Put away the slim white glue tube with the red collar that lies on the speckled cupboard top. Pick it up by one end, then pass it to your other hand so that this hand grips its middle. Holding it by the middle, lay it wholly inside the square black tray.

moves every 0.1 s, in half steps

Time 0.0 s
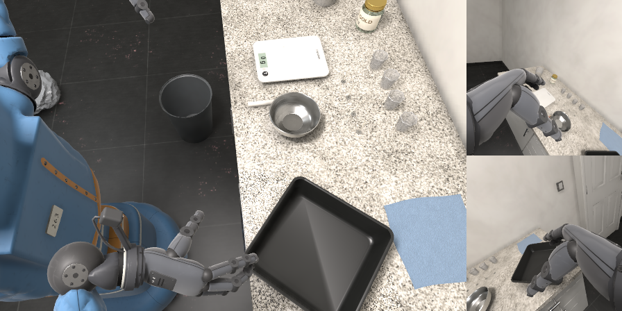C564 R489633282558554561573498432096t517487622i529606624m506607625r482607621e440643201 L464593384575558470465497406096t517513622i529394624m506393625r482393621e362574426

R497498501 L497498501
hold
hold
R498496499
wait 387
Rr500499500
Rr502480501
Rr504449487
Rr505438458
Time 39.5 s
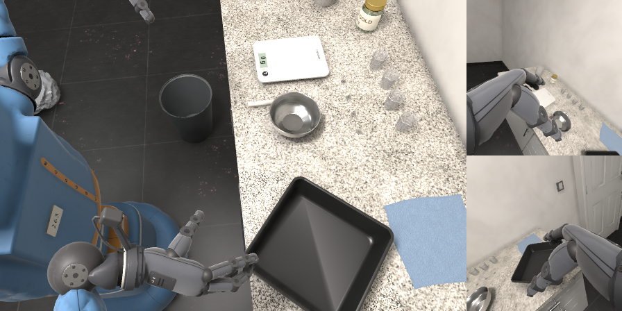C564 R489633282558554561573498432096t517487622i529606624m506607625r485568616e440643201 L464593384575559470465497406096t517513622i529394624m506393625r482393621e362574426

Rr503458448
hold
Rr500498487
Rr500500494
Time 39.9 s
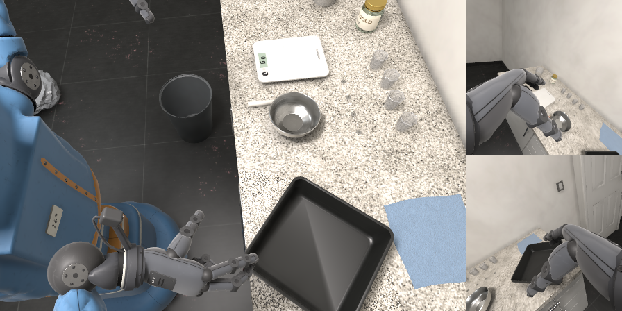C564 R489633282558554561573498432096t517487622i529606624m506607625r487540570e440643201 L464593384575558470465497406096t517513622i529394624m506393625r482393621e362574426

Rr500500497
hold
hold
hold
Lr500501500
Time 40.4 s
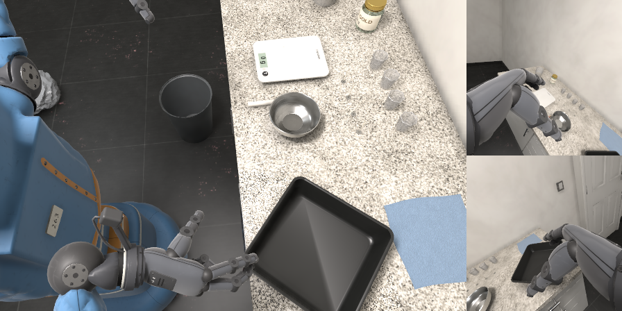C564 R489633282558554561573498432096t517487622i529606624m506607625r487540567e440643201 L464593384575558470465497406096t517513622i529394624m506393625r482393621e362574426

Lr502518501
Lr504547491
Lr505562462
Lr503545447
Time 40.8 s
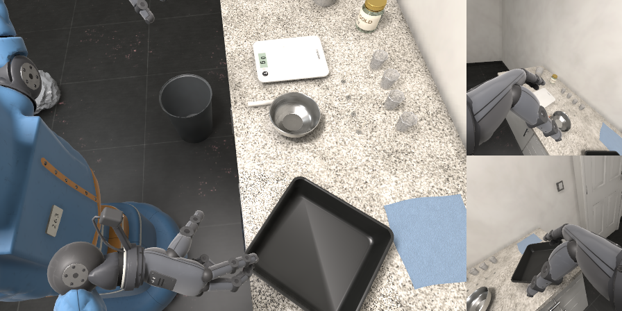C564 R489633282558554561573498432096t517487622i529606624m506607625r487540567e440643201 L464593384575558470465497406096t517513622i529394624m506393625r486442610e362574426

hold
hold
Lr500500494
hold
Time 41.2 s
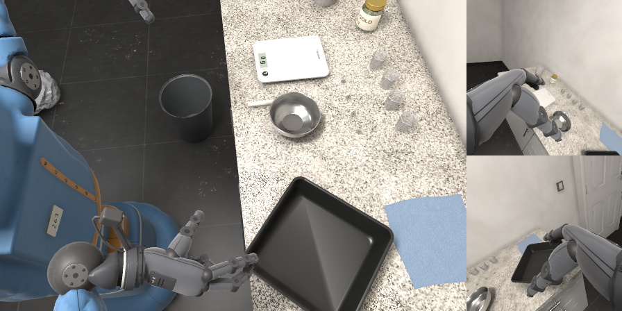C564 R489633282558554561573498432096t517487622i529606624m506607625r487540567e440643201 L464593384575559470465497406096t517513622i529394624m506393625r487460568e362574426

hold
hold
L494506506503506499500t500499500i500501500m500501500
L490516512504514501500t500494502i499506501m500507500
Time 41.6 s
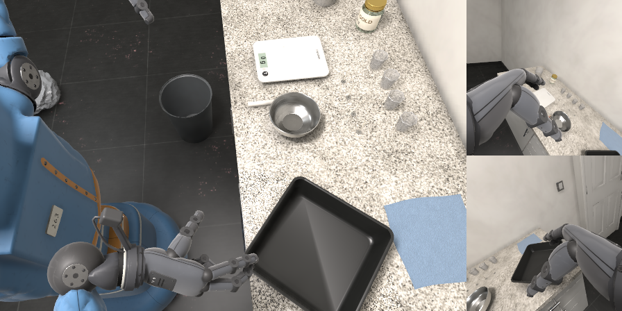C564 R489633282558554561573498432096t517487622i529606624m506607625r487540567e440643201 L464594384575559469463498407096t517513622i529395624m506393625r487460567e361575427

R497498501 L486530522506524499500t500488502i499511501m500512500
L481540528507530500500t500486502i499514501m500512500
L481546533509534501500t500489500i499512500m500512500
L481548533512536500500t500491499i499511500m500512500
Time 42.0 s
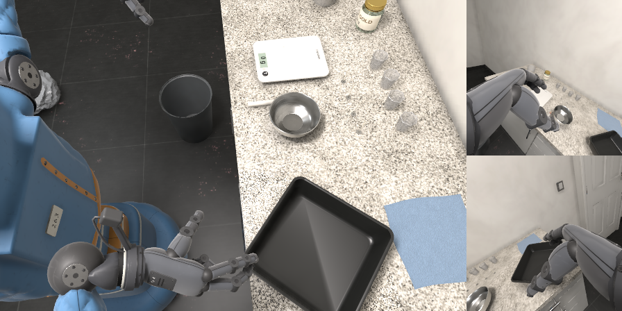C564 R489633282558554561574498432096t517487622i529606624m506607625r487540567e440643201 L460603390567561457444502417073t517498624i528410625m506407625r487460567e359592442

L482550531513536499500t500492499i499511500m500512500
L484550528512534496500t500488500i499512500m500512500
L488550526513534494500t500488500i499512500m500512500
L491548521516534494500t500489500i500505500m500511500
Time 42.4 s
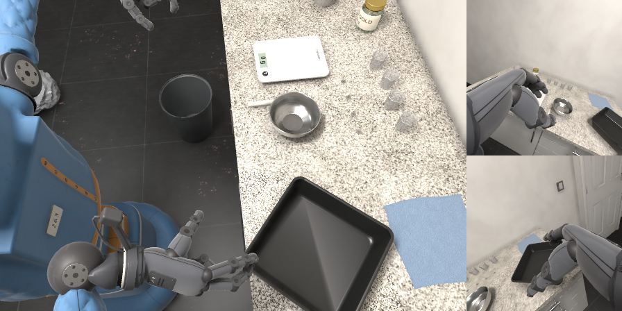C564 R489633282558554561574498432096t517487622i529606624m506607625r487540567e440643201 L457614396555564446424511436046t517486624i526424625m506423625r487460567e362624454

L496548517517534492500t500491500i499505500m500505500
L500546514517534492500t500499500e532622492
L506544513519532493500t501488498i499510498m500507498r500500498e519588486
L509542511520530494500t500498500i500501500m500501500r500500501e508562488
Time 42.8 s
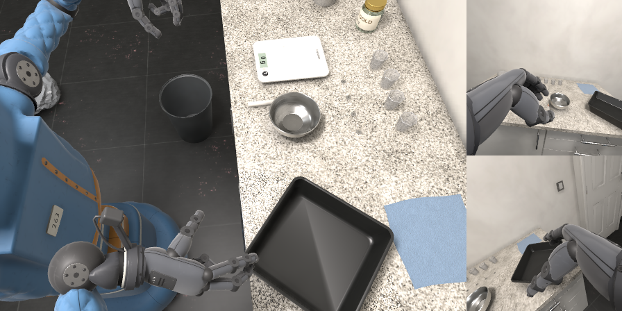C564 R490633282558554561573498432096t517487622i529606624m506607625r487540567e440643201 L457625400545568442412523459032t517478623i526430625m506429624r487460566e369652453

L514540507520530494500t500491498i500504499m500505499r500500499
L519538503522532493500t499503501i500497501m500497501r500500501
L523534501522532493500
L527532499520530494500
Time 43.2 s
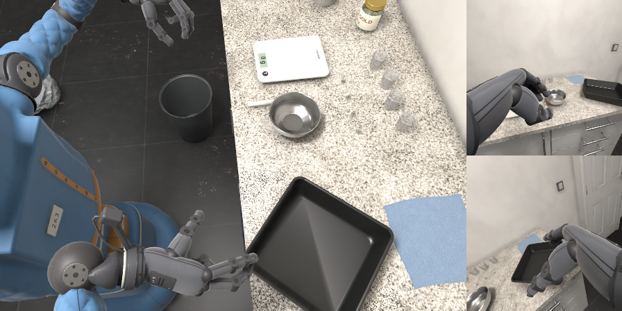C564 R489633282558554561573498432096t517487622i529606624m506607625r487540567e440643201 L462635401534575444406532486028t517475623i526431625m506430624r487460566e370658452

L529528495520530494500m500499500
L530528494522530495500i500499500
L530526494523530494500e529478503
L529522493520530494500e550506493
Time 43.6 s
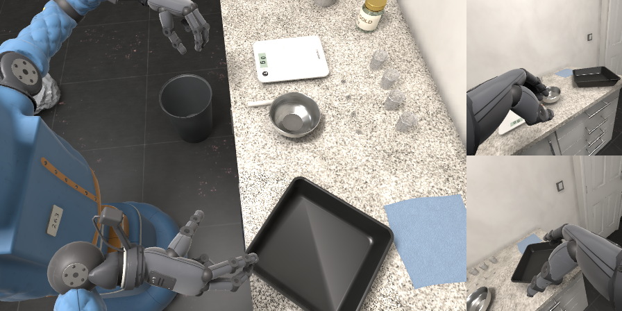C564 R489633282558554561573498432096t517487622i529606624m506607625r487540567e440643201 L469642400525583450408536514031t516477624i526430625m506429624r487460567e374652453

L531522489520530494500e568520485
L532522488522530495500
L532518488522532495500
L530516487520532494500
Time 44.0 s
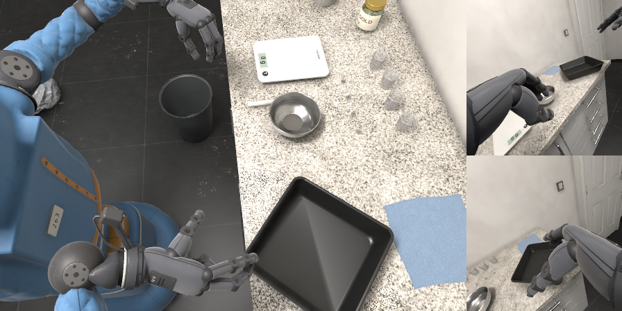C564 R490633282558554561573498432096t517487622i529606624m506607625r487540567e440643201 L476647398517590459416534541031t516477624i526429625m506429624r487460567e389657449

L530516487520532494500
L532518488520532494500
L532516488519532496500
L530516487519530496500
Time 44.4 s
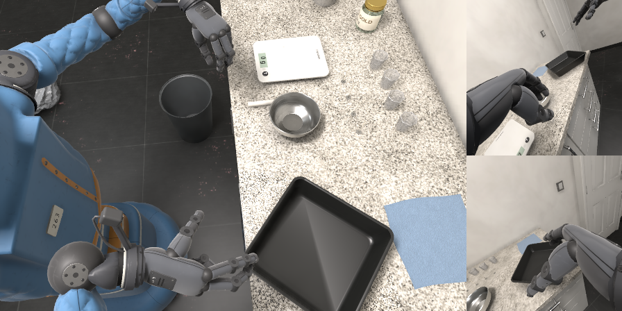C564 R489633282558554561573498432096t517487622i529606624m506607625r487540567e440643201 L484652396511595470430529566031t516477624i526429625m506429624r487460567e403658442

L529516488519530493500
L529518488519532493500
L531518489518532495500
L530518491519532496500
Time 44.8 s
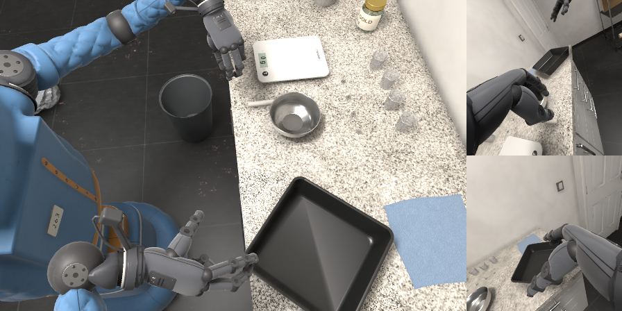C564 R489633282558554561573498432096t517487622i529606624m506607625r487540567e440643201 L491656394509598481450521584031t516477624i526429625m506429624r487460567e415656435

L529518493519532496500
L529520493519534496500
L529522493518534498500
L526526493517532497500
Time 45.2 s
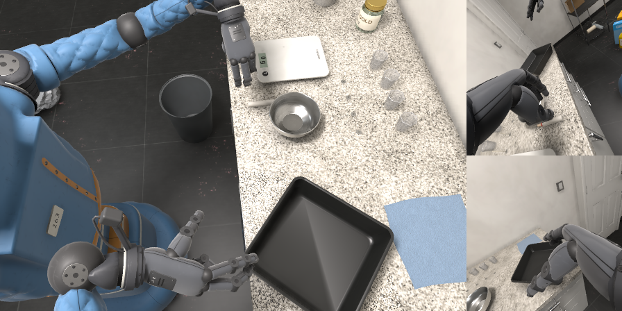C564 R489633282558554561573498432096t517487622i529606624m506607625r487540567e440643201 L498662393508599492474509596031t516477624i526429625m506429624r487460567e425652426

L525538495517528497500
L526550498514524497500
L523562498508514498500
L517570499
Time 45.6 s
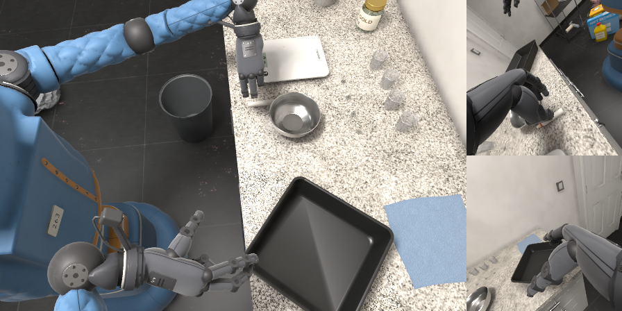C564 R490633282558554561573498432096t517487622i529606624m506607625r487540567e440643201 L504673392509600500491500600031t516477624i526429625m506429624r487460567e431651419

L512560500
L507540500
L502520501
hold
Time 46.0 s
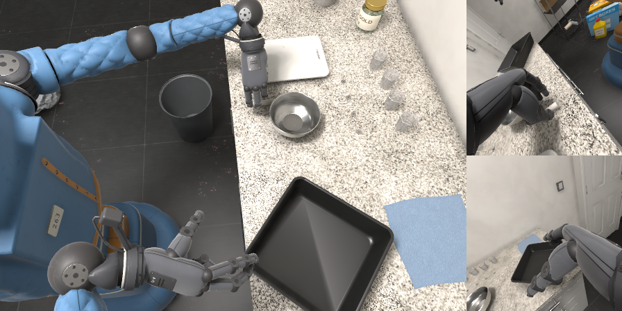C564 R489633282558554561573498432096t517487622i529606624m506607625r487540567e440643201 L506683393509600501491500600031t516477624i526429625m506429624r487460567e431654418

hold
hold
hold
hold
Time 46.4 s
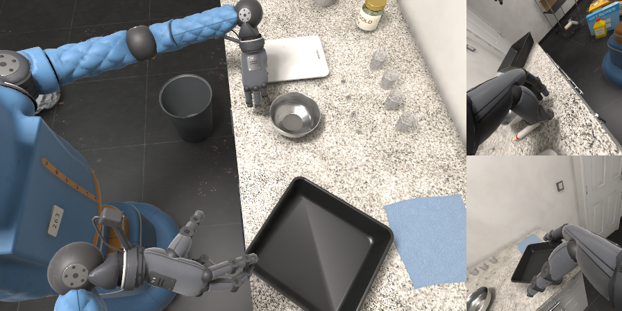C564 R489633282558554561573498432096t517487622i529606624m506607625r487540567e440643201 L506683393509600501491500600031t516477624i526429625m506429624r487460567e431654418

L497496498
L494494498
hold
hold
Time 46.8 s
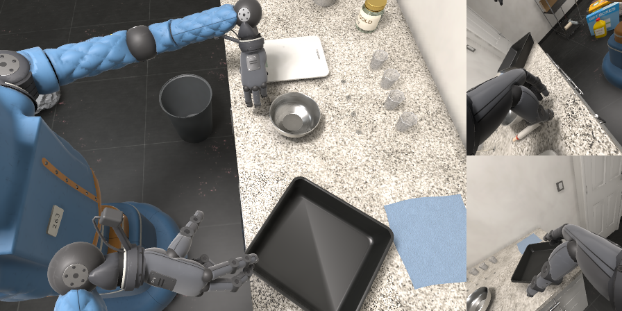C564 R489633282558554561573498432096t517487622i529606624m506607625r487540567e440643201 L506683393509600501491500600031t516477624i526429625m506429624r487460567e431655418

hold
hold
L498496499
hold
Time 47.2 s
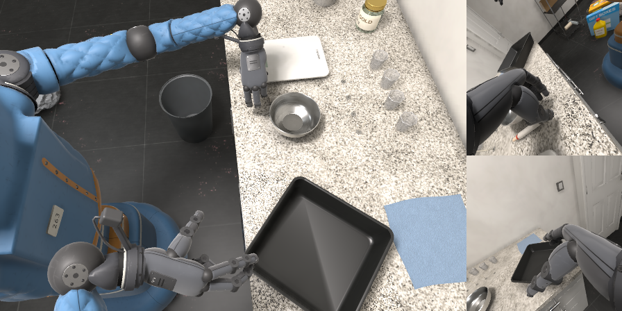C564 R489633282558554561573498432096t517487622i529606624m506607625r487540567e440643201 L506683393509600501491500600031t516477624i526429625m506429624r487460567e431654418

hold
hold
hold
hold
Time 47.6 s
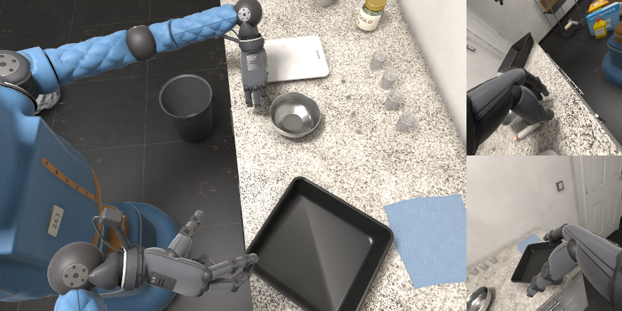C564 R489633282558554561573498432096t517487622i529606624m506607625r487540567e440643201 L506683393509600501491500600031t516477624i526429625m506429624r487460567e431654418

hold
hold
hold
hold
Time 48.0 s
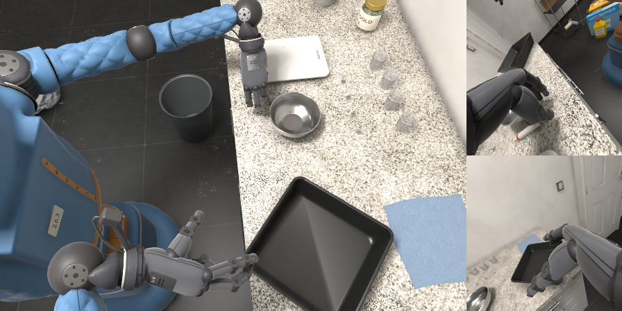C564 R489633282558554561573498432096t517487622i529606624m506607625r487540567e440643201 L506683393509600501491500600031t516477624i526429625m506429624r487460567e431654418

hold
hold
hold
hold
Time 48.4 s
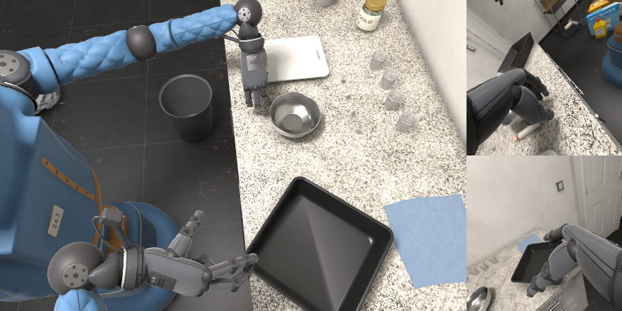C564 R489633282558554561573498432096t517487622i529606624m506607625r487540567e440643201 L506683393509600501491500600031t516477624i526429625m506429624r487460567e431654418

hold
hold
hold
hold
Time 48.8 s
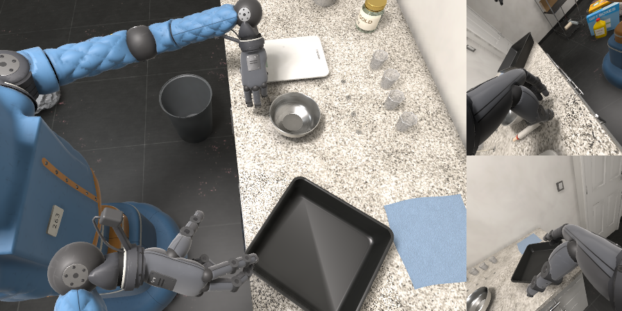C564 R489633282558554561573498432096t517487622i529606624m506607625r487540567e440643201 L506683393509600501491500600031t516477624i526429625m506429624r487460567e431654418

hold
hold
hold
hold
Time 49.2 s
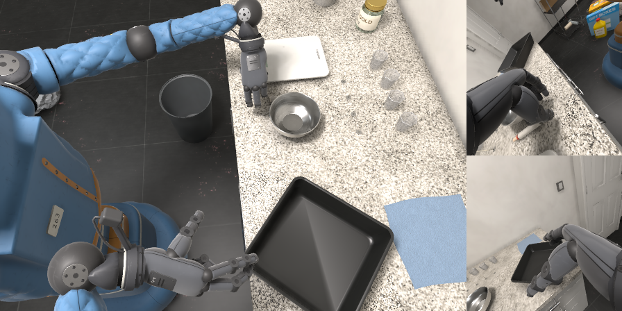C564 R489633282558554561573498432096t517487622i529606624m506607625r487540567e440643201 L506683393509600501491500600031t516477624i526429625m506429624r487460567e431654418

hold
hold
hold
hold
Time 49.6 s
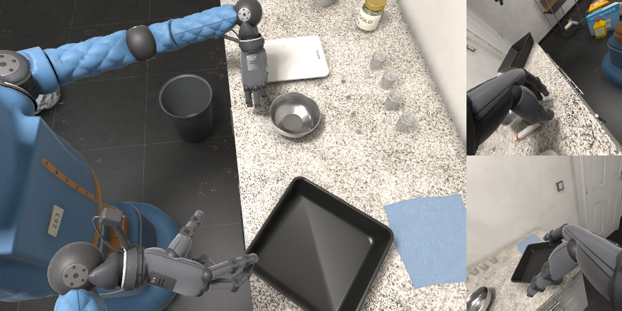C564 R489633282558554561573498432096t517487622i529606624m506607625r487540567e440643201 L506683393509600501491500600031t516477624i526429625m506429624r487460567e431654418

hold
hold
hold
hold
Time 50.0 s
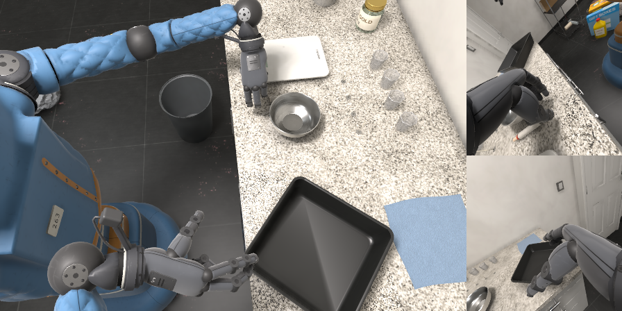C564 R489633282558554561573498432096t517487622i529606624m506607625r487540567e440643201 L506683393509600501491500600031t516477624i526429625m506429624r487460567e431654418

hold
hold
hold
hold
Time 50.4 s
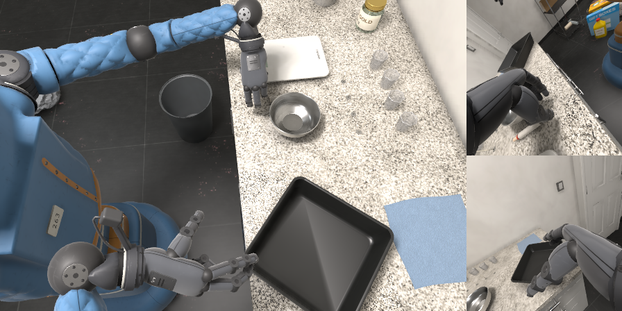C564 R489633282558554561573498432096t517487622i529606624m506607625r487540567e440643201 L506683393509600501491500600031t516477624i526429625m506429624r487460567e431654418

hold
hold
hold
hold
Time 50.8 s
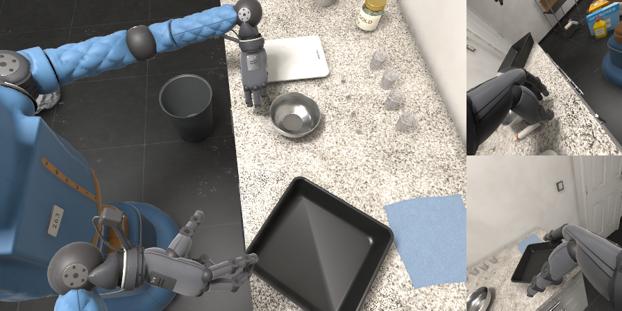C564 R489633282558554561573498432096t517487622i529606624m506607625r487540567e440643201 L506683393509600501491500600031t516477624i526429625m506429624r487460567e431654418

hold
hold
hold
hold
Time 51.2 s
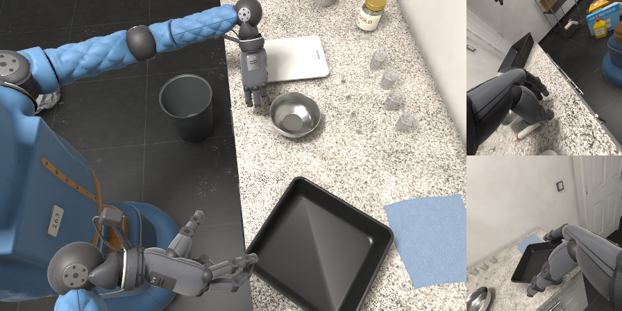C564 R489633282558554561573498432096t517487622i529606624m506607625r487540567e440643201 L506683393509600501491500600031t516477624i526429625m506429624r487460567e431654418

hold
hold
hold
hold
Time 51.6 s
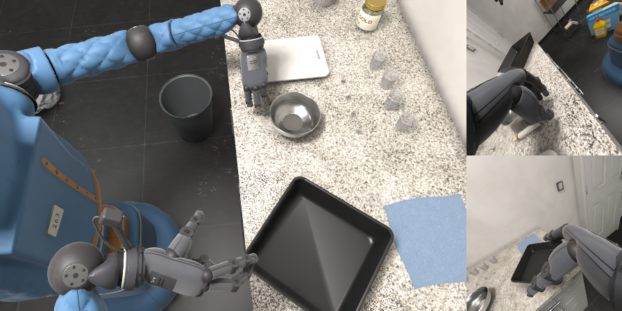C564 R489633282558554561573498432096t517487622i529606624m506607625r487540567e440643201 L506683393509600501491500600031t516477624i526429625m506429624r487460567e431654418

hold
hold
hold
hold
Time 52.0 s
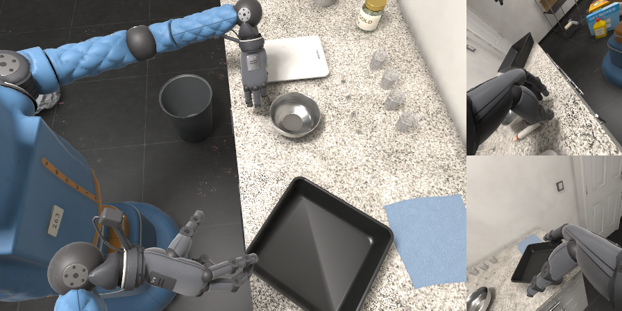C564 R489633282558554561573498432096t517487622i529606624m506607625r487540567e440643201 L506683393509600501491500600031t516477624i526429625m506429624r487460567e431654418

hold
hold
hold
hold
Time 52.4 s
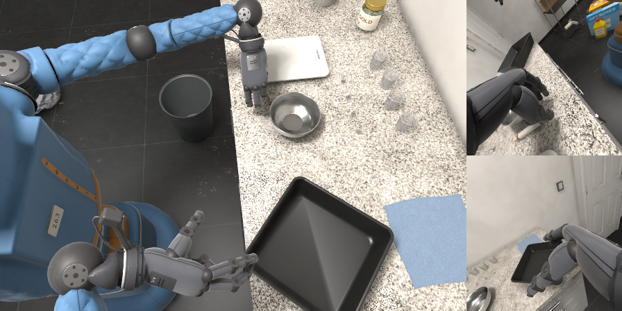C564 R489633282558554561573498432096t517487622i529606624m506607625r487540567e440643201 L506683393509600501491500600031t516477624i526429625m506429624r487460567e431654418

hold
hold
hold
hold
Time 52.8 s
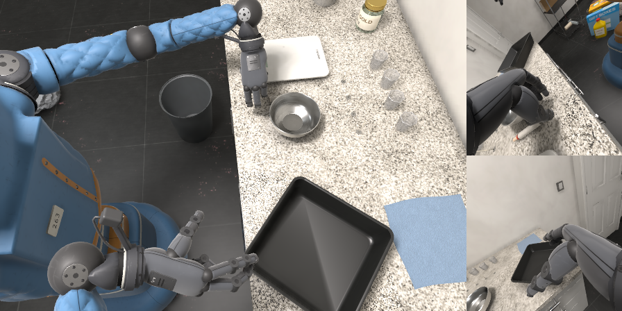C564 R489633282558554561573498432096t517487622i529606624m506607625r487540567e440643201 L506683393509600501491500600031t516477624i526429625m506429624r487460567e431654418

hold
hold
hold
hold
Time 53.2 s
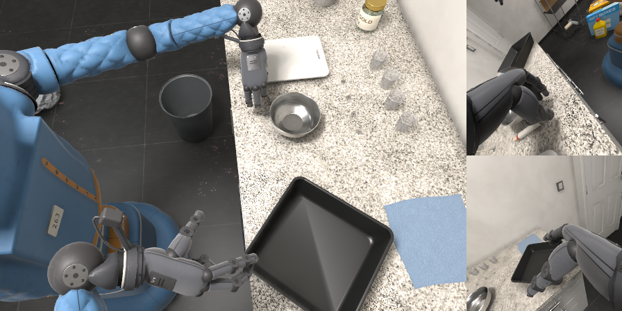C564 R489633282558554561573498432096t517487622i529606624m506607625r487540567e440643201 L506683393509600501491500600031t516477624i526429625m506429624r487460567e431654418

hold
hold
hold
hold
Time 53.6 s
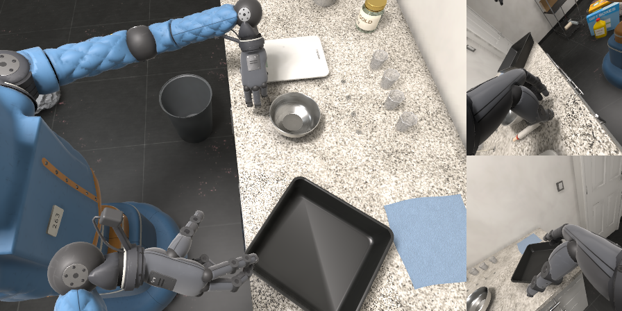C564 R489633282558554561573498432096t517487622i529606624m506607625r487540567e440643201 L506683393509600501491500600031t516477624i526429625m506429624r487460567e431654418

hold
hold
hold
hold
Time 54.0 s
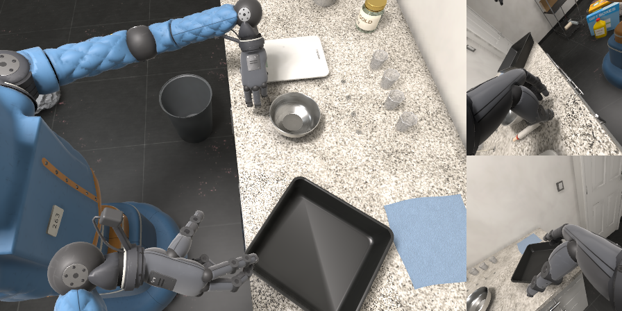C564 R489633282558554561573498432096t517487622i529606624m506607625r487540567e440643201 L506683393509600501491500600031t516477624i526429625m506429624r487460567e431654418

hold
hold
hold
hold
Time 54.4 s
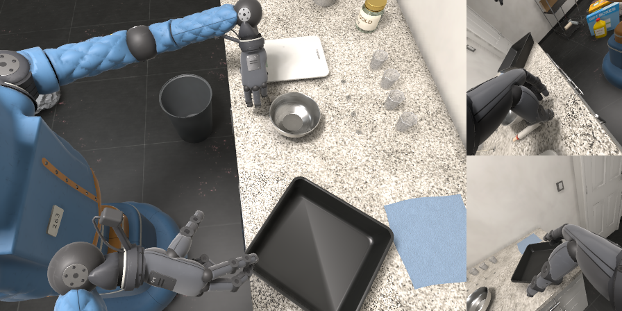C564 R489633282558554561573498432096t517487622i529606624m506607625r487540567e440643201 L506683393509600501491500600031t516477624i526429625m506429624r487460567e431654418

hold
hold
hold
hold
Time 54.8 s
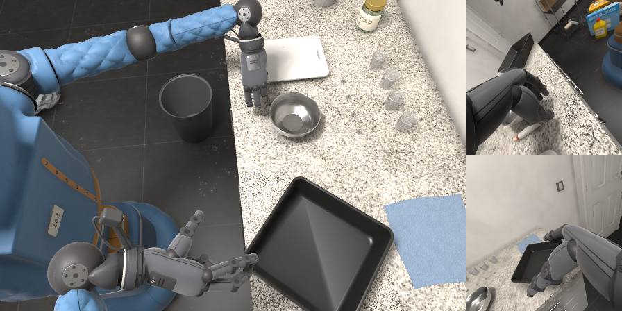C564 R489633282558554561573498432096t517487622i529606624m506607625r487540567e440643201 L506683393509600501491500600031t516477624i526429625m506429624r487460567e431654418

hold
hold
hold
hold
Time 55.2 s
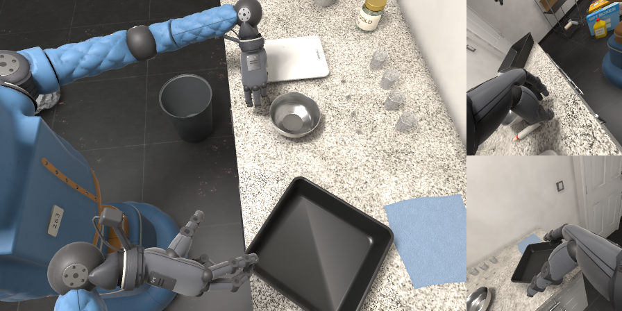C564 R489633282558554561573498432096t517487622i529606624m506607625r487540567e440643201 L506683393509600501491500600031t516477624i526429625m506429624r487460567e431654418

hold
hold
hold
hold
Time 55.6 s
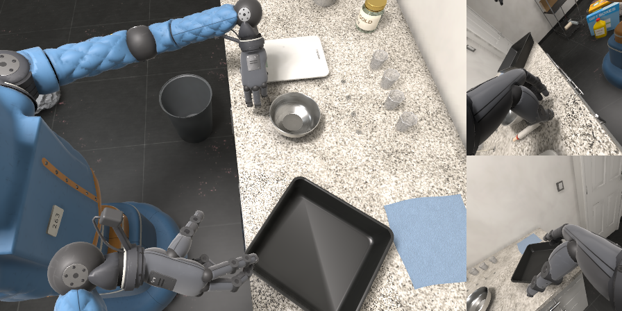C564 R489633282558554561573498432096t517487622i529606624m506607625r487540567e440643201 L506683393509600501491500600031t516477624i526429625m506429624r487460567e431654418

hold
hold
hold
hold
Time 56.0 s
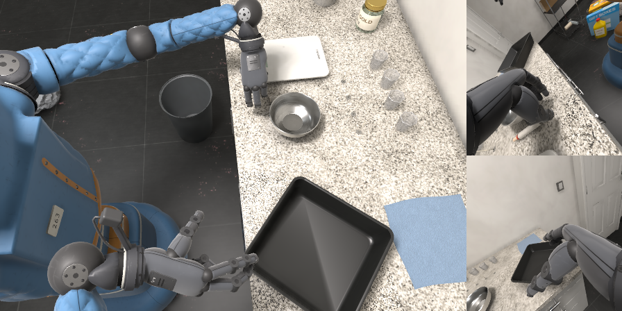C564 R489633282558554561573498432096t517487622i529606624m506607625r487540567e440643201 L506683393509600501491500600031t516477624i526429625m506429624r487460567e431654418

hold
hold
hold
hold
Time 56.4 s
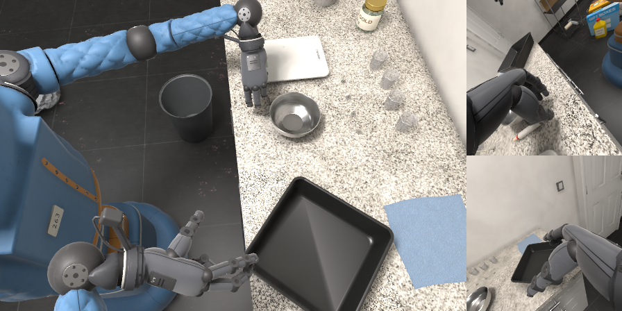C564 R489633282558554561573498432096t517487622i529606624m506607625r487540567e440643201 L506683393509600501491500600031t516477624i526429625m506429624r487460567e431654418

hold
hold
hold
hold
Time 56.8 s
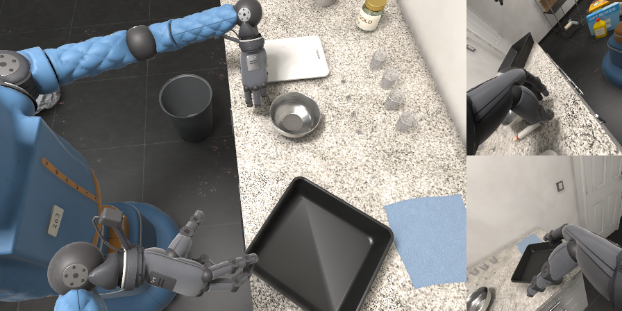C564 R489633282558554561573498432096t517487622i529606624m506607625r487540567e440643201 L506683393509600501491500600031t516477624i526429625m506429624r487460567e431654418

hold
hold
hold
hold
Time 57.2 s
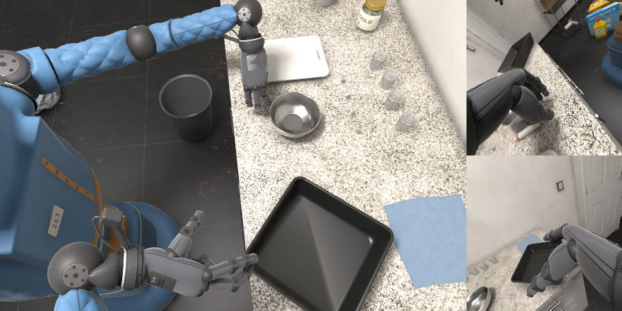C564 R489633282558554561573498432096t517487622i529606624m506607625r487540567e440643201 L506683393509600501491500600031t516477624i526429625m506429624r487460567e431654418

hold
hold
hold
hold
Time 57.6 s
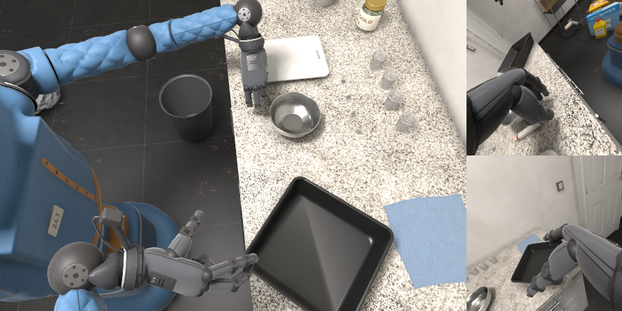C564 R489633282558554561573498432096t517487622i529606624m506607625r487540567e440643201 L506683393509600501491500600031t516477624i526429625m506429624r487460567e431654418

hold
hold
hold
hold
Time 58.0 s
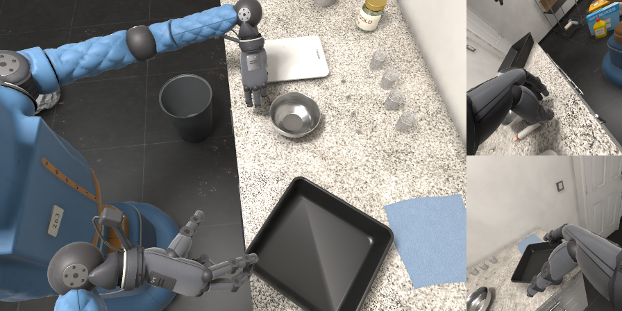C564 R489633282558554561573498432096t517487622i529606624m506607625r487540567e440643201 L506683393509600501491500600031t516477624i526429625m506429624r487460567e431654418

hold
hold
hold
hold
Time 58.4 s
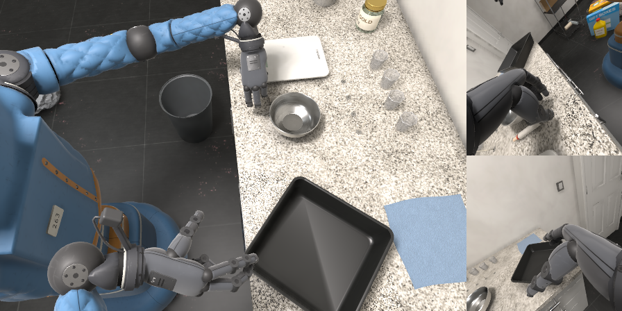C564 R489633282558554561573498432096t517487622i529606624m506607625r487540567e440643201 L506683393509600501491500600031t516477624i526429625m506429624r487460567e431654418

hold
hold
hold
hold
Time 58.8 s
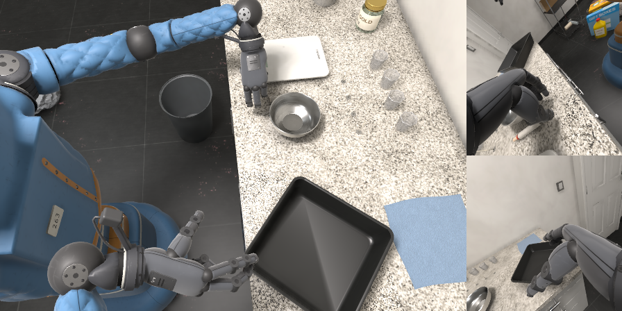C564 R489633282558554561573498432096t517487622i529606624m506607625r487540567e440643201 L506683393509600501491500600031t516477624i526429625m506429624r487460567e431654418

hold
hold
hold
hold
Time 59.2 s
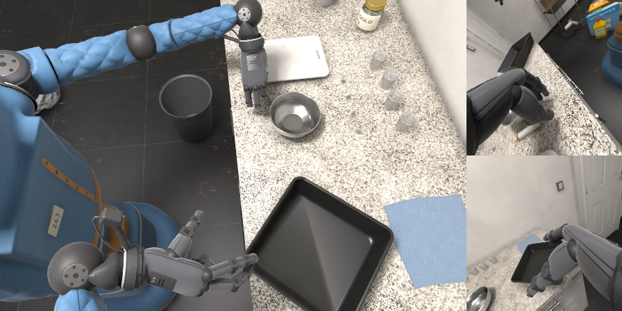C564 R489633282558554561573498432096t517487622i529606624m506607625r487540567e440643201 L506683393509600501491500600031t516477624i526429625m506429624r487460567e431654418

hold
hold
hold
hold
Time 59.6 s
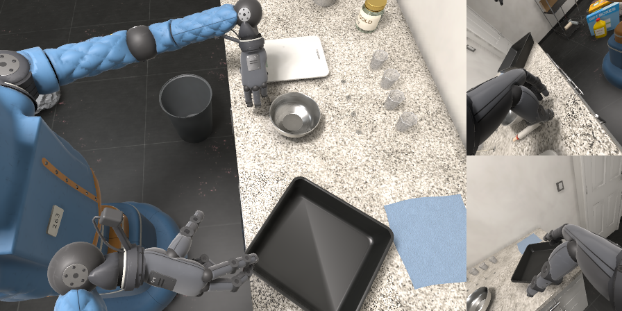C564 R489633282558554561573498432096t517487622i529606624m506607625r487540567e440643201 L506683393509600501491500600031t516477624i526429625m506429624r487460567e431654418

L499498502499498494500t500499500i500501500
L501498503495494489500t501494499i500503499m500502499r500500499
L503498507490490482500t500498500i500502500m500502500r500500501
L506498509486486474500t500495499i500502500m500502500r500500499
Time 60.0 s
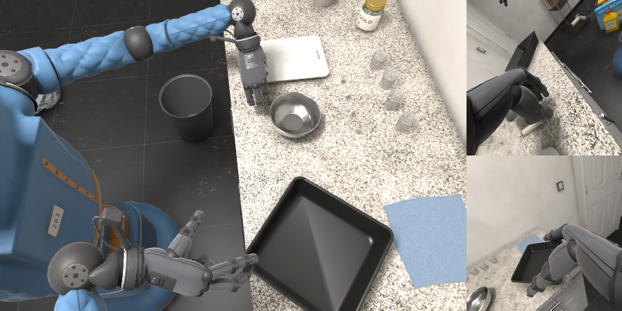C564 R489633282558554561573498432096t517487622i529606624m506607625r487540567e440643201 L507683393519598496486506599026t517473623i525431625m506431624r487460567e427658421

L508498513485484471500t501491498i500504499m500504499r500500498
L509498511485484471500t500501500i500501500m500501500r500499500e461532527
L511500509484484470500t500504501r500500501
L509500511484484470500i500498501
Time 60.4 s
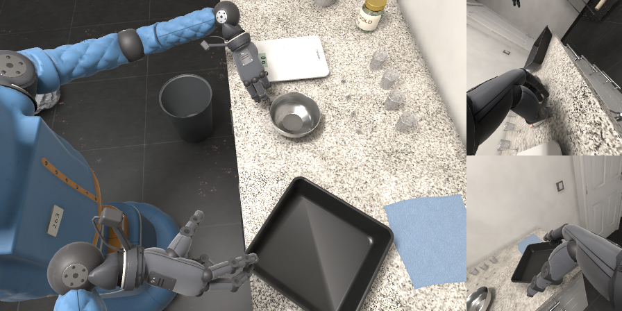C564 R489633282558554561573498432096t517487622i529606624m506607625r487540567e440643201 L511683396541590489477522595024t517473623i525433625m506432624r487460566e418666428

L514502514484484470500
L519504515484484470500
L520504513487486472500
L517502511489488476500
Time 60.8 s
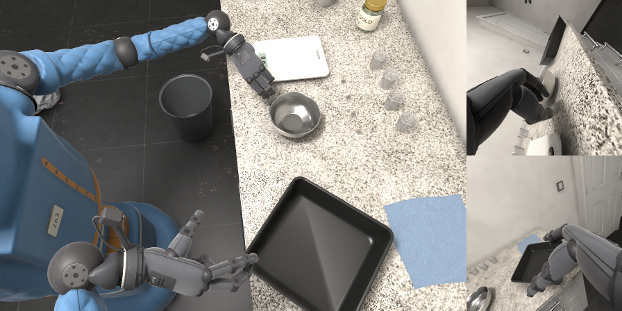C564 R489633282558554561573498432096t517487622i529606624m506607625r487540567e440643201 L516684399561578485473538588026t517474624i525432625m506432624r487460567e411674429

L512500508490490482500
L507500507493494488500
L502498504497496493500
hold
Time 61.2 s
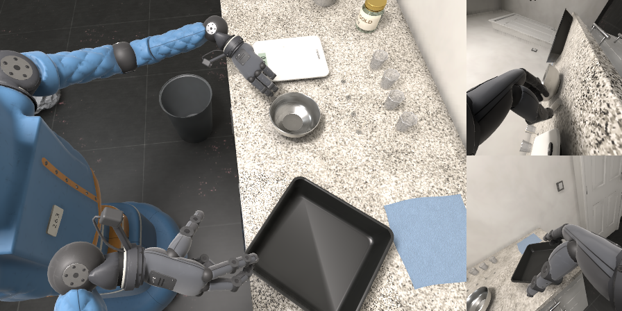C564 R489633282558554561573498432096t517487622i529606624m506607625r487540567e440643201 L518684400567572485472544585026t517474624i525432625m506432624r487460567e408678428

hold
hold
hold
hold
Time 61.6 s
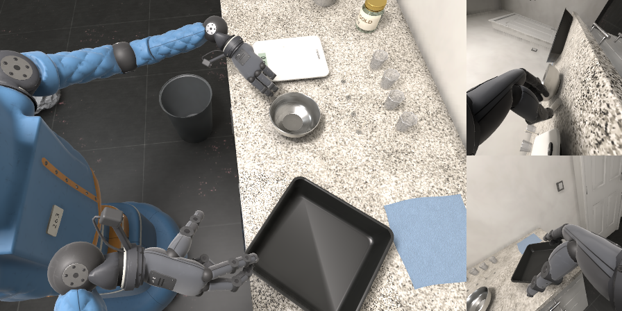C564 R489633282558554561573498432096t517487622i529606624m506607625r487540567e440643201 L518684400567572485472544585026t517474624i525432625m506432624r487460567e408678428

hold
hold
hold
L498498499
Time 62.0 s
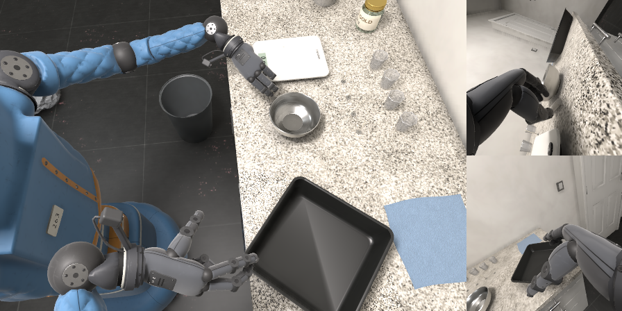C564 R489633282558554561573498432096t517487622i529606624m506607625r487540567e440643201 L518684400567572485472544585026t517474624i525432625m506432624r487460567e408678428

hold
hold
hold
hold
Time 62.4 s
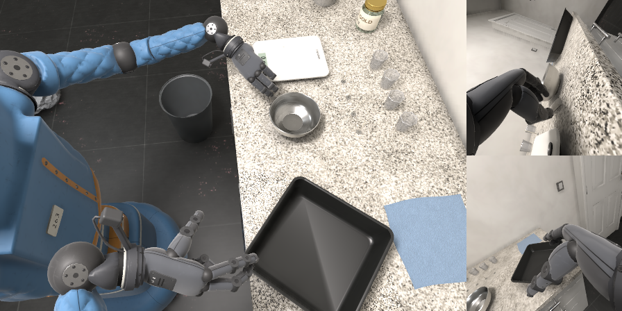C564 R489633282558554561573498432096t517487622i529606624m506607625r487540567e440643201 L518684400567572485472544585026t517474624i525432625m506432624r487460567e408678428

hold
hold
hold
hold
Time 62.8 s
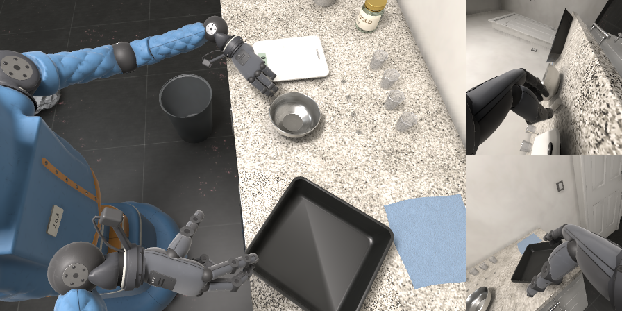C564 R489633282558554561573498432096t517487622i529606624m506607625r487540567e440643201 L518684400567572485472544585026t517474624i525432625m506432624r487460567e408678428

hold
hold
hold
hold
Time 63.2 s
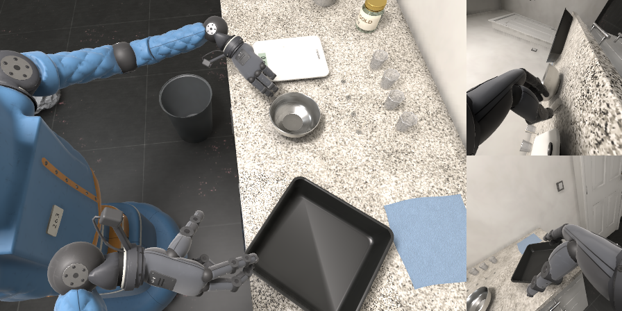C564 R489633282558554561573498432096t517487622i529606624m506607625r487540567e440643201 L518684400567572485472544585026t517474624i525432625m506432624r487460567e408678428

hold
hold
hold
hold
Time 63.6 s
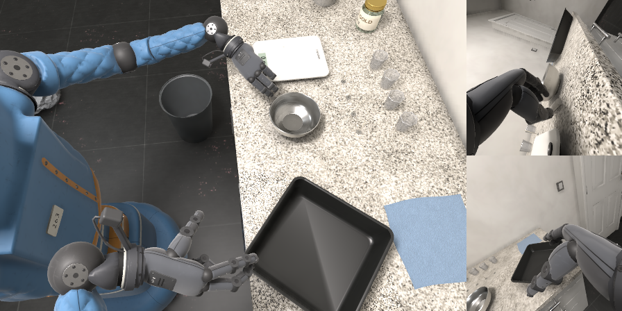C564 R489633282558554561573498432096t517487622i529606624m506607625r487540567e440643201 L518684400567572485472544585026t517474624i525432625m506432624r487460567e408678428

hold
hold
hold
hold
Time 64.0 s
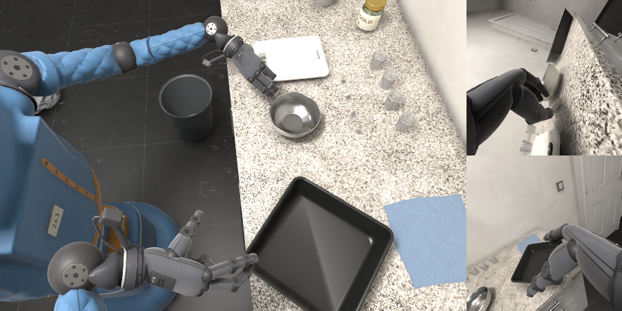C564 R489633282558554561573498432096t517487622i529606624m506607625r487540567e440643201 L518684400567572485472544585026t517474624i525432625m506432624r487460567e408678428

L499500497
L502504497
L502506497
L502506497
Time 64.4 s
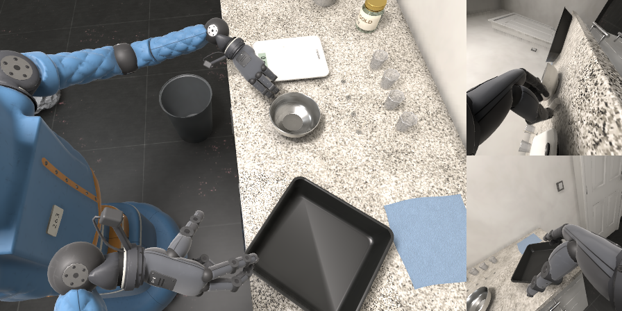C564 R489633282558554561573498432096t517487622i529606624m506607625r487540567e440643201 L519686400567572485472544585026t517474624i525432625m506432624r487460567e409678427

L502506497
L504506498
L503506499
L501508498
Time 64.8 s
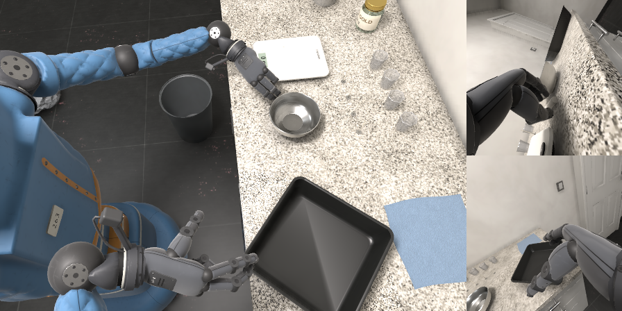C564 R489633282558554561573498432096t517487622i529606624m506607625r487540567e440643201 L520688400567572485472544585026t517474624i525432625m506432624r487460567e410679426

L499508497
L498508499
L497508501
L498510499
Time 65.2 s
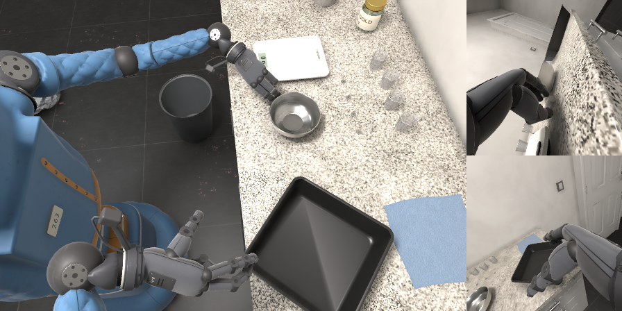C564 R489633282558554561573498432096t517487622i529606624m506607625r487540567e440643201 L520689400568572485472544585024t516472623i525432625m506432624r487460567e410680426

L498496499t501503500
hold
hold
Lt501503501
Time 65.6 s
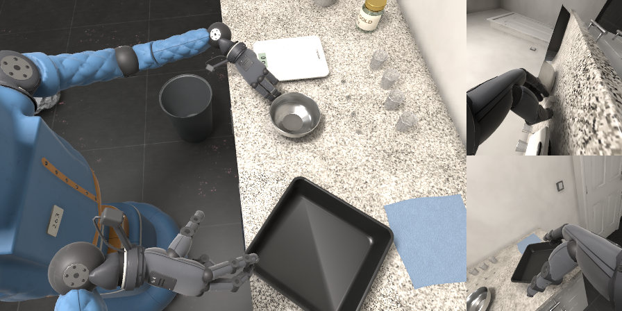C564 R490633282558554561573498432096t517487622i529606624m506607625r487540567e440643201 L520689400567572485472544585025t516474623i525432625m506432624r487460567e410680426

hold
hold
L498498499
hold
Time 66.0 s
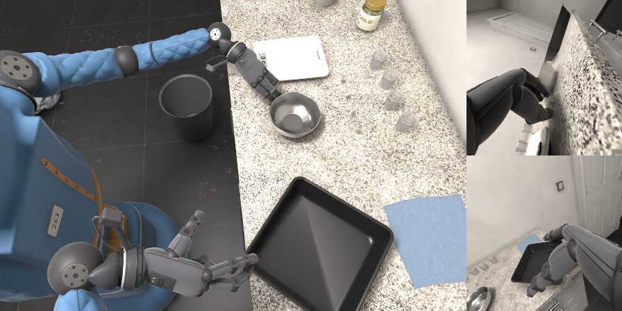C564 R489633282558554561573498432096t517487622i529606624m506607625r487540567e440643201 L520689399567572485472544585026t517474624i525432625m506432624r487460567e410680426

hold
Lt501499500i500504499m500502500
Lt500495500i499506500m500504501
Lm500504500
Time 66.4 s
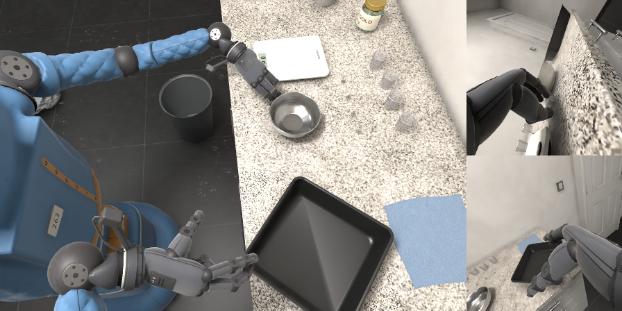C564 R489633282558554561573498432096t517487622i529606624m506607625r487540567e440643201 L520689400567573485472544585020t517472624i525436625m506435625r487460567e410680426

Lt500495500i500505500m500505500
Lt500496500i500500499m500505500
Lt500496500i500499500m500505500
Lt500496500m500505500
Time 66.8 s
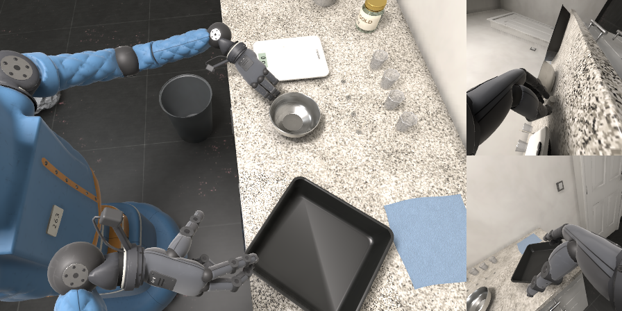C564 R489633282558554561573498432096t517487622i529606624m506607625r487540567e440643201 L520689400567572485472544585011t517466624i525436625m506441625r487460567e410680426

Lt500495500m500505500
Lt500495500m500505500
Lt500495500m500505500
Lt500495500m500504500
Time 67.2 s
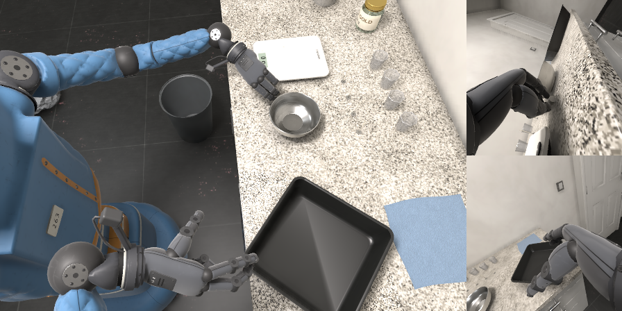C564 R489633282558554561573498432096t517487622i529606624m506607625r487540567e440643201 L520689399567572485472544585003t517461624i525436625m506447625r487460567e410680426

Lt500499499i500503499m500501499
Lt501496498i500505499m500501498r500500499
Lr500500497
Lt500496498i500504499m500502499
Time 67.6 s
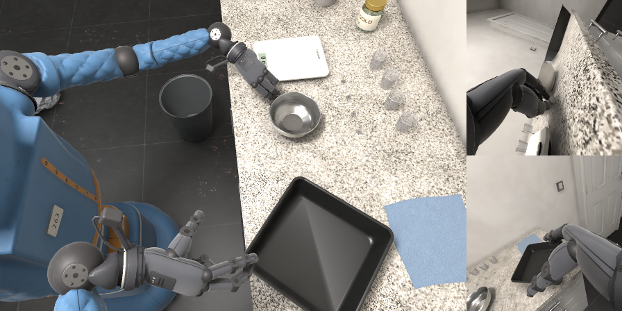C564 R489633282558554561573498432096t517487622i529606624m506607625r487540567e440643201 L520689399567572485472544585000t518457622i525440624m506448623r487460565e410680426

Lt500497499r500500497
Lr500499498
Lr500499498
Li500501500
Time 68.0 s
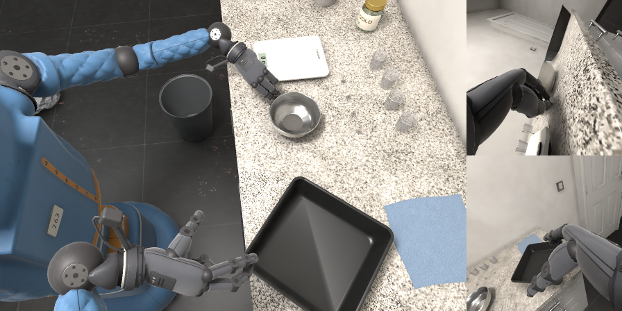C564 R489633282558554561573498432096t517487622i529606624m506607625r487540567e440643201 L520689399567572485472544585000t517456622i525441624m506448623r487459562e410680426

Lr500500499
Lt500499500m500501500r500500498
hold
Lr500499498
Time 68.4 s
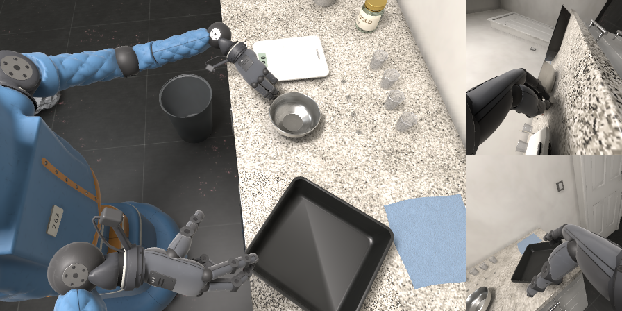C564 R489633282558554561573498432096t517487622i529606624m506607625r487540567e440643201 L520689399567572485472544585000t517457622i525441624m506448624r487459560e410680426

Lt500498499m500502499
hold
Lr500501501
hold
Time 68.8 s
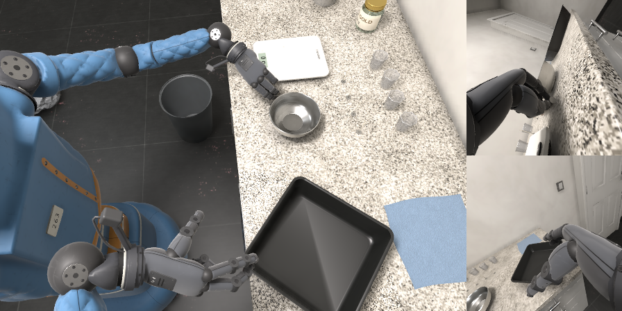C564 R489633282558554561573498432096t517487622i529606624m506607625r487540567e440643201 L520689399567572485472544585000t517456622i525441624m506448624r487458560e410680426

hold
Lr500500501
hold
hold
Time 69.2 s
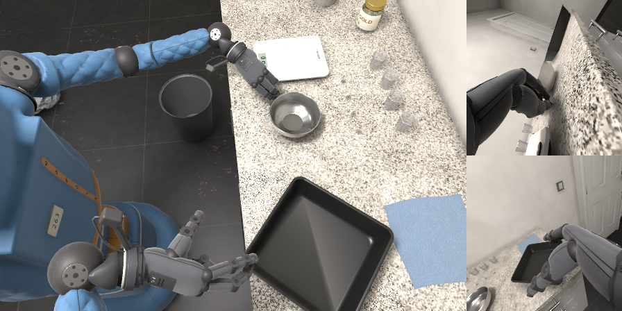C564 R489633282558554561573498432096t517487622i529606624m506607625r487540567e440643201 L520689399567572485472544585000t517456622i525441624m506448624r487459561e410680426

hold
hold
hold
hold
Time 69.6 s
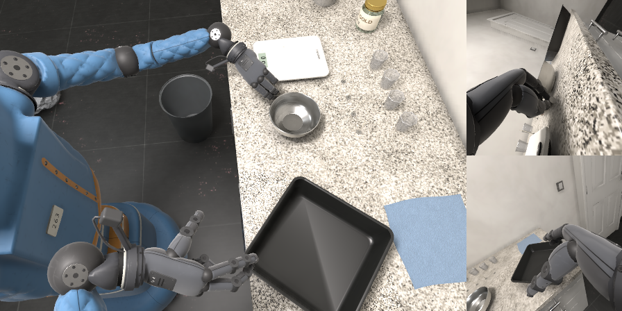C564 R489633282558554561573498432096t517487622i529606624m506607625r487540567e440643201 L520689399567572485472544585000t517456622i525441624m506448624r487459561e410680426

hold
hold
hold
hold
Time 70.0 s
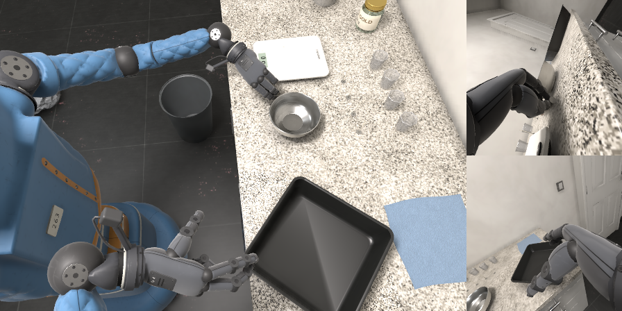C564 R489633282558554561573498432096t517487622i529606624m506607625r487540567e440643201 L520689399567572485472544585000t517456622i525441624m506448624r487459561e410680426

hold
hold
hold
hold
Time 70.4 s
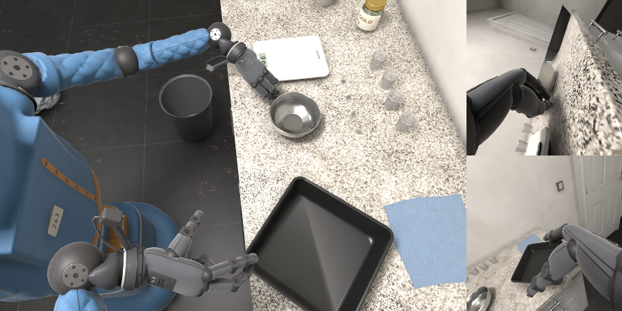C564 R489633282558554561573498432096t517487622i529606624m506607625r487540567e440643201 L520689399567572485472544585000t517456622i525441624m506448624r487459561e410680426

L498500499
L497502498
L497504498
hold
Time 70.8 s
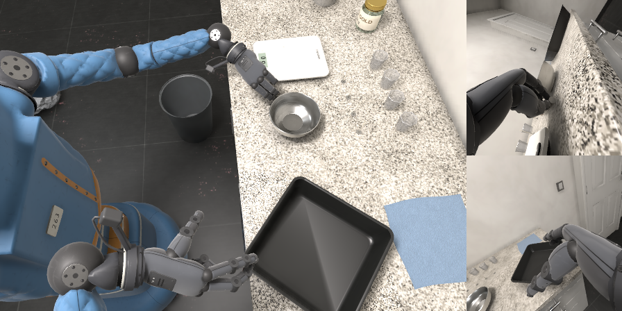C564 R489633282558554561573498432096t517487622i529606624m506607625r487540567e440643201 L520689399567572485472544585000t517456622i525440624m506448624r487459561e410680426

hold
hold
hold
hold
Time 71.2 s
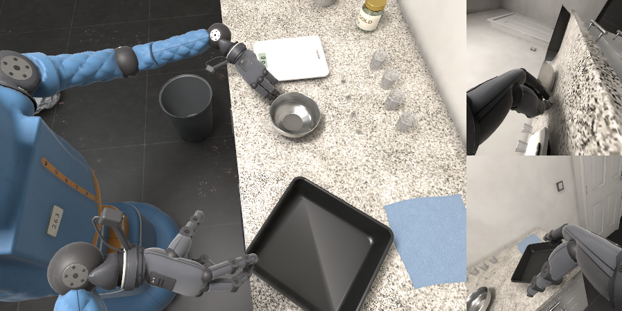C564 R489633282558554561573498432096t517487622i529606624m506607625r487540567e440643201 L520689399567572485472544585000t517456622i525440624m506448624r487459561e410680425

hold
hold
hold
hold
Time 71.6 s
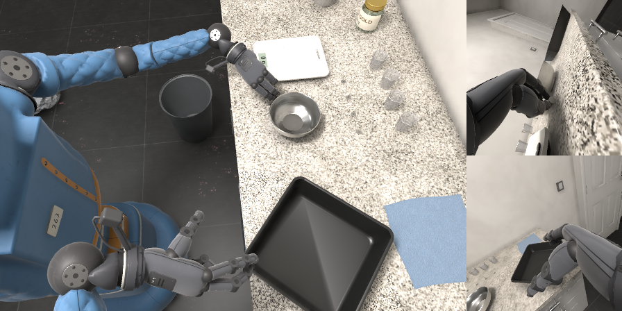C564 R489633282558554561573498432096t517487622i529606624m506607625r487540567e440643201 L520689399567572485472544585000t517456622i525440624m506448624r487459561e410680425

hold
hold
hold
hold
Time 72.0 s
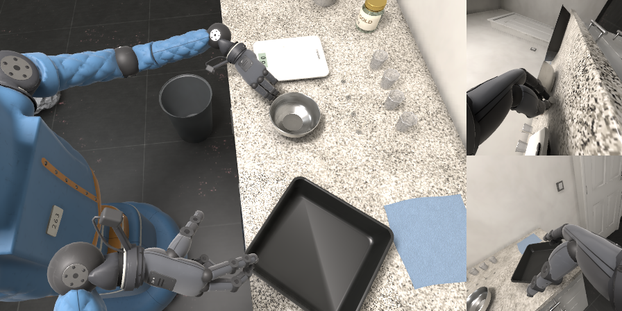C564 R489633282558554561573498432096t517487622i529606624m506607625r487540567e440643201 L520689399567572485472544585000t517456622i525440624m506448624r487459561e410680425

hold
hold
hold
hold
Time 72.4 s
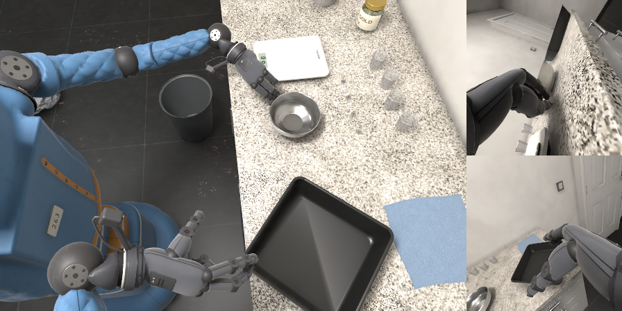C564 R489633282558554561573498432096t517487622i529606624m506607625r487540567e440643201 L520689399567572485472544585000t517456622i525440624m506448624r487459561e410680425

hold
hold
hold
hold
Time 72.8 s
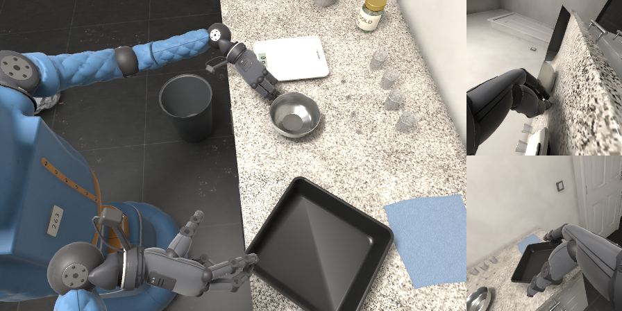C564 R489633282558554561573498432096t517487622i529606624m506607625r487540567e440643201 L520689399567572485472544585000t517456622i525440624m506448624r487459561e410680425

hold
hold
hold
hold
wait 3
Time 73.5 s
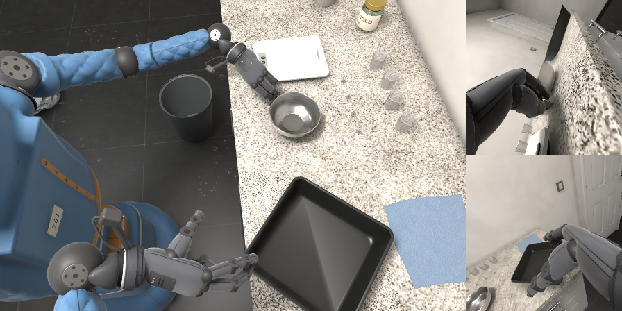C564 R489633282558554561573498432096t517487622i529606624m506607625r487540567e440643201 L520689399567572485472544585000t517456622i525440624m506448624r487459561e410680425

L497506501494500501500
L499508502488500500500
L499508502487500498500
L496510502488500500500
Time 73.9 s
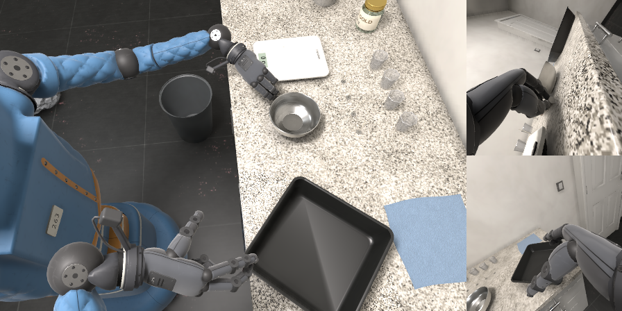C564 R489633282558554561573498432096t517487622i529606624m506607625r487540567e440643201 L520689399568570480472550582000t517456622i525440624m506448624r487459561e410681424

L488508500492500502500
L476508496
L464506496
L456504495
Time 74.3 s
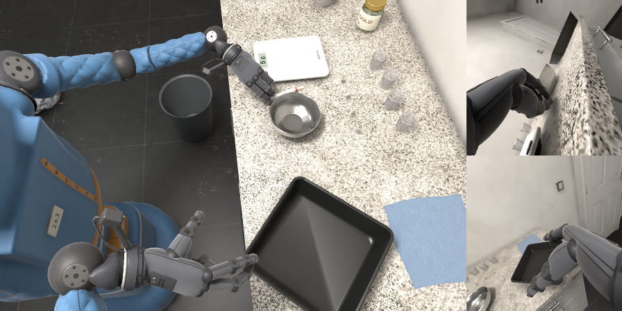C564 R490633282558554561573498432096t517487622i529606624m506607625r487540567e440643201 L516690399568570477472553580000t517456622i525438625m506449623r487459561e405684426

L453502495
L454496496t500497499i500502499
L462496496t500505502i500498501m500498501r500501502
L478496497t500501502i500502501m500500501r500501506
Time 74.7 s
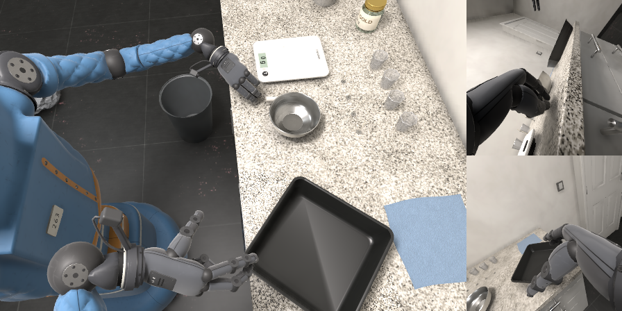C564 R489633282558554561573498432096t517487622i529606624m506607625r487540567e440643201 L507691398568570477472553580000t517457622i525442624m506448624r487459561e396686429

L492496497
L497498498500502500500i500505500
Li499506500m500501500
Lt500499500i500502500
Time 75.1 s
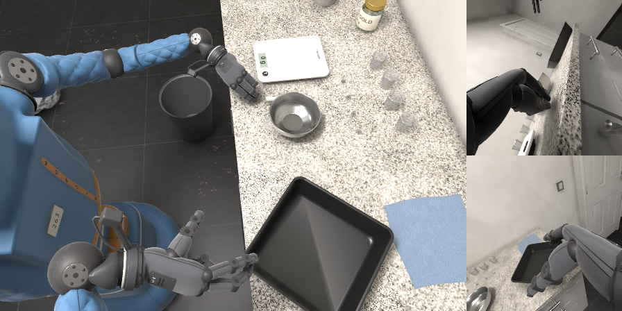C564 R489633282558554561573498432096t517487622i529606624m506607625r487540567e440643201 L506691398568570477472553580000t517457624i524444625m506448625r487460567e396686430

L498496499t500495498i500503498m500504498r500500499
Lt501493498i500504498r500500497
Lt501491497i500505498m500505498
Lt500497499i500502499m500502499r500500497
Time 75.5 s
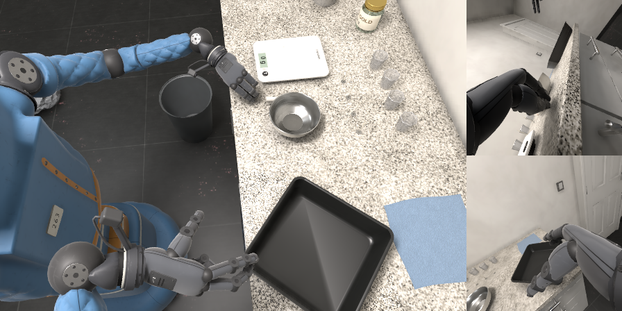C564 R489633282558554561573498432096t517487622i529606624m506607625r487540567e440643201 L506691398567570477472553580000t517456623i524445625m506449624r487460564e396686430

Li500502499r500500497
hold
Lr500499498
hold
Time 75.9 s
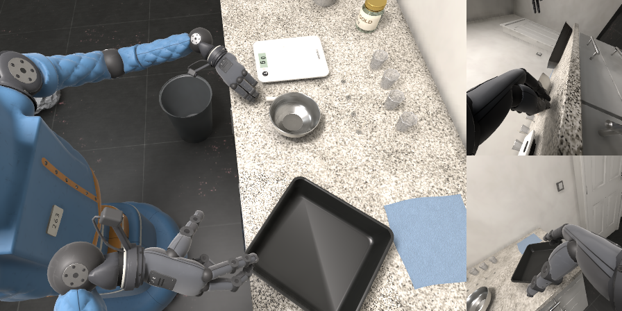C564 R489633282558554561573498432096t517487622i529606624m506607625r487540567e440643201 L506690398567570477472553580000t517457623i524445624m506449624r487459561e396686430

hold
hold
hold
hold
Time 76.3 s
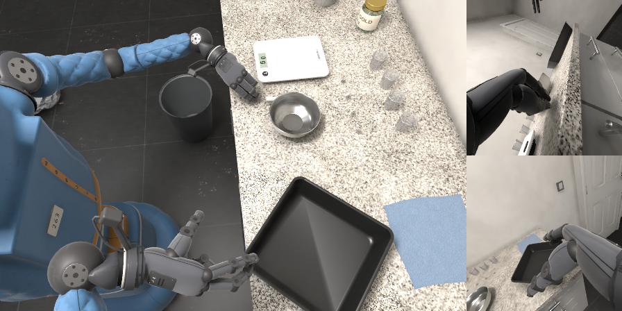C564 R489633282558554561573498432096t517487622i529606624m506607625r487540567e440643201 L506690398567570477472553580000t517457623i524445624m506449624r487459561e396686430

hold
hold
hold
hold
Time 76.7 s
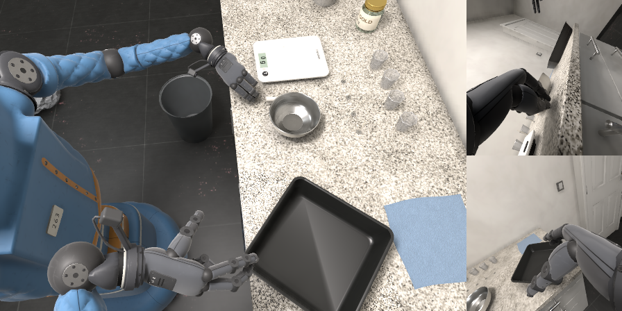C564 R489633282558554561573498432096t517487622i529606624m506607625r487540567e440643201 L506690398567570477472553580000t517457623i524445624m506449624r487459561e396686430

hold
hold
hold
hold
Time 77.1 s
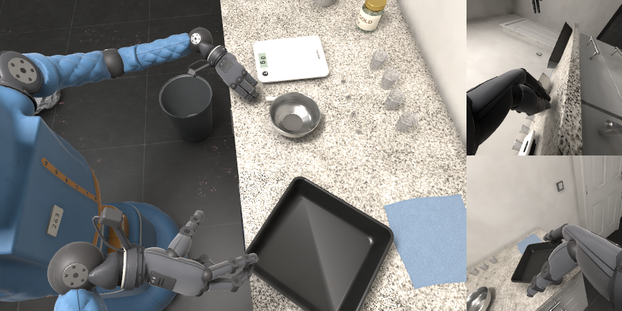C564 R489633282558554561573498432096t517487622i529606624m506607625r487540567e440643201 L506690398567570477472553580000t517457623i524445624m506449624r487459561e396686430

hold
hold
hold
hold
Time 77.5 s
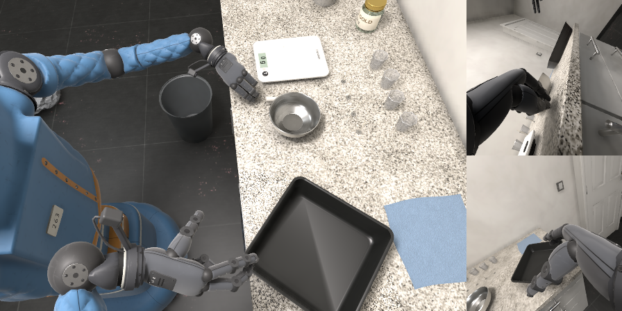C564 R489633282558554561573498432096t517487622i529606624m506607625r487540567e440643201 L506690398567570477472553580000t517457623i524445624m506449624r487459561e396686430

hold
hold
hold
hold
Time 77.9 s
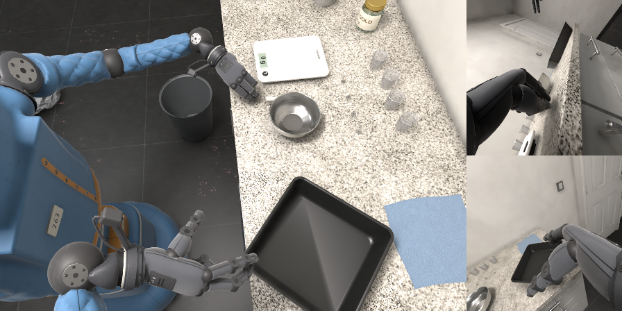C564 R489633282558554561573498432096t517487622i529606624m506607625r487540567e440643201 L506690398567570477472553580000t517457623i524445624m506449624r487459561e396686430

hold
hold
hold
hold
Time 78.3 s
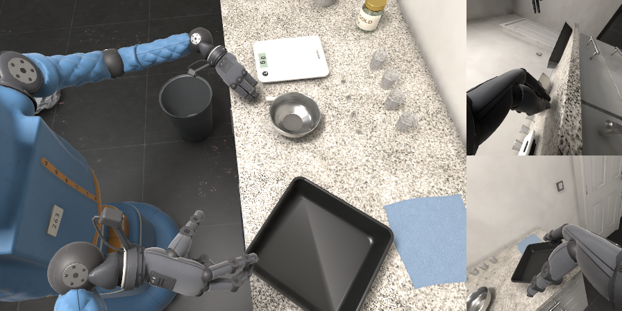C564 R489633282558554561573498432096t517487622i529606624m506607625r487540567e440643201 L506690398567570477472553580000t517457623i524445624m506449624r487459561e396686430

hold
hold
hold
hold
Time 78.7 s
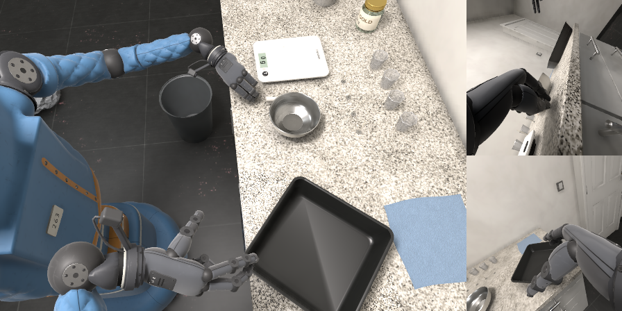C564 R489633282558554561573498432096t517487622i529606624m506607625r487540567e440643201 L506690398567570477472553580000t517457623i524445624m506449624r487459561e396686430

hold
hold
hold
hold
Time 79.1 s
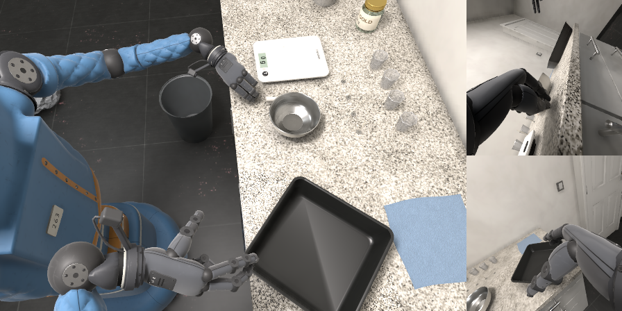C564 R489633282558554561573498432096t517487622i529606624m506607625r487540567e440643201 L506690398567570477472553580000t517457623i524445624m506449624r487459561e396686430

hold
hold
hold
hold
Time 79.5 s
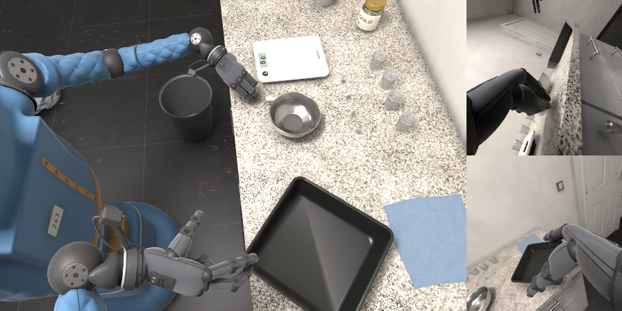C564 R489633282558554561573498432096t517487622i529606624m506607625r487540567e440643201 L506690398567570477472553580000t517457623i524445624m506449624r487459561e396686430

hold
hold
hold
hold
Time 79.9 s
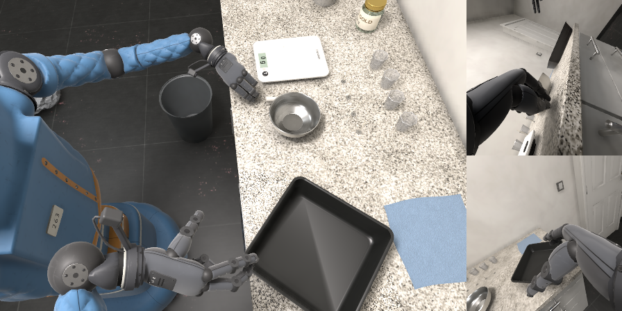C564 R489633282558554561573498432096t517487622i529606624m506607625r487540567e440643201 L506690398567570477472553580000t517457623i524445624m506449624r487459561e396686430

hold
hold
hold
hold
hold
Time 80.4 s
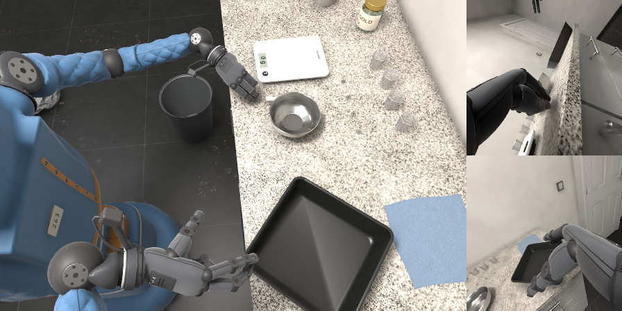C564 R489633282558554561573498432096t517487622i529606624m506607625r487540567e440643201 L506690398567570477472553580000t517457623i524445624m506449624r487459561e396686430

hold
hold
hold
hold
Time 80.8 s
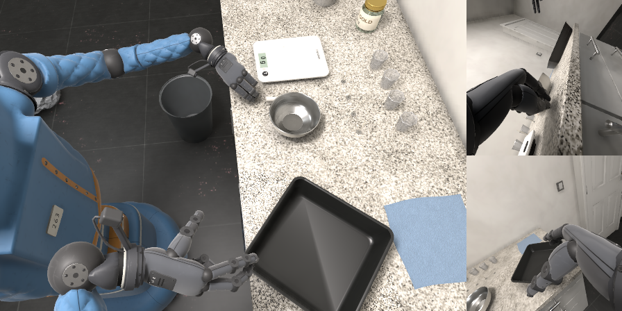C564 R489633282558554561573498432096t517487622i529606624m506607625r487540567e440643201 L506690398567570477472553580000t517457623i524445624m506449624r487459561e396686430

hold
hold
hold
hold
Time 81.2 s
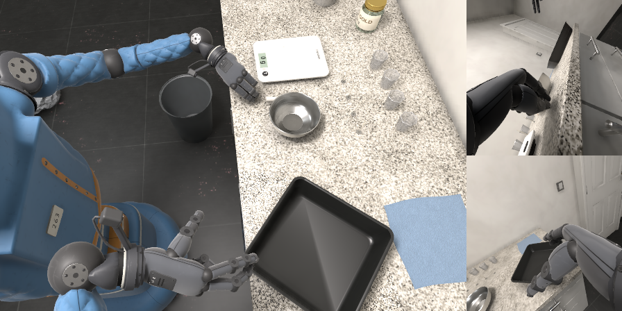C564 R489633282558554561573498432096t517487622i529606624m506607625r487540567e440643201 L506690398567570477472553580000t517457623i524445624m506449624r487459561e396686430

hold
hold
hold
hold
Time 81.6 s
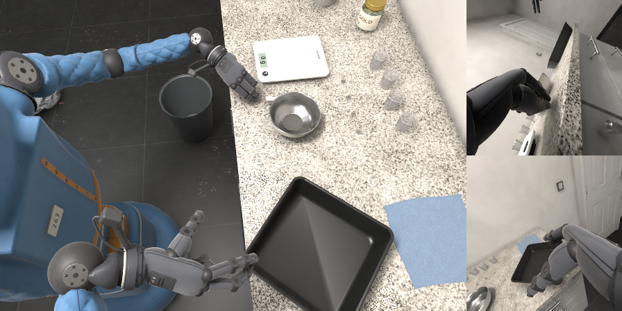C564 R489633282558554561573498432096t517487622i529606624m506607625r487540567e440643201 L506690398567570477472553580000t517457623i524445624m506449624r487459561e396686430

hold
hold
hold
hold
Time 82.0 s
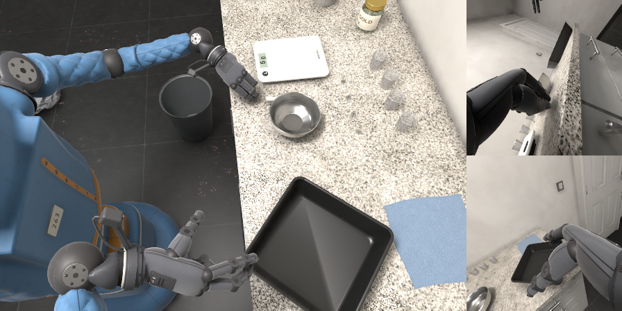C564 R489633282558554561573498432096t517487622i529606624m506607625r487540567e440643201 L506690398567570477472553580000t517457623i524445624m506449624r487459561e396686430

hold
hold
hold
hold
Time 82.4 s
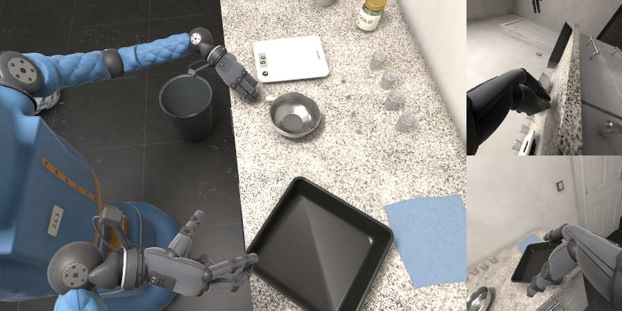C564 R489633282558554561573498432096t517487622i529606624m506607625r487540567e440643201 L506690398567570477472553580000t517457623i524445624m506449624r487459561e396686430

hold
hold
hold
hold
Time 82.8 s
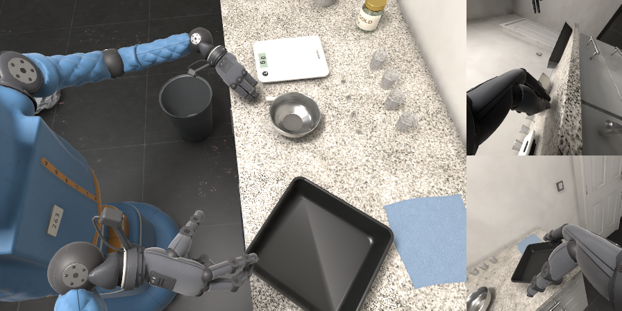C564 R489633282558554561573498432096t517487622i529606624m506607625r487540567e440643201 L506690398567570477472553580000t517457623i524445624m506449624r487459561e396686430

hold
hold
hold
hold
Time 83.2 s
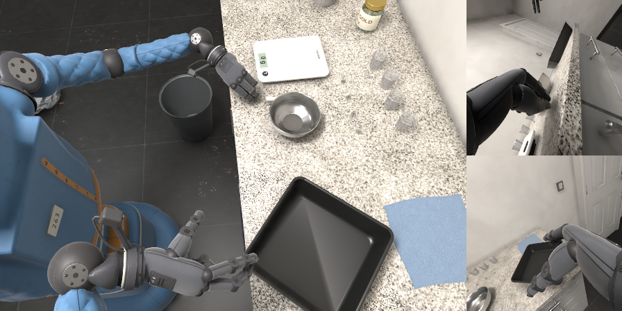C564 R489633282558554561573498432096t517487622i529606624m506607625r487540567e440643201 L506690398567570477472553580000t517457623i524445624m506449624r487459561e396686430

hold
hold
hold
hold
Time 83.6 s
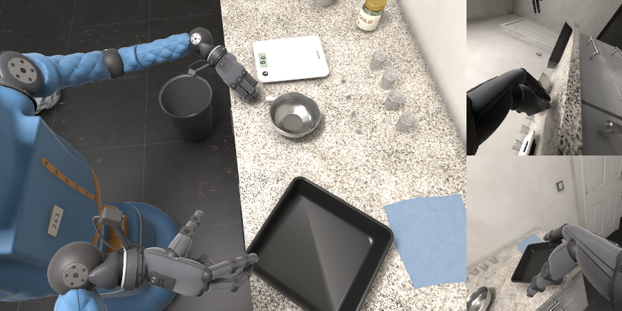C564 R489633282558554561573498432096t517487622i529606624m506607625r487540567e440643201 L506690398567570477472553580000t517457623i524445624m506449624r487459561e396686430

hold
hold
hold
hold
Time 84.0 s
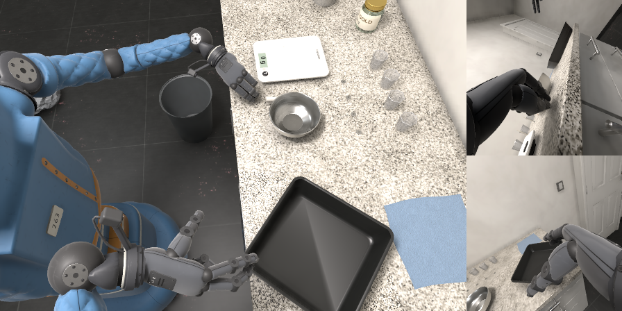C564 R489633282558554561573498432096t517487622i529606624m506607625r487540567e440643201 L506690398567570477472553580000t517457623i524445624m506449624r487459561e396686430

hold
hold
L498494499504502498500t500498499i500501499m500500499r500500501
L501492498509504497500t500506500i500495500m500493500r500501503
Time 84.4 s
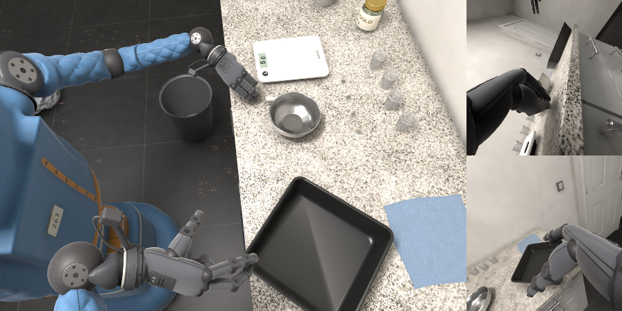C564 R489633282558554561573498432096t517487622i529606624m506607625r487540567e440643201 L506690398568570478474552582000t517457623i524445624m506448624r487459561e396686430

L507488497514504497500t500515500i501488500m500486500r500501505
L509486497518506495500t500519501i501487501m500483501r500501505
L512486496522510493500t500514500
L514488497524510492500m500494500
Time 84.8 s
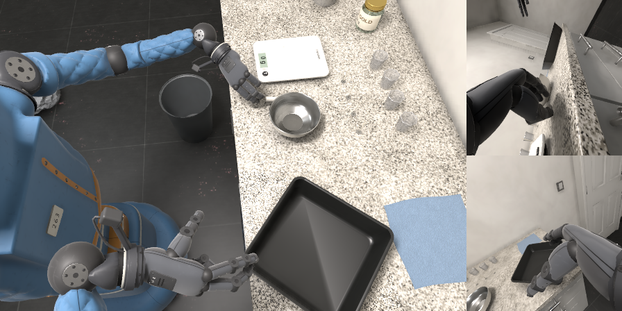C564 R489633282558554561573498432096t517487622i529606624m506607625r487540567e440643201 L509688398570570484481540590027t517474624i525432625m506431625r487460567e400683430

L515492495523510494500i500498500
L514494497520508494500
L511498498517506497500
L508498498512506496500
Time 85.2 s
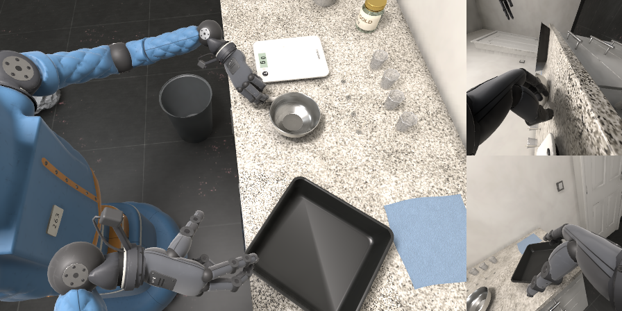C564 R489633282558554561573498432096t517487622i529606624m506607625r487540567e440643201 L512688398572569490488527595029t517475623i526430625m506430624r487460567e405680430

L507496497509504497500
L504496498507502497500
L501498498
hold
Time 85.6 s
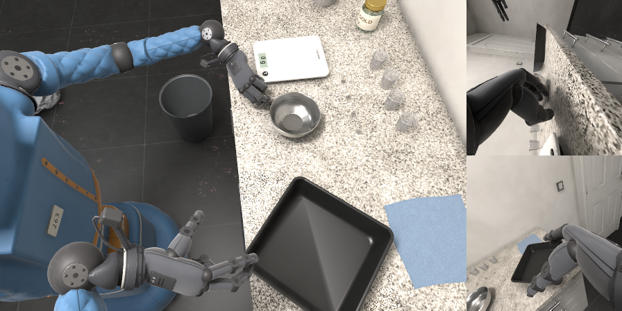C564 R489633282558554561573498432096t517487622i529606624m506607625r487540567e440643201 L514688397573568491490524597029t517476623i526430625m506430624r487460567e406679429

hold
hold
hold
hold
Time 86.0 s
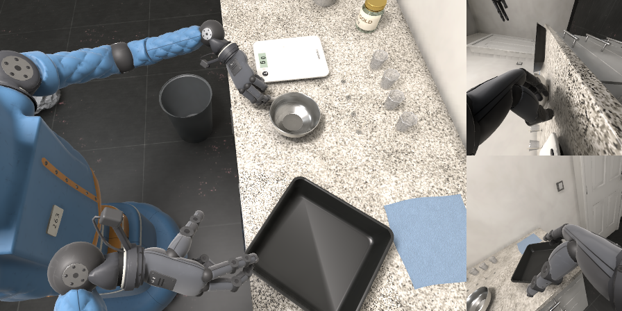C564 R489633282558554561573498432096t517487622i529606624m506607625r487540567e440643201 L514688397573568491490524597029t517476623i526430625m506430624r487460567e406679429

hold
hold
hold
hold
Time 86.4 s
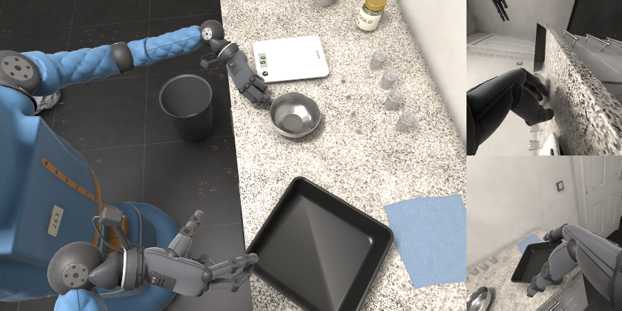C564 R489633282558554561573498432096t517487622i529606624m506607625r487540567e440643201 L514688397573568491490524597029t517476623i526430625m506430624r487460567e406679429

hold
hold
hold
hold
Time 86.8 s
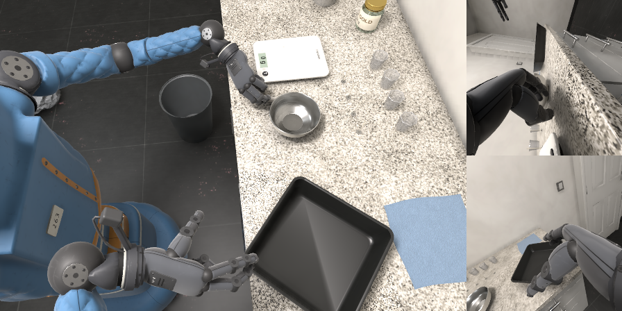C564 R489633282558554561573498432096t517487622i529606624m506607625r487540567e440643201 L514688397573568491490524597029t517476623i526430625m506430624r487460567e406679429

hold
hold
hold
hold
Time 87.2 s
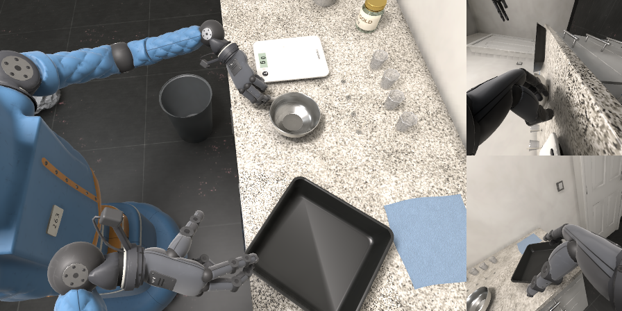C564 R489633282558554561573498432096t517487622i529606624m506607625r487540567e440643201 L514688397573568491490524597029t517476623i526430625m506430624r487460567e406679429

hold
hold
hold
hold
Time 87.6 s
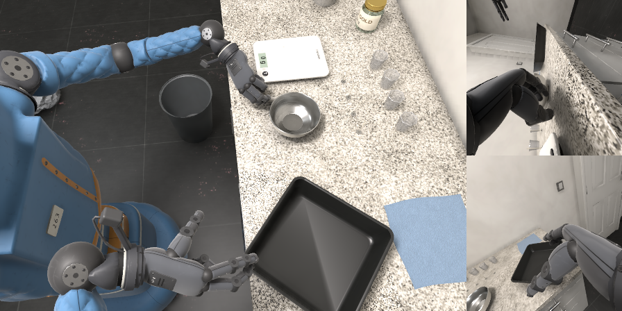C564 R489633282558554561573498432096t517487622i529606624m506607625r487540567e440643201 L514688397573568491490524597029t517476623i526430625m506430624r487460567e406679429

hold
hold
hold
hold
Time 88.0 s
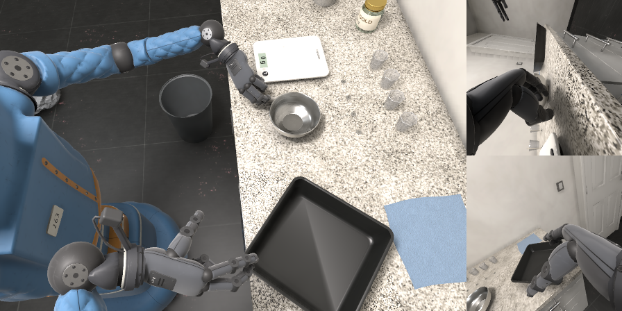C564 R489633282558554561573498432096t517487622i529606624m506607625r487540567e440643201 L514688397573568491490524597029t517476623i526430625m506430624r487460567e406679429

hold
hold
hold
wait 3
L500498500
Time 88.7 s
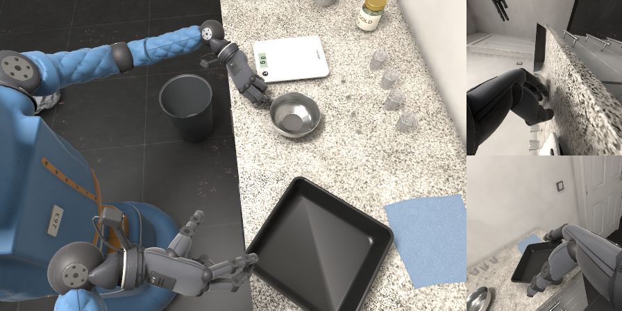C564 R489633282558554561573498432096t517487622i529606624m506607625r487540567e440643201 L514688397573568491490524597029t517476623i526430625m506430624r487460567e406679429

L504500501
L507502500
L507502500
L507502500
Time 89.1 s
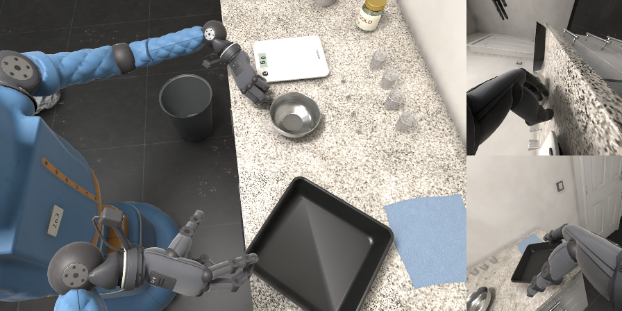C564 R489633282558554561573498432096t517487622i529606624m506607625r487540567e440643201 L515689398573568491490524597029t517476623i526430625m506430624r487460567e408679428

L507502500
L507502500
L504502501
L503504499
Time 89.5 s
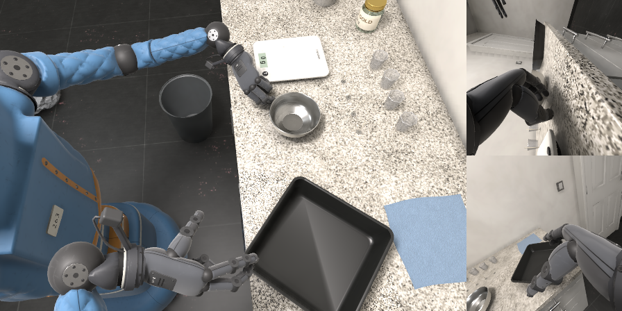C564 R489633282558554561573498432096t517487622i529606624m506607625r487540567e440643201 L517690398573568491490524597029t517476623i526430625m506430624r487460567e409679427

L500506500
L500506500502500501500
L498498499500500500500
L498496499t502502501
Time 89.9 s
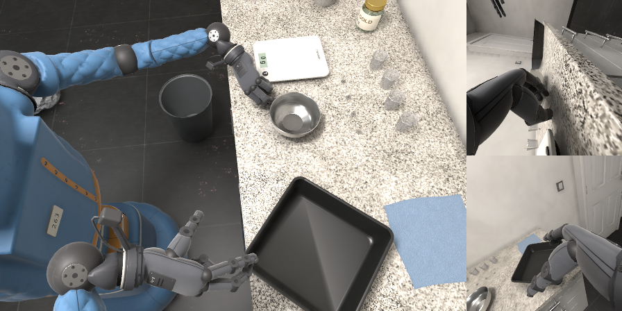C564 R489633282558554561573498432096t517487622i529606624m506607625r487540567e440643201 L518690398573568491490523597028t516475623i526430625m506430624r487460567e410679426

hold
hold
Lt501502501
hold
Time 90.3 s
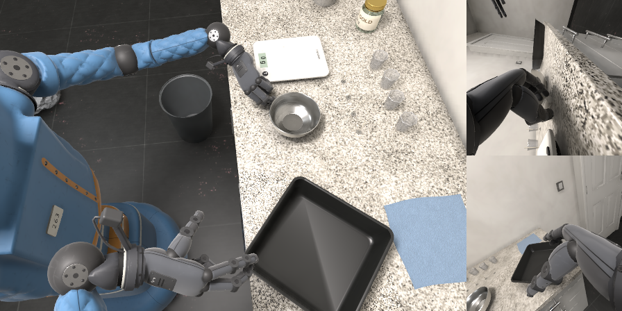C564 R489633282558554561573498432096t517487622i529606624m506607625r487540567e440643201 L518690398573568491490524597028t516475624i526430625m506430624r487460567e410679426

hold
hold
Lt502503500
Lt501499500i500503500m500501500
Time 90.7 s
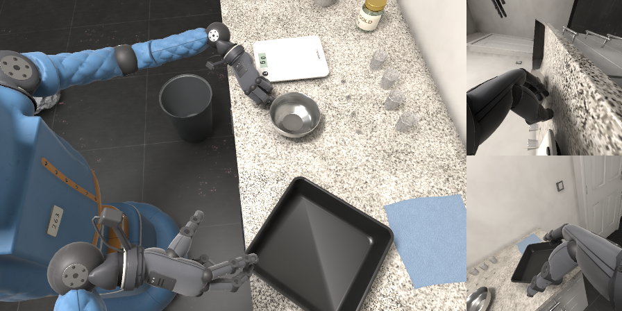C564 R489633282558554561573498432096t517487622i529606624m506607625r487540567e440643201 L518690398573568491490524597028t516475624i526430625m506430624r487460567e409679426

L497498501502500501500t501494500i499506500m500505500
Lt500495500
L498498499t500494500i499506500m500505500
Lt500495500i499506500m500505500
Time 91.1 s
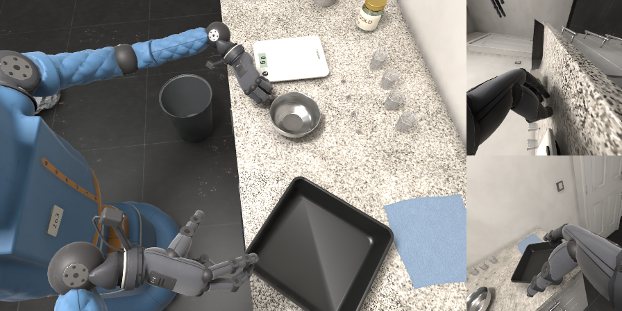C564 R490633282558554561573498432096t517487622i529606624m506607625r487540567e440643201 L518690398572568492490523597018t516470624i525436625m506435624r487460567e410679427

Lt500495500i499506500m500505500
Lt500495500i499507500m500505500
Lt500500499i500501499m500505500
Li500501499m500505500
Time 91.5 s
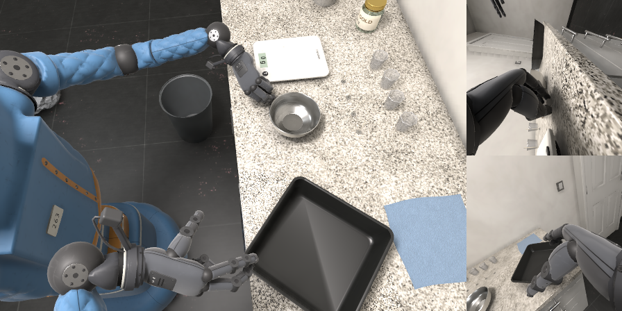C564 R489633282558554561573498432096t517487622i529606624m506607625r487540567e440643201 L518690398573568491490523597010t516468624i525440626m506441625r487460567e410679426

Lt501500499m500505500
Lm500503500
Lt501492498i500505498m500502498r500500499
Lt502485496i499508498m500505497r500500497
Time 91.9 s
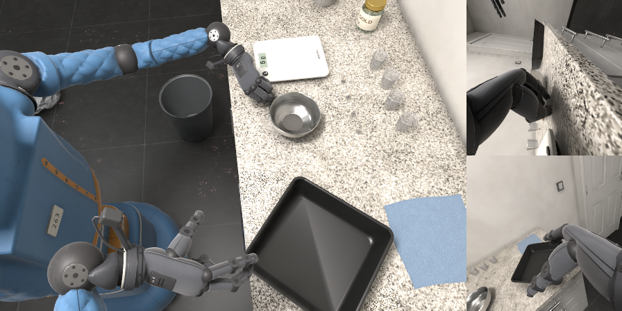C564 R489633282558554561573498432096t517487622i529606624m506607625r487540567e440643201 L518690398573568491490523597009t516469623i525441625m506445625r487460567e410679426

Lt502479493i499511496m500508495
Lr500500497
Li499511496r500500497
Lm500507497r500500497
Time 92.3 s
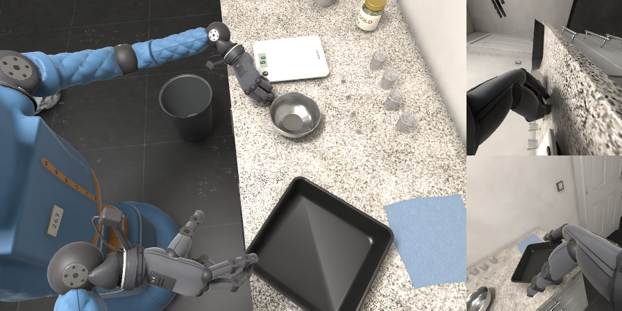C564 R489633282558554561573498432096t517487622i529606624m506607625r487540567e440643201 L518690398573568491490523597004t515465623i525441625m506447622r487460563e410679426

Lt504483494m500505498r500500497
Lt505485495i499514495r500500497
hold
Lm500502500r500499498
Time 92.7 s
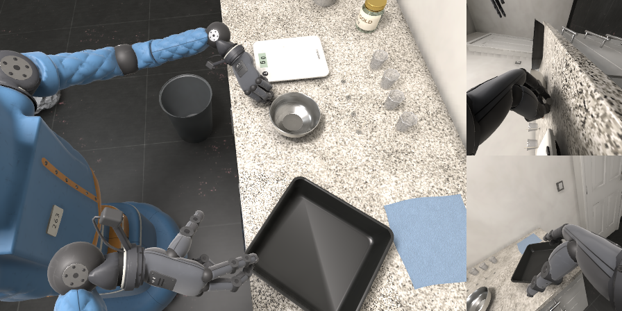C564 R489633282558554561573498432096t517487622i529606624m506607625r487540567e440643201 L518690398573568492490523597001t515463622i525440625m506451621r487460559e410679427

hold
hold
L492496497t505484495i499515495m500502499r500499499
L485494497
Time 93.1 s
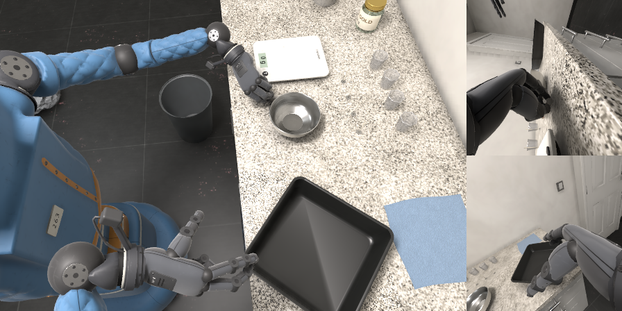C564 R490633282558554561573498432096t517487622i529606624m506607625r487540567e440643201 L517690398572568491490523597000t515463622i525440625m506452621r487459558e409679427

L475494498500496500500
L467494495500494500500i499516494m500502499r500499499
L463496495500492500500
L460496495498492499500
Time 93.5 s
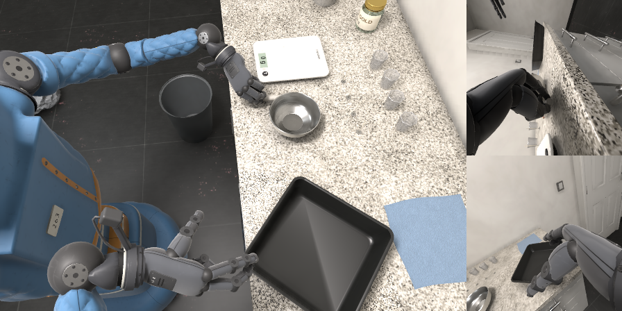C564 R489633282558554561573498432096t517487622i529606624m506607625r487540567e440643201 L511690397573568495485523596000t515463623i525441625m506452621r486457557e403681430

L463498495498494499500t506483494
L469498496500496500500
L481496497
hold
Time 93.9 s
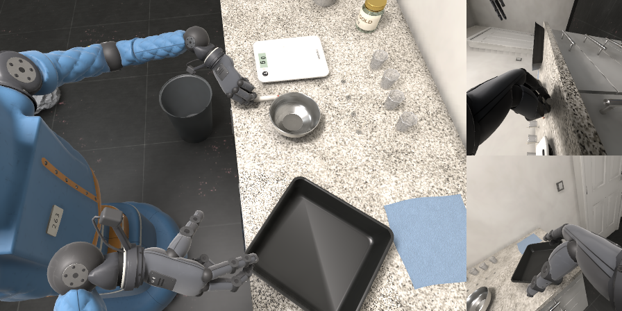C564 R489633282558554561573498432096t517487622i529606624m506607625r487540567e440643201 L505690397573568497482523596000t515463623i525441625m506453621r486457557e396682433

hold
hold
hold
hold
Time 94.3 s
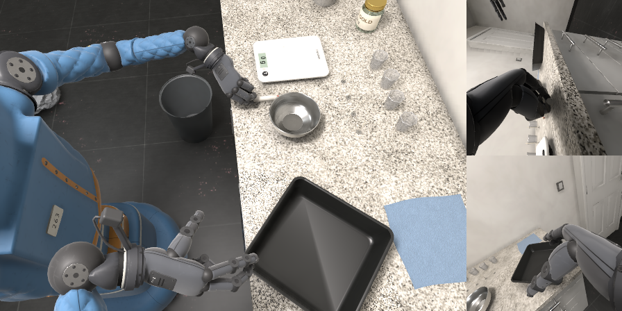C564 R489633282558554561573498432096t517487622i529606624m506607625r487540567e440643201 L505690397573568497482523596000t515463623i525441625m506453621r486457557e396682433

hold
L498498499500498500500
hold
hold
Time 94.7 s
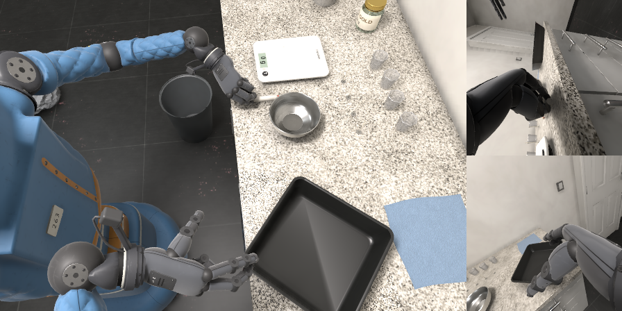C564 R489633282558554561573498432096t517487622i529606624m506607625r487540567e440643201 L505690397573568497481523595000t515463623i525441625m506453621r486457557e396682433

L497496501
hold
hold
hold
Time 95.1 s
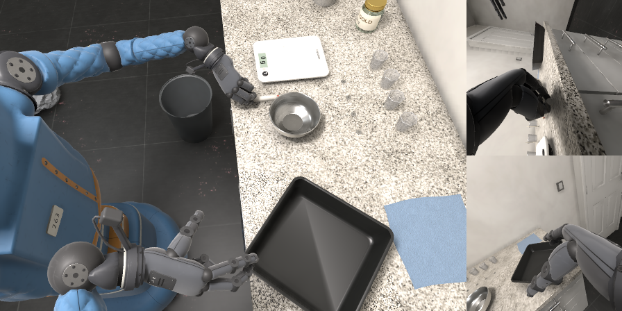C564 R489633282558554561573498432096t517487622i529606624m506607625r487540567e440643201 L505690397573568497481523595000t515463623i525441625m506453621r486457557e396682433

hold
hold
hold
hold
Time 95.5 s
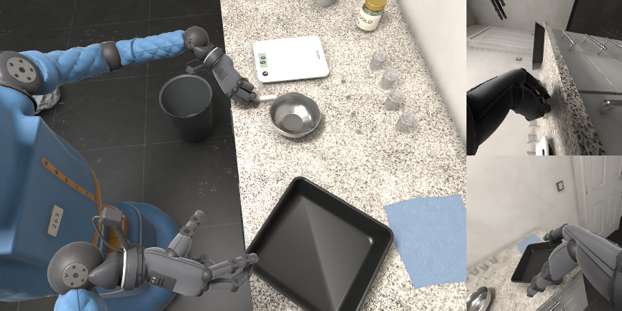C564 R489633282558554561573498432096t517487622i529606624m506607625r487540567e440643201 L505690397573568497481523595000t515463623i525441625m506453621r486457557e396682433

hold
Lt507483495i499517494m500502499
hold
hold
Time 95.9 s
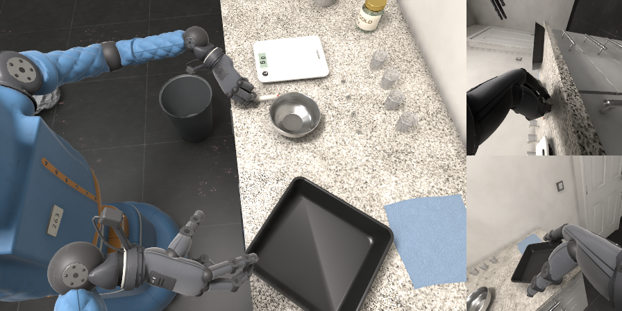C564 R489633282558554561573498432096t517487622i529606624m506607625r487540567e440643201 L505690397573568497481523595000t516464623i525441626m506453621r486457557e396682433

hold
Lt504482493i498518493m500502499
hold
hold
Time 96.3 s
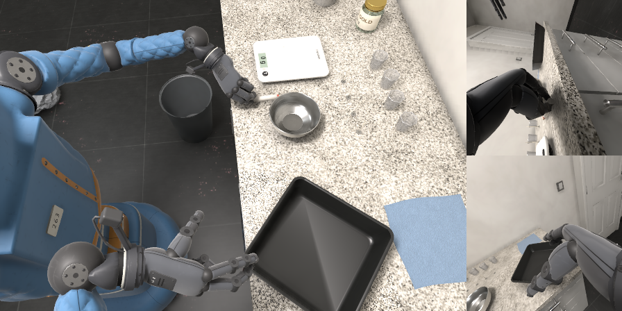C564 R489633282558554561573498432096t517487622i529606624m506607625r487540567e440643201 L505690397573568497481523595000t517463623i525441626m506454621r486457557e396682433

hold
hold
hold
hold
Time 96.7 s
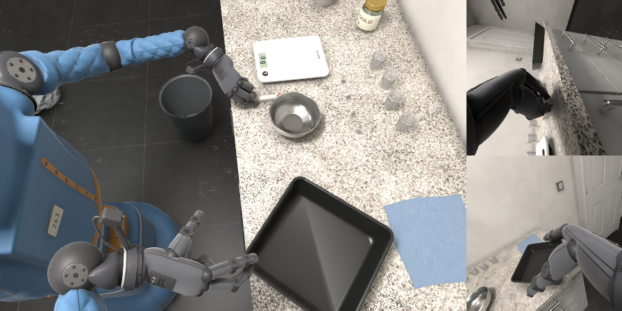C564 R489633282558554561573498432096t517487622i529606624m506607625r487540567e440643201 L505690397573568497481523595000t517463623i525441626m506454621r486457557e396682433

hold
hold
hold
hold
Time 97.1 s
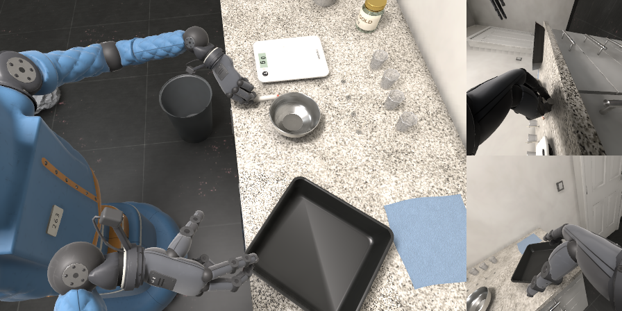C564 R489633282558554561573498432096t517487622i529606624m506607625r487540567e440643201 L505690397573568497481523595000t517463623i525441626m506454621r486457557e396682433

hold
hold
hold
hold
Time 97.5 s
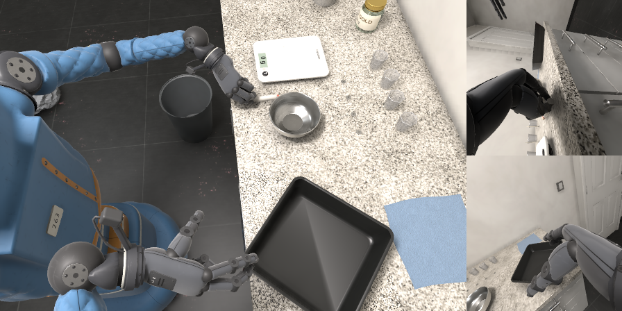C564 R489633282558554561573498432096t517487622i529606624m506607625r487540567e440643201 L505690397573568497481523595000t517463623i525441626m506454621r486457557e396682433

hold
hold
hold
hold
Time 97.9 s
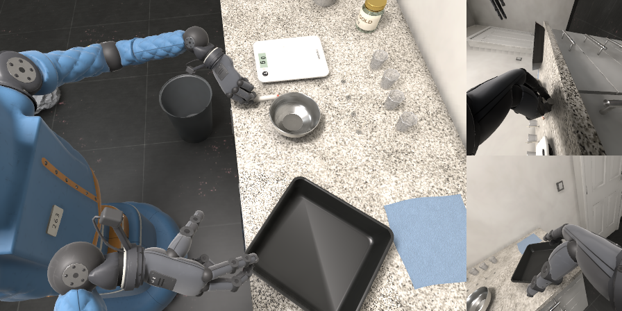C564 R489633282558554561573498432096t517487622i529606624m506607625r487540567e440643201 L505690397573568497481523595000t517463623i525441626m506454621r486457557e396682433

hold
hold
hold
Lt504483494
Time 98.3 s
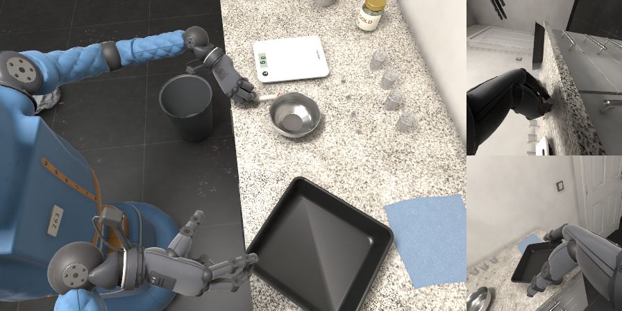C564 R489633282558554561573498432096t517487622i529606624m506607625r487540567e440643201 L505690397573568497481523595000t517463623i525441626m506454621r486457557e396682433

hold
hold
hold
hold
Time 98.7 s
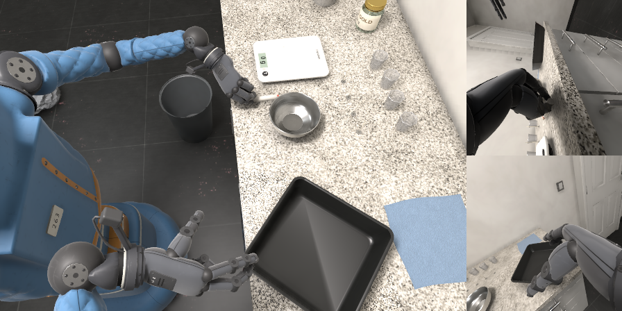C564 R489633282558554561573498432096t517487622i529606624m506607625r487540567e440643201 L505690397573568497481523595000t516463623i525441626m506454621r486457557e396682433

hold
hold
hold
hold
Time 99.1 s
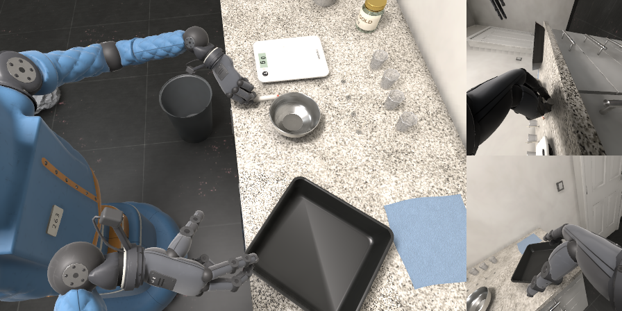C564 R489633282558554561573498432096t517487622i529606624m506607625r487540567e440643201 L505690397573568497481523595000t516463623i525441626m506454621r486457557e396682433

hold
hold
hold
hold
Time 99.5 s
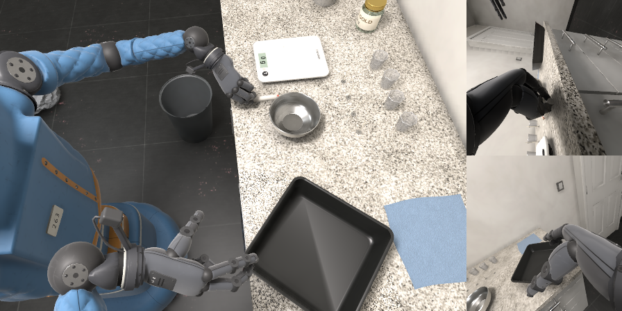C564 R489633282558554561573498432096t517487622i529606624m506607625r487540567e440643201 L505690397573568497481523595000t516463623i525441626m506454621r486457557e396682433

L498498499t502491498i499510497m500501500
L498500499t500499500i500501500m500501500
Lt500501500i500499500m500499500
Lt500501500i500499500m500498500
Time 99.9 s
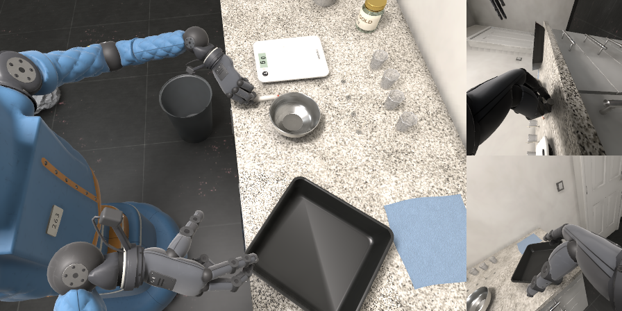C564 R489633282558554561573498432096t517487622i529606624m506607625r487540567e440643201 L505690397573568497481523595001t516465624i525440626m506454621r486457557e396682433

L498498499501502503500t501502499i500498499m500497500
L498494499502502508500t501502499i500498499m500496500
L500488500503504514500t501508500i501493499m500487502r500501503
L500484500503506517500t501513500i501490499m500481503r500502506
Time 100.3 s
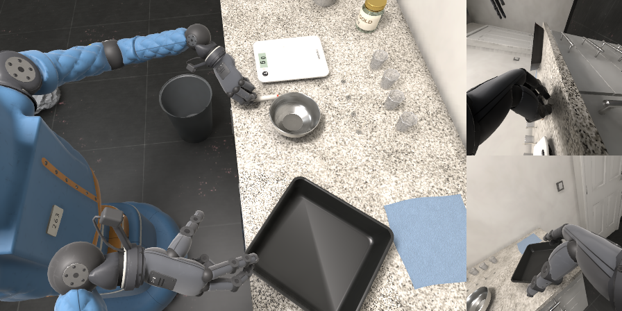C564 R490633282558554561573498432096t517487622i529606624m506607625r487540567e440644201 L505689397569573497482521596009t516468623i525437625m506448621r486458557e399680434

L501482498503506524500t500509500m500483503r500503507
L503482499506508530500i500496500m500489502r500501506
L504484501505508532500r500500504
L503488499505508532500
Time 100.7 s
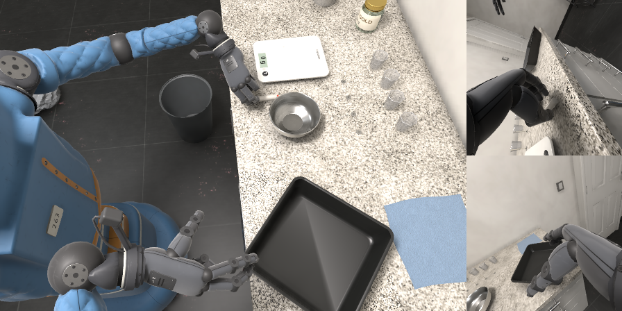C564 R489633282558554561573498432096t517487622i529606624m506607625r487540567e440643201 L505687397552586496484514598031t517477623i526429625m506431624r487460565e409672432

L503490499506508530500m500499500r500500502
L504488498506508530500r500500501
L504490501505508532500
L504492501506508530500
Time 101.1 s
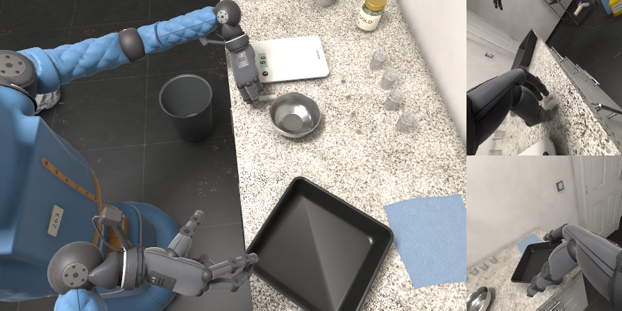C564 R489633282558554561573498432096t517487622i529606624m506607625r487540567e440643201 L506686397529596498488506599031t517477623i526429625m506430624r487460567e421663426

L503492499506508528500
L503492499505506522500
L501494498503504517500
L498496499504504512500
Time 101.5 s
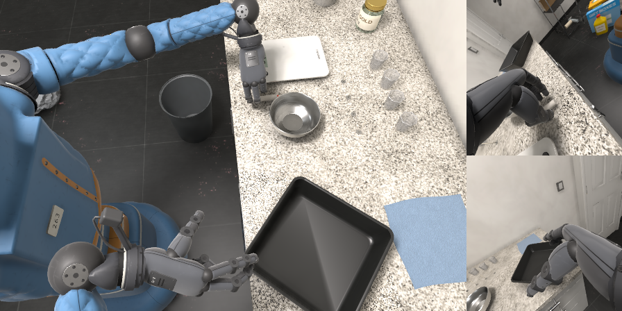C564 R490633282558554561573498432096t517487622i529606624m506607625r487540567e440643201 L506685397512599500492501600032t517477623i526429625m506430624r487460567e430655419

hold
hold
hold
hold
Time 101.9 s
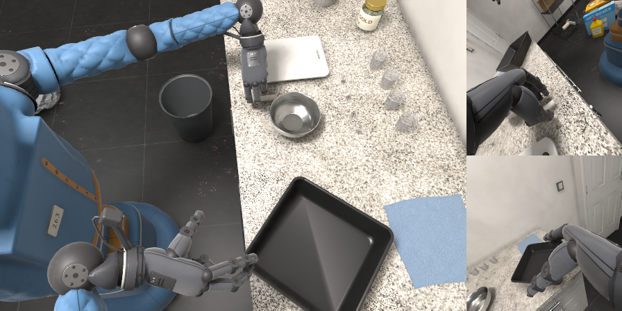C564 R489633282558554561573498432096t517487622i529606624m506607625r487540567e440643201 L506685398509600501493500600032t517477623i526429625m506430624r487460567e431654418

hold
hold
hold
hold
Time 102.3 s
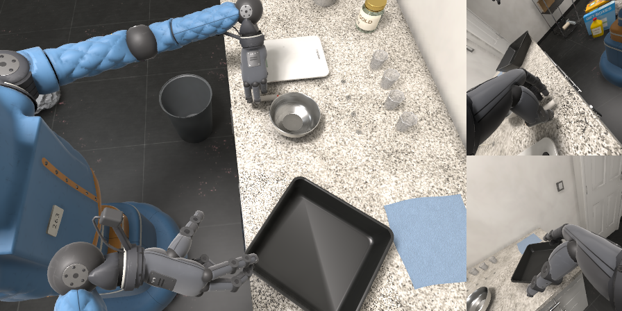C564 R489633282558554561573498432096t517487622i529606624m506607625r487540567e440643201 L506685398509600501493500600032t517477623i526429625m506430624r487460567e431654418

hold
hold
hold
hold
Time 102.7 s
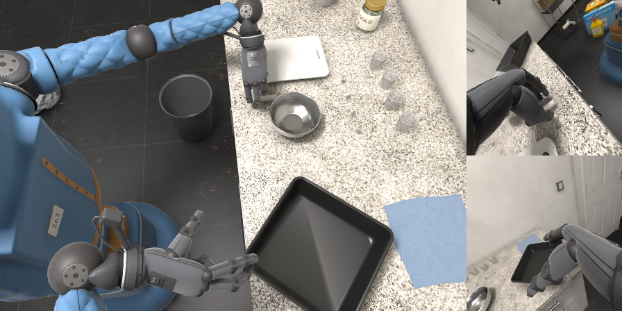C564 R489633282558554561573498432096t517487622i529606624m506607625r487540567e440643201 L506685398509600501493500600032t517477623i526429625m506430624r487460567e431654418

hold
hold
hold
hold
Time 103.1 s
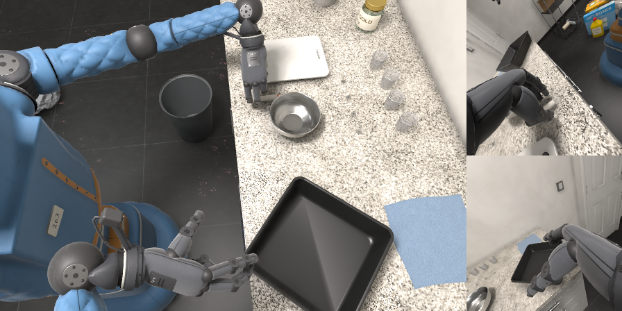C564 R489633282558554561573498432096t517487622i529606624m506607625r487540567e440643201 L506685398509600501493500600032t517477623i526429625m506430624r487460567e431654418

hold
hold
hold
hold
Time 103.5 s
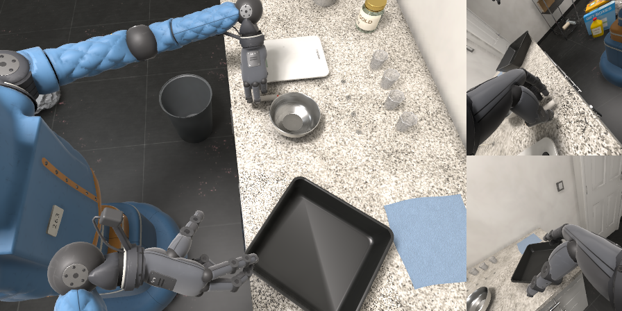C564 R489633282558554561573498432096t517487622i529606624m506607625r487540567e440643201 L506685398509600501493500600032t517477623i526429625m506430624r487460567e431654418

hold
hold
hold
hold
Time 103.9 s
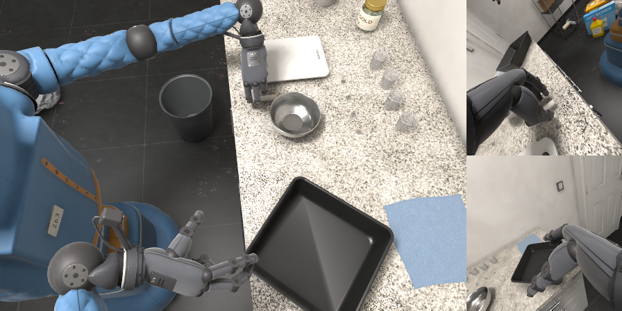C564 R489633282558554561573498432096t517487622i529606624m506607625r487540567e440643201 L506685398509600501493500600032t517477623i526429625m506430624r487460567e431654418

hold
hold
hold
hold
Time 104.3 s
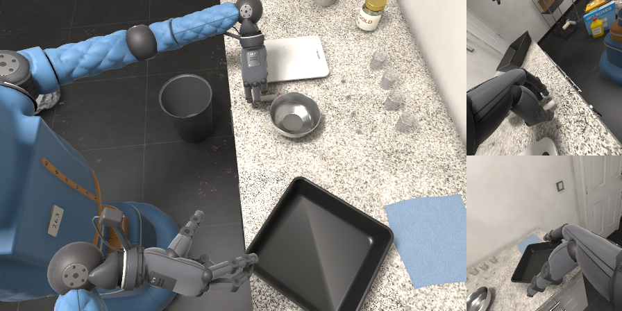C564 R489633282558554561573498432096t517487622i529606624m506607625r487540567e440643201 L506685398509600501493500600032t517477623i526429625m506430624r487460567e431654418

hold
hold
hold
hold
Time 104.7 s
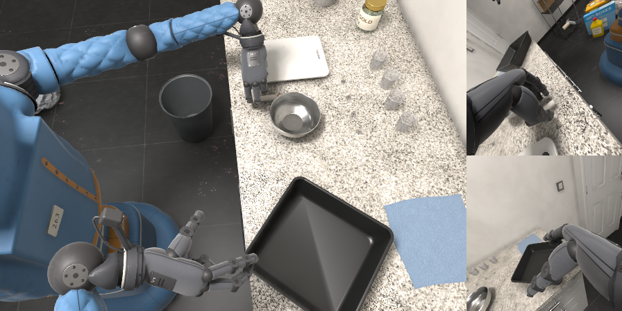C564 R489633282558554561573498432096t517487622i529606624m506607625r487540567e440643201 L506685398509600501493500600032t517477623i526429625m506430624r487460567e431654418

hold
hold
hold
hold
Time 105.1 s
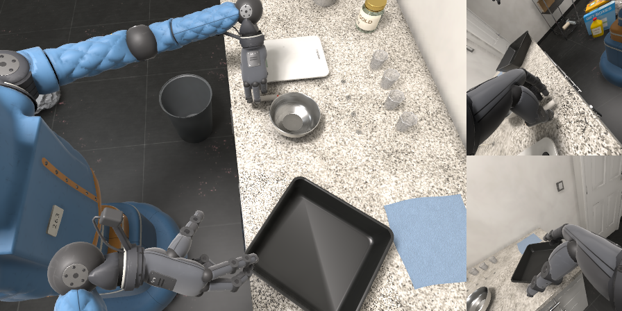C564 R489633282558554561573498432096t517487622i529606624m506607625r487540567e440643201 L506685398509600501493500600032t517477623i526429625m506430624r487460567e431654418

hold
hold
hold
hold
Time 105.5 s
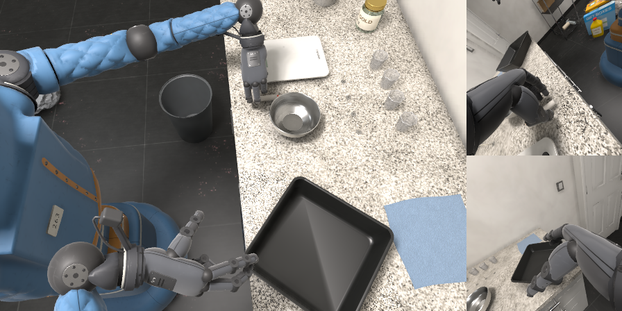C564 R489633282558554561573498432096t517487622i529606624m506607625r487540567e440643201 L506685398509600501493500600032t517477623i526429625m506430624r487460567e431654418

hold
hold
hold
hold
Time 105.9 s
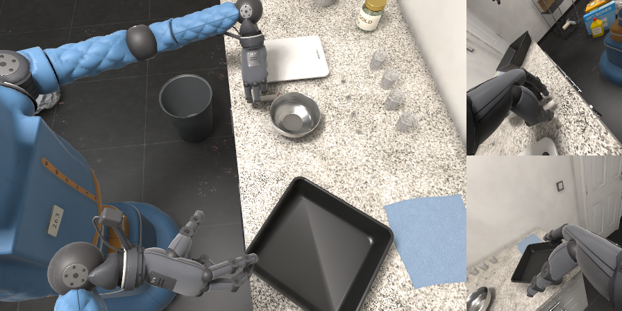C564 R489633282558554561573498432096t517487622i529606624m506607625r487540567e440643201 L506685398509600501493500600032t517477623i526429625m506430624r487460567e431654418

hold
hold
hold
hold
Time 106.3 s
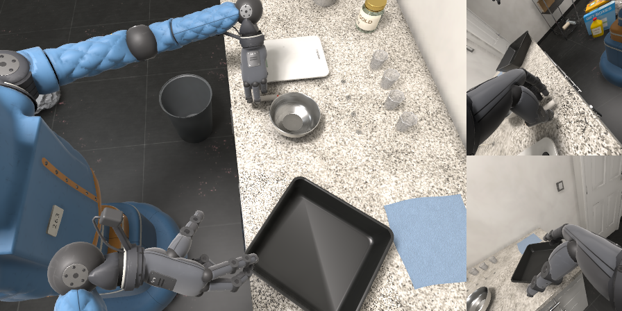C564 R489633282558554561573498432096t517487622i529606624m506607625r487540567e440643201 L506685398509600501493500600032t517477623i526429625m506430624r487460567e431654418

hold
hold
hold
hold
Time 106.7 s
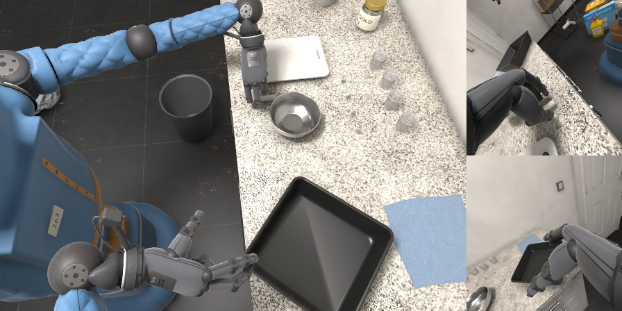C564 R489633282558554561573498432096t517487622i529606624m506607625r487540567e440643201 L506685398509600501493500600032t517477623i526429625m506430624r487460567e431654418

hold
hold
hold
hold
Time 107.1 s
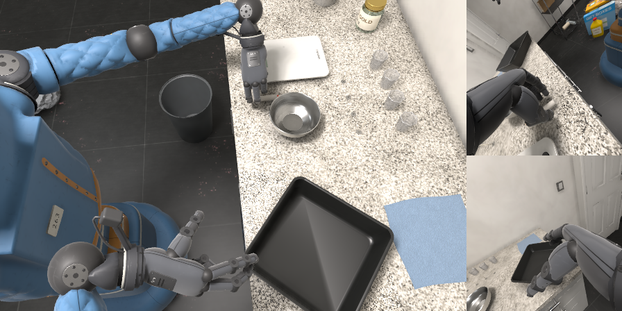C564 R489633282558554561573498432096t517487622i529606624m506607625r487540567e440643201 L506685398509600501493500600032t517477623i526429625m506430624r487460567e431654418

hold
hold
hold
hold
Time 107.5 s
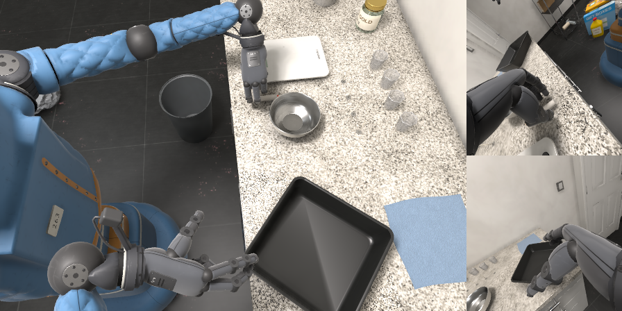C564 R489633282558554561573498432096t517487622i529606624m506607625r487540567e440643201 L506685398509600501493500600032t517477623i526429625m506430624r487460567e431654418

hold
L498500499500498500500
L499504497
L499508497499498502500
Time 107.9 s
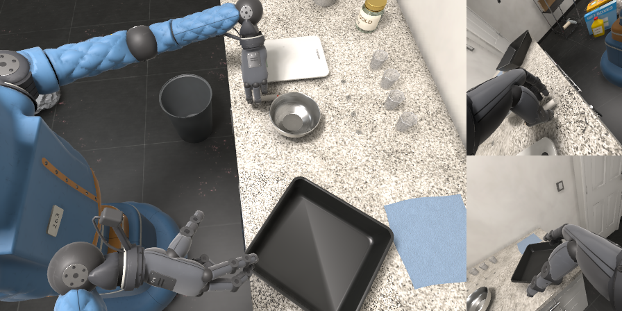C564 R489633282558554561573498432096t517487622i529606624m506607625r487540567e440643201 L507686397509600501492500600032t517477623i526429625m506430624r487460567e431654418

L499508497
L498508496500498500500
L498508496
L498508499
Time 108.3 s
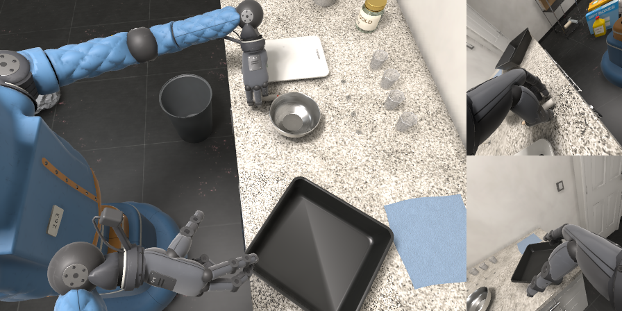C564 R489633282558554561573498432096t517487622i529606624m506607625r487540567e440643201 L507688397508600501491500600032t517477623i526429625m506430624r487460567e431655417

L497508498
L496508499
L497506501
L498506499
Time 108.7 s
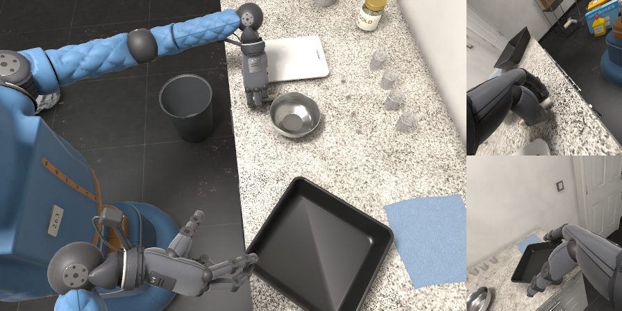C564 R489633282558554561573498432096t517487622i529606624m506607625r487540567e440643201 L507691397508600501491500600032t517477623i526429625m506430624r487460567e431656417

L497508498
L496496499
L497496501
hold
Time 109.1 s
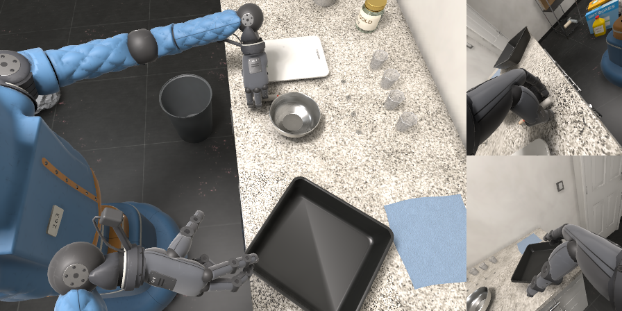C564 R490633282558554561573498432096t517487622i529606624m506607625r487540567e440643201 L507691397508600501491500600031t517477623i526429625m506430624r487460567e431656417

hold
hold
hold
hold
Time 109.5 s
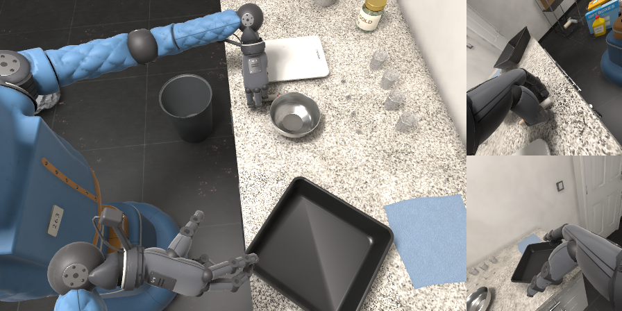C564 R489633282558554561573498432096t517487622i529606624m506607625r487540567e440643201 L507691397508600501491500600031t517477623i526429625m506430624r487460567e431656417

hold
hold
Li500502500m500501500
Lt500496500i499505500m500505500
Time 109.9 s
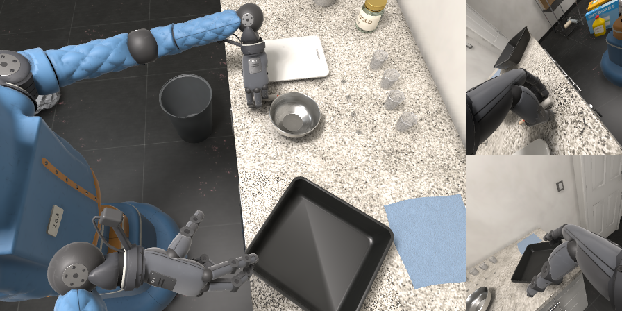C564 R489633282558554561573498432096t517487622i529606624m506607625r487540567e440643201 L507691397508600501491500600031t517477623i526430625m506430624r487460567e431656417

hold
Lt500496500i499506500m500505500
Lt500497500i499506500m500505500
Lt500497500i499506499m500505500
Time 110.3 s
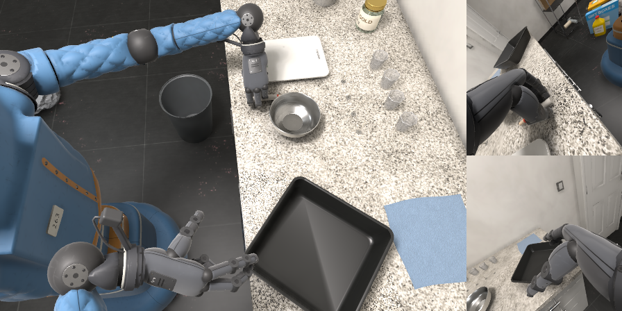C564 R489633282558554561573498432096t517487622i529606624m506607625r487540567e440643201 L507691397508600501491500600019t517473623i525437625m506437624r487460567e431656417

Lt500497500i499506499m500505500
Lt500497500i500505500m500505500
Lt500496500m500505500
Lt500501500i500498500m500505500
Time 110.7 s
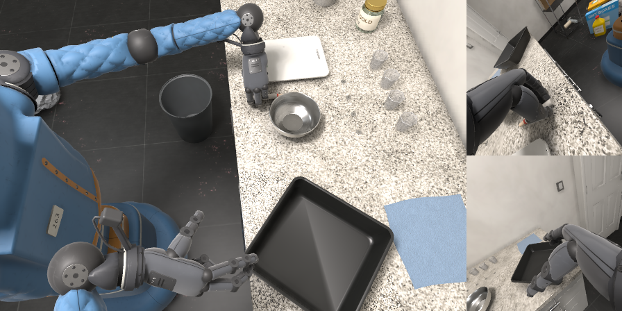C564 R489633282558554561573498432096t517487622i529606624m506607625r487540567e440643201 L507690397508600501491500600013t517471624i525442625m506442625r487460567e431656417

Lt501495499i500502499m500502499
Lt501487497i500506498m500504497r500500497
Lt502479494i499510497m500507496
Lt502481494m500508496r500500497
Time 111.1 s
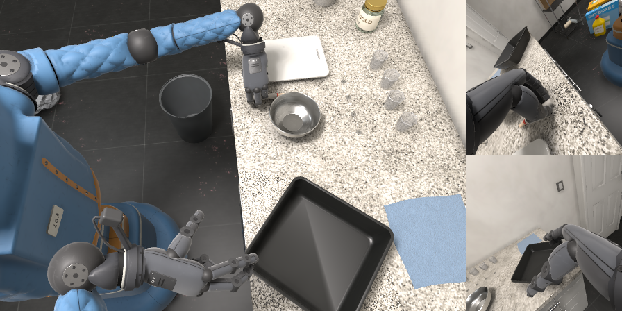C564 R489633282558554561573498432096t517487622i529606624m506607625r487540567e440643201 L507691397508600501491500600010t517469623i524442625m506442624r487460564e431656417

Lt502481494i499511497m500510496r500500497
Li499511496r500500497
Lr500500497
Lr500500497
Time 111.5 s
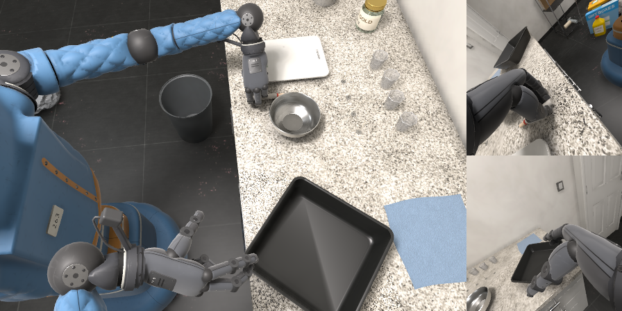C564 R489633282558554561573498432096t517487622i529606624m506607625r487540567e440643201 L507690397508600501491500600010t516469623i524443625m506443625r487460560e431656417

hold
Lr500499497
hold
hold
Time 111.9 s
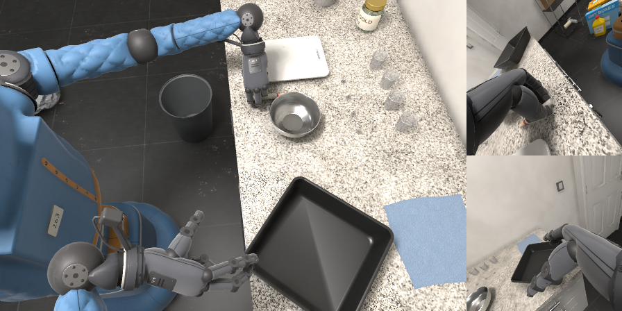C564 R489633282558554561573498432096t517487622i529606624m506607625r487540567e440643201 L507690397508600501491500600010t516469623i524443625m506443625r487459557e431656417

Lr500499499
hold
hold
hold
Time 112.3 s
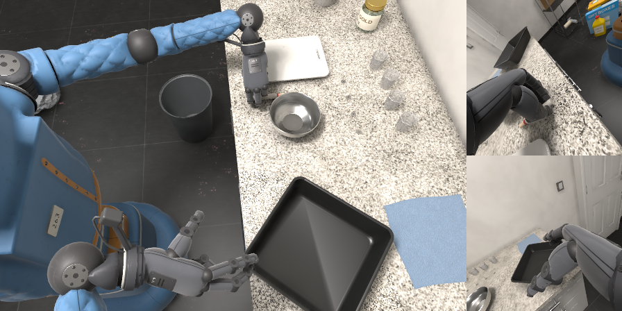C564 R489633282558554561573498432096t517487622i529606624m506607625r487540567e440643201 L507690397508600501491500600010t516469623i524443625m506443625r487458557e431656417

hold
Rt500504501i500496501m500496500 L496488499499494502500
Rt500510502i499491501m500490500 L496474499497490505500
Rt500511501i499489501m500488500 L494452498493484510500
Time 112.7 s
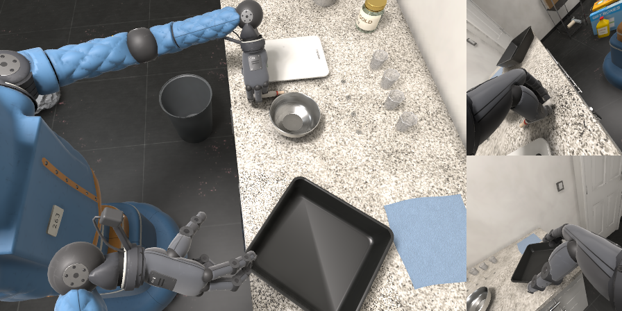C564 R490633282558554561573498432089t517494623i528599625m506600625r487540567e440643201 L507687397505600499486501599010t516469623i524443625m506443625r487458557e431656417

Rt500512501i499488500m500488500 L494434494491476513500
Rt500512500i499489500m500488500 L497428491490472515500
Rt500512500i499489500m500488500 L500428486492470516500
Rt500511500i499488500m500488500 L503444485491470518500
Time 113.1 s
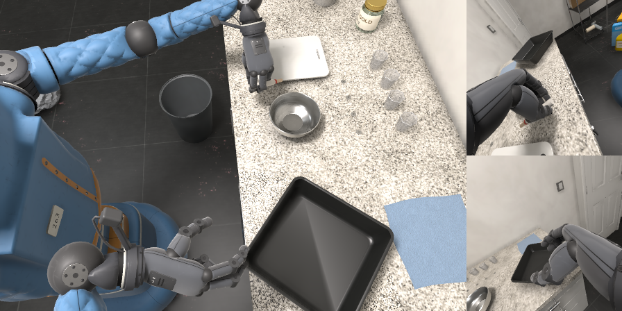C564 R489633282558554561573498432060t517508624i527584625m506585625r487540567e440643201 L507672394494600493464505593010t516469623i524443625m506443625r487458557e432650417

Rt500511500i499489500m500488500 L503462488489470517500
Rt500510500i499488500m500488500 L503470488489468517500
Rt500509500i500495500m500495500 L502468487491468518500
Rt500502500i500495500m500495500 L504466483491470518500
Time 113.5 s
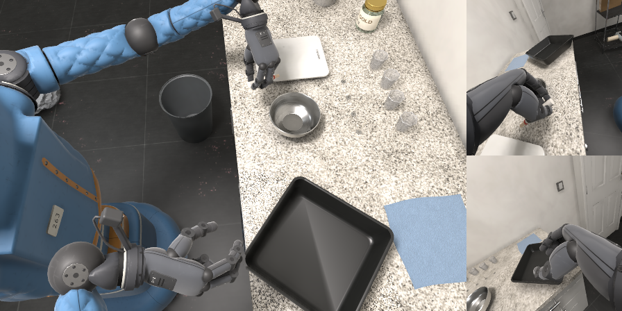C564 R489633282558554561573498432037t517520624i526573625m506573625r487540567e440643201 L507665391483597482442505581010t516469623i524443625m506443625r487458557e433648416

Rt500503500 L505466482489470517500
Rm500498500 L506466480489468517500
Rt501511498i500494499m500495499r500500498 L506466480489468517500
Rt500502500i500499500m500499500r500500499 L504466479489470517500
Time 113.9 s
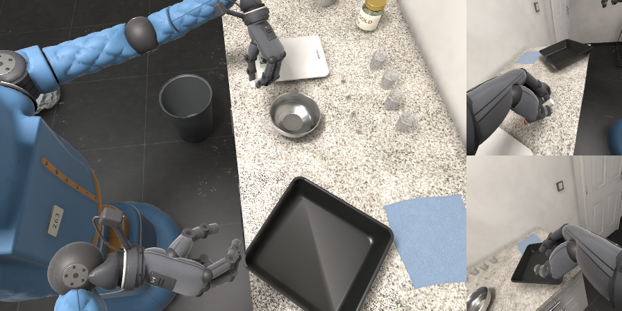C564 R489633282558554561573498432026t518526623i525568624m506569624r487540566e440643201 L509658387476592469424502565010t516469623i524443625m506443625r487458557e434646415

Ri500501500 L504466479491470518500
Rm500502500r500500501 L504468479491468518500
L505470477489468517500
Rm500501500 L505474474489470517500
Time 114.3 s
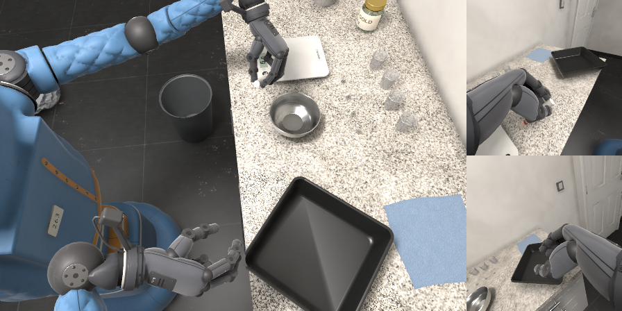C564 R489633282558554561573498432031t517523624i526570625m506570624r487540567e440643201 L511652381473586456411495545010t516469623i524443625m506443625r487458557e435645415

L504478472489470517500e502496497
L504482472489468517500e502498501
L506486473491468518500
L505492470491468518500
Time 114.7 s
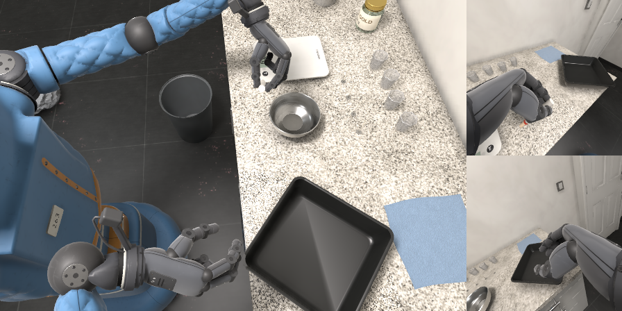C564 R489633282558554561573498432031t517523624i526570625m506571624r487540567e440643201 L513648375474578443404484523010t516469623i524443625m506443625r487458557e435645415

L505492467489470517500
L505496467489470517500
R498498503 L506498466489468517500
R503502517506502506500 L505500463489468517500
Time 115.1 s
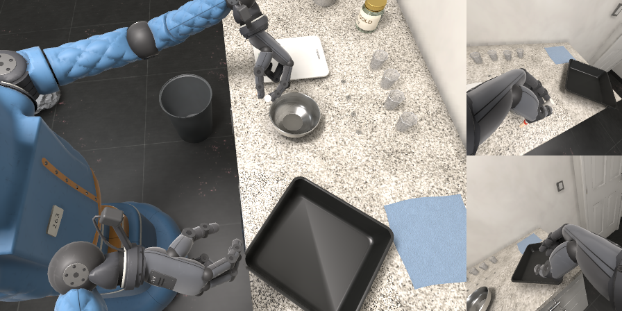C564 R490633282558554561573499432031t517523624i526570625m506571624r487540567e440643201 L515648367479570432404473502010t516469623i524443625m506443625r487458557e435648414

R510508533512506510500 L505498463491470518500
R515516553518508517500 L505498463490470519500
R520520568523510523500 L505498463489468517500
R521522574525512524500e536516579 L504500464489468517500
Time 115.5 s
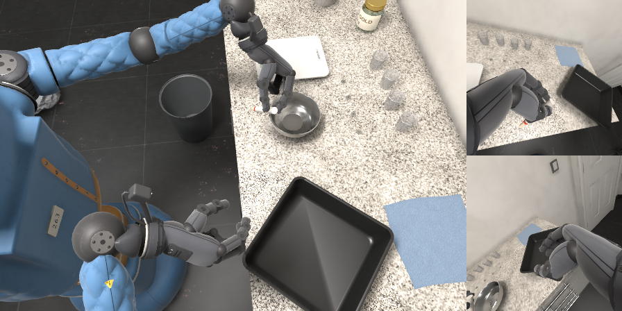C564 R494637295554552566567520429031t517523624i526570625m506571624r487540567e448646214 L517648358487562422411459482010t516469623i524443625m506443625r487458557e436650411

R521522574525512524500e529514576 L503498463489470517500
R520520571526512522500e523516575 L504498462491470518500
R520520568526512522500e518520571 L504498462491468518500
R520520564527512525500e512520565 L505498460491468518500
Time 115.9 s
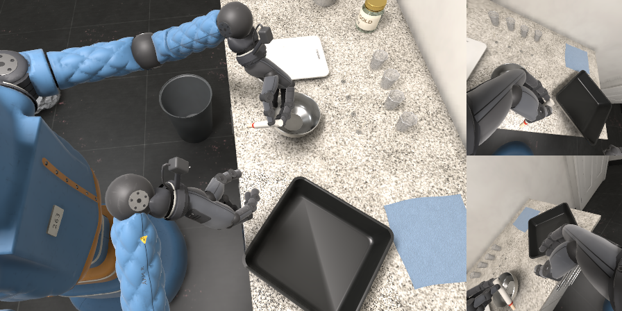C564 R499643311551548571555545429031t517523624i526570625m506571624r487540567e453650230 L518648349499555416424445465010t516469623i524443625m506443625r487458557e438651407

R519518558527512525500 L505498463489470517500
R517518554525512521500 L504498462489472517500
R518520553521510519500 L503500466492472516500
R522522558514506512500 L502496472494478513500
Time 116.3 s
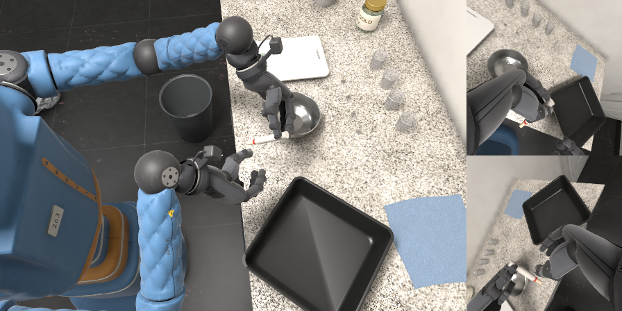C564 R504647324550544575540565435031t517523624i526570625m506571624r487540567e454654243 L520648342511549414440434455010t516469623i524443625m506443625r487458557e440651402

R526524563 L500496481494486508500
R525522557 L499498490498492503500
R522520546e501494534
R518514531
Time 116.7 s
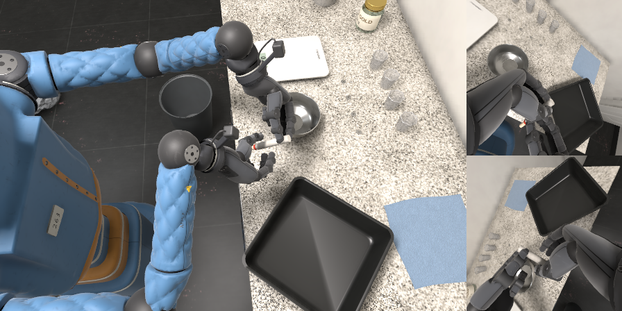C564 R510653336550544575539566436031t517523624i526570625m506571624r487540567e455654253 L521648340514548413444432453010t516469623i524443625m506443625r487458557e441651400

R513508520
R506504509
R499500502
hold
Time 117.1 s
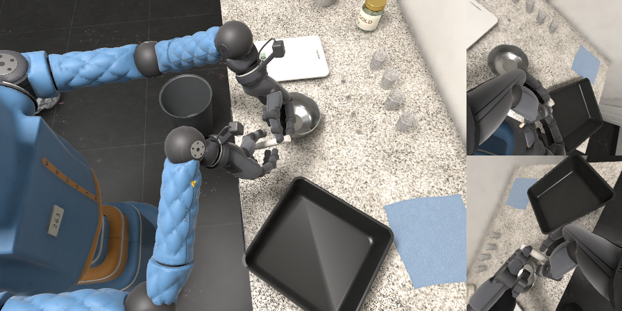C564 R512654338550543575540566436031t517523624i526570625m506571624r487540567e454654256 L521648340514548413444432453010t516469623i524443625m506443625r487458557e441651400

Lt503480493m500509496r500499500
hold
hold
R497494498
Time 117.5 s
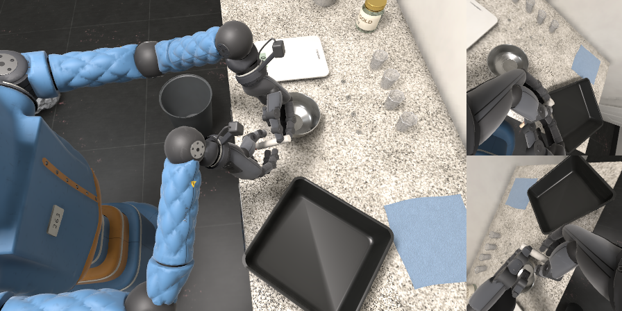C564 R512654338550543575540566436031t517523624i526570625m506571624r487540567e454654256 L521648340514548413444432453009t517469623i524442625m506443625r486457556e441651400

hold
R497494498
hold
hold
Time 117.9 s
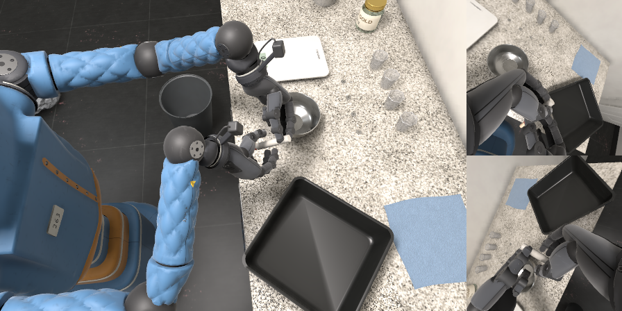C564 R512654338550543575540566436031t517523624i526570625m506571624r487540567e455653255 L521648340514548413444432453009t517469623i524442625m506443625r486457557e441651400

hold
hold
hold
hold
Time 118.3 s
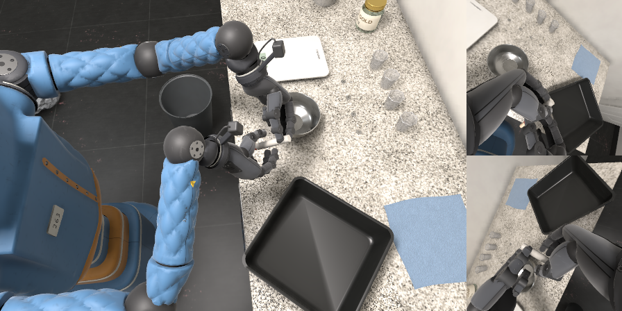C564 R512654338550543575540566436031t517523624i526570625m506571624r487540567e455653255 L521648340514548413444432453009t517469623i524442625m506443625r486457557e441651400

hold
hold
hold
hold
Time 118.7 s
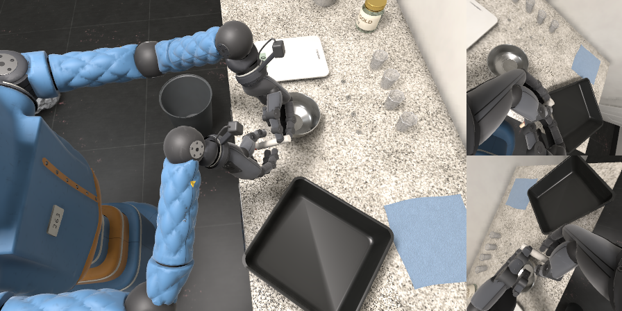C564 R512654338550543575540566436031t517523624i526570625m506571624r487540567e455653255 L521648340514548413444432453009t517469623i524442625m506443625r486457557e441651400

hold
hold
hold
hold
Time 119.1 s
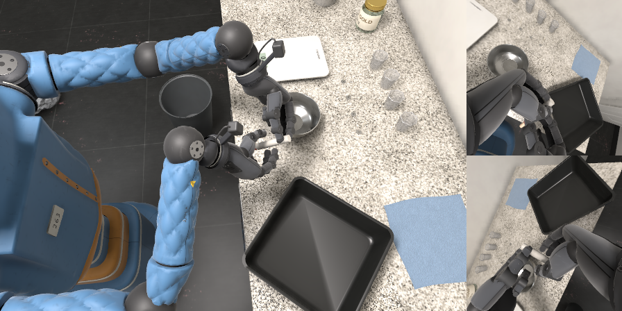C564 R512654338550543575540566436031t517523624i526570625m506571624r487540567e455653255 L521648340514548413444432453009t517469623i524442625m506443625r486457557e441651400

hold
hold
hold
hold
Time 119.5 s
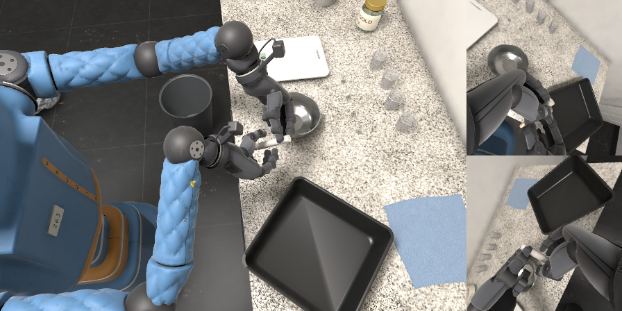C564 R512654338550543575540566436031t517523624i526570625m506571624r487540567e455653255 L521648340514548413444432453009t517469623i524442625m506443625r486457557e441651400

hold
hold
hold
hold
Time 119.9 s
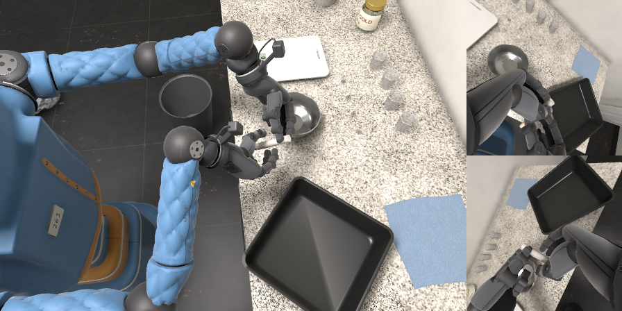C564 R512654338550543575540566436031t517523624i526570625m506571624r487540567e455653255 L521648340514548413444432453009t517469623i524442625m506443625r486457557e441651400

hold
hold
hold
hold
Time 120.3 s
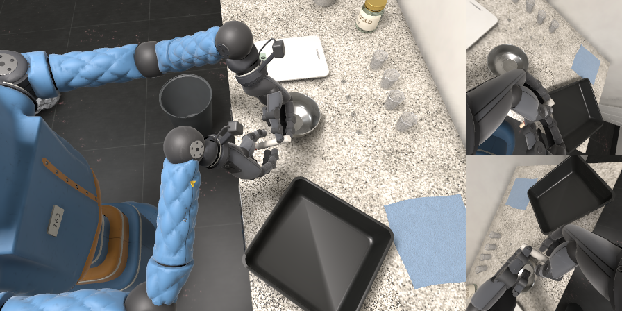C564 R512654338550543575540566436031t517523624i526570625m506571624r487540567e455653255 L521648340514548413444432453009t517469623i524442625m506443625r486457557e441651400

hold
hold
hold
hold
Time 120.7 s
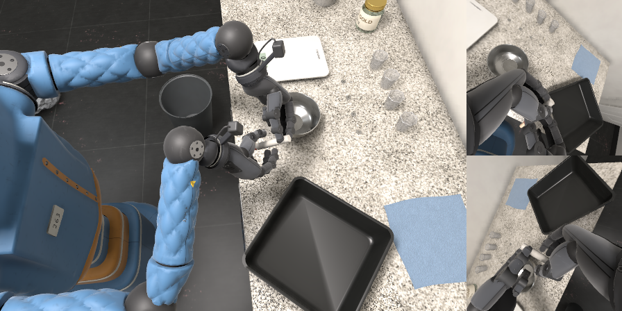C564 R512654338550543575540566436031t517523624i526570625m506571624r487540567e455653255 L521648340514548413444432453009t517469623i524442625m506443625r486457557e441651400

hold
hold
hold
hold
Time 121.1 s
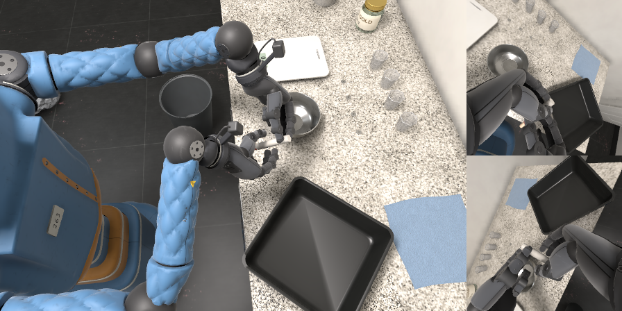C564 R512654338550543575540566436031t517523624i526570625m506571624r487540567e455653255 L521648340514548413444432453009t517469623i524442625m506443625r486457557e441651400

hold
Rt500506500i500495500m500495500
hold
Rt500506500i500495500m500495500
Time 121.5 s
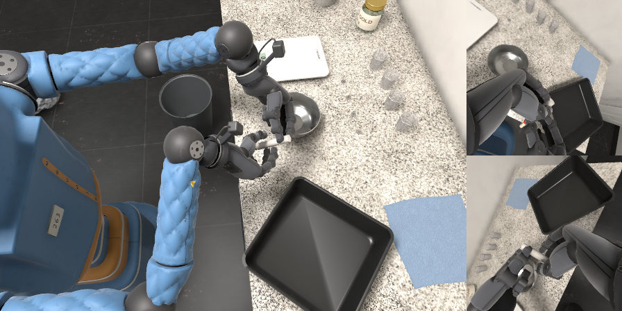C564 R512654338550543575540566436022t517528624i525566625m506566624r487540567e455653255 L521648340514548413444432453009t517469623i524442625m506443625r486457557e441651400

Rt500505500i499495500m500495500
Rt500505500i500495500m500495500
Rt500505500i499494500m500495500
Rt500505500i500499500m500495500
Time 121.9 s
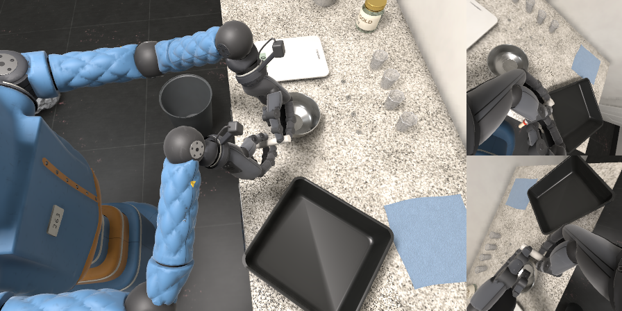C564 R512654337550543575540566436013t517532624i525562625m506562625r487540567e455653255 L521648340514548413444432453009t517469623i524442625m506443625r486457557e441651400

Rt500504499i500497499m500498499
Rt501511496i500494498m500496498r500500498
Rt502518493i499490497m500492496r500500497
Rt502519493i499489497m500491496
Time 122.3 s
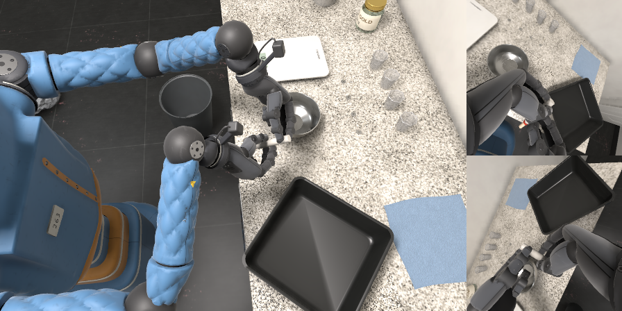C564 R512654338550543575540566436011t517534623i525561625m506561625r487540565e455653255 L521648340514548413444432453009t517469623i524442625m506443625r486457557e441651400

Rt502519493i499489496m500490495r500500497
Rm500490496r500500497
Ri499489496r500500497
Rr500500497
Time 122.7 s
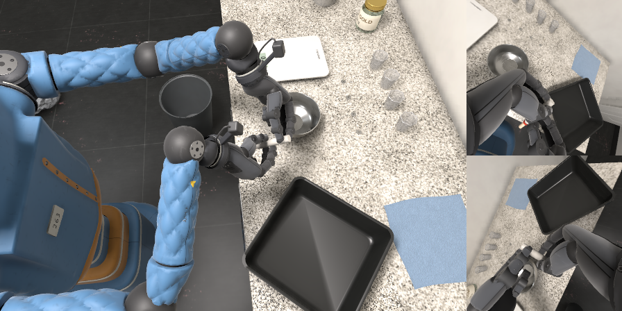C564 R512654338550543575540565436010t517534623i525561625m506561624r487540561e455653255 L521648340514548413444432453009t517469623i524442625m506443625r486457557e441651400

hold
Rr500501497
hold
hold
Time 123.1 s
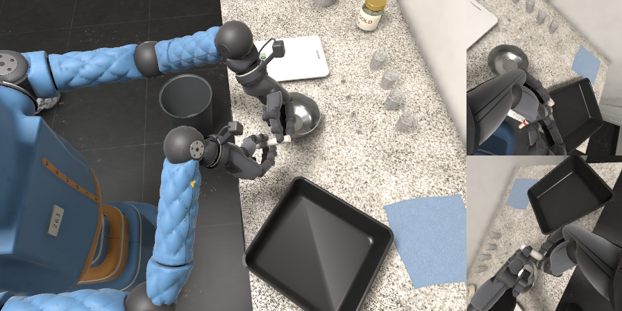C564 R512654338550543575540566436010t517534623i525561625m506561624r487541558e455653255 L521648340514548413444432453009t517469623i524442625m506443625r486457557e441651400

Rr500501499
Lt502481494m500509495
hold
hold
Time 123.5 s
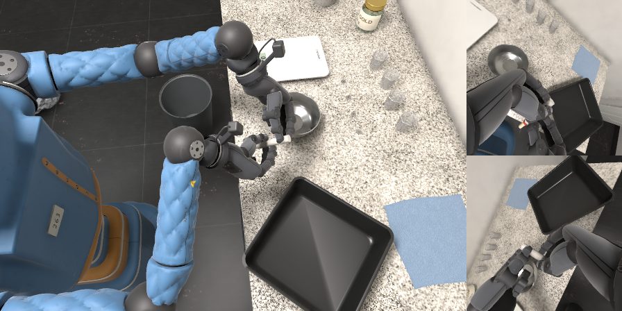C564 R512654338550543575540566436010t517534623i525561625m506561624r487542557e455653255 L521648340514548413444432453010t517469623i524442625m506443624r486457557e441651400

hold
Lt502485495i499509497m500507497
Lt501494499i500503499m500503499
Lt500501500i500499500m500499500
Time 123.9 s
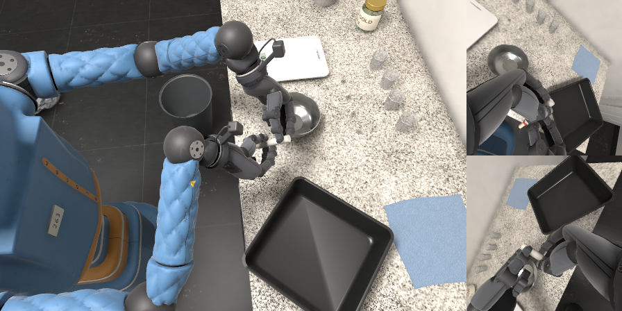C564 R512654338550543575540566436010t517534623i525561625m506561625r487542557e455653255 L521648340514548413444432453011t517470624i524442625m506443625r486457557e441651400

Lt500501500i500499500m500499500
Lt500501500i500498500m500498500
Lt500502500i500498500m500498500
Lt500504500i501494500m500494500r500500501
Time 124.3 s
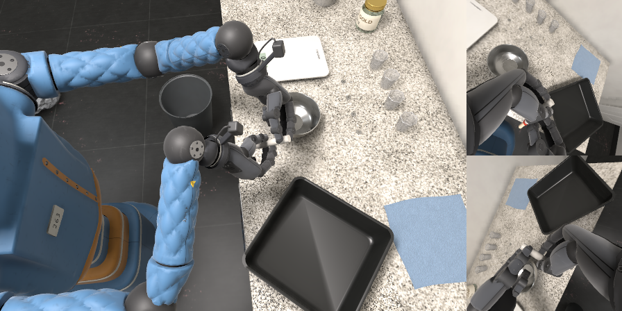C564 R512654338550543575540566436010t517534623i525561625m506561625r487542557e455653255 L521648340514548413444432453016t517472624i525440625m506440625r486457557e441651400

Lt500509500i501489500m500489500r500501505
Lt500506500i501491500m500490500r500503507
Lt500502500r500502507
Lr500501505
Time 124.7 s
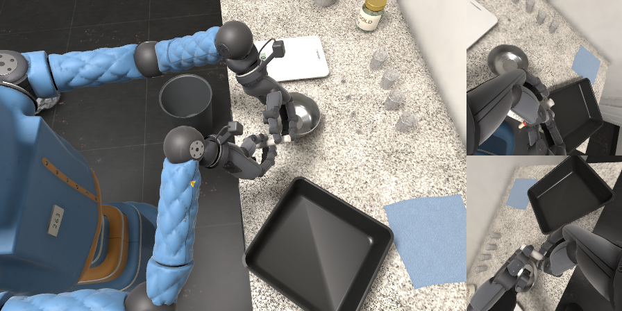C564 R512654338550543575540566436010t517534623i525561625m506561625r487542557e455653255 L521648340514548413444432453032t517478624i526430625m506430625r487459564e441651400

hold
R498498496 L497496501r500500502
R498496489496496499500 L494490508
R501494477491494499500 L493484522
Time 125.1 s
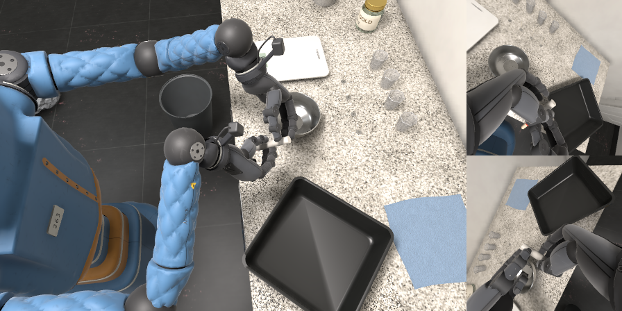C564 R512654336549545575541564435010t517534623i525561625m506561625r487542557e455653255 L520647341514548413444432453031t517477624i526430625m506430625r487459566e440651400

R511496454488490500500 L490478537
R520500434483486501500 L489474550
R524500434478482500500 L485474555
R525498447474480500500 L482476560
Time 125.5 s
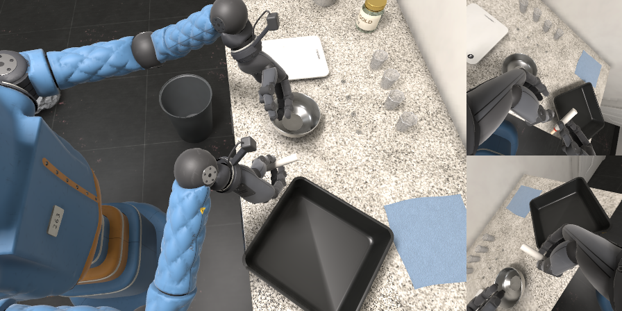C564 R516654323540556573549554432010t517534623i525561625m506561625r487542557e455652246 L518642353514548414444432453031t517477624i526430625m506429625r487459567e439649406

R525500454471480500500e503470473 L481478564
R525502454471478500500 L481480564
R532504447472478498500 L481482562
R536506442471478497500 L479482561
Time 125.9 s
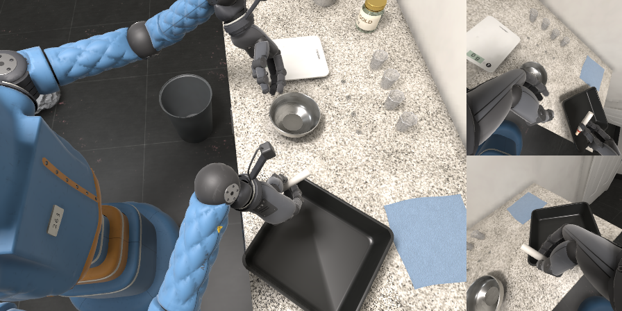C564 R523656312529571564560539430010t517534623i525561625m506561625r487542557e455646240 L515639367514548413444432453031t517477624i526430625m506429625r487459567e435648413

R538504439469478499500 L483486551e484490528
R538504439471478500500 L486488539
R536506442472478498500 L491492521
R535510444472478498500
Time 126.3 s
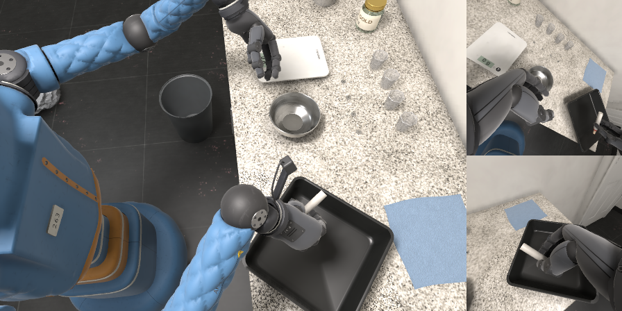C564 R531659299519584551572523435010t517534623i525561625m506561625r487542557e455642235 L513637375514548413444432453031t517477624i526430625m506429625r487459567e432646419

R531510449469478499500
R528514458469478499500
R524522463472478498500
R521532464472478498500
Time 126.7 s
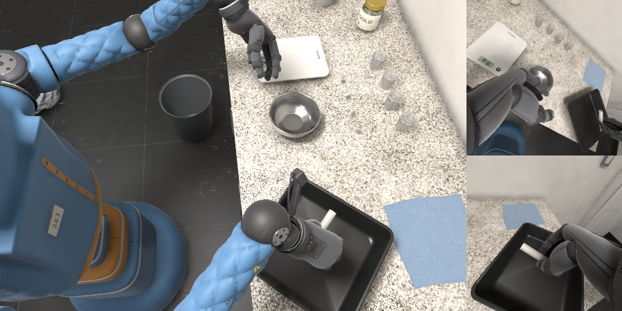C564 R537664289511594533583510445010t517534623i525561625m506561625r487542557e455639234 L513637375514548413444432453031t517477624i526430625m506429625r487459567e432646419

R516548472471478497500e501504503
R510560485471478497500
R503560495472478498500
R499554502474478500500
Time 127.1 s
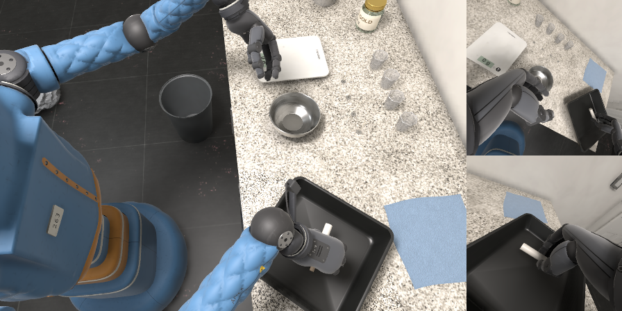C564 R540677285508599513591498459010t517534623i525561625m506561625r487542557e455642235 L513637374514548413444432453031t517477624i526430625m506429625r487459567e432646419

R496548502478484500500
R497542501487490498500
R496534499494496498500
R497528498t503518493r500501499
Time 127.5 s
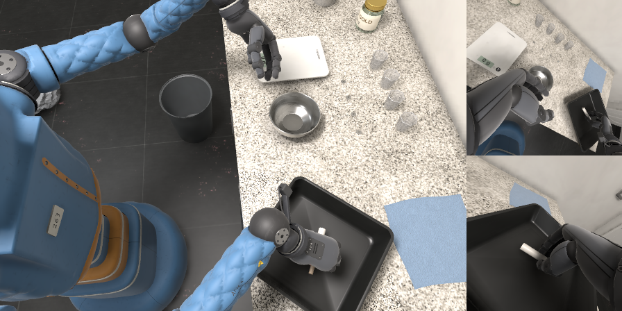C564 R539686285508600505594495466010t517534623i525561625m506561625r487542557e455646236 L513637374514548413444432453031t517477624i526430625m506429625r487459567e432646419

R498522499
R498516499
R496506499
hold
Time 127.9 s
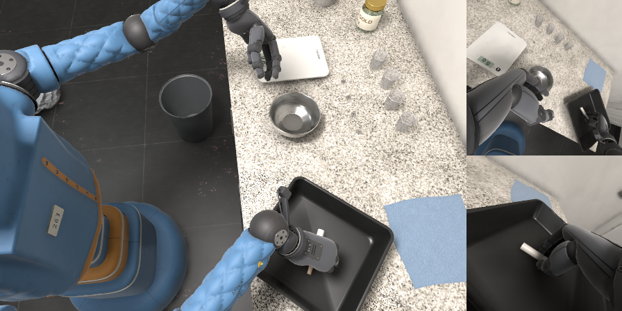C564 R539690285508600505594495466010t517534623i525561625m506560624r486543556e455648236 L513637374514548413444432453031t517477624i526430625m506429625r487459567e432646419

hold
hold
R498498499
hold
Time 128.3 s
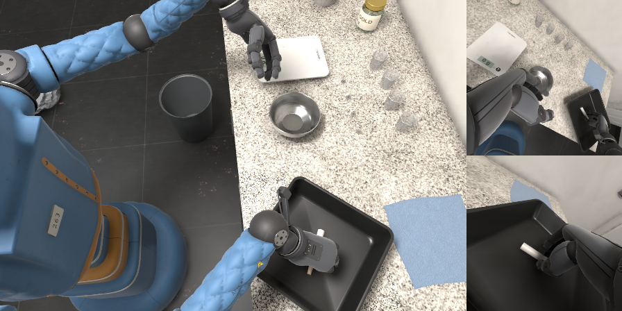C564 R540690285508600505594495465010t517534623i525561625m506560624r486543556e455648236 L513637375514548413444432453031t517477624i526430625m506429625r487459567e432646419

hold
hold
hold
hold
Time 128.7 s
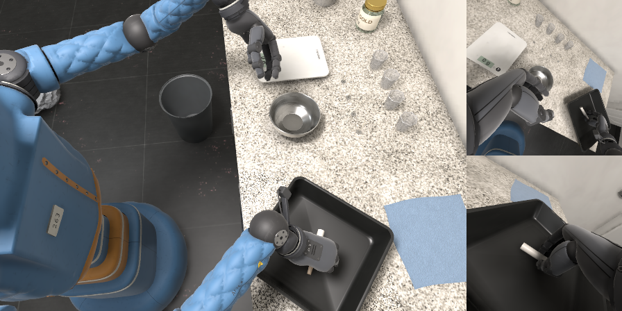C564 R540690285508600505594495465010t517534623i525561625m506560624r486543556e455648236 L513637375514548413444432453031t517477624i526430625m506429625r487459567e432646419

Rt502514496i499492498m500493497
Rt501505499i500497499m500497499
Rt500499500i500501500m500501500
Rt500499500
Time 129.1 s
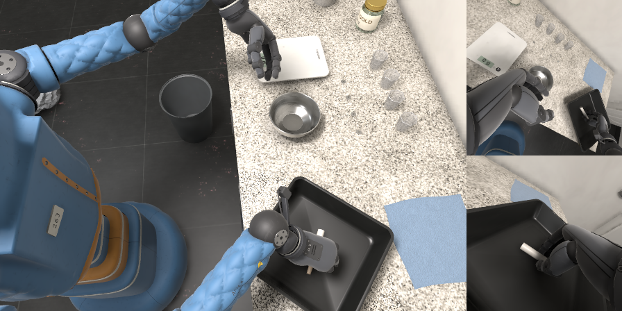C564 R540690285508600505594495465013t517532624i525562625m506561625r486543556e455648236 L513637374514548413444432453031t517477624i526430625m506429625r487459567e432646419

Rt500499500i500502500m500502500
Rt500498500i500502500m500502500
Rt500494500i501506500m500506500r500499502
Rt500491500i501507500m500507500r500499505
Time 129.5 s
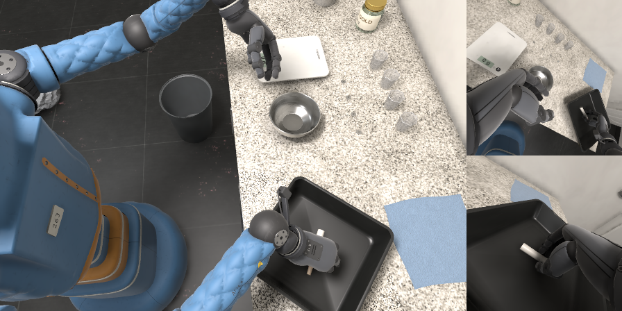C564 R540690285508600505594495465021t517528624i525566625m506566625r487542557e455648236 L513637374514548413444432453031t517477624i526430625m506429625r487459567e432646419

Rr500499505
Rt499494500i500502500r500499505
Rr500499505
Rr500499504
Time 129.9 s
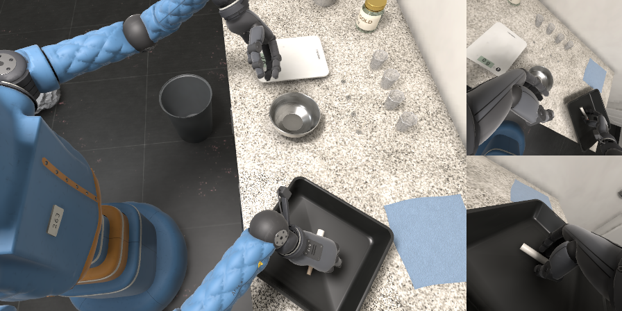C564 R540690285508600505594495465031t517522623i526570625m506570625r487541564e455648236 L513637374514548413444432453031t517477624i526430625m506429625r487459567e432646419

R497494498r500499503
R497482498
R497464498t500501500
R495446497504500498500t500502500e503472495
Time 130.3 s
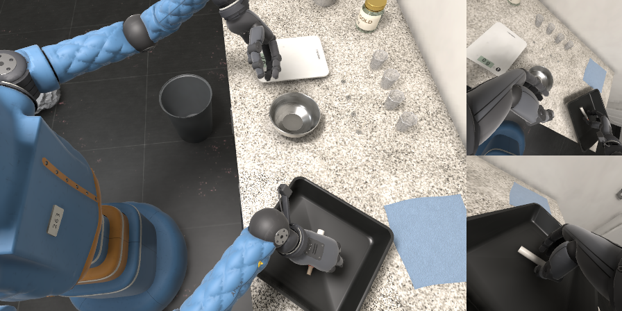C564 R539685285508600505594495465032t517522624i526570625m506570625r487540566e455646236 L513637374514548413444432453031t517477624i526430625m506429625r487459567e432646419

R494434494509500497500
R493434488520498494500
R493442486531498489500
R492444483537498488500
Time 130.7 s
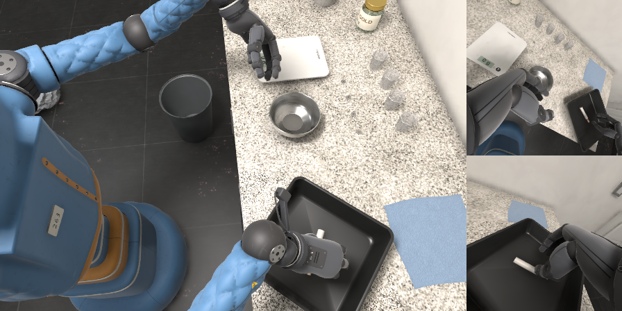C564 R539671284514596523594495465030t517523624i526570625m506570625r487540566e453643228 L513637374514548413444432453031t517477624i526430625m506429625r487459567e432646419

R491440485537498488500
R491440485535498487500
R490444486532498488500
R493456488524498492500
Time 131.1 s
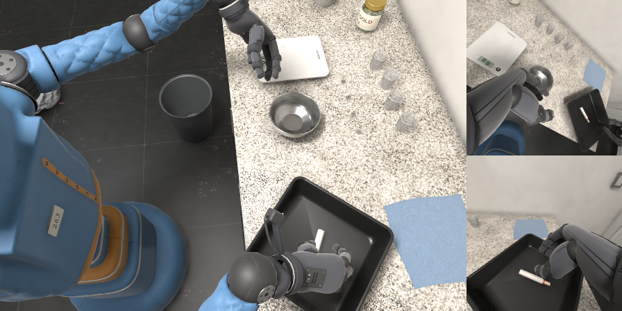C564 R537659281522586546594494465030t517523623i526570625m506570625r487540566e449645216 L513637374514548413444432453031t517477624i526430625m506429625r487459567e432646419

R496470492518498495500
R495484497
hold
R497496501
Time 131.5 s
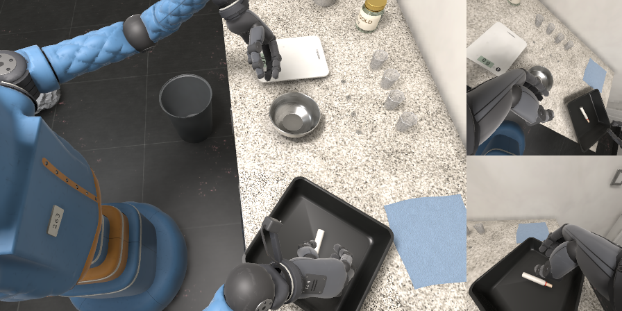C564 R537656281523583551594495466030t517523624i526570625m506570625r487540566e448645214 L513637374514548413444432453031t517477624i526430625m506429625r487459567e432646418

hold
hold
R498498499
hold
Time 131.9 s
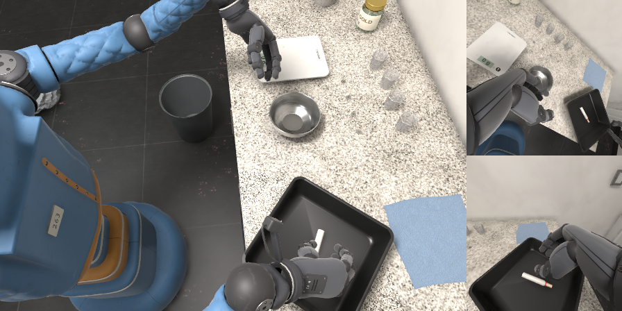C564 R537656281523583551594495466030t517523623i526570625m506570625r487540566e448645214 L513637374514548413444432453031t517477624i526430625m506429625r487459567e432646418

hold
hold
hold
hold
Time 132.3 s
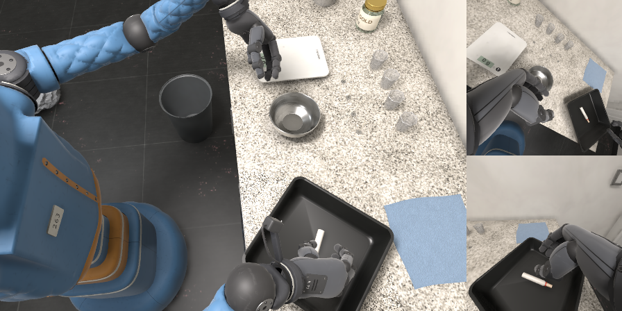C564 R537656281523583551594495466030t517523624i526570625m506570625r487540566e448645214 L513637374514548413444432453031t517477624i526430625m506429625r487459567e432646419

hold
hold
hold
hold
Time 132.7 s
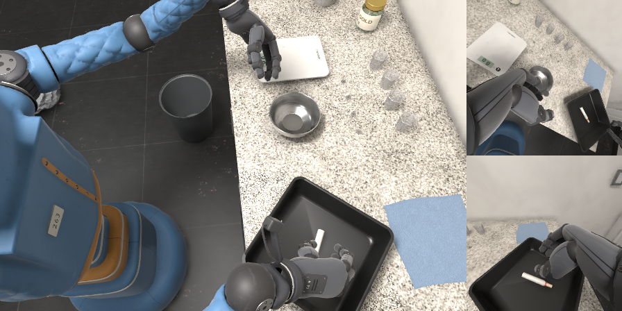C564 R537656281523583551594495466030t517523624i526570625m506570625r487540566e448645214 L513637374514548413444432453031t517477624i526430625m506429625r487459567e432646419

hold
hold
hold
hold
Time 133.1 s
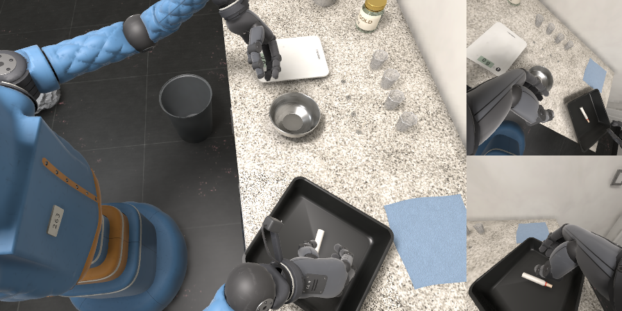C564 R537656281523583551594495466030t517523624i526570625m506570625r487540566e448645214 L513637374514548413444432453031t517477624i526430625m506429625r487459567e432646419

hold
hold
hold
hold
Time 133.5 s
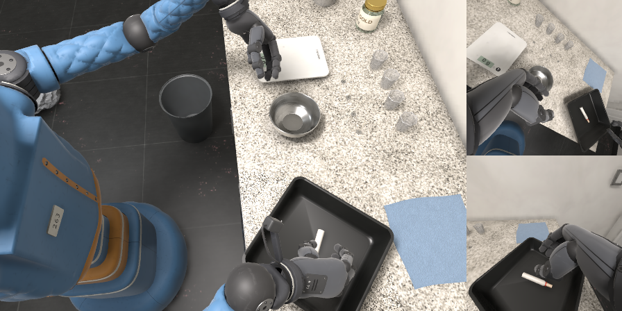C564 R537656281523583551594495466030t517523624i526570625m506570625r487540566e448645214 L513637374514548413444432453031t517477624i526430625m506429625r487459567e432646419

hold
hold
hold
hold
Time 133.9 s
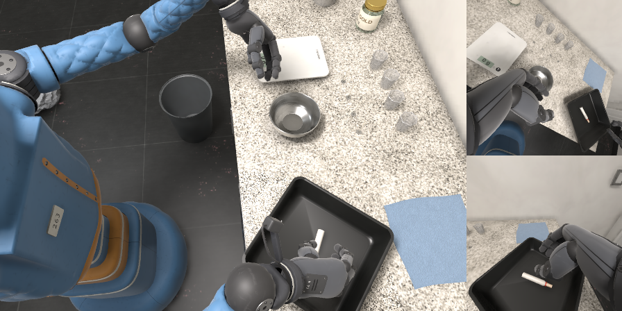C564 R537656281523583551594495466030t517523624i526570625m506570625r487540566e448645214 L513637374514548413444432453031t517477624i526430625m506429625r487459567e432646419

hold
hold
hold
hold
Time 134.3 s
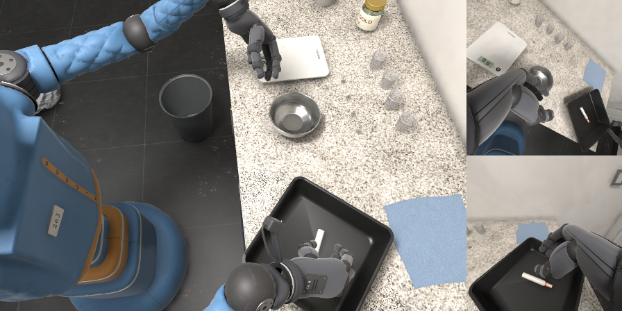C564 R537656281523583551594495466030t517523623i526570625m506570625r487540566e448645214 L513637374514548413444432453031t517477624i526430625m506429625r487459567e432646419

hold
hold
hold
hold
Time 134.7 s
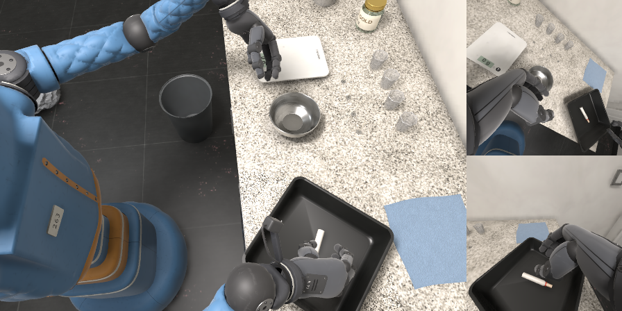C564 R537656281523583551594495466030t517523623i526570625m506570625r487540566e448645214 L513637374514548413444432453031t517477624i526430625m506429625r487459567e432646419

done
